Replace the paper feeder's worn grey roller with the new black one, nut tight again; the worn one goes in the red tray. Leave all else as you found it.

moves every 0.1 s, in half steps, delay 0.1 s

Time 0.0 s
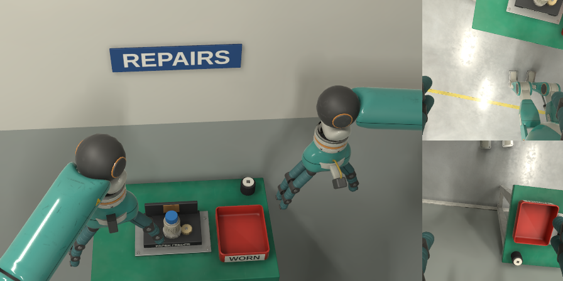C547 R561738438500600500403500477126t500425646i512574647m488574647e635691437 L468727401500600500597500523126t500575645i512426647m488426647e436696338

hold
B502502500
B509509500
B517517500
B524524500
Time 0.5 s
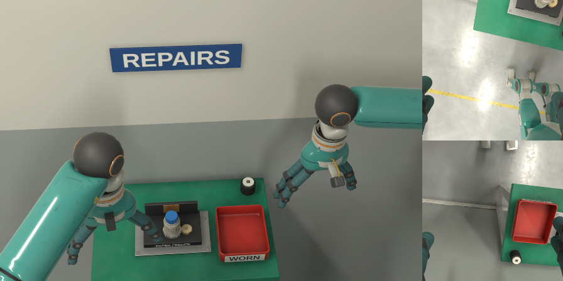C547 R557738441499600500403499477126t500425646i512574647m488574647e630691439 L464727403500600500597500523126t500575645i512426647m488426647e432696341

B528528500
B529529500
B526527500
B521522500
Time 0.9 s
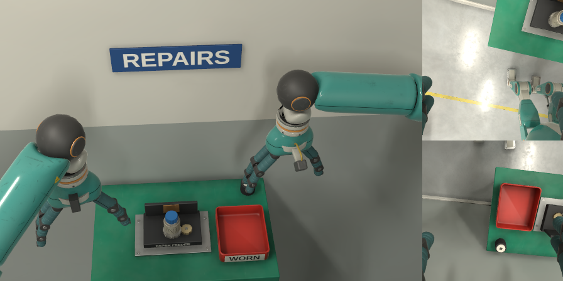C547 R541739451500600500403500477126t500425646i512574647m488574647e615691448 L448727413500600500597500523126t500575645i512426647m488426647e417696350

B515515500
B507507500
hold
hold
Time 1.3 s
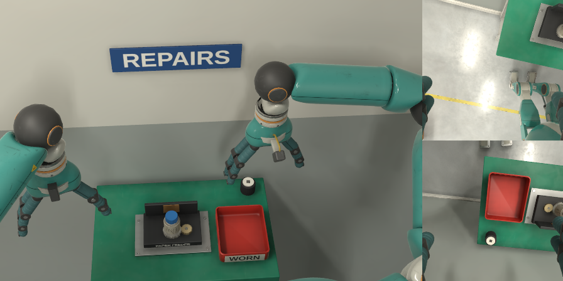C547 R536739454500600500403500477126t500425646i512574647m488574647e610691452 L443727416500600500597500523126t500575645i512426647m488426647e411696353

hold
hold
hold
hold
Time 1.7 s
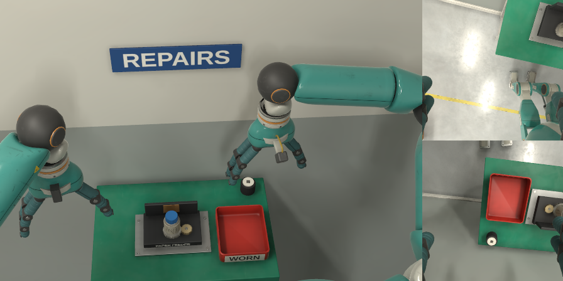C547 R537738453500600500403500477126t500425646i512574647m488574647e610691451 L443727416500600500597500523126t500575645i512426647m488426647e412696353

hold
R498514501500486500500t500506500i500494500m500494500 L514510512500540500500t500493500i500507500m500507500
R496532501500472500500t500512500i500488500m500488500 L531524524501578502500t500488500i500512500m500512500e502498529
R494550502500468500500t500511500i500489500m500489500 L546536538501592502500t500489500i500511500m500511500e505494544
R494564502500468500500t500509499i500490499m500490499 L559546548500592500500t500491500i500511500m500511500
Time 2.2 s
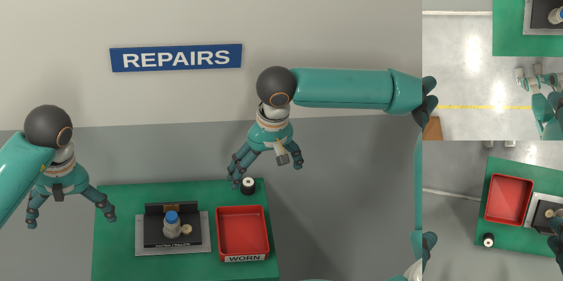C547 R536743453500600500407500464114t500434646i512565647m488565647e610695453 L448731419500600500599500485114t500566646i512435647m488435647e412695359

R494572502500468500500t500507500i500489500m500489500 L569552555500592500500t500493500i500511500m500511500
R492574503500468500500t500506500i500489500m500489500 L573554557500592500500t500494500i500511500m500511500
R493570500500468500500t500506500i500488500m500488500 L572554559500594500500t500494500i500511500m500511500e526490581
R493560500501468502500t500507500i500489500m500489500 L572556559500594500500t500494500i500511500m500511500e531492582
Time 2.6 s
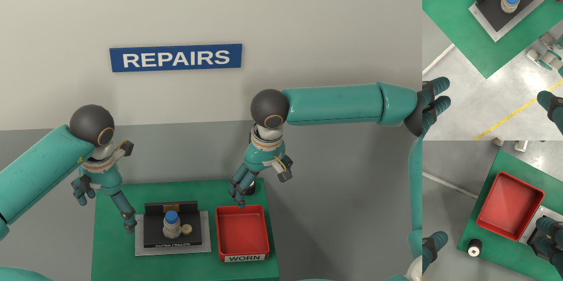C547 R534759454500600500418500442092t500443646i512552647m488552647e609704456 L464742432500600500565500424092t500557646i512448647m488448647e417693376

R496542501501468502500t500507500i500489500m500489500 L573556557502592499500t500493500i500511500m500511500
R498528501500472500500t500508500i500488500m500488500e500510503 L572554556502592499500t500492500i500511500m500511500
R498514501500482500500t500509500i500489500m500489500e496502501 L565550553500592500500t500491500i500505500m500505500
Rt500509500i500495500m500495500 L557546545500592500500t500491500i500505500m500505500
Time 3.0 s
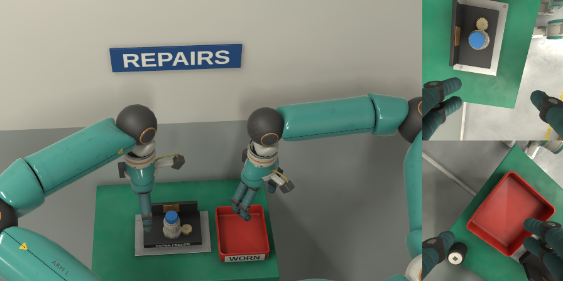C547 R534768454500600500434500425067t500453646i512537647m488537647e608707457 L481756445500600499490499401069t500547646i512462647m488462647e426695395

Rt500509500i500496500m500496500 L538538531500592500500t500491500
Rt500509500i500498500m500498500 L520528517502586499500t500492500i500503500m500503500e511518524
Rt500503499i500495499m500495499 L508514507502554499500t500495499i500508499m500508499
Rt500512498i500489498m500489498 L501504502i500501500m500501500
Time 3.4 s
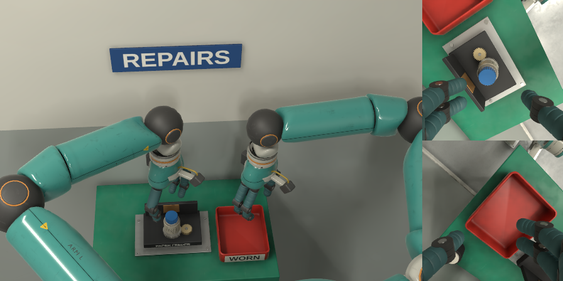C547 R534768454500600500434500425054t500462646i512533647m488533647e608707457 L487762450500600500439500421057t500538646i512464647m488464647e429699402

Rt500503500i500498500m500498500 L500500500500502500500t500498500
Ri500504501m500504501 Lt500499500
Ri500506501m500506501 L500502500t500496500i500505500m500505500
L503520498500496500500t500490500
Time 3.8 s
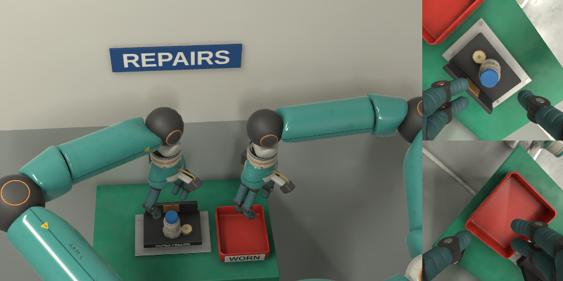C547 R534768454500600500434500425047t500467645i512531647m488531647e608707457 L487763450500600500436500423053t500536646i512466647m488466647e429699402

L506538498500494500500t500495500
L506546501500494500500t500495500i500505500m500506500
L503548500500494500500t500497499i500503499m500503499
L502538499t500487497i500510498m500510498
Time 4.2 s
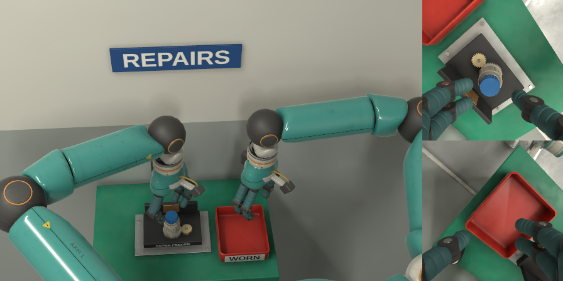C547 R534768454500600500434500425050t500466646i512533647m488533647e608707457 L488771450500600500439500421040t500529646i512472647m488472647e429703404

L500524500t500496499i500503499m500503499
L500510500t500489497i500509498m500509498
Lt500505502i500498501m500497501
L500500500t500505502
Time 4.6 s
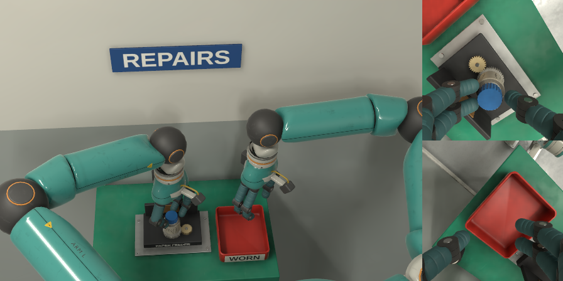C547 R534768454500600500434500425050t500466646i512533647m488533647e608707457 L489775450500600500440500420023t500519643i512479645m488479645e429704404

Lt500507502
Lt500497501i500503501m500503501
hold
Lt500495500i500505500m500505500
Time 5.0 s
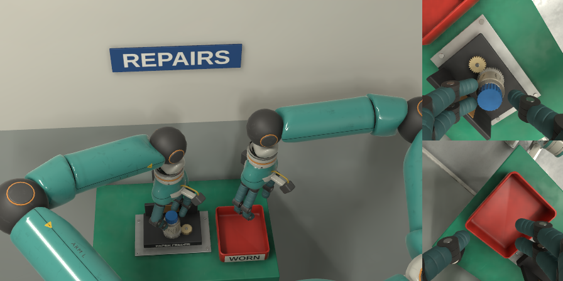C547 R534768454500600500434500425050t500466646i512533647m488533647e608707457 L489775450500600500440500420029t500524646i512477647m488477647e429704404

Lt500494500i500506500m500506500
Lt500494500i500506500m500501500
Lt500494500i500506500
Lt500494497i500505498m500507498
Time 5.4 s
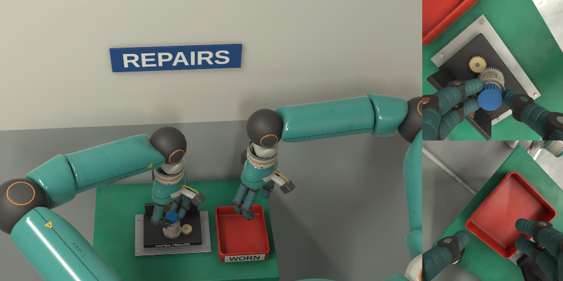C547 R534768454500600500434500425050t500466646i512533647m488533647e608707457 L489775450500600500440500420020t500518647i512482648m488479647e429704404

Lt500483492i500513494m500516494
Lt500474486i500521490m500524490
Lt500472485i500523490m500525490
Lt500472485
L500500500500498500500
L498500501500490500500m500524490
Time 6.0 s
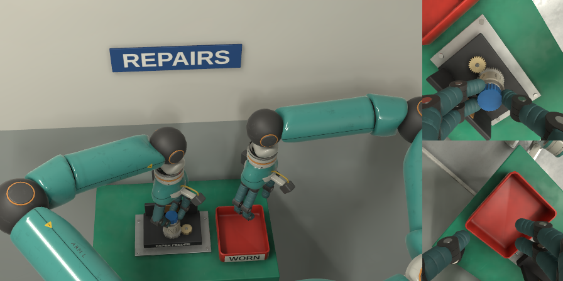C547 R534768454500600500434500425050t500466646i512533647m488533647e608707457 L489776450500600500440500420017t500516645i512484646m488481647e429705404

L498500501500452500500e504488499
L500500500500412500500
L498500501500392500500
L496500501500388500500i500517492m500527489e503486498
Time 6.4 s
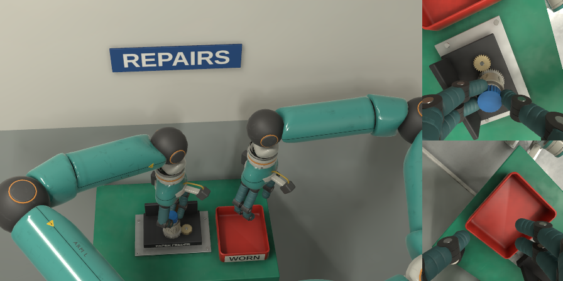C547 R534768454500600500434500425050t500466646i512533647m488533647e608707457 L489776450500600500480500402016t500516645i512487646m488480647e430703405

L494500499500388500500
L494500499500388500500
L493500498500388500500e503488498
L494500495500386500500
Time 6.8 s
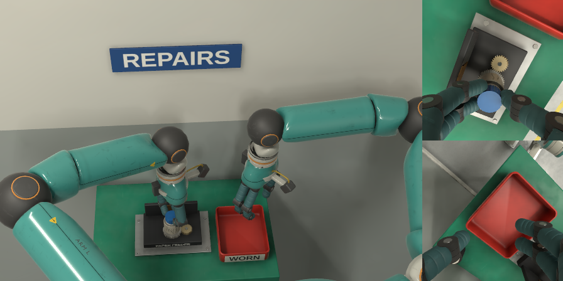C547 R534768454500600500434500425050t500466646i512533647m488533647e608707457 L490776451501600501560500420016t500516645i512486646m488480647e431700405

L494500495497388500500
L494500492497390500500e505484496
L496500491500388500500e505484496
L497500490500388500500e502488496
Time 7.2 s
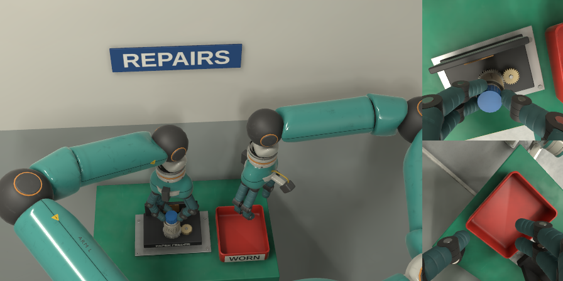C547 R534768454500600500434500425050t500466646i512533647m488533647e608707457 L489776452500600501600500491016t500516645i512486646m488480647e432697405

L497500490499390498500e506486498
L499500488499390498500e505484496
L502500489499388498500e505486496
L502500489498390497500e506488498
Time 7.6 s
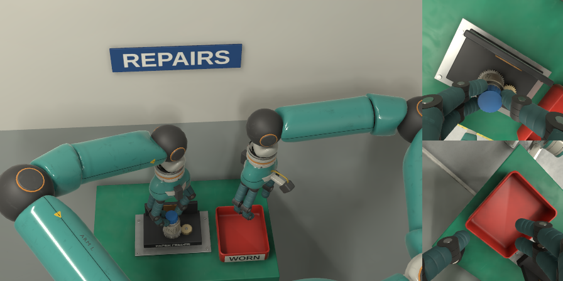C547 R533768454500600500434500425050t500466646i512533647m488533647e608707457 L488776452499600501565499576016t500516645i512487646m488480647e434694404

L504500489499390498500e506486498
L506500491499390498500e509482498
L507500490499390498500
L508500491499390498500
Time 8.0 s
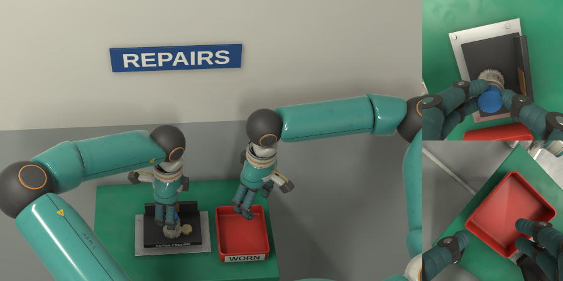C547 R533768454500600500434500425050t500466646i512533647m488533647e608707457 L487776451500600500488500599016t500517645i512487646m488481647e435691403

L508500494499390498500e513482500
L509498496502390499500
L509498496502390499500
L509500498500390497500
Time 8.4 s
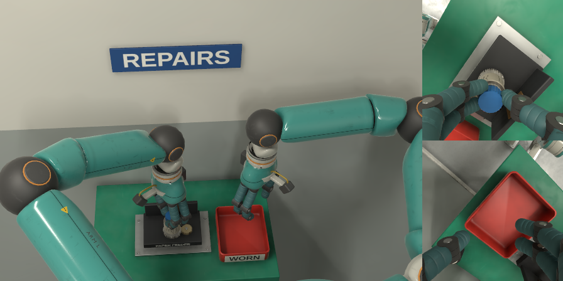C547 R533768454500600500434500425050t500466646i512533647m488533647e608707457 L487775450499600500425499566016t500517645i512487646m488481647e437688403

L507500500499390498500e517476500
L507498500500390500500
L506498501500390500500
L504500502502396499500
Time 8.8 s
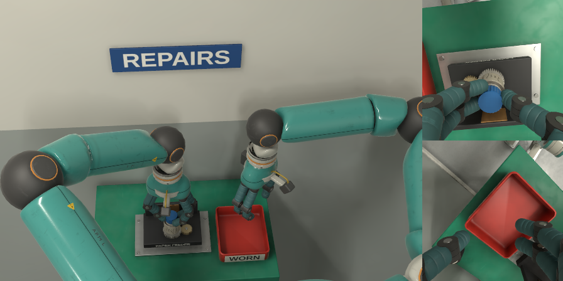C547 R534768454500600500434500425050t500466646i512533647m488533647e608707457 L488775450500600499402500478016t500516645i512487646m488481647e440683403

L504500502502436499500
L502500503500478500500
hold
hold
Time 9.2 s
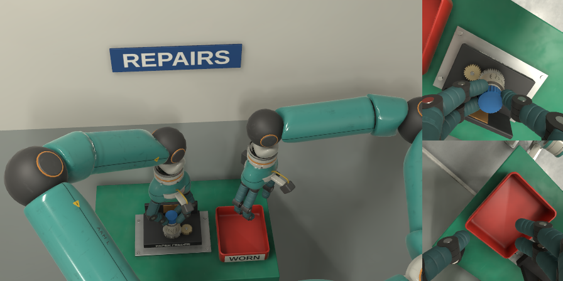C547 R534768454500600500434500425050t500466646i512533647m488533647e608707457 L488775450500600500413500451016t500517645i512487646m488480647e441682402

Lt500485494i500508497m500514496
Lt500499500i500501500m500501500
L500500503500502500500t500501500i500499500m500499500
L500500503500504500500t500502500i500498500m500497500
Lt500503499i500497499m500497499
L500500503500510500500i500497500m500497500
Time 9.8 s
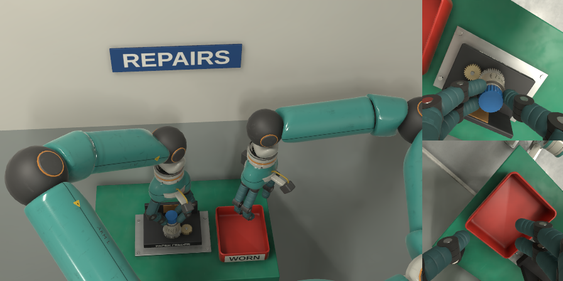C547 R534768454500600500434500425050t500466646i512533647m488533647e608707457 L488775450500600500412500453022t500520645i512484646m488478647e441682403

L500500500500552500500i500497500m500499500
L500500500500594500500i500498500m500501500e488514501
L500500500500612500500i500499500m500501500
L500500503500618500500
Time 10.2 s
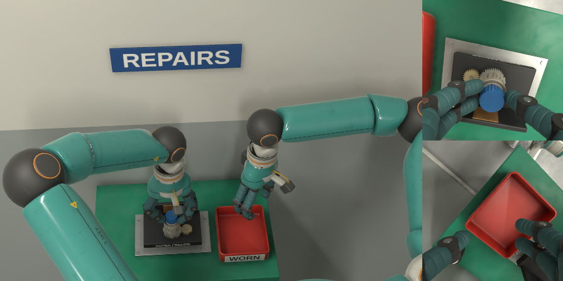C547 R534768454500600500434500425050t500466646i512533647m488533647e608707457 L488775450500600500401500511026t500522645i512482646m488477647e439685403

L500500503500618500500
L501500502500618500500t500499500e491516502
L502500499501618502500
L502500499501618502500
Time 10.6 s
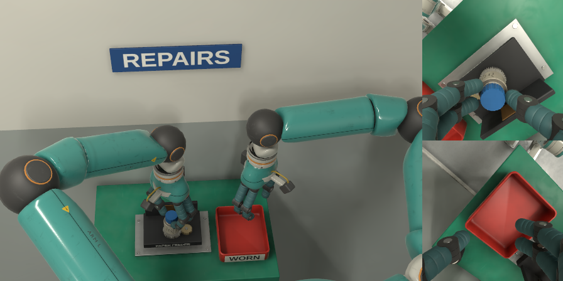C547 R534768454500600500434500425050t500466646i512533647m488533647e608707457 L488775451500600500438500578026t500522645i512482646m488477647e436690403

L502500499500618500500e492516503
L503500500498618501500t500498500
L503500500498618501500
L502502499500618500500t500497500e494516502
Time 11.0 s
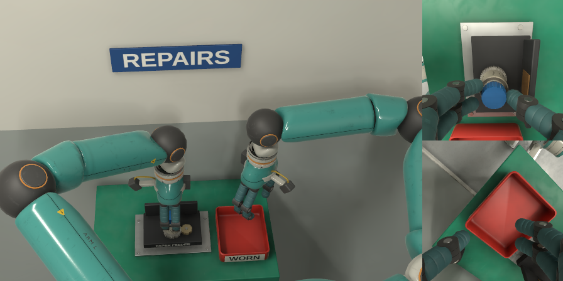C547 R534768454500600500434500425050t500466646i512533647m488533647e608707457 L489775451500600500522500598026t500523645i512482646m488477647e434694404

L499500498500618500500
L500500497500618500500t500498499
L500500500500616500500i500501500e493514500
L500500500498616501500
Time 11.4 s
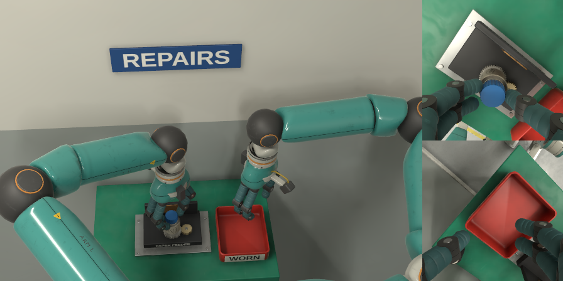C547 R534768454500600500434500425050t500466646i512533647m488533647e608707457 L489775450500600500590500543025t500521645i512481646m488477647e432697404

L500500500500618500500e496510501
L500500497500618500500i500502499
L500498497500618500500i500503499
L500500500500618500500t500501500e494510499
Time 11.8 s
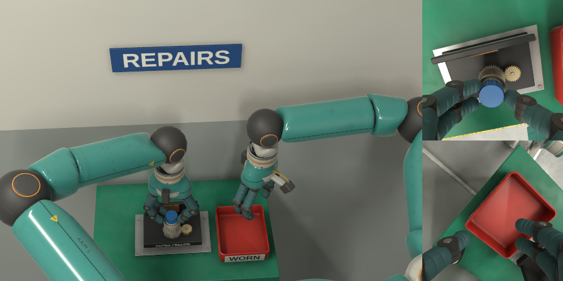C547 R534768454500600500434500425050t500466646i512533647m488533647e608707457 L489775450500600500590500457025t500520645i512479646m488477647e431700404

L500500500500618500500i500505498
L502500499500618503500
L499502498500618503500e497512502
L499500498500618500500i500505498
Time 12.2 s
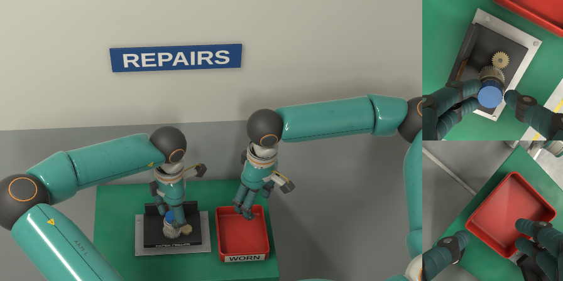C547 R534768454500600500434500425050t500466646i512533647m488533647e608707457 L489775450500600500522500403026t500521645i512480646m488477647e430702404

L499500498498618501500i500505499e497506500
L499500498498610501500i500505499
L500500500498568501500i500506499
L500500500500524500500
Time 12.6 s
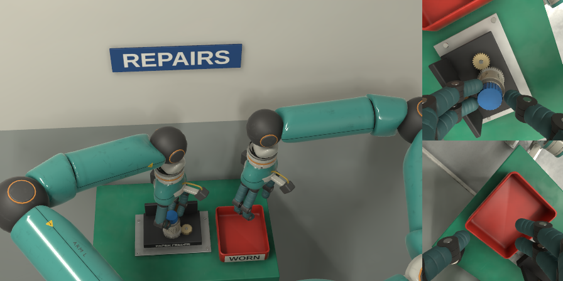C547 R534768454500600500434500425050t500466646i512533647m488533647e608707457 L488775450500600500444500417025t500521645i512482646m488477647e429704404

hold
L499500498
Lt500498501i500500501m500504500
L499500498500498500500t500497501i500498501m500505500
Lt500497501m500505500
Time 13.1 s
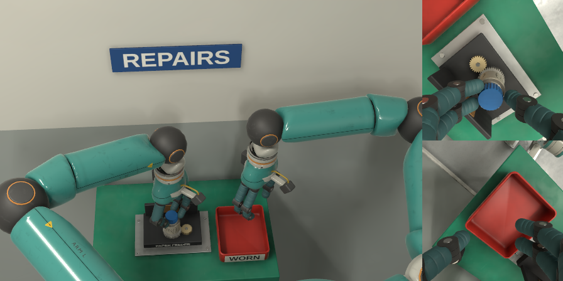C547 R534768454500600500434500425050t500466646i512533647m488533647e608707457 L489775450500600500440500420023t500521645i512482646m488479647e429704404

L500500500500498500500t500495500m500501500
Lt500495500
L500502500500498500500t500497499i500503500m500504499
L500502500500488500500t500494497i500506498m500509497
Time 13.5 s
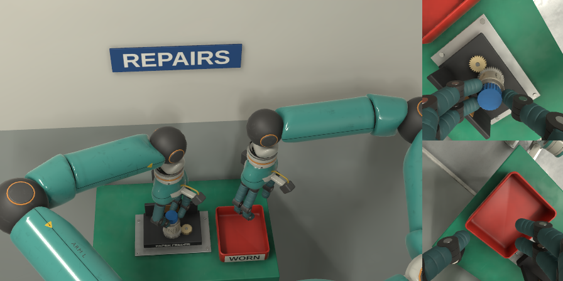C547 R534768454500600500434500425050t500466646i512533647m488533647e608707457 L488775450500600500442500419021t500518646i512481647m488479647e429704404

L500500500500448500500t500491496i500508498m500511497
L500500500500406500500t500493497i500506498m500509497e506488501
L500500500500386500500
L500500500502382499500t500492497i500506498
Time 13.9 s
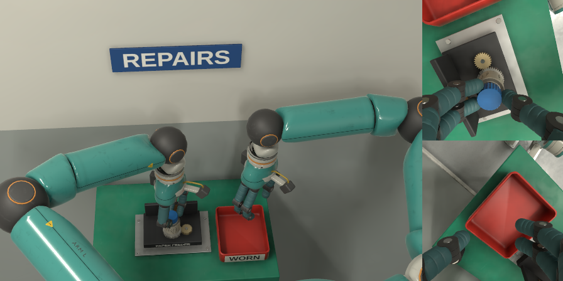C547 R534768454500600500434500425050t500466646i512533647m488533647e608707457 L489775450500600500486500401019t500517645i512482646m488480647e430702405

L499500498502382499500t500491497i500507498m500509497e503488498
L499500498500382500500t500490496i500508497m500510497
L499500498500382500500e506482498
L496500498500382500500
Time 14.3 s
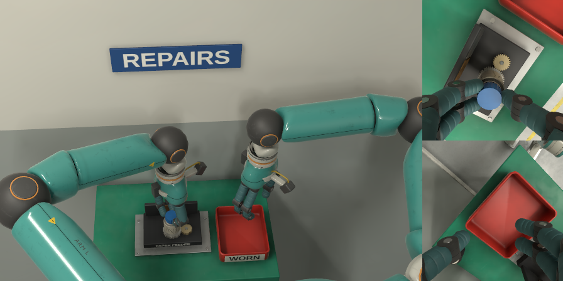C547 R534768454500600500434500425050t500466646i512533647m488533647e608707457 L489775450500600500569500428019t500517645i512482646m488480647e431700404

L498500497499382498500
L498500497499380498500e503488498
L496500495500382500500
L498500494500382500500e505484496
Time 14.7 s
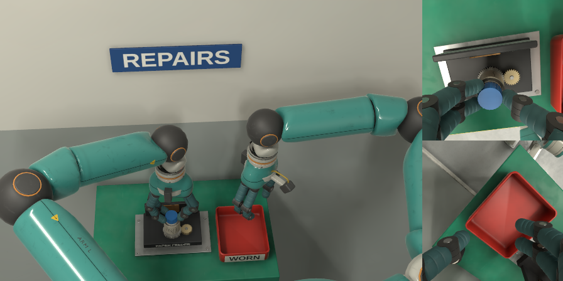C547 R534768454500600500434500425050t500466646i512533647m488533647e608707457 L489775451500600500600500509019t500518645i512483646m488481647e432697404

L498500494500382500500
L501500494499382498500i500506499m500507498e508482497
L501500494499382498500
L501498494500382500500
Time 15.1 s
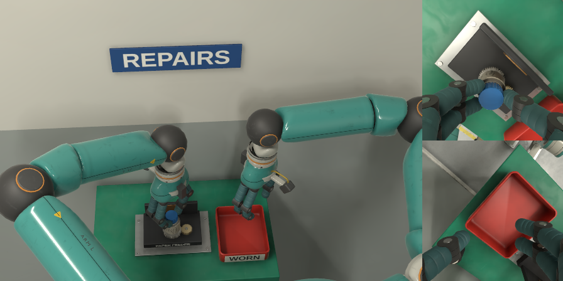C547 R533768454500600500434500425050t500466646i512533647m488533647e608708457 L488775451500600500545500589019t500519645i512483646m488482646e434694404

L501500494500382500500e509482498
L502500493499384498500
L502500493499382498500
L502500496499382498500e512480499
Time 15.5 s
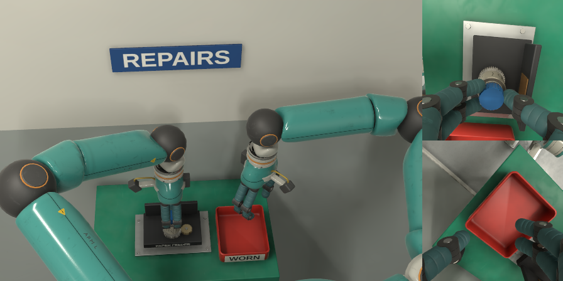C547 R534768454500600500434500425050t500466646i512533647m488533647e608707457 L488775451500600500458500591019t500519646i512484646m488482646e435691403

L504500495500382500500
L504500495500382500500
L502500496500382497500e512480496
L502500496500382497500
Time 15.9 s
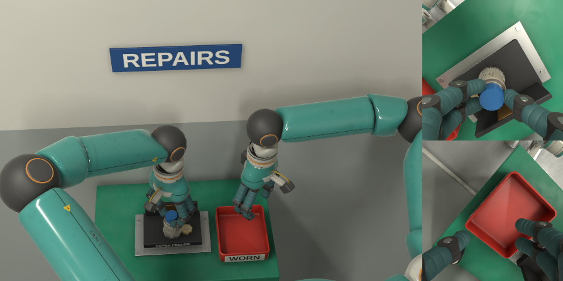C547 R534768454500600500434500425050t500466646i512533647m488533647e608707457 L488775451500600500406500535019t500519646i512484646m488482647e438686403

L502500496500382500500
L502500496500392500500
R500500500 L503500498499432498500e513482498
hold
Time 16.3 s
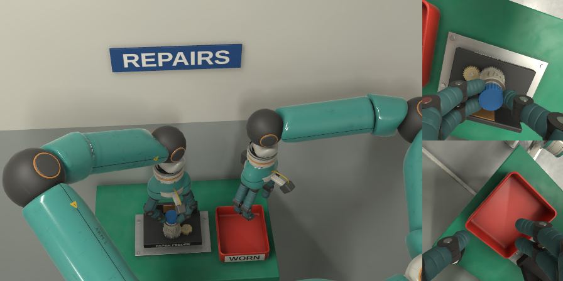C547 R534768454500600500434500425050t500466646i512533647m488533647e608707457 L488775450500600500412500452019t500518645i512484647m488481647e441682402

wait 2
Lt500494498i500503499m500504499
Lt500501500i500501500m500501500
L502500499500504500500t500502500i500498500m500498500
L502502499500512500500t500503500i500497500m500497500
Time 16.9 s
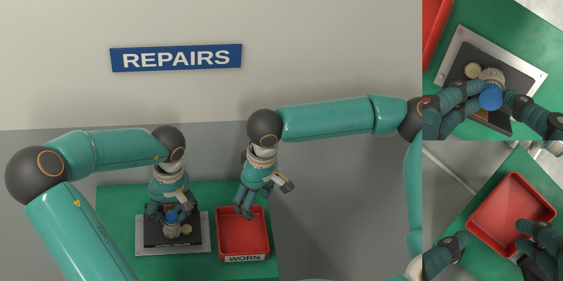C547 R534768454500600500434500425050t500466646i512533647m488533647e608707457 L488775450500600500412500452022t500520646i512483647m488481647e441682402

L500502497500550500500t500503500i500496500m500496500
L500500500500590500500
L500500503501608502500t500501500i500497500m500499500
L500500503501610502500
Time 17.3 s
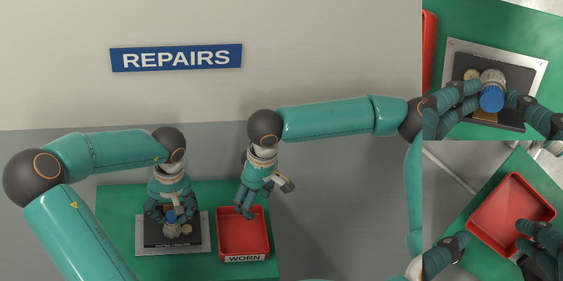C547 R534768454500600500434500425050t500466646i512533647m488533647e608707457 L488775450500600500400500496028t500523646i512479647m488477647e438685403

L500500500500610500500e490518503
L500500503500612500500
L500500503500612500500
L501500502498610501500e492514503
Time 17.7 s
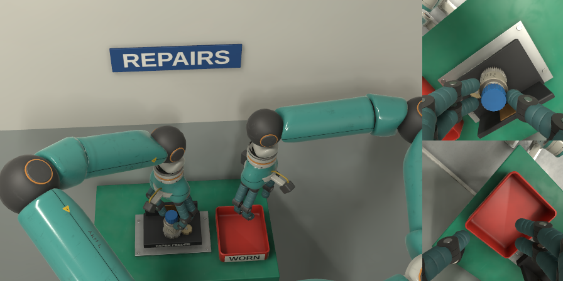C547 R534768454500600500434500425050t500466646i512533647m488533647e608707457 L488775450500600500431500573029t500523646i512478647m488477647e436690403

L502500499501612502500
L503500500501612502500
L500500500498610501500e494514502
L500500500498612501500
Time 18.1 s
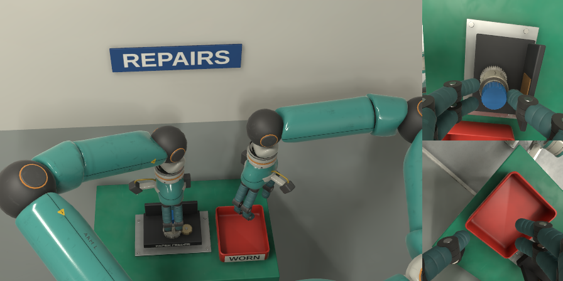C547 R534768454500600500434500425050t500466646i512533647m488533647e608707457 L489775451500600500509500600029t500523646i512478647m488477647e434693404

L502500499500612500500
L502500499500612500500e493512500
L500500500500610500500
L500500500500610500500
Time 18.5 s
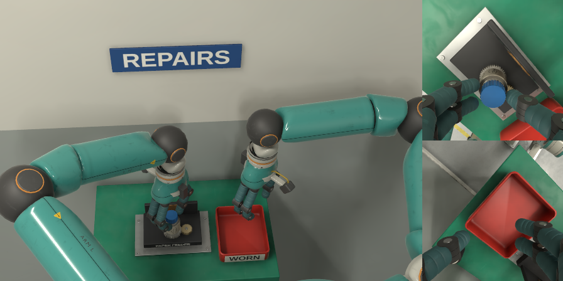C547 R534768454500600500434500425050t500466646i512533647m488533647e608707457 L489775450500600500581500559029t500523646i512478647m488477647e433696404

L499502498500612500500e496512501
L499500498500612500500
L502498499500610500500
L500500500500610503500e497510502
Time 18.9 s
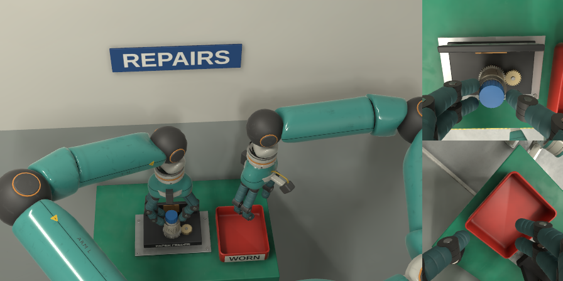C547 R534768454500600500434500425050t500466646i512533647m488533647e608707457 L489775450500600500598500478029t500523646i512478647m488477647e431699404

L499500498500612503500
L499500498500612500500e497508500
L499502498499610498500
L500500500498612501500
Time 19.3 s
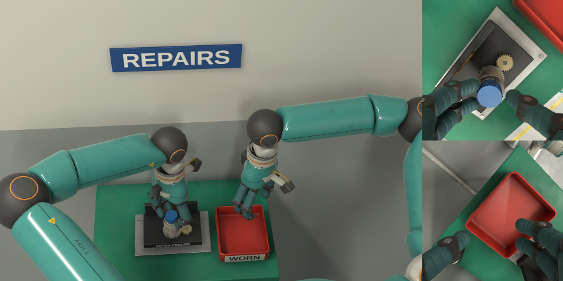C547 R534768454500600500434500425050t500466646i512533647m488533647e608708457 L489775450500600500539500408029t500523646i512478647m488477647e430701404

L498500501498610501500e498506501
L498500501500610500500
L498498501500612500500
L500500500500604500500
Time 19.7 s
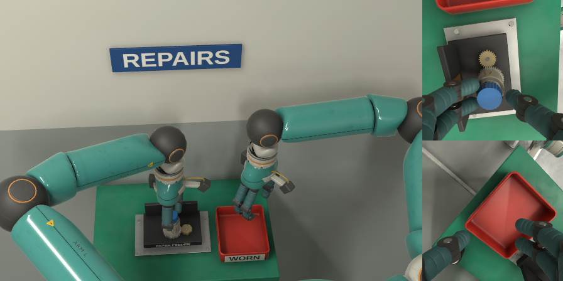C547 R534768454500600500434500425050t500466646i512533647m488533647e608708457 L488775450500600500457500410029t500523646i512478647m488477647e429704404

L500502500500564500500
hold
hold
L500500500500500500500
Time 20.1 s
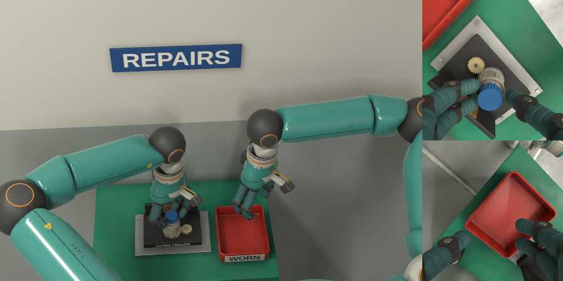C547 R534768454500600500434500425050t500466646i512533647m488533647e608708457 L488775450500600500433500426029t500523646i512478647m488477647e429705404

hold
Lt500495500i500505500m500505500
Lm500506500
L500500500500498500500t500495500i500505500m500506500
Lt500495500i500502500m500501499
L499500498500498500500t500497499i500503499m500504498
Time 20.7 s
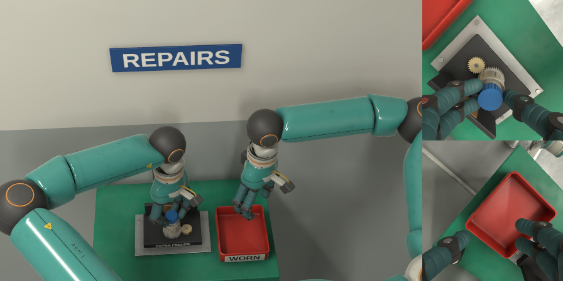C547 R534768454500600500434500425050t500466646i512533647m488533647e608708457 L488775450500600500434500425021t500519646i512481647m488480648e429705404

L499500498500496500500t500493497i500506498m500508497
L500500500500488500500t500491496i500508497m500510497e502492499
L500500500500450500500t500493497i500506497m500509497
L500498500500406500500i500506498m500508498
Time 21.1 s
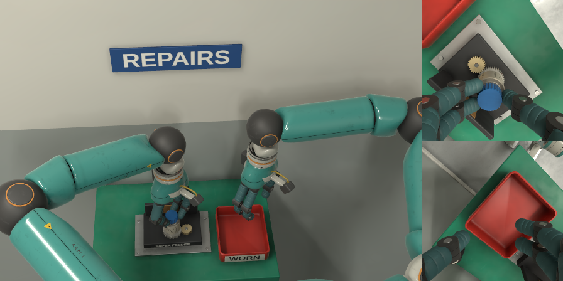C547 R534768454500600500434500425050t500466646i512533647m488533647e608707457 L488775450500600500441500419019t500517645i512482647m488480647e429704404

L500498500500386500500e504486499
L500498500500382500500t500492497i500507498m500509497
L500498500500382500500t500491497i500508498m500510497e504486499
L499498498502382499500t500490496i500509497
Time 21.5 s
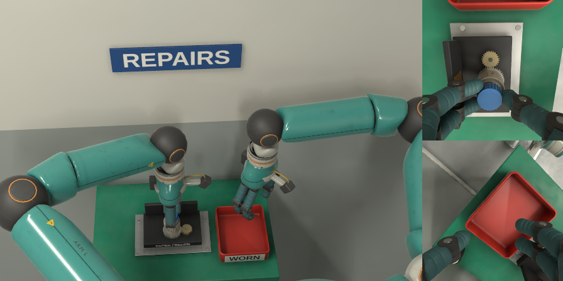C547 R534768454500600500434500425050t500466646i512533647m488533647e608707457 L489775450500600500522500402019t500517645i512482646m488480647e430702404

L499498498500382500500e502486496
L499498498500382500500
L498498497500382500500e506484498
L498498497500382500500
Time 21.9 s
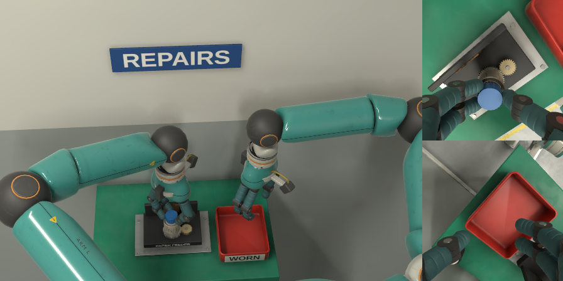C547 R534768454500600500434500425050t500466646i512533647m488533647e608707457 L489775451500600500594500467019t500518645i512482646m488481647e431699404

L498500497500382500500
L498498497500382500500e506484498
L499498496500382500500
L499500496499382498500e509482498
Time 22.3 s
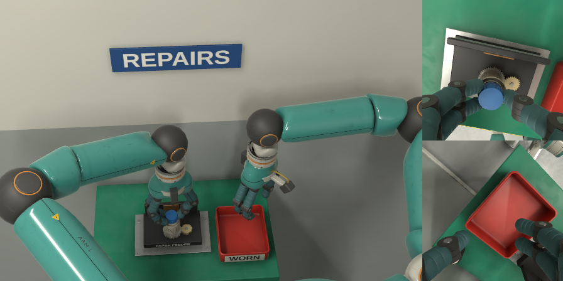C547 R534768454500600500434500425050t500466646i512533647m488533647e608707457 L489775451500600500590500543019t500519645i512483646m488482647e433696404

L499498496499382498500
L501498494500382500500i500506498m500507498
L501498494500382500500e508482497
L501498494500382500500
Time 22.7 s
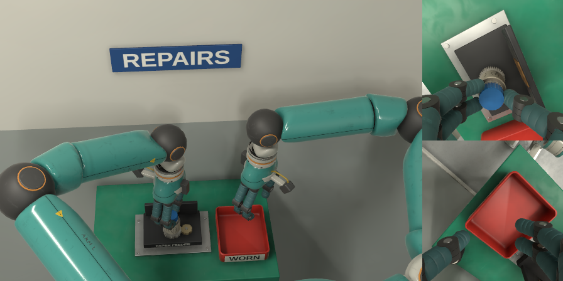C547 R533768454500600500434500425050t500466646i512533647m488533647e608707457 L488775451500600500522500597019t500519645i512483646m488483647e434692404

L501498494500382500500
L501498494499384498500e508484497
L502498496499382498500
L502498496500382500500e513478498
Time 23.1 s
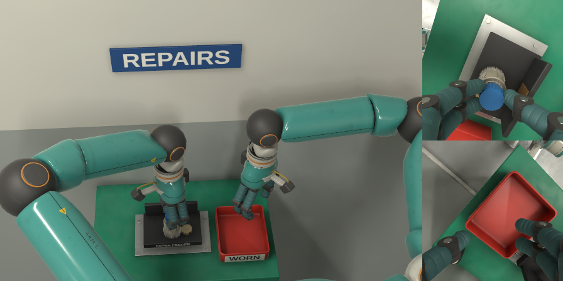C547 R533768454500600500434500425050t500466646i512533647m488533647e608707457 L488775451500600500438500578019t500519645i512484646m488483647e436689403

L502498496500382500500
L502498496500382500500
L502498496500382500500e515476496
L502498496502390499500
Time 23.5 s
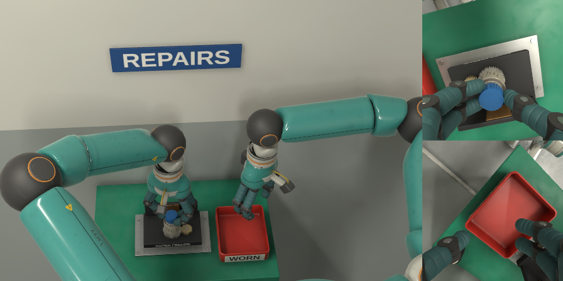C547 R534768454500600500434500425050t500466646i512533647m488533647e608707457 L488775451500600500400500500019t500519645i512483646m488482647e439685403

L502498496500432500500
hold
hold
hold
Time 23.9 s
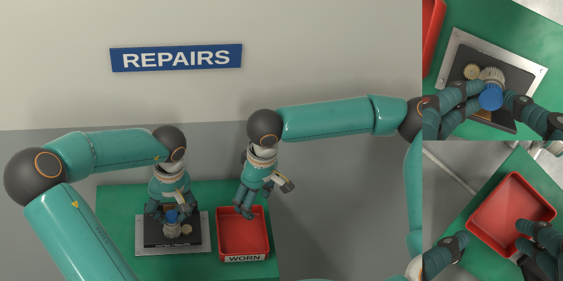C547 R534768454500600500434500425050t500466646i512533647m488533647e608707457 L488775450500600500409500459019t500518645i512483646m488481647e440683403

Lt500494498i500503499m500504499
Lt500501500i500501500m500501500
L502498499500504500500t500502500i500499500m500499500
L502498499500512500500t500503500i500497500m500497500
L500500497500552500500t500503500i500496500m500496500
L500500500500596500500i500497500e487514500
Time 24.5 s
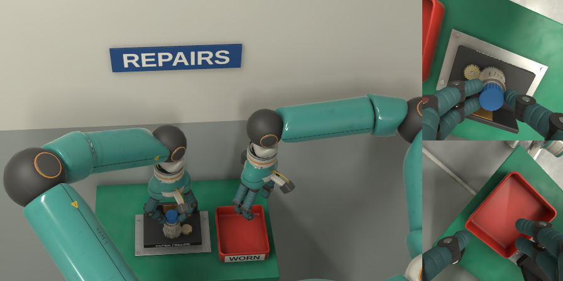C547 R534768454500600500434500425050t500466646i512533647m488533647e608707457 L488775450500600500403500476025t500522646i512480646m488479647e439684403

L498500501500614500500
L500500503500618500500
L501500502500618500500m500500499
L501500502498618501500e492514503
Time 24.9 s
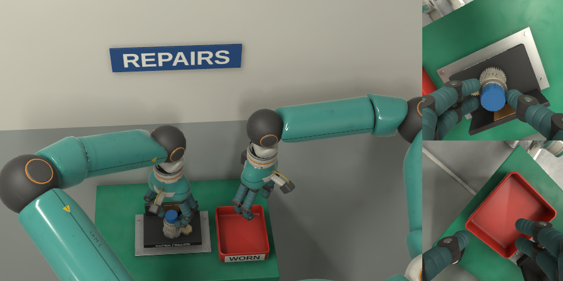C547 R534768454500600500434500425050t500466646i512533647m488533647e608707457 L488775450500600500420500560028t500523646i512479646m488477647e436689403

L500500500498618501500
L503500500500618500500
L501500502500618500500e491516502
L500500500500618500500
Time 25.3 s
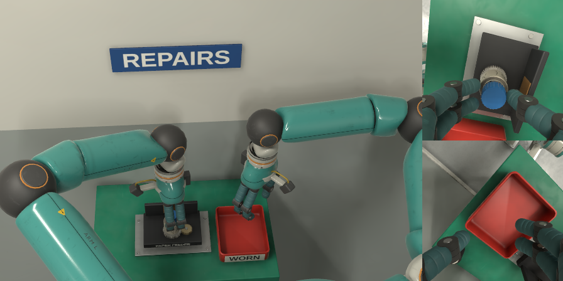C547 R534768454500600500434500425050t500466646i512533647m488533647e608707457 L488775451500600500498500600028t500524646i512479646m488477646e434692404

L502500499500618500500
L502500499501618502500e496510501
L502500499501618502500
L500500500500616500500i500499500
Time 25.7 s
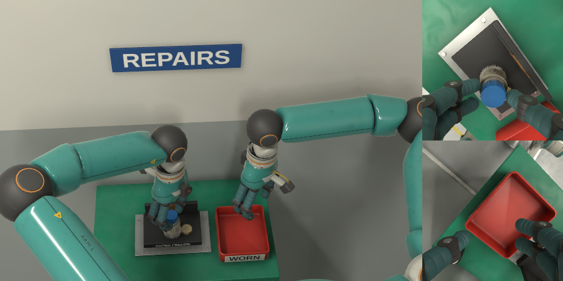C547 R534768454500600500434500425050t500466646i512533647m488533647e608708457 L489775450500600500583500555028t500523646i512479646m488477646e433695404

L500500500498616501500e493512500
L500500500498618501500
L499500498500618500500
L499502498500618500500e494510499
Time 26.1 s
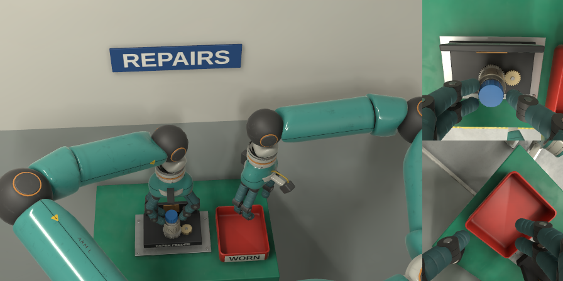C547 R534768454500600500434500425050t500466646i512533647m488533647e608707457 L489775450500600500598500480029t500523646i512478647m488477646e431699404

L499500498500618500500
L500500500498618501500
L499500498498618501500e496512501
L500500500500618500500
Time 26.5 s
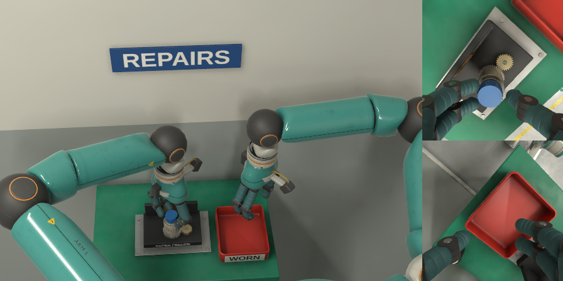C547 R534768454500600500434500425050t500466646i512533647m488533647e608707457 L489775450500600500545500411029t500523646i512478647m488477646e430701404

L500500500500618500500
L497500500498618501500e498506501
L498500501500618500500
L500500500500610500500
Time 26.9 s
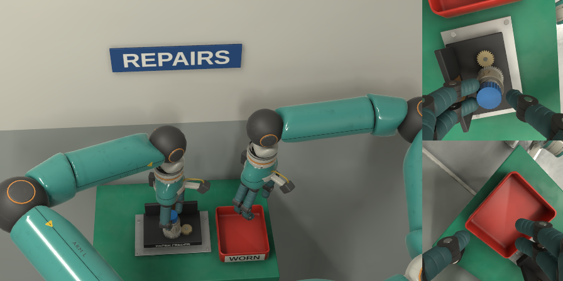C547 R534768454500600500434500425050t500466646i512533647m488533647e608707457 L488775450500600500459500409029t500523646i512478647m488477646e429703404

L500502500500568500500
L500500500500524500500
hold
hold
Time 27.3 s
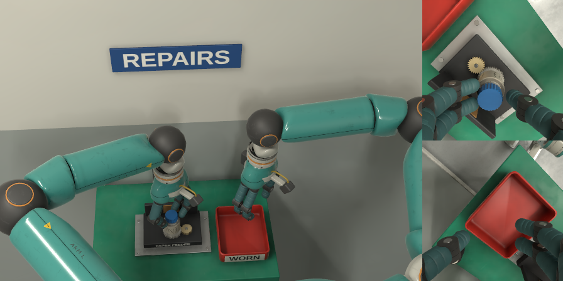C547 R534768454500600500434500425050t500466646i512533647m488533647e608707457 L488775450500600500433500426029t500523646i512478647m488477646e429705404

Lt500495500i500504500m500504500
L498500501500498500500i500505500
Lt500495500i500505500m500505500
L500500500500496500500t500495500i500505500m500499500
Lt500498499i500502499m500502499
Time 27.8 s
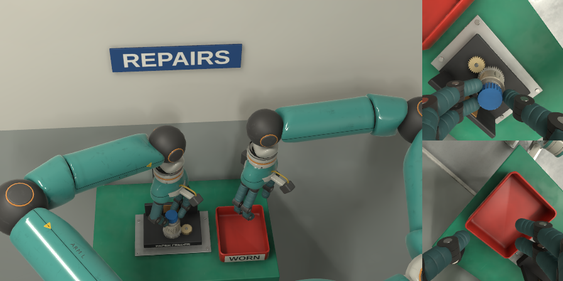C547 R534768454500600500434500425050t500466646i512533647m488533647e608707457 L488775450500600500434500425022t500519646i512481647m488479647e429705404

L500500500500490500500t500494497i500504498m500505498
L500500500500450500500t500492497i500506498m500508498e504488499
L500500500500406500500m500507498
L500498500500386500500
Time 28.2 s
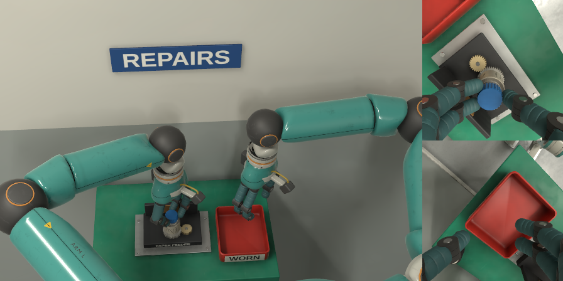C547 R534768454500600500434500425050t500466646i512533647m488533647e608708457 L489775450500600500467500406019t500517645i512482647m488480646e430703404

L500498500500382500500i500506498e504486499
L500500500500382500500t500492497i500507497
L500500500502382499500i500508497m500507498
L499500498502382499500t500490496i500508497m500508498e502488496
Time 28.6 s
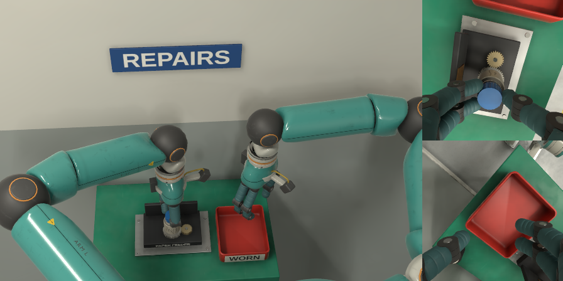C547 R534768454500600500434500425050t500466646i512533647m488533647e608707457 L489775450500600500553500415019t500517645i512482646m488480646e430701404

L499498498500382500500
L499498498500382500500e507484500
L498500497500382500500
L498500497499382498500e507486500
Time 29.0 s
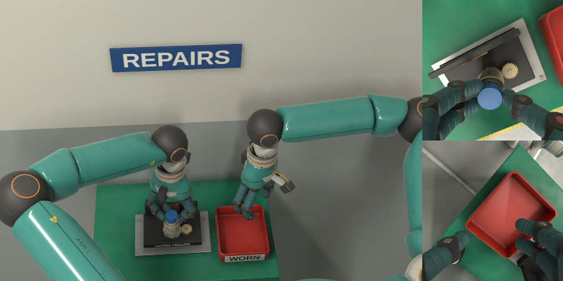C547 R534768454500600500434500425050t500466646i512533647m488533647e608707457 L489775451500600501597500477019t500517645i512482646m488481646e432698404

L498498497499382498500
L498498497500382500500
L499500496500382500500e506484498
L499498496499382498500
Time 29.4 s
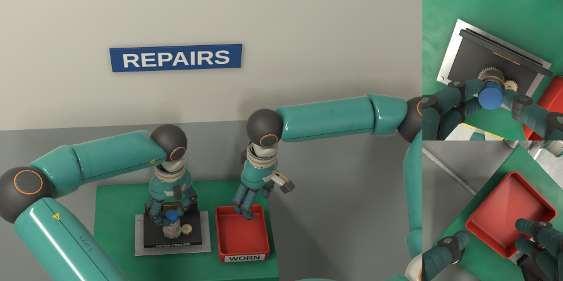C547 R534768454500600500434500425050t500466646i512533647m488533647e608707457 L489775451500600501578500562019t500518645i512483646m488482646e433695404

L499498496499382498500e508482497
L501500494500382500500
L501498494500382500500
L501498494499382498500e510480497
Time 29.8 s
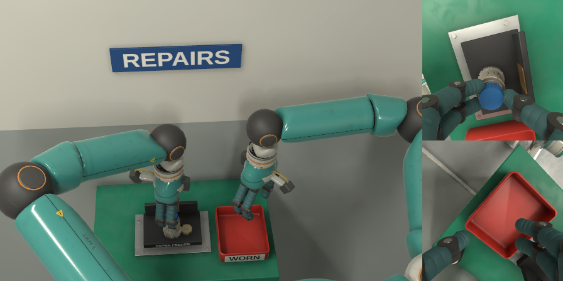C547 R533768454500600500434500425050t500466646i512533647m488533647e608707457 L488775451500600501500499600019t500519645i512483646m488482646e434692403

L501500494499382498500
L502498493500384500500
L502498496500384500500e512482499
L502500496499382498500
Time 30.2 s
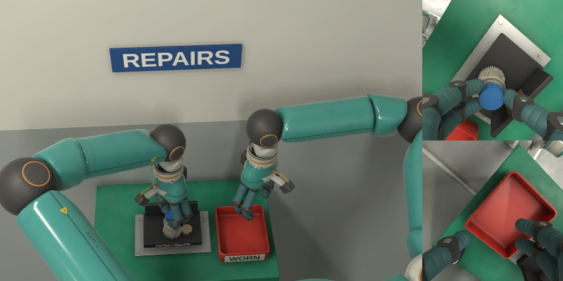C547 R533768454500600500434500425050t500466646i512533647m488533647e608707457 L488775451500600500422499563019t500519646i512483646m488482646e437688403

L504498495499382498500e515476496
L502498496499382498500
L502500496500390500500
L502498496500432500500
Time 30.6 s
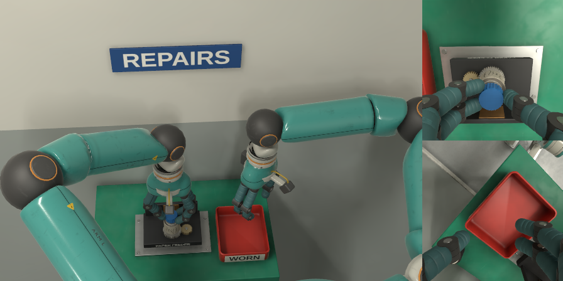C547 R534768454500600500434500425050t500466646i512533647m488533647e608707457 L488775450500600500402500478019t500518645i512483646m488482646e440684402

hold
hold
L502498499500500500500
hold
hold
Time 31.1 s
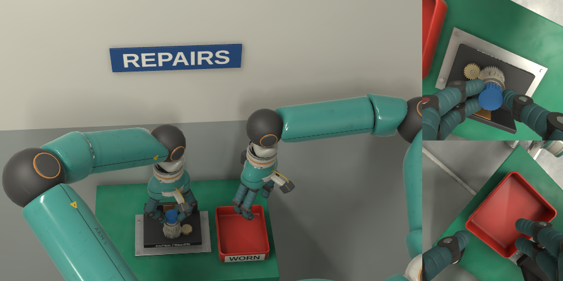C547 R534768454500600500434500425050t500466646i512533647m488533647e608707457 L488775450500600500409500459019t500518645i512483646m488481646e440683402

Lt500492497i500504499m500505499
L503500498500502500500t500497499i500502500m500502500
L503500498500504500500t500501500i500499500m500499500
L502500499500512500500t500502500i500498500m500498500
L502500499500548500500t500503500i500497500m500497500
L500500500500588500500e487514500
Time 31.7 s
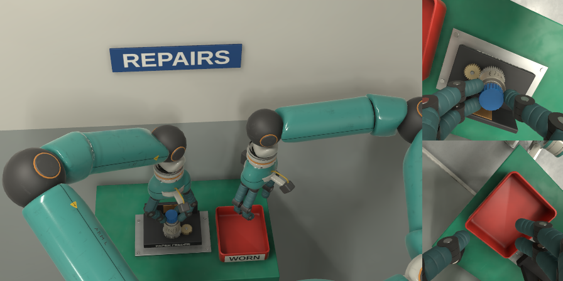C547 R534768454500600500434500425050t500466646i512533647m488533647e608707457 L488775450500600500405500468023t500521646i512481646m488480647e439684402

L498500501500604500500
L498500501498608501500
L501500502498608501500e491518504
L501500502500608500500
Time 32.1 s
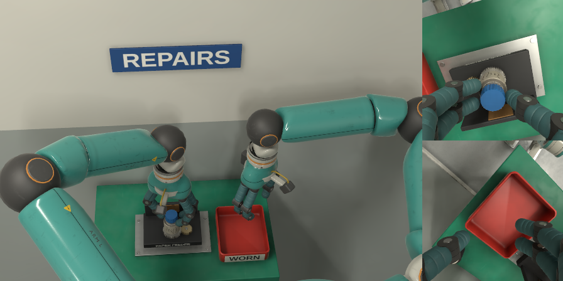C547 R534768454500600500434500425050t500466646i512533647m488533647e608707457 L488775450500600500410500544027t500523646i512479646m488478647e437688403

L501500502500608500500
L500500500500608500500e494512502
L501500502500608500500
L502500499500608500500t500500499
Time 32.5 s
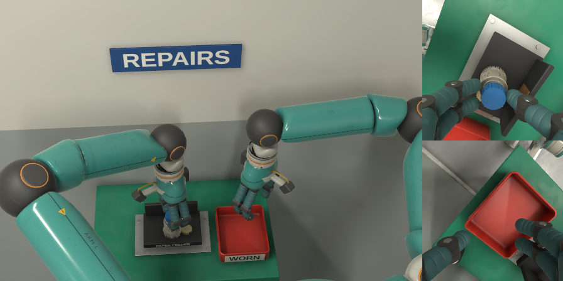C547 R534768454500600500434500425050t500466646i512533647m488533647e608707457 L488774451500600500471500596027t500523646i512479646m488478647e435691403

L502500499500608500500
L500500500501602502500e497510502
L500500500501564502500
hold
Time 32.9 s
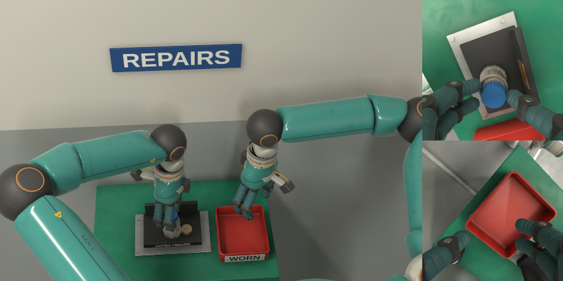C547 R534768454500600500434500425050t500466646i512533647m488533647e608707457 L489774451500600500545500589027t500523645i512479646m488478647e433694404

hold
hold
Lt500496501i500504500m500505500
L500500503
L500500503500498500500t500501500i500504500m500505500
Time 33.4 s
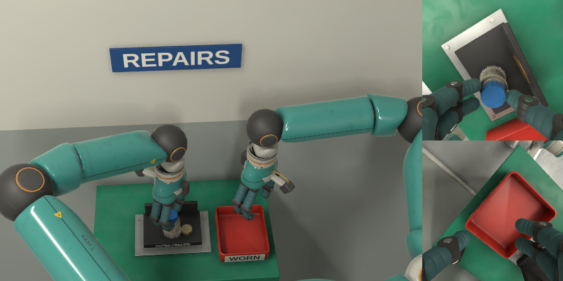C547 R534768454500600500434500425050t500466646i512533647m488533647e608707457 L489774451500600500548500588024t500522646i512481646m488480647e433694404

Li500505500m500505500
L500502500500498500500i500499500m500505500
L500500500500496500500t500497499i500501499m500502499
Lt500492498i500504498m500504498
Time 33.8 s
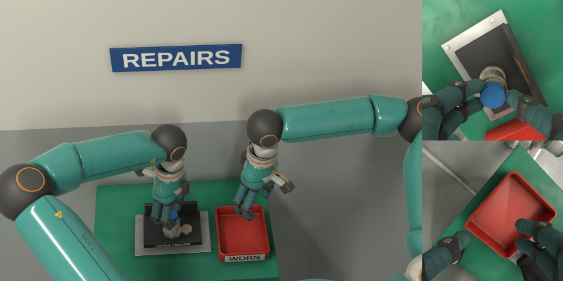C547 R533768454500600500434500425050t500466646i512533647m488533647e608707457 L488775451500600500547500588023t500523645i512483647m488484647e433694404

L501500502500490500500t500489497i500507498m500506497
L500500500500454500500t500492498i500505499
L500500500500414500500e507488500
L500500500499396498500t500494498
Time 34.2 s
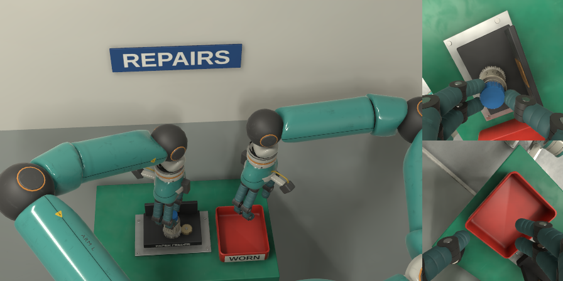C547 R534768454500600500434500425050t500466646i512533647m488533647e608707457 L488775451500600500523500597019t500520645i512484646m488484646e434693404

L499500498502392499500e508484497
L497500500502392499500
L499500498500392500500e509484498
L499500498499392498500
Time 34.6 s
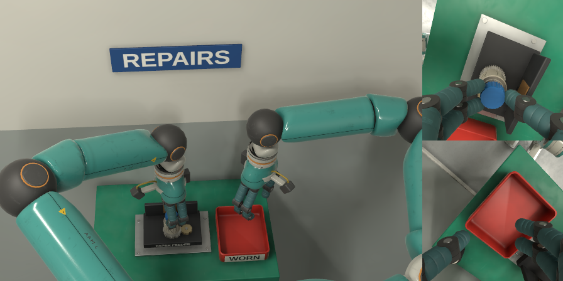C547 R534768454500600500434500425050t500466646i512533647m488533647e608707457 L488775451500600500445500583020t500521645i512484646m488484646e436689403

L499500498500394500500t500492498i500506498e510480497
L498498497500392500500m500507498
L499496498500392500500t500490497i500507497m500508497
L499496496499394498500e514478495
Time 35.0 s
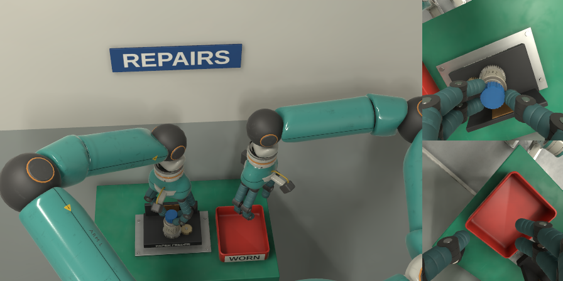C547 R534768454500600500434500425050t500466646i512533647m488533647e608707457 L488774451500600500401500517019t500520645i512484646m488484647e438686403

L499494496499400498500m500509497
L500494497500438500500
L500496497500478500500
hold
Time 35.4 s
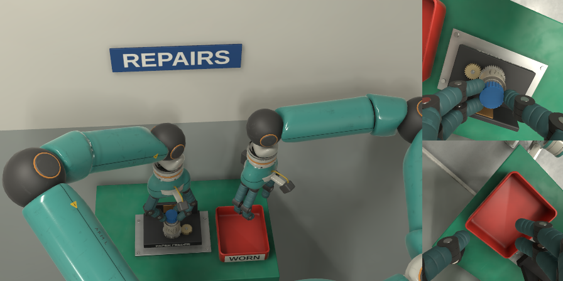C547 R534768454500600500434500425050t500466646i512533647m488533647e608707457 L488774451500600500409500460019t500519645i512484646m488484647e440683402

hold
R483502498 L499490498
R463502498 L496478498
R442502493 L477472500
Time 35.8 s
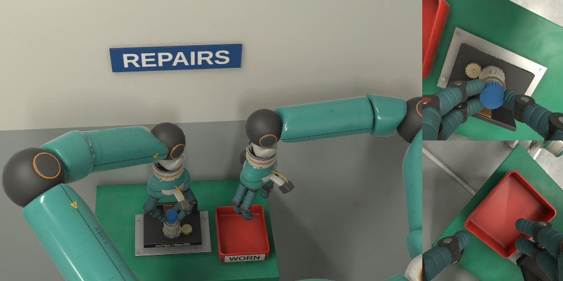C547 R531768454500600500434500425050t500466646i512533647m488533647e604708458 L488772450500600500409500459019t500520645i512484646m488484647e439682401

R427502493 L456470501
R417504493 L432482503
R412504493e414502489 L414494505
R412504493e415498484 L405500504e448532461
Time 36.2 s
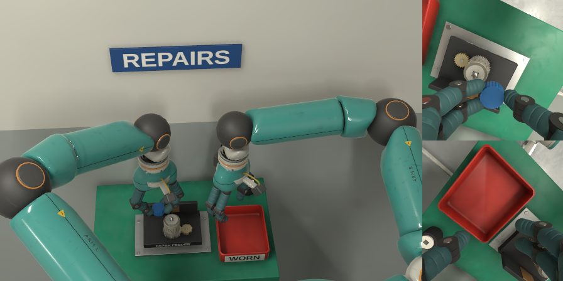C547 R515769452500600500434500425050t500466646i512533647m488533647e586709457 L476767451501600500409500459019t500520645i512484646m488484647e432683393

R414504492 L408500504
R420506493 L424504502
R425502494 L446500501
R444502495 L473500500
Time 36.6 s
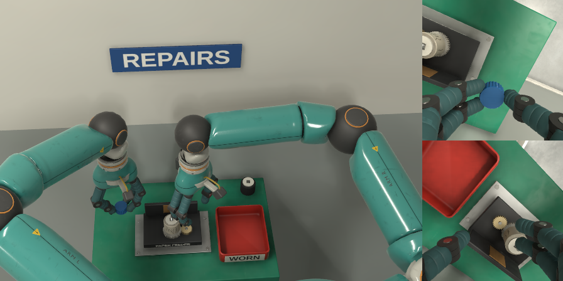C547 R496770451500600500434500425050t500466646i512533647m488533647e568710452 L458767452501600500409501459019t500520645i512484646m488484647e424689387

R462502496 L491500502
R480500500 L500500500
hold
hold
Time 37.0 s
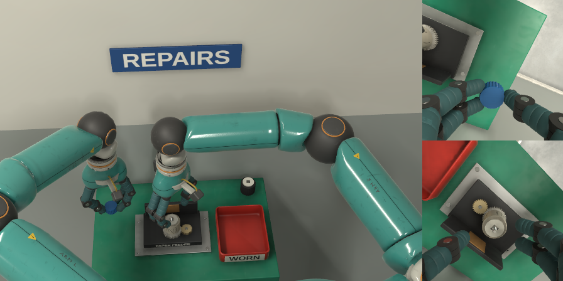C547 R489770451500600500434500425050t500466646i512533647m488533647e563711449 L456767452500600500409500460019t500520645i512484646m488484647e423689386

hold
R498516501t500503500i500498500m500498500
R495532504t500510498i500492499m500492499
R494542502t500505499i500496499m500496499e494514499
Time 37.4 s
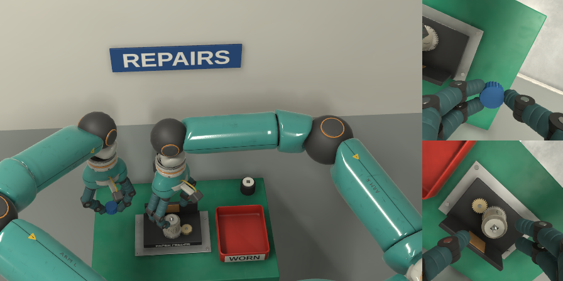C547 R488773451500600500434500425044t500469645i512531647m488531647e563713449 L456767452500600500409500459019t500520645i512484646m488484647e423689386

R496544501t500512497i500490498m500490498e496518501
R498534501t500496501i500502501m500502501e498516501
R500522500i500503501m500503501e498512501
R500510500
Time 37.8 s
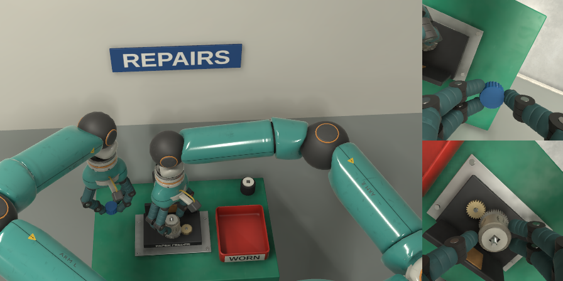C547 R488780451500600500434500425039t500472645i512528647m488528647e562716449 L456767452500600500409500459019t500520645i512484646m488484647e423689386

hold
hold
hold
Rt500504500i500496500m500496500
Rt500505500i500495500m500495500
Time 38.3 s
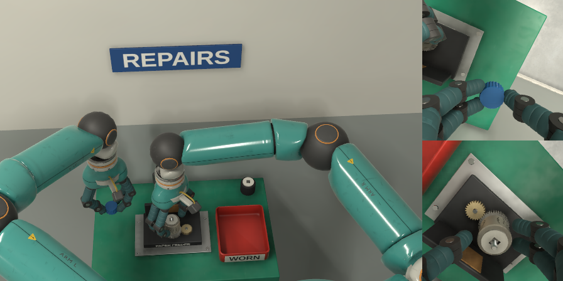C547 R488781451500600500434500425040t500471645i512528647m488528647e562717450 L456767452500600500409500459019t500520645i512484646m488484647e423689386

Rt500505500i500495500m500495500
Rt500505500i500495500m500495500
Rt500505500i500495500m500495500
Rt500505500i500495500m500495500
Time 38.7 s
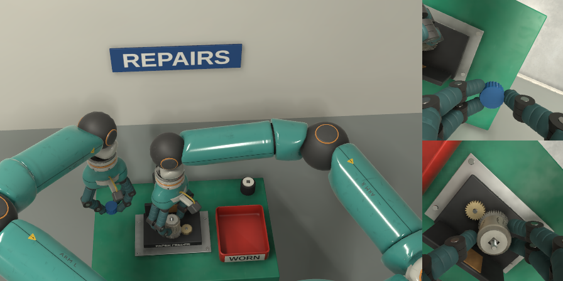C547 R488781451500600500434500425031t500475646i512523647m488523647e562717450 L456767452500600500409500459019t500520645i512484646m488484647e423689386

Rt500503499i500498499m500498499
Rt500509497i500494498m500494498
Rt500515494i500489496m500489496
Rt500516494i500488496m500488496
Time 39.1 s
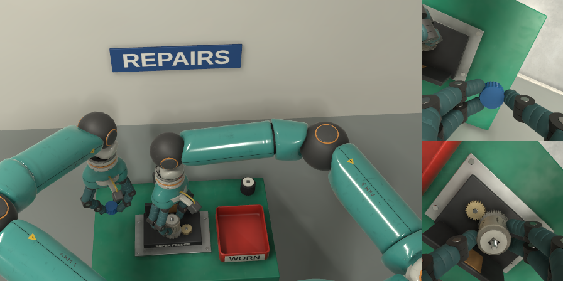C547 R488781451500600500434500425028t500477645i512522646m488522646e562717450 L456767452500600500409500459019t500520645i512484646m488484647e423689386

R500498500t500516494i500487496m500487496
R500486500
R500470500
R500452500
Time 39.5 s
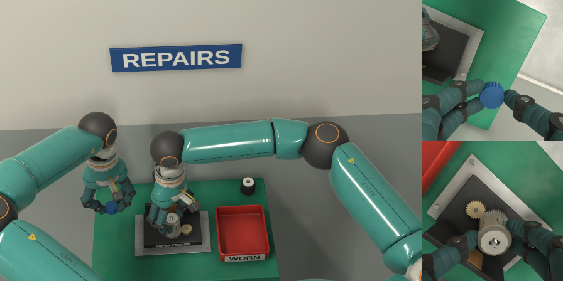C547 R488778451500600500434500425028t500477645i512522646m488522646e562715449 L456767452500600500409500459019t500520645i512484646m488484647e423689386

R504442499
R529446498
R559460498
R584478499e583474530
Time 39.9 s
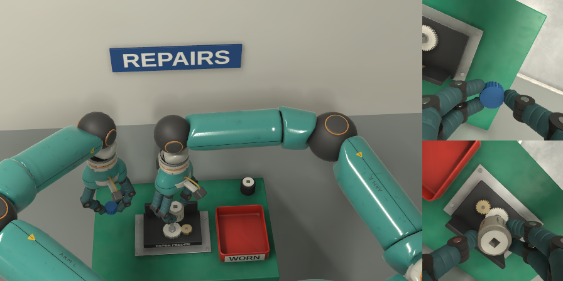C547 R494767451500600500434500425027t500477645i512522646m488522646e569709452 L456767452500600500409500459019t500520645i512484646m488484647e423689386

R596496498
R598506497
R595512496
R585524496
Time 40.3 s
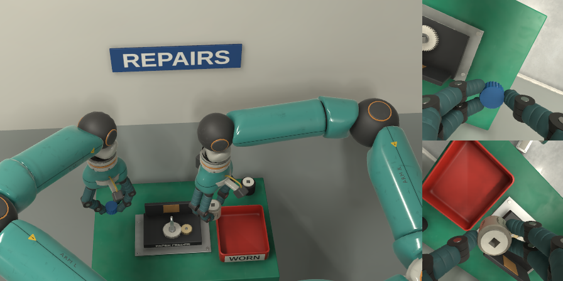C547 R518768450499600500434500425027t500477645i512522646m488522646e590708457 L456767452500600500409500459019t500520645i512484646m488484647e423690386

R572536499
R553540500e546516505
R534536499e530512503
R516522498e516504501
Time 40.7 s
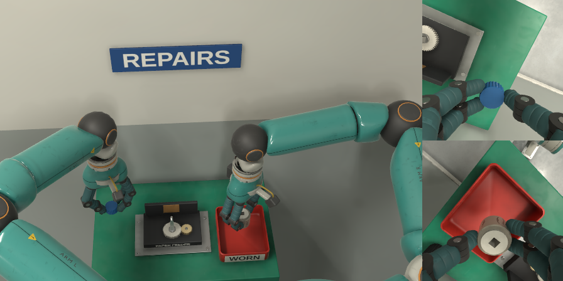C547 R528776449500600500434500425027t500477645i512522646m488522646e602711459 L456768452500600500409500459019t500520645i512484646m488484647e423690386

Re503502500
hold
R500502500
R498502501
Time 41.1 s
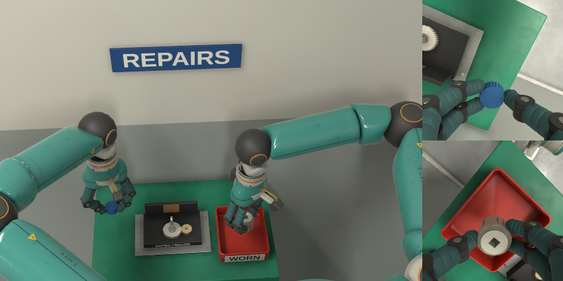C547 R528777449500600500434500425027t500477645i512522646m488522646e602712459 L456767452500600500409500459019t500520645i512484646m488484647e423689386

R498520501
R500538500
R500544500
R500542500
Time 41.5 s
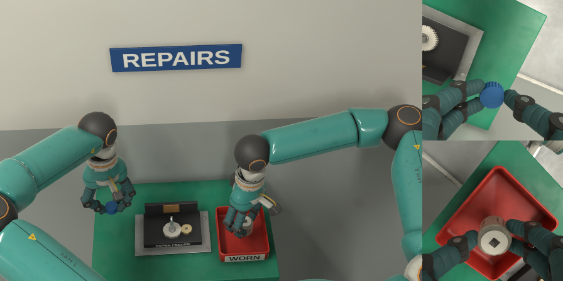C547 R528783450500600500434500425027t500477645i512522646m488522646e602716459 L456767452500600500409500459019t500520645i512484646m488484647e423689386

R500530500
R500518500
hold
R500502500
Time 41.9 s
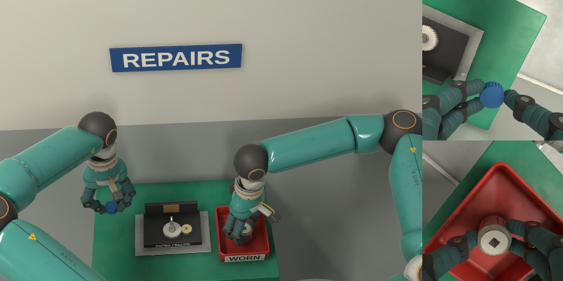C547 R528788450500600500434500425027t500477645i512522646m488522646e601718460 L456767452500600500409500459019t500520645i512484646m488484647e423689386

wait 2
Rt500508498i500493498m500493498
R500500500500498500500t500499500i500499500m500499500
Rt500499500i500502500m500502500
R500498500500498500500t500498500i500503500m500503500
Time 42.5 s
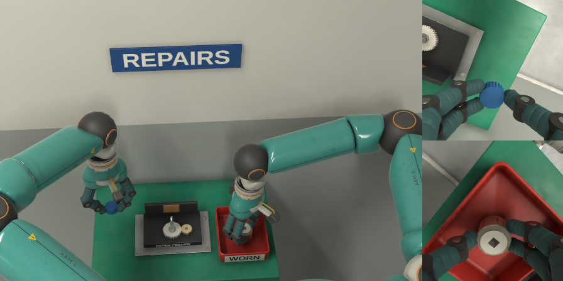C547 R528788450500600500435500424030t500475645i512523647m488523647e601718460 L456767452500600500409500459019t500520645i512484646m488484647e423689386

R500488500500500500500t500497500i500504500m500504500
R500472503500504500500t500493500i500508500m500508500
R503454518500506500500 Lt500490496i500507498m500508498
R506446538500506500500i500504500
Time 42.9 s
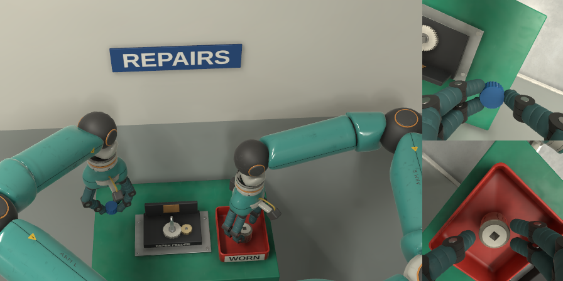C547 R528782451500600500433500426043t500470645i512530647m488530647e602715459 L456767452500600500409500459019t500519645i512484646m488484647e423689386

R510464570500508500500t500498500e515478496
R515488596500508500500
R518500607500508500500
R517502602500508500500
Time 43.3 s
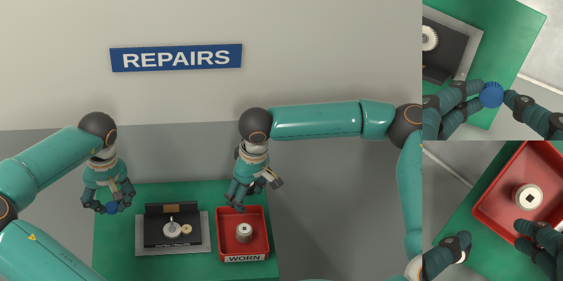C547 R532777470500600499429499430046t500468645i512531647m488532647e605714459 L456767452500600500409500459019t500519645i512483646m488483647e423689386

R513498580502508499500
R510496553502506499500
R505496526503504500500
hold
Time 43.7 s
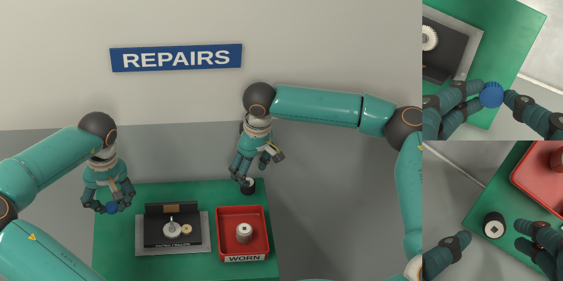C547 R534777483500600500426500433046t500468645i512531647m488532647e604715459 L456767452500600500409500459019t500519645i512483646m488483647e423689386

R500500500
R500500500500500500500
hold
R498504501
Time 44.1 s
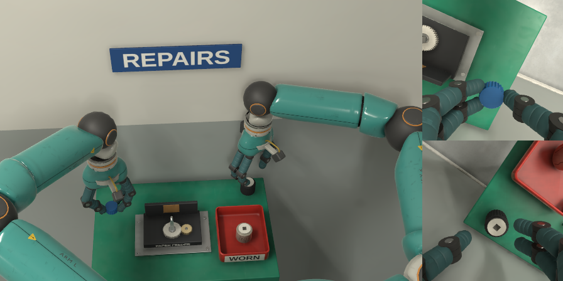C547 R534777483500600500425500433046t500468645i512531647m488532647e605715459 L456767452500600500409500459019t500519645i512483646m488483647e423689386

R493518500t500504500i500497500m500497500
R490532503t500501500i500499500m500498500e488508501
R491542502t500504499i500496499m500496499
R496544501t500499500i500501500m500499500
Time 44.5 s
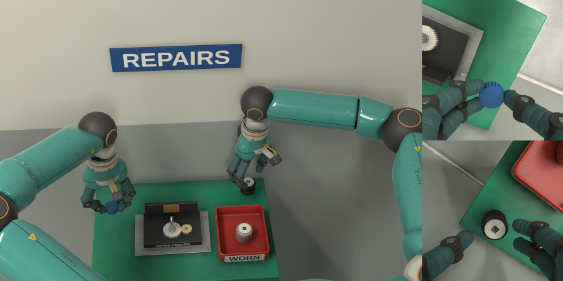C547 R532783484500600500425500433042t500470645i512529646m488530646e603717460 L456767452500600500409500459019t500519645i512483646m488483647e423689386

R500538500i500501500
R500526500
Rm500501500
R500504500
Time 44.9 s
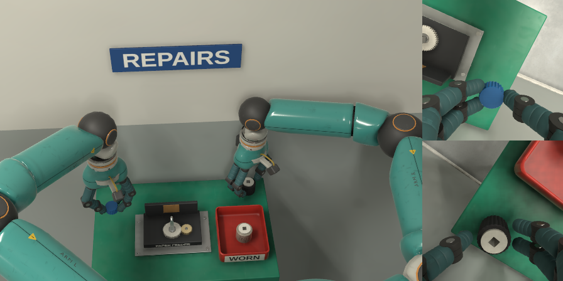C547 R532789484500600500425500433043t500469645i512530646m488529647e602721460 L456767452500600500409500459019t500519645i512483646m488483647e423689386

R500500500
hold
Rt500504500i500496500m500496500
Ri500495500m500495500
Rt500504500
Rt500504500i500495500m500495500
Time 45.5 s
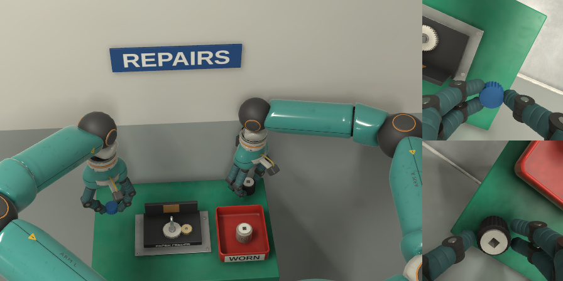C547 R532789484500600500425500433036t500473645i512526646m488526646e602721460 L456767452500600500409500459019t500519645i512483646m488483647e423689386

Rt500504500i500496500m500495500
Rt500504500i500496500
Rt500499500i500499500m500500501
Rt500505499i500496499m500496499
Rt500512496i500492497m500491497
Rt500517494i500488496m500488496
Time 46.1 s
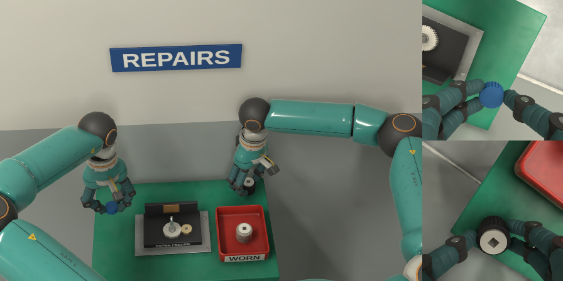C547 R532789484500600500425500433029t500476645i512522646m488522647e602721460 L456767452500600500409500459019t500519645i512483646m488483647e423689386

R500498500
R500480500i500488497m500488497
R500458500m500488496
R499434498500498500500
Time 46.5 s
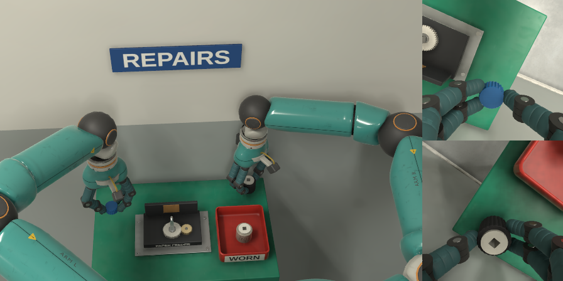C547 R532785484500600500425500433028t500477645i512522646m488522646e603719460 L456767452500600500409500459019t500519645i512483646m488483647e423689386

R495418496500496500500
R474422482500496500500e480454493
R454436465500496500500
R433464451500496500500
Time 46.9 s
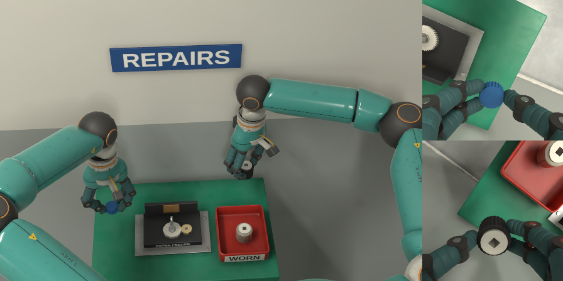C547 R527768480500600500427500431027t500477645i512522646m488522646e598710458 L456767452500600500409500459019t500519645i512483646m488483647e423689386

R421488442499496498500
R419500439499496498500
R420500440500496500500
R419500439501494502500e426494481
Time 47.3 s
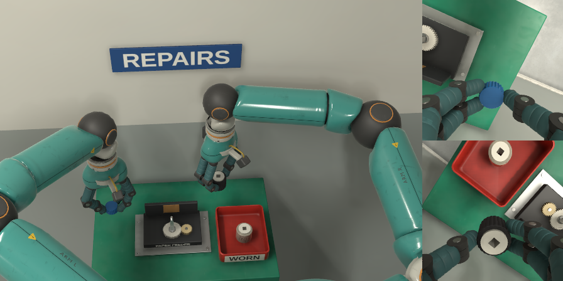C547 R509767467500600500430500429027t500477645i512522646m488522646e583710456 L456767452500600500409500459019t500519645i512483646m488483647e423689386

R420500440e425494477
R425502444500496500500e430496473 Lt500491497m500509497
R433504451500496500500
R449502463500496500500
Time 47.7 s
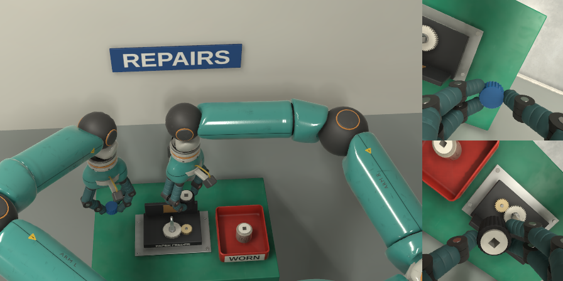C547 R492767454500600500432501427027t500477645i512522646m488522646e566709450 L456767452500600500409500459019t500519645i512483646m488483647e423689386

R466506475498496501500
R483504488500496503500
hold
hold
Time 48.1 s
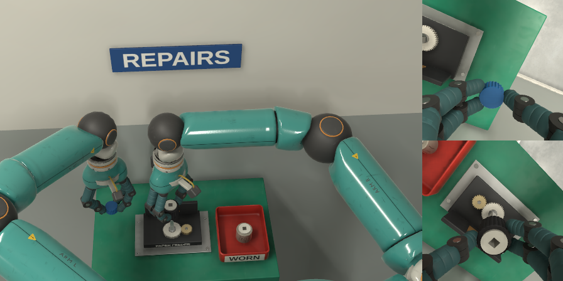C547 R488768451500600500434500425027t500477645i512522646m488522646e562710448 L456767452500600500409500459019t500519645i512483646m488483647e423689386

hold
R501506502
R501512502
R501516502
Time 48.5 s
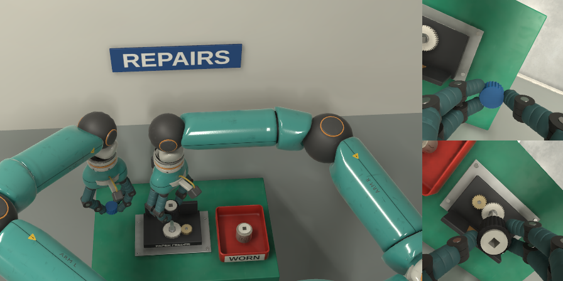C547 R488769451499600500434500425027t500477645i512522646m488522646e563710449 L456767452500600500409500459019t500519645i512483646m488483647e423689386

R500518500
R500520500
R500520500
R500524500
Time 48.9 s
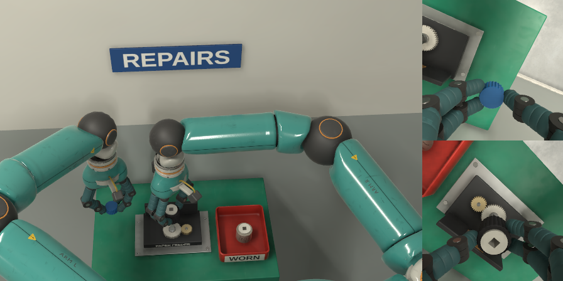C547 R488773451499600500434500425027t500477645i512522646m488522646e563713449 L456767452500600500409500459019t500519645i512483646m488483647e423689386

R500528500
R500530500
R498528501
R500524500
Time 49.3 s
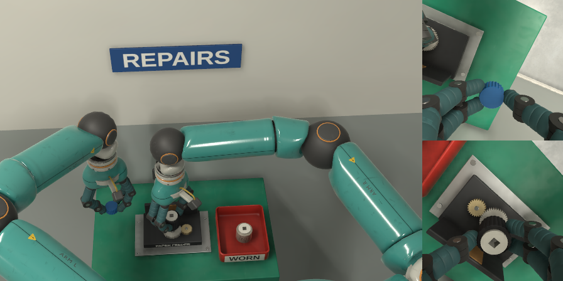C547 R488780451500600500434500425027t500477645i512522646m488522646e562717450 L456767452500600500409500459019t500519645i512483646m488483647e423689386

R500518500
hold
R500502500
hold
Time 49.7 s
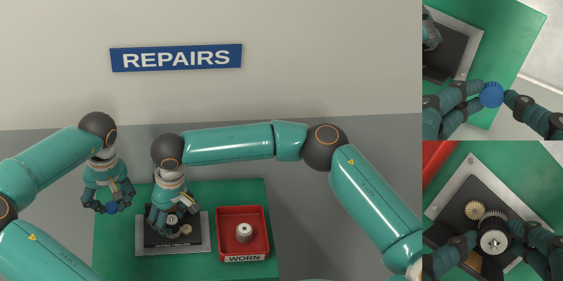C547 R488782451499600500434500425027t500477645i512522646m488522646e562718450 L456767452500600500409500459019t500519645i512483646m488483647e423689386

hold
Rt500508498i500494498m500494499
R500500500500498500500t500499500i500499500m500499500
Rt500498500i500501500m500501500
R500498500500498500500t500498500i500503500m500503500
R501488502t500497500i500504500m500504500e496486498
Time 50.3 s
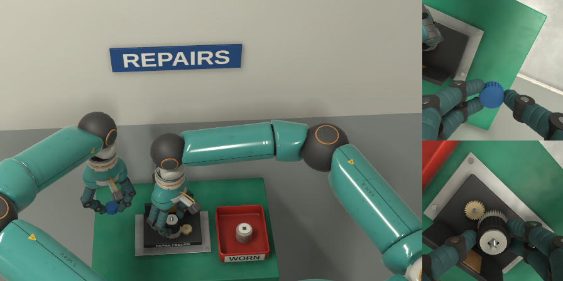C547 R488781451499600500435500424033t500474645i512524646m488524647e562718450 L456767452500600500409500459019t500519645i512483646m488483647e423689386

R501472502t500494500i500508500m500508500
R506448501i500506500m500506500
R517436500 L503500500
R548450501m500502500 L517500500
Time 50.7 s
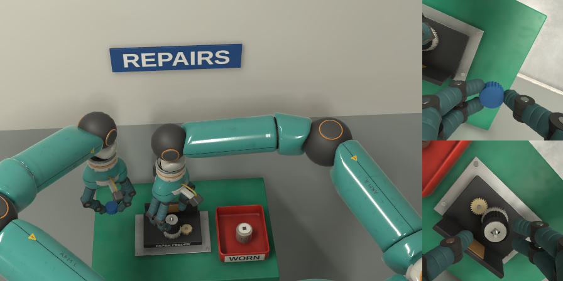C547 R489771451499600500435500424044t500469645i512530646m488530647e564712450 L456767452500600500409500459019t500519645i512483646m488483647e424689386

R578474504e573474527 L534502499
R592488506499500498500 L556504498
R594490505 L573506497
R592492503 L580506497
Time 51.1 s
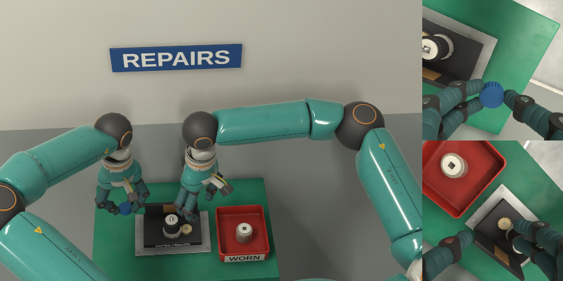C547 R508767452500600500435500424045t500468645i512530646m488531647e583708456 L468768451500600500409500459019t500519645i512483646m488483647e427687391

R591488504 L582506496
R594490505e592488506 L578506497e539486535
R591490504 L566508498e538486531
R572490503 L544508499
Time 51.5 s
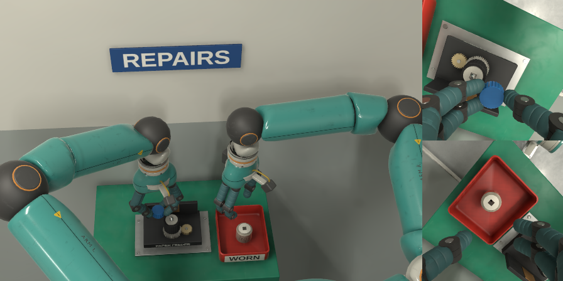C547 R529765453499600500435500424045t500468645i512531646m488531647e603706457 L484770450500600500409500459019t500519645i512483646m488483647e436684399

R552494503 L527508500
R527498502 L513506500
hold
hold
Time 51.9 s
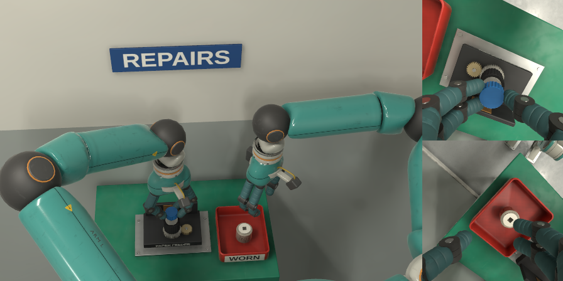C547 R536764453500600500435500424045t500468645i512531646m488531647e611706457 L488771450500600500409500459019t500519645i512483646m488483647e438684401

hold
L500506503
L498510504
R500500500 L498512504
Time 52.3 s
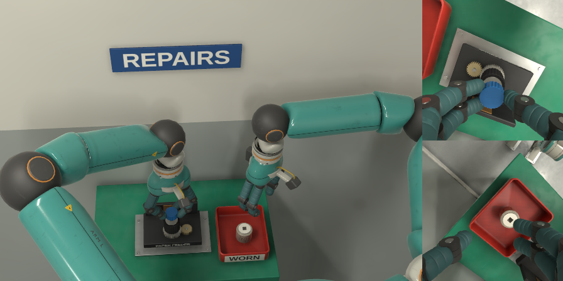C547 R536764453500600500435500424045t500468645i512531646m488531647e610706457 L488772451500600500409500459019t500519645i512483646m488483647e438685402

L498512501
L500510500
L500508500
L500506500
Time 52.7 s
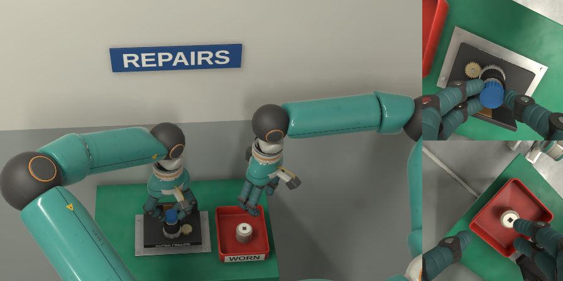C547 R536764453500600500435500424045t500468645i512531646m488531647e610706457 L488774451500600500409500459019t500519645i512483646m488484647e438686403

hold
hold
L500504503501550502500
L501504502501600502500
L501502502498616501500
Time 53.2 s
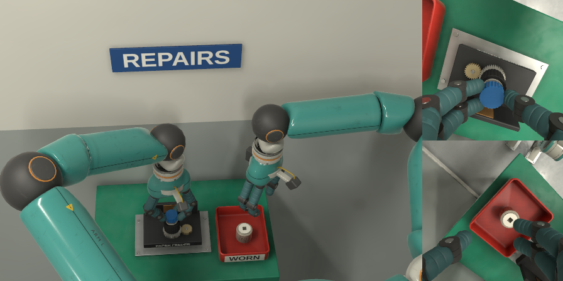C547 R536764453500600500435500424045t500468645i512531646m488531647e610706457 L488775451500600500401500484019t500519645i512483646m488484647e437688403

L501502502498618501500e494516505
L503504500500620500500
L503502500500620500500
L503502500500620500500e494518505
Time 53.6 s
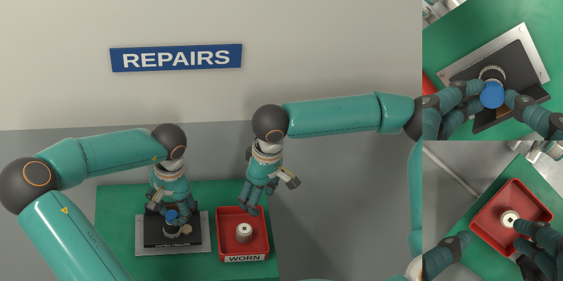C547 R536764453500600500435500424045t500468645i512531646m488531647e610706457 L488775451500600500434500575019t500520645i512483646m488484647e435692404

L504504499500620500500
L503502498500620500500
L503502498500620500500e498512504
L503504498500620500500
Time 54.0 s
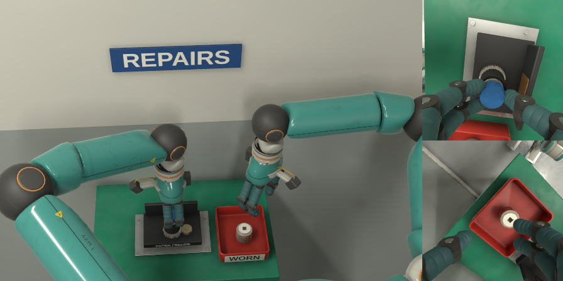C547 R536764453500600500435500424045t500468645i512531646m488531647e610706457 L489775451500600500506500600019t500520645i512483646m488484647e433695404

L504502495501618502500
L502502496498618501500
L501504494498620501500e496512501
L501504494500620500500
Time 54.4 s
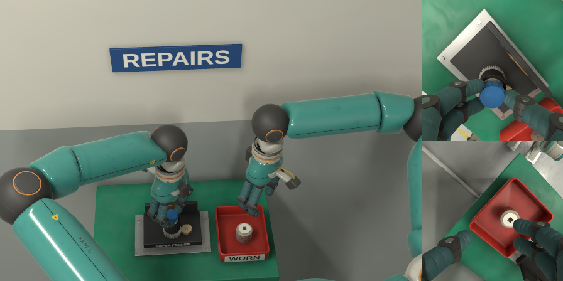C547 R536764453500600500435500424045t500468645i512531646m488531647e610706457 L489775451500600500588500548019t500520645i512483646m488484647e432698404

L501502494498620501500
L498502494498620501500e494510499
L498504494498620501500
L496504495498620501500
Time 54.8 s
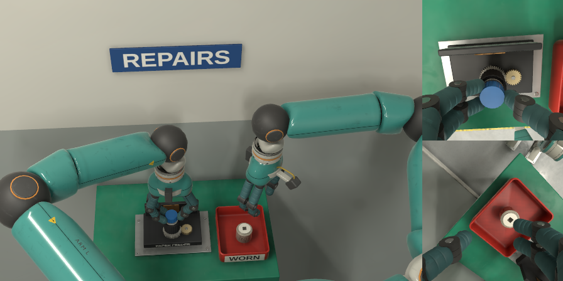C547 R536764453500600500435500424045t500468645i512531646m488531647e610706457 L489775450500600501596500472019t500520645i512483646m488484647e430700404

L496504495498620501500e494512499
L495504496498620501500
L496504498498620501500
L494504499498618501500e494512499
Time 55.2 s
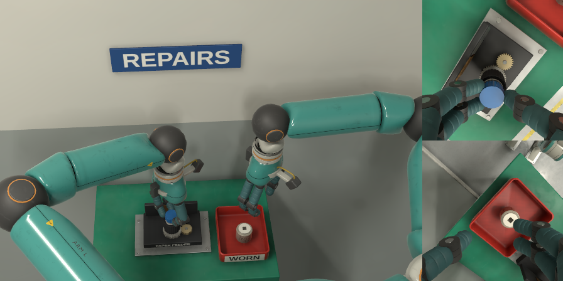C547 R536764453500600500435500424045t500468645i512531646m488531647e610706457 L488775451500600501527501404019t500519645i512483646m488484647e429703404

L494504499498618501500
L496504501497618502500
L496504501498612501500e498508501
L496504501498570501500
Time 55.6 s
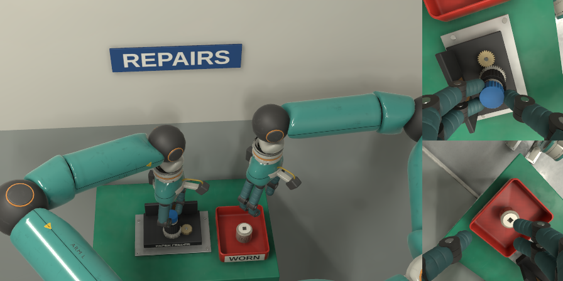C547 R536764453500600500435500424045t500468645i512531646m488531647e610706457 L488775451501600500452500412019t500519645i512483646m488484647e429705404

L496502501500526503500
hold
L497504500500500500500
hold
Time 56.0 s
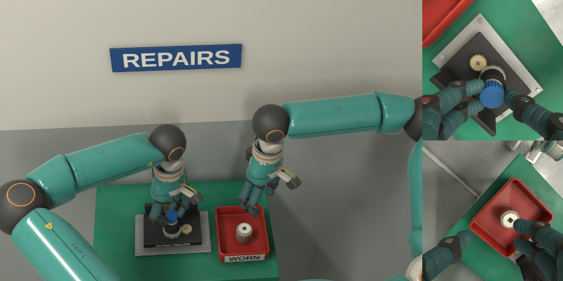C547 R536764453500600500435500424045t500468645i512531646m488531647e610706457 L488775451500600500435500424019t500519645i512483646m488484647e429705405

Lt500493498i500506498m500506498
L499502498t500498499i500502499m500502499
L499502496500498500500t500501500i500499500m500499500
Lt500502500i500498500m500498500
L499502498498490501500t500503500i500497500m500498500
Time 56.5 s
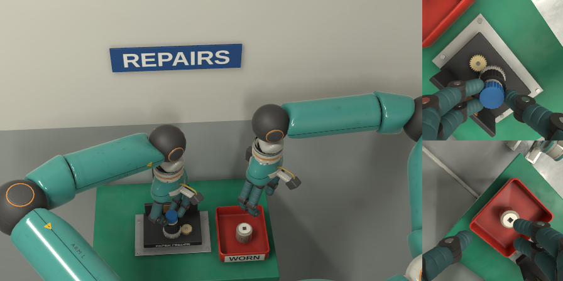C547 R536764453500600500435500424045t500468645i512531646m488531647e610706457 L488775450500600500436501423021t500520645i512482646m488482647e429705404

L500502497498448501500
L502502499500406500500t500501500m500499500
L500500500502388499500t500499500e503486498
L500498500502384499500
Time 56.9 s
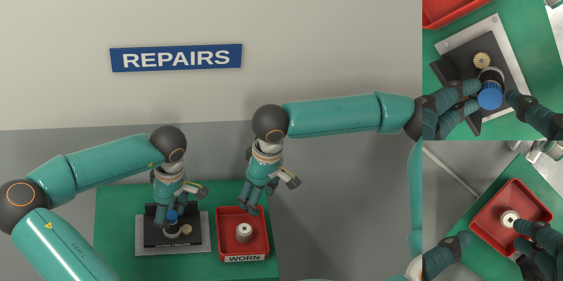C547 R536764453500600500435500424045t500468645i512531646m488531647e610706457 L488775450500600500490500401026t500522645i512479646m488480647e429704404

L503498500502382499500
L503500500500382500500e507488502
L501500502500382500500t500501500i500499500m500498499
L501500502502382499500
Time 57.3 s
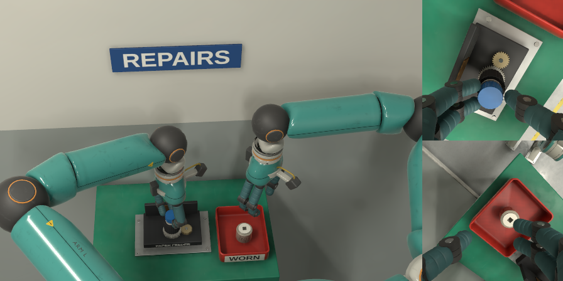C547 R536764453500600500435500424045t500468645i512531646m488531647e610705457 L489775450500600500563500422025t500522645i512479646m488480647e430702405

L500502500502382499500m500498500e503488498
L498500501502384499500
L501498502502384499500
L500500500500382500500e507484500
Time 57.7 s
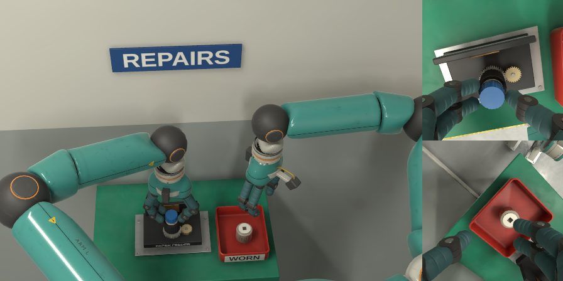C547 R536764453500600500435500424045t500468645i512531646m488531647e610706457 L489775451500600500600500501028t500523645i512478646m488478647e431700404

L500500500500382500500
L500500503502382499500
L498500501502384499500e506486498
L498500501499382498500
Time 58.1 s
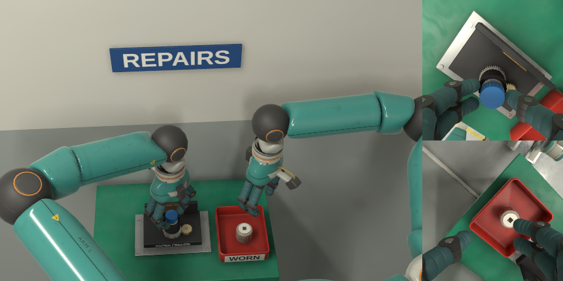C547 R536764453500600500435500424045t500468645i512531646m488531647e610706457 L489775451500600500562500578028t500523645i512478646m488478647e432696404

L500500500499382498500t500501501
L499500498500382500500e508480497
L499500498500382500500
L500500500500384500500
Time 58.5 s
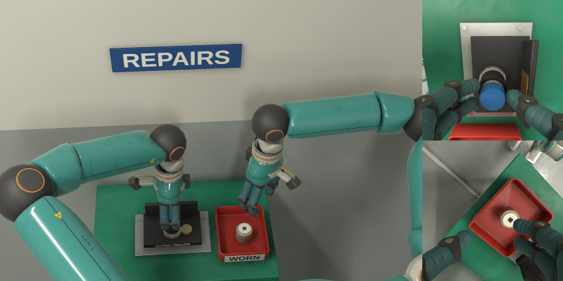C547 R536764453500600500435500424045t500468645i512531646m488531647e610706457 L488775451500600500477500597029t500524646i512478646m488478647e434693404

L500500500500384500500
L500500500502382499500e510480497
L500500497502382499500
L500500497500382500500
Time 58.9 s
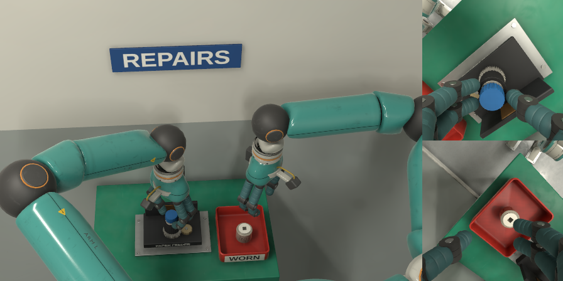C547 R536764453500600500435500424045t500468645i512531646m488531647e610706457 L488775451500600500410500543029t500524646i512478646m488478647e436689403

L500500500500382500500e512482499
L500500500500390500500
L500500500499434498500
L500500500500478500500
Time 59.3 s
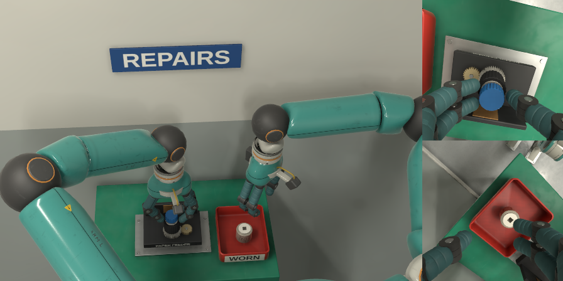C547 R536764453500600500435500424045t500468645i512531646m488531647e610706457 L488775450500600500407500463029t500524646i512478646m488478647e438686403

L500500500500496500500
hold
L500500500t500495500i500504500m500505500
Lt500494500i500505500m500506500
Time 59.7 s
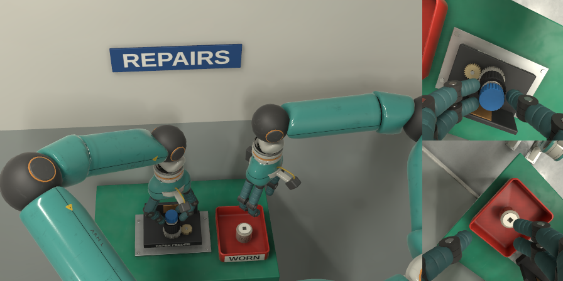C547 R536764453500600500435500424045t500468645i512531646m488531647e610706457 L488775450500600500409500459027t500523646i512479646m488478647e438686403

L499500498500502500500t500494500m500506500
L500500500500504500500t500499499i500505500m500501499
Lt500500499i500505500m500501499
L500500500500502500500t500495498i500502499m500504498
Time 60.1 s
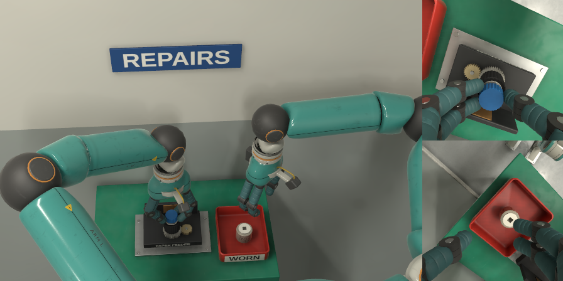C547 R536764453500600500435500424045t500468645i512531646m488531647e610706457 L488775450500600500408500461021t500521646i512483647m488481647e438686403

L500500500500510500500t500490497i500503498m500507498
L500500500500552500500t500489497i500504498m500508498
L500500500500594500500i500505498e493510500
L500500500500612500500
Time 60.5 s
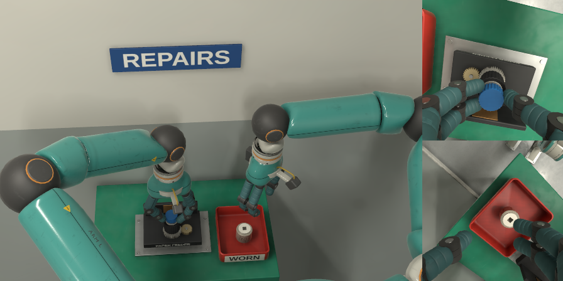C547 R536764453500600500435500424045t500468645i512531646m488531647e610706457 L488775451500600500400500498019t500519646i512483646m488482647e437688403

L501500502500618500500t500490497i500506498
L501500502500618500500
L503500500501618502500t500488496i500507498m500508498e494512502
L503500500501618502500t500487495m500509497
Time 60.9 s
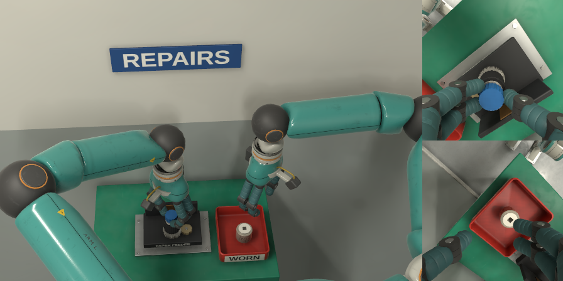C547 R536764453500600500435500424045t500468645i512531646m488531647e610706457 L488775451500600500445500583019t500519646i512484646m488482647e434692403

L503500500498618501500
L502500499498618501500
L503500498500618500500e496510501
L503500498500618500500
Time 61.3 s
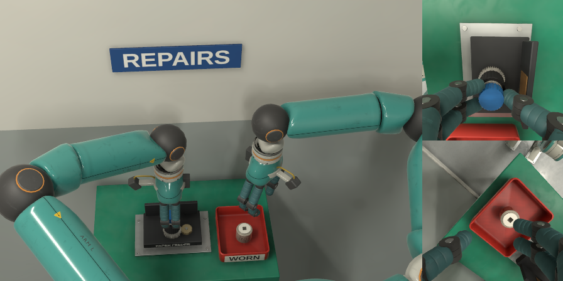C547 R536764453500600500435500424045t500468645i512531646m488531647e610706457 L488775451500600500520500598019t500519646i512484646m488483647e433695404

L502500496498620501500
L502500496498618501500
L502500496498618501500e496510501
L501500494500618500500
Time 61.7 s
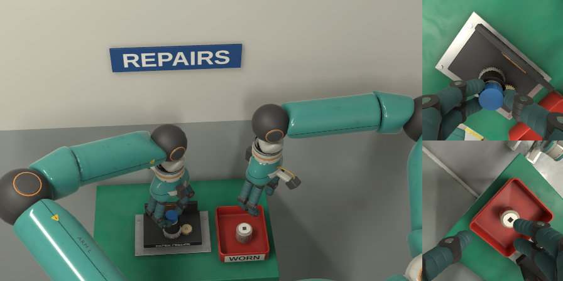C547 R536764453500600500435500424045t500468645i512531646m488531647e610706457 L489775451500600500589500545019t500519646i512483646m488483647e432698405

L501500494500618500500
L499500496498618501500e496510501
L499500496498618501500
L499500496498618501500
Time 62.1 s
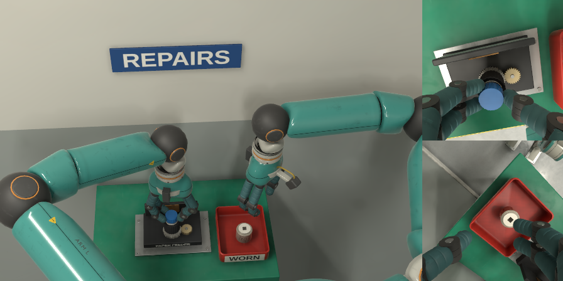C547 R536764453500600500435500424045t500468645i512531646m488531647e610705457 L489775451500600500585500448019t500518646i512483646m488482647e431701405

L496500495498616501500e496506498
L498500497498618501500
L496500498500618500500
L496500498500618500500t500489496i500509497e493510498
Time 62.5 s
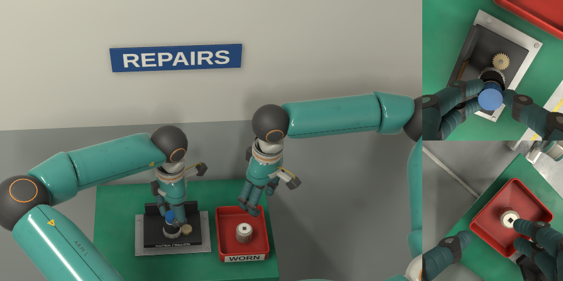C547 R536764453500600500435500424045t500468645i512531646m488531647e610706457 L489775450501600500524500403019t500518645i512483646m488482647e430704405

L496500498500618503500
L497500500500618503500
L496500501498610501500e497508500
L497500500500568500500
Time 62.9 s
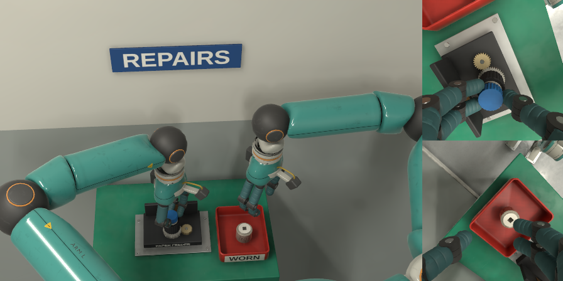C547 R536764453500600500435500424045t500468645i512531646m488531647e610706457 L488775450500600500436500423019t500518645i512483646m488482647e429706405

L498500501500522500500
hold
Lt500490497i500507497m500508498
Lt500492497i500506498m500506498
Lt500497499i500502499m500502499
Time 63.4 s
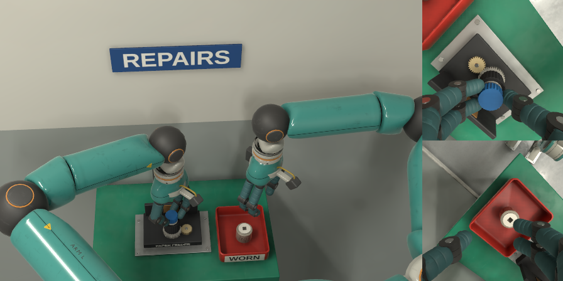C547 R536764453500600500435500424045t500468645i512531646m488531647e610706457 L488775450500600500433500426020t500519646i512482646m488481647e429706405

Lt500501500i500499500m500499500
L498500501500498500500t500502500i500498500m500498500
L500500500500490500500t500503500i500497500m500497500
L500500500500448500500t500503500i500497500m500497500
L502500499500406500500m500498500
L502500499500386500500e506486501
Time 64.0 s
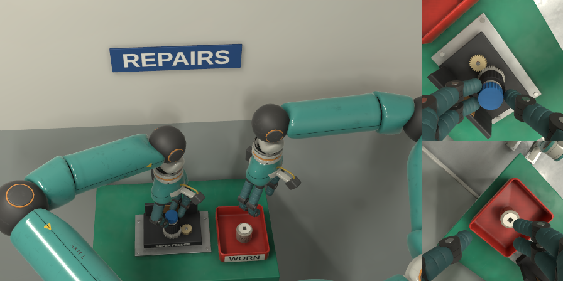C547 R536764453500600500435500424045t500468645i512531646m488531647e610706457 L488775450500600500456500410026t500522646i512479647m488478647e429706405

L502500499502384499500
L503500500502384499500
L500502500500382500500e506488501
L501500502502382499500
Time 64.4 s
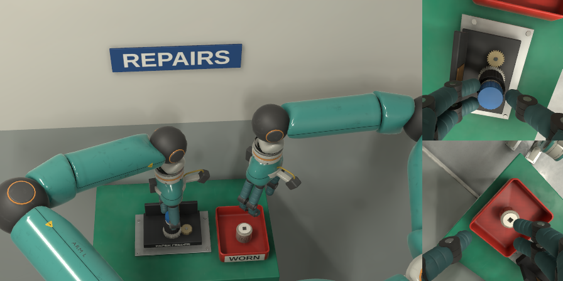C547 R536764453500600500435500424045t500468645i512531646m488531647e610706457 L489775450500600500542500409028t500523646i512478647m488478647e430703405

L501498502502382499500
L500500500499382498500e503486498
L500500500499382498500
L501500502502384499500
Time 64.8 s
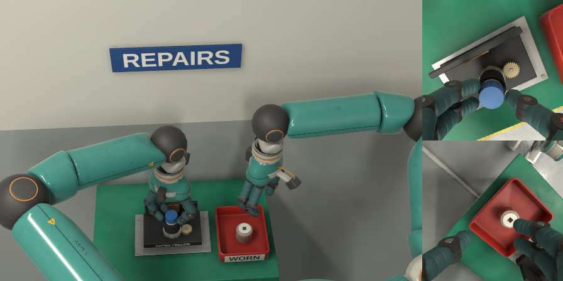C547 R536764453500600500435500424045t500468645i512531646m488531647e610706457 L489775450500600500597500477028t500523646i512478647m488478647e431700404

L501500502500382500500e507484500
L500500500500382500500
L500498500500382500500
L498500501500382500500
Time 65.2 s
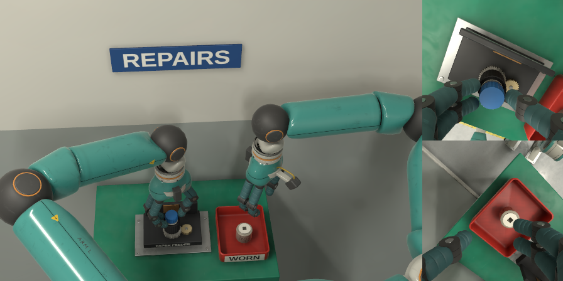C547 R536764453500600500435500424045t500468645i512531646m488531647e610706457 L489775451500600500579500561028t500523646i512478647m488478647e432698404

L498500501500382500500e506484498
L500500500500382500500
L500500500502384499500
L497502500500384500500e506486498
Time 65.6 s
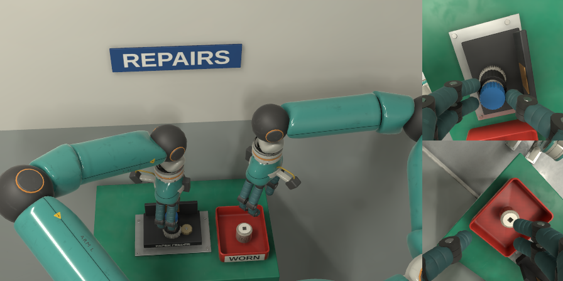C547 R536764453500600500435500424045t500468645i512531646m488531647e610706457 L489775451500600500501500600028t500523646i512478647m488478647e433695404

L497500500500382500500
L500498500500382500500e510478497
L502500499500384500500
L502500499500382500500
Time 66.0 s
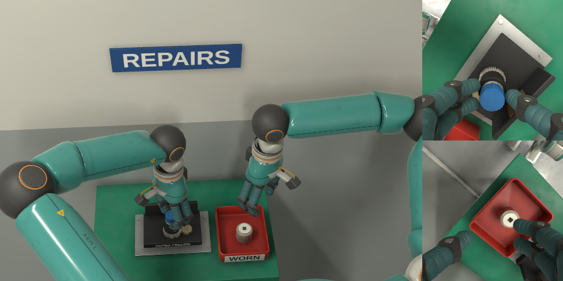C547 R536764453500600500435500424045t500468645i512531646m488531647e610706457 L488775451500600500423500563028t500523646i512478647m488478647e435691403

L499500498500382500500
L499500498502382499500e512478496
L502500499502390499500
L502500499500432500500
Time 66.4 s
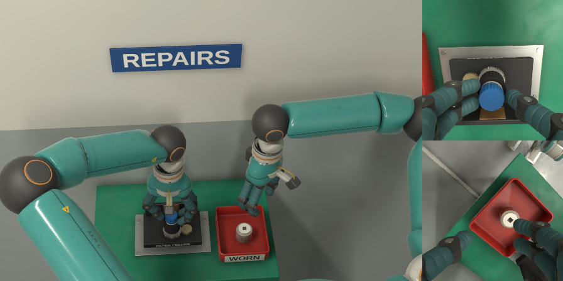C547 R536764453500600500435500424045t500468645i512531646m488531647e610706457 L488775450500600500402500480028t500523646i512478647m488478647e438687403

L500500500
hold
L500500500500500500500
hold
L500500500t500495500i500504500m500505500
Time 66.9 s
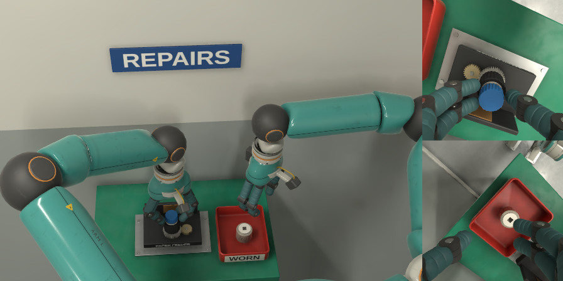C547 R536764453500600500435500424045t500468645i512531646m488531647e610706457 L488775450500600500408500461028t500523646i512478647m488478647e438686403

Lt500494500i500505500m500506500
L500500500500502500500t500494500i500505500
Lt500499499i500505500m500501499
L500500500500502500500t500500499i500505500m500501499
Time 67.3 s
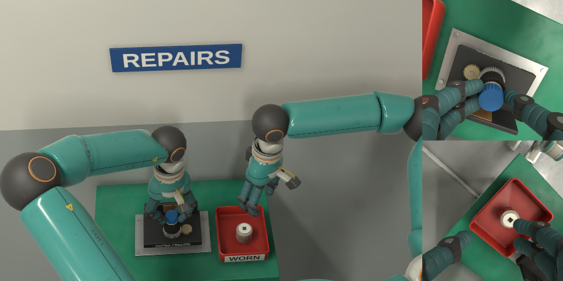C547 R536764453500600500435500424045t500468645i512531646m488531647e610706457 L488775450500600500408500462021t500520646i512482647m488481647e438686403

L500500500500504500500t500494498i500502499m500505499
L500500500500512500500t500489497i500504498m500508498
L498500501500550500500t500489497i500504498
L498500501500594500500i500505498
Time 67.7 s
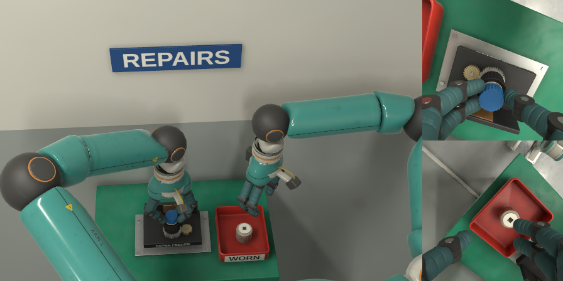C547 R536764453500600500435500424045t500468645i512531646m488531647e610706457 L488775450500600500404500471019t500519646i512483647m488482647e437687403

L501500502500614500500i500506498e492516503
L501500502500618500500m500508498
L501500502500618500500t500489496
L503500500500618500500t500488496i500507498
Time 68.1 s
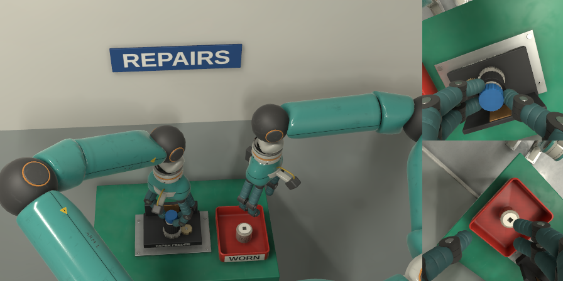C547 R536764453500600500435500424045t500468645i512531646m488531647e610706457 L488775451500600500422500562019t500519646i512483646m488482647e434692403

L503500500498618501500t500487495i500508497m500509497e495512504
L503500500498618501500
L504500499500618500500
L503500498500618500500e496510501
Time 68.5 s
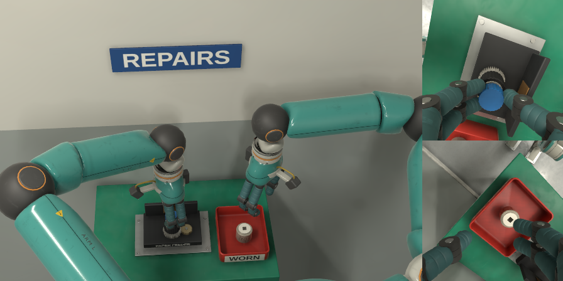C547 R536764453500600500435500424045t500468645i512531646m488531647e610706457 L488775451500600500488500599019t500519646i512484646m488482647e433695404

L503500498500618500500
L505500496500618500500
L502500496500618500500
L502500496498618501500e496510501
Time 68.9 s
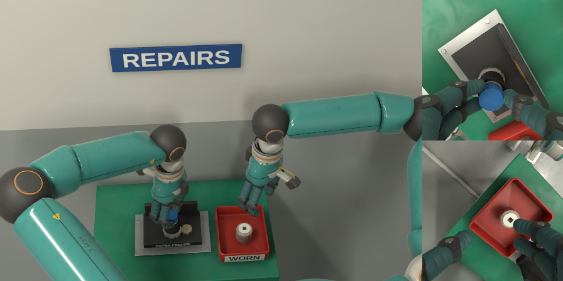C547 R536764453500600500435500424045t500468645i512531646m488531647e610706457 L489775451500600500570500571019t500519646i512484646m488482647e432698404

L501500494500618503500
L501500494500618503500
L501500494498618501500e496510501
L498500494498618501500
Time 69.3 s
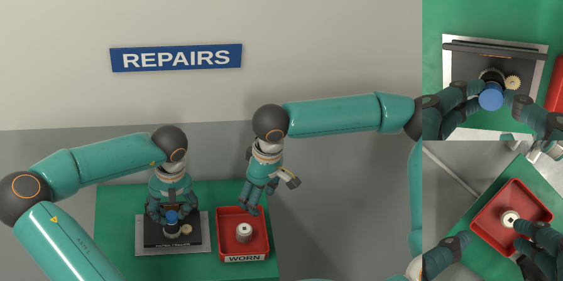C547 R536764453500600500435500424045t500468645i512531646m488531647e610706457 L489775451500600500598500478018t500518646i512484646m488482647e431701405

L498500494498618501500
L496500495498618501500e496506498
L496500495498618501500
L496500498498618501500
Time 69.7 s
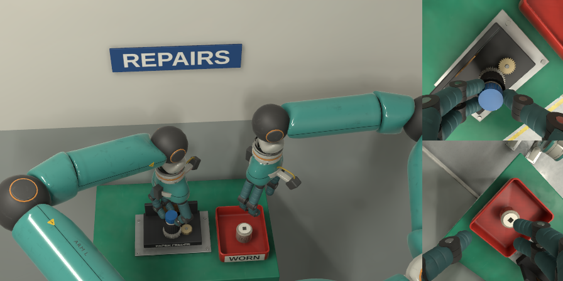C547 R536764453500600500435500424045t500468645i512531646m488531647e610706457 L489776451500600500553500415018t500518646i512483646m488482647e430703405

L496500498498618501500
L496500498498616501500e496504498
L494500499498618501500
L496500501500610500500
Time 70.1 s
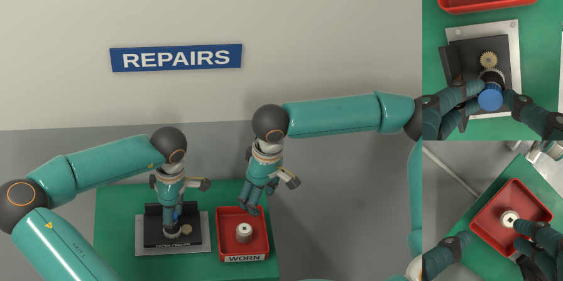C547 R536764453500600500435500424045t500468645i512531646m488531647e610706457 L489776450500600500467500406019t500518646i512483646m488482647e429705405

L496500501500568500500
L498500501
hold
hold
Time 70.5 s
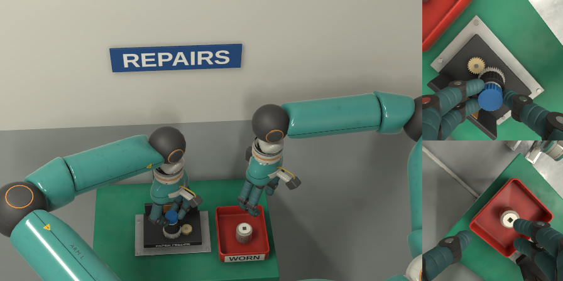C547 R536764453500600500435500424045t500468645i512531646m488531647e610706457 L488776450501600500432500427018t500518646i512483646m488482647e429707405

Lt500494498i500504498m500505498
L498498501t500501500i500501500m500501500
L498498501500498500500t500502500i500499500m500499500
L498500501500488500500t500503500i500497500m500497500
L500500500500448500500t500503500i500496500m500496500e502492499
L500500500500406500500
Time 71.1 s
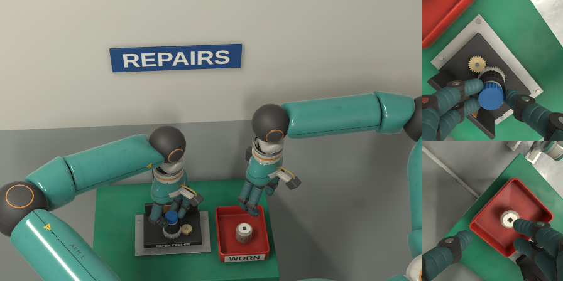C547 R536764453500600500435500424045t500468645i512531646m488531647e610706457 L488776450500600500446500416025t500521646i512480647m488479647e429706405

L502500499500386500500e504486499
L502500499502382499500
L502500499502382499500m500501500
L502500499500382500500e507488502
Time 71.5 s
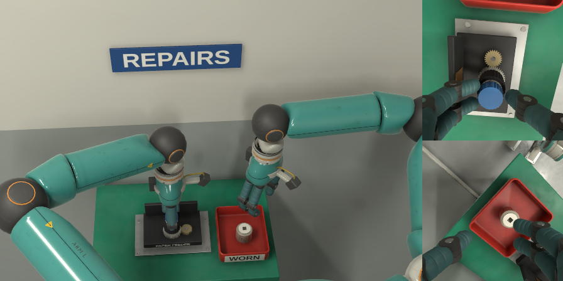C547 R536764453500600500435500424045t500468645i512531646m488531647e610706457 L488776450500600500541500409028t500523646i512478647m488477647e429704404

L503500500500382500500
L501500502502382499500
L501500502502382499500e503486498
L498500501502382499500
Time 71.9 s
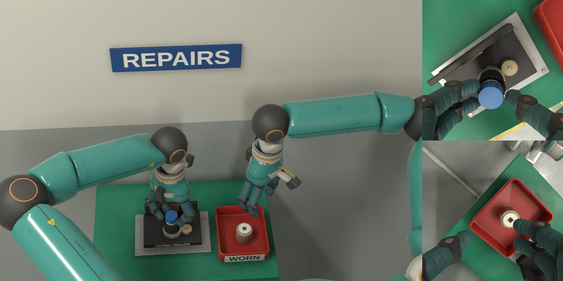C547 R536764453500600500435500424045t500468645i512531646m488531647e610706457 L489775450500600500594500465028t500523646i512478647m488478647e431701404

L501500502500382500500
L500500500499382498500e508486501
L498500501502382499500
L498500501502382499500
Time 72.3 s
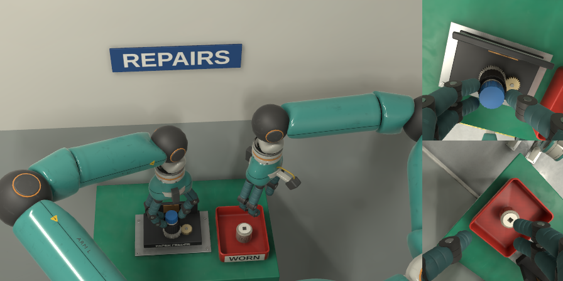C547 R536764453500600500435500424045t500468645i512531646m488531647e610706457 L489775451500600500586500552028t500523646i512478647m488478647e432698404

L500500500500384500500e507486500
L498498501500382500500
L500498500500382500500
L500500500502382499500e506484498
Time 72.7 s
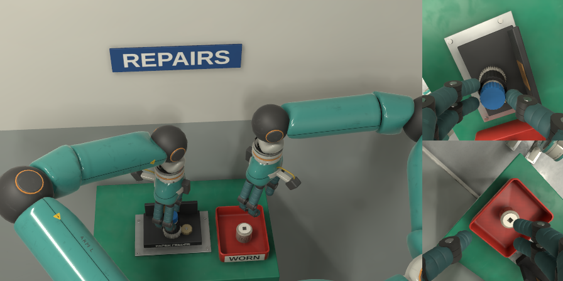C547 R536764453500600500435500424045t500468645i512531646m488531647e610706457 L488775451500600500513500599028t500523646i512478647m488478647e433696404

L499502498502382499500
L499500498500382500500e509482498
L500500500499382498500
L500500500499382498500m500500499e509484498
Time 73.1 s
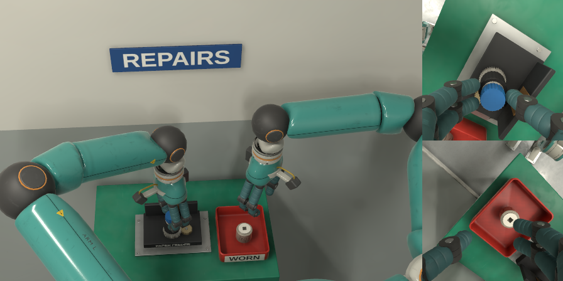C547 R536764453500600500435500424045t500468645i512531646m488531647e610706457 L488775451500600500423500564028t500523646i512478647m488478647e434692404

L499500498500382500500
L499500498500382500500
L502500499502384499500e510480497
L500500500500392500500
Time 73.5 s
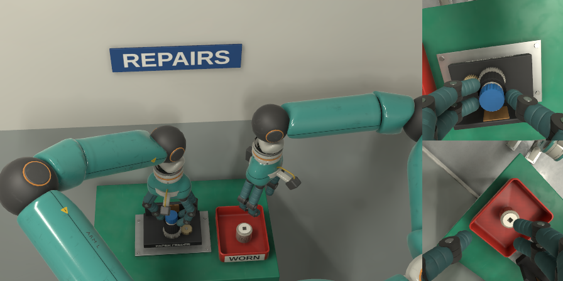C547 R536764453500600500435500424045t500468645i512531646m488531647e610706457 L488775450500600500400500491028t500523646i512478647m488478646e437688403

L500500500500432500500
L500500500500476500500
hold
hold
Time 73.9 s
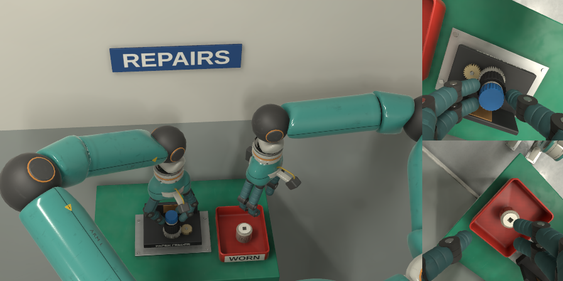C547 R536764453500600500435500424045t500468645i512531646m488531647e610706457 L488775450500600500408500461028t500523646i512478647m488478646e437687403

Lt500495499i500504500m500503500
L500500500500502500500t500494499i500505500m500504500
Lt500494500i500505500
L500500500500502500500t500501500i500505500m500504500
L500500500500504500500t500499500i500501500m500501500
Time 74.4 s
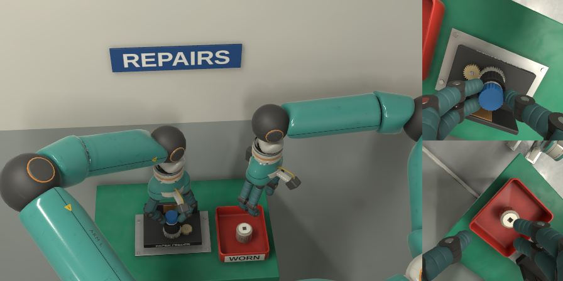C547 R536764453500600500435500424045t500468645i512531646m488531647e610706457 L488775450500600500407500462021t500520646i512482647m488480647e437687403

L500502500500512500500t500494498i500503499m500503499
L500502500500550500500t500489496i500505497m500505498
L500500500500594500500t500487495i500508497m500507498e493512500
L500500500500614500500m500507498
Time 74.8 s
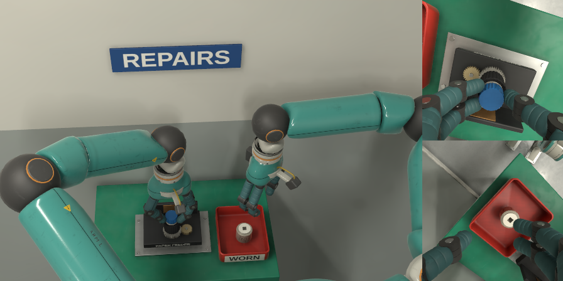C547 R536764453500600500435500424045t500468645i512531646m488531647e610706457 L488775450500600500401500489019t500519645i512483646m488482646e436689403

L501500502500618500500
L501500502498618501500
L503500500500618500500e494512502
L503500500500616500500
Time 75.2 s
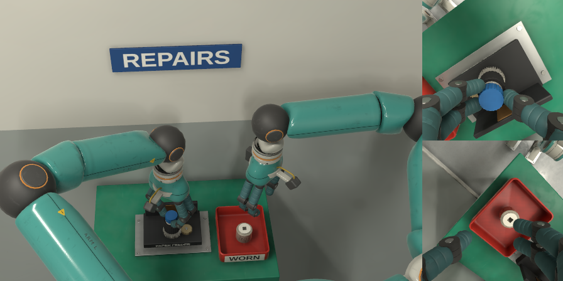C547 R536764453500600500435500424045t500468645i512531646m488531647e610706457 L488776451500600500438500578019t500519645i512484646m488482646e434693404

L504500499501618502500
L503500498501618502500
L503500498498618501500e496508501
L503500498498618501500
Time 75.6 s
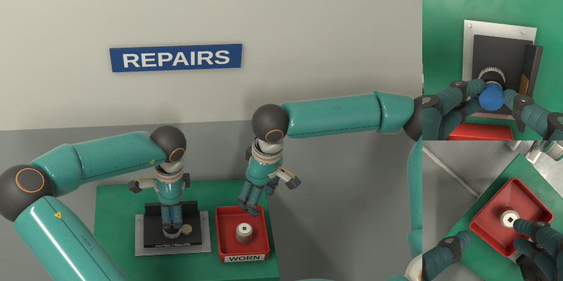C547 R536764453500600500435500424045t500468645i512531646m488531647e610706457 L488776451500600500522500598019t500519645i512484646m488482646e433696404

L502500496498618501500
L502500496498618501500
L502500496500618500500e494510499
L501500494500618500500
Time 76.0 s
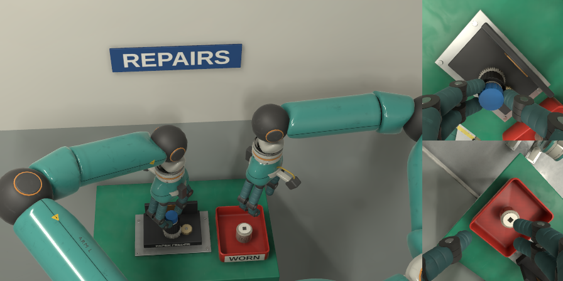C547 R536764453500600500435500424045t500468645i512531646m488531647e610706457 L489776451500600500584500554019t500519645i512484646m488482646e432699405

L501500494498618501500
L499500496498618501500e496512501
L499500496498618501500
L498500494498618501500
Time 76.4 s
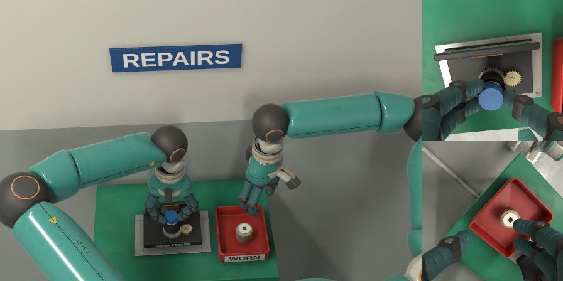C547 R536764453500600500435500424045t500468645i512531646m488531647e610706457 L489776451500600500594500467019t500519645i512483646m488482646e431702405

L496500495498618501500e496506498
L498500497498618501500
L496500498500618500500
L496500498500618500500e493512498
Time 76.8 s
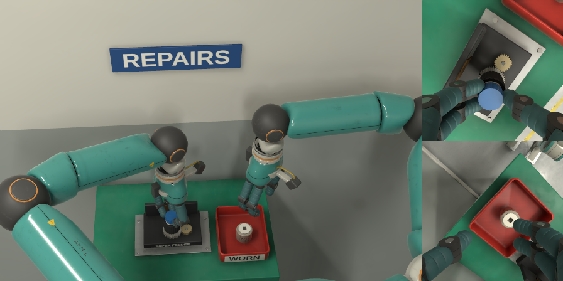C547 R536764453500600500435500424045t500468645i512531646m488531647e610706457 L489776450500600500533500406019t500518645i512483647m488482646e429704405

L496500498498618501500
L497500500500618503500e498508501
L496500501500610503500
L497500500500568500500
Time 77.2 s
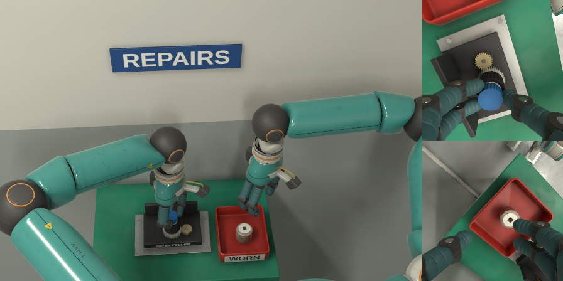C547 R536764453500600500435500424045t500468645i512531646m488531647e610706457 L488776450500600500440500420019t500518645i512483647m488481646e429706405

L498500501
L498500501500504500500
hold
hold
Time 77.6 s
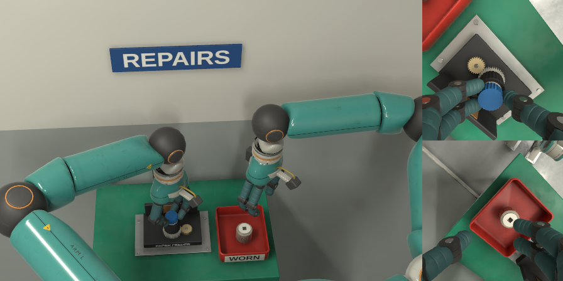C547 R536764453500600500435500424045t500468645i512531646m488531647e610706457 L488776450500600500431501427019t500518645i512483647m488481646e428707405

L498500501498498501500t500492498i500507498m500506498
Lt500497499i500502499m500502499
L498500501500496500500t500501500i500499500m500499500
L500500500500488500500t500502500i500498500m500498500
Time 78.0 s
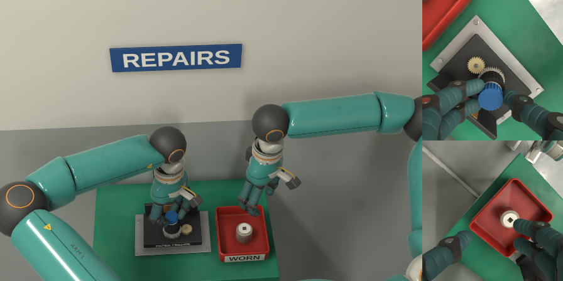C547 R536764453500600500435500424045t500468645i512531646m488531647e610706457 L488776450500600500432500427020t500519646i512482647m488481646e429707405

L500500500500450500500t500503500i500497500m500497500e502492499
L500500500500410500500
L500500500502390499500i500498500e503486498
L502500499502386499500m500501500
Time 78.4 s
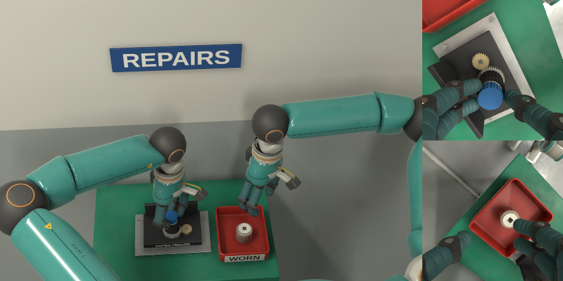C547 R536764453500600500435500424045t500468645i512531646m488531647e610706457 L488776450500600500473500404026t500522646i512479647m488478646e429705404

L502500499500388500500t500501500i500499500m500501500
L503500500500386500500e507488502
L501500502502386499500
L501500502502386499500m500499500
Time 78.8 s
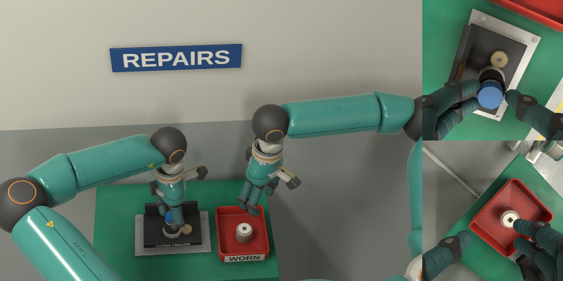C547 R536764453500600500435500424045t500468645i512531646m488531647e610706457 L489776450500600500556500417027t500523646i512478647m488479646e430702405

L500500500500386500500e504488499
L501500502500386500500
L501500502502386499500
L500498500502388499500e502486496
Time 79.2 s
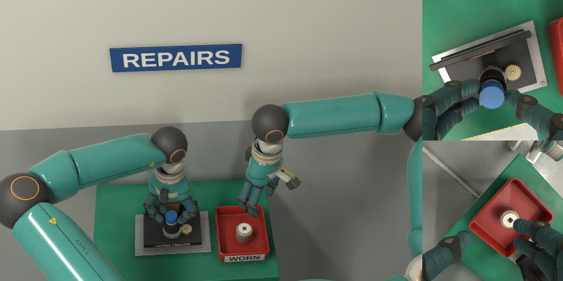C547 R536764453500600500435500424045t500468645i512531646m488531647e610706457 L489776451500600500599500490028t500523646i512478647m488478646e431701405

L500500500502388499500
L501500502500394500500
L500500500500434500500e506490501
L498500501500478500500
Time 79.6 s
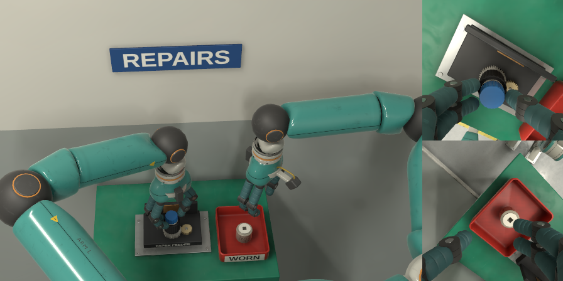C547 R536764453500600500435500424045t500468645i512531646m488531647e610706457 L489776451500600500578500563028t500523646i512478647m488478646e432698405

hold
L500500500500500500500
hold
Lt500495500i500505500m500504500
Lm500505500
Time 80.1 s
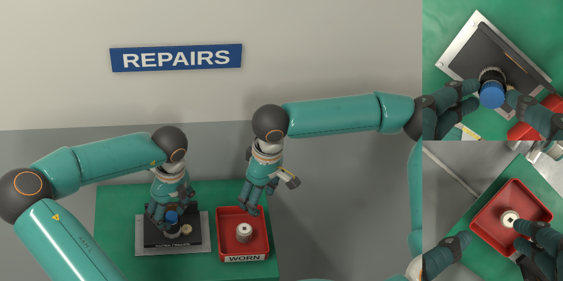C547 R536764453500600500435500424045t500468645i512531646m488531647e610706457 L489776451500600500575500566026t500522646i512479647m488478646e432698404

L500500500500502500500t500495500i500505500
Lt500500499m500505500
L499502498500502500500i500501499m500505500
L499502498500504500500t500497499i500502499m500501500
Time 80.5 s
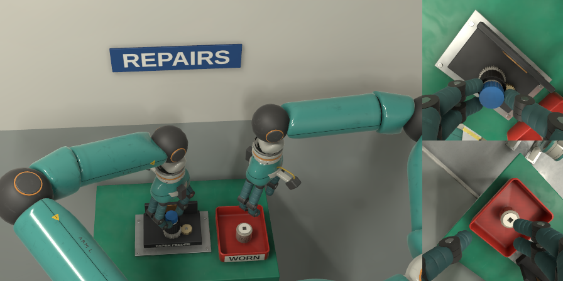C547 R536764453500600500435500424045t500468645i512531646m488531647e610706457 L489776451500600500576500566022t500521646i512482647m488483647e432698404

L500500500t500486496i500509497m500506498
L500500500500502500500t500475490i500517494m500514494
L500500500500508500500t500473487i500520492m500518492
L499500498500542500500t500473486i500521491m500519491
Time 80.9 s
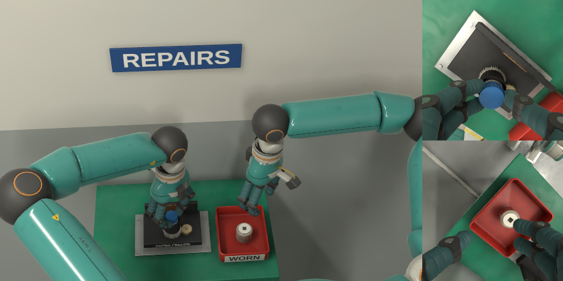C547 R536764453500600500435500424045t500468645i512531646m488531647e610706457 L489776451500600500578500563017t500518645i512483646m488484646e432698404

L499500498500578500500t500471485i500523490m500521491
L499500498498592501500e498506501
L499500498498594501500m500520491
L499500498500596500500
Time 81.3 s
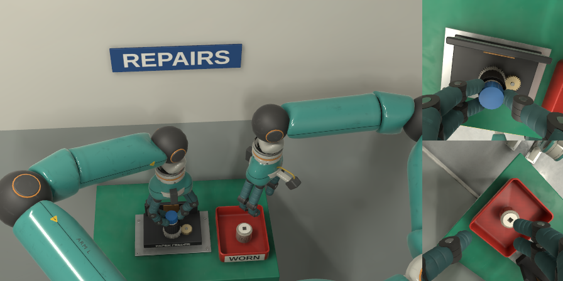C547 R536764453500600500435500424045t500468645i512531646m488531647e610706457 L489776451500600500600500494017t500518645i512483646m488484646e431700405

L499500498500596500500
L499500498500596500500e497506500
L499500498500588500500
L500500500500554500500
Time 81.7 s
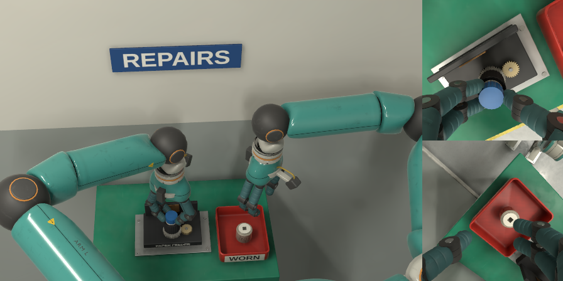C547 R536764453500600500435500424045t500468645i512531646m488531647e610705457 L489776450500600501575500433017t500518645i512483646m488484646e430702404

L500500500498520501500
hold
L500500500500500500500
L500500500500506500500
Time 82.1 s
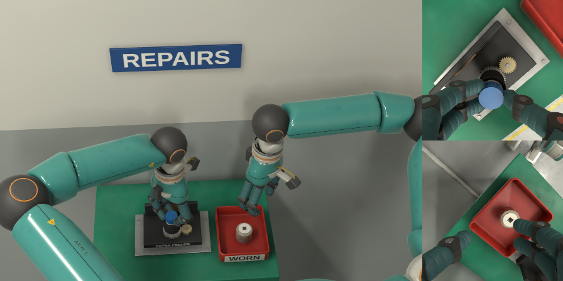C547 R536764453500600500435500424045t500468645i512531646m488531647e610706457 L489776450500600500572500430017t500518645i512483646m488484646e430702405

L500500500500542500500
L499500498500580500500
L499500498500590500500e496506498
L500500500498584501500
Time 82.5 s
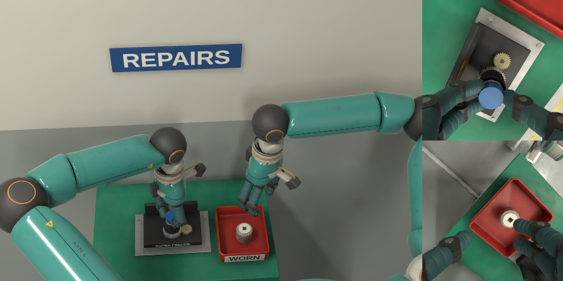C547 R536764453500600500435500424045t500468645i512531646m488531647e610706457 L488776450500600500524500403017t500518645i512483646m488485646e429704405

L500500500498572501500
L500500500500558500500
L504498499500534500500i500526489
hold
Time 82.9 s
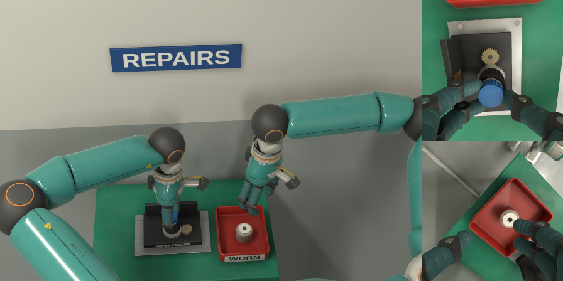C547 R536764453500600500435500424045t500468645i512531646m488531647e610706457 L488776450500600500491500400016t500517645i512481647m488487645e429705405

L506498501499504498500
hold
hold
Lt500479490i500521492m500512494
L507498500500500500500t500493497i500507498m500504498
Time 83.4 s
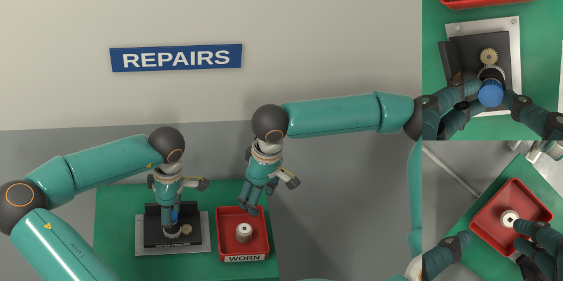C547 R536764453500600500435500424045t500468645i512531646m488531647e610706457 L488776450500600500491500400016t500517645i512481647m488487645e429705405

Lt500501500i500499500m500499500
L506498498502500499500t500502500i500498500m500498500
L506498498502498499500t500503500i500497500m500497500
L507496500t500504500i500497500m500496500
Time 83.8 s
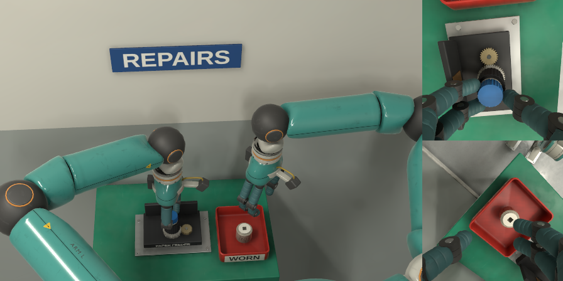C547 R536764453500600500435500424045t500468645i512531646m488531647e610706457 L488776450500600500492500400021t500520645i512478647m488485646e429705404

L506488501t500512500i500489499m500484500
L506474501t500516500i500485499m500476500
L500456500i500489500m500478500e505474494
L493442500t500507500m500491500
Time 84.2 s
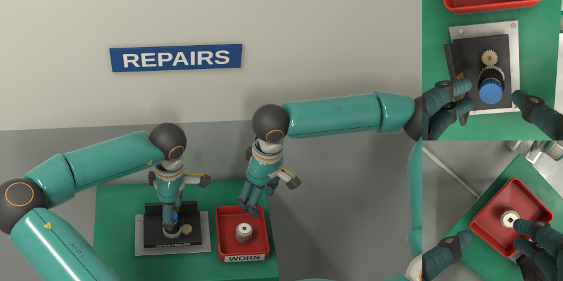C547 R536764453500600500435500424045t500468645i512531646m488531647e610706457 L488770450500600500492500400053t500534645i512465647m488464646e429702404

L472440499i500499500m500499500
L454450495m500503501
L451466495
L460480497m500501500
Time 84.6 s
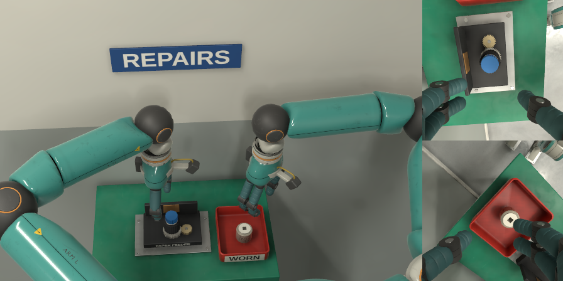C547 R536764453500600500435500424045t500468645i512531646m488531647e610706457 L480759450501600501492501400056t500536645i512464647m488463647e425699397

L477492500
hold
hold
hold
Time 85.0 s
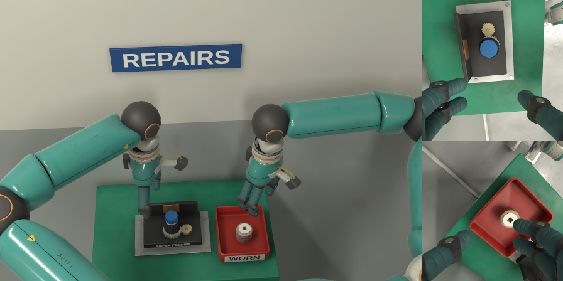C547 R536764453500600500435500424045t500468645i512531646m488531647e610706457 L477758450500600500492500400055t500536645i512464647m488464646e424699395

hold
hold
hold
hold
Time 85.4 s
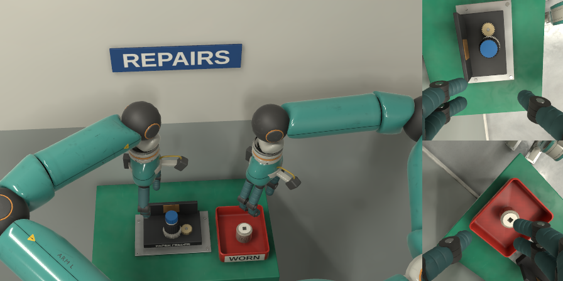C547 R536764453500600500435500424045t500468645i512531646m488531647e610706457 L477758450500600500492500400055t500536645i512464647m488464646e424699395

hold
hold
hold
hold
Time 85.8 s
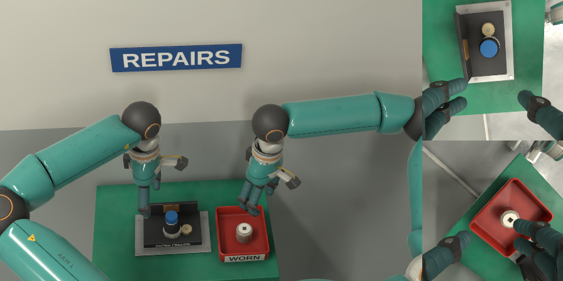C547 R536764453500600500435500424045t500468645i512531646m488531647e610706457 L477758450500600500492500400055t500536645i512464647m488464646e424699395

done
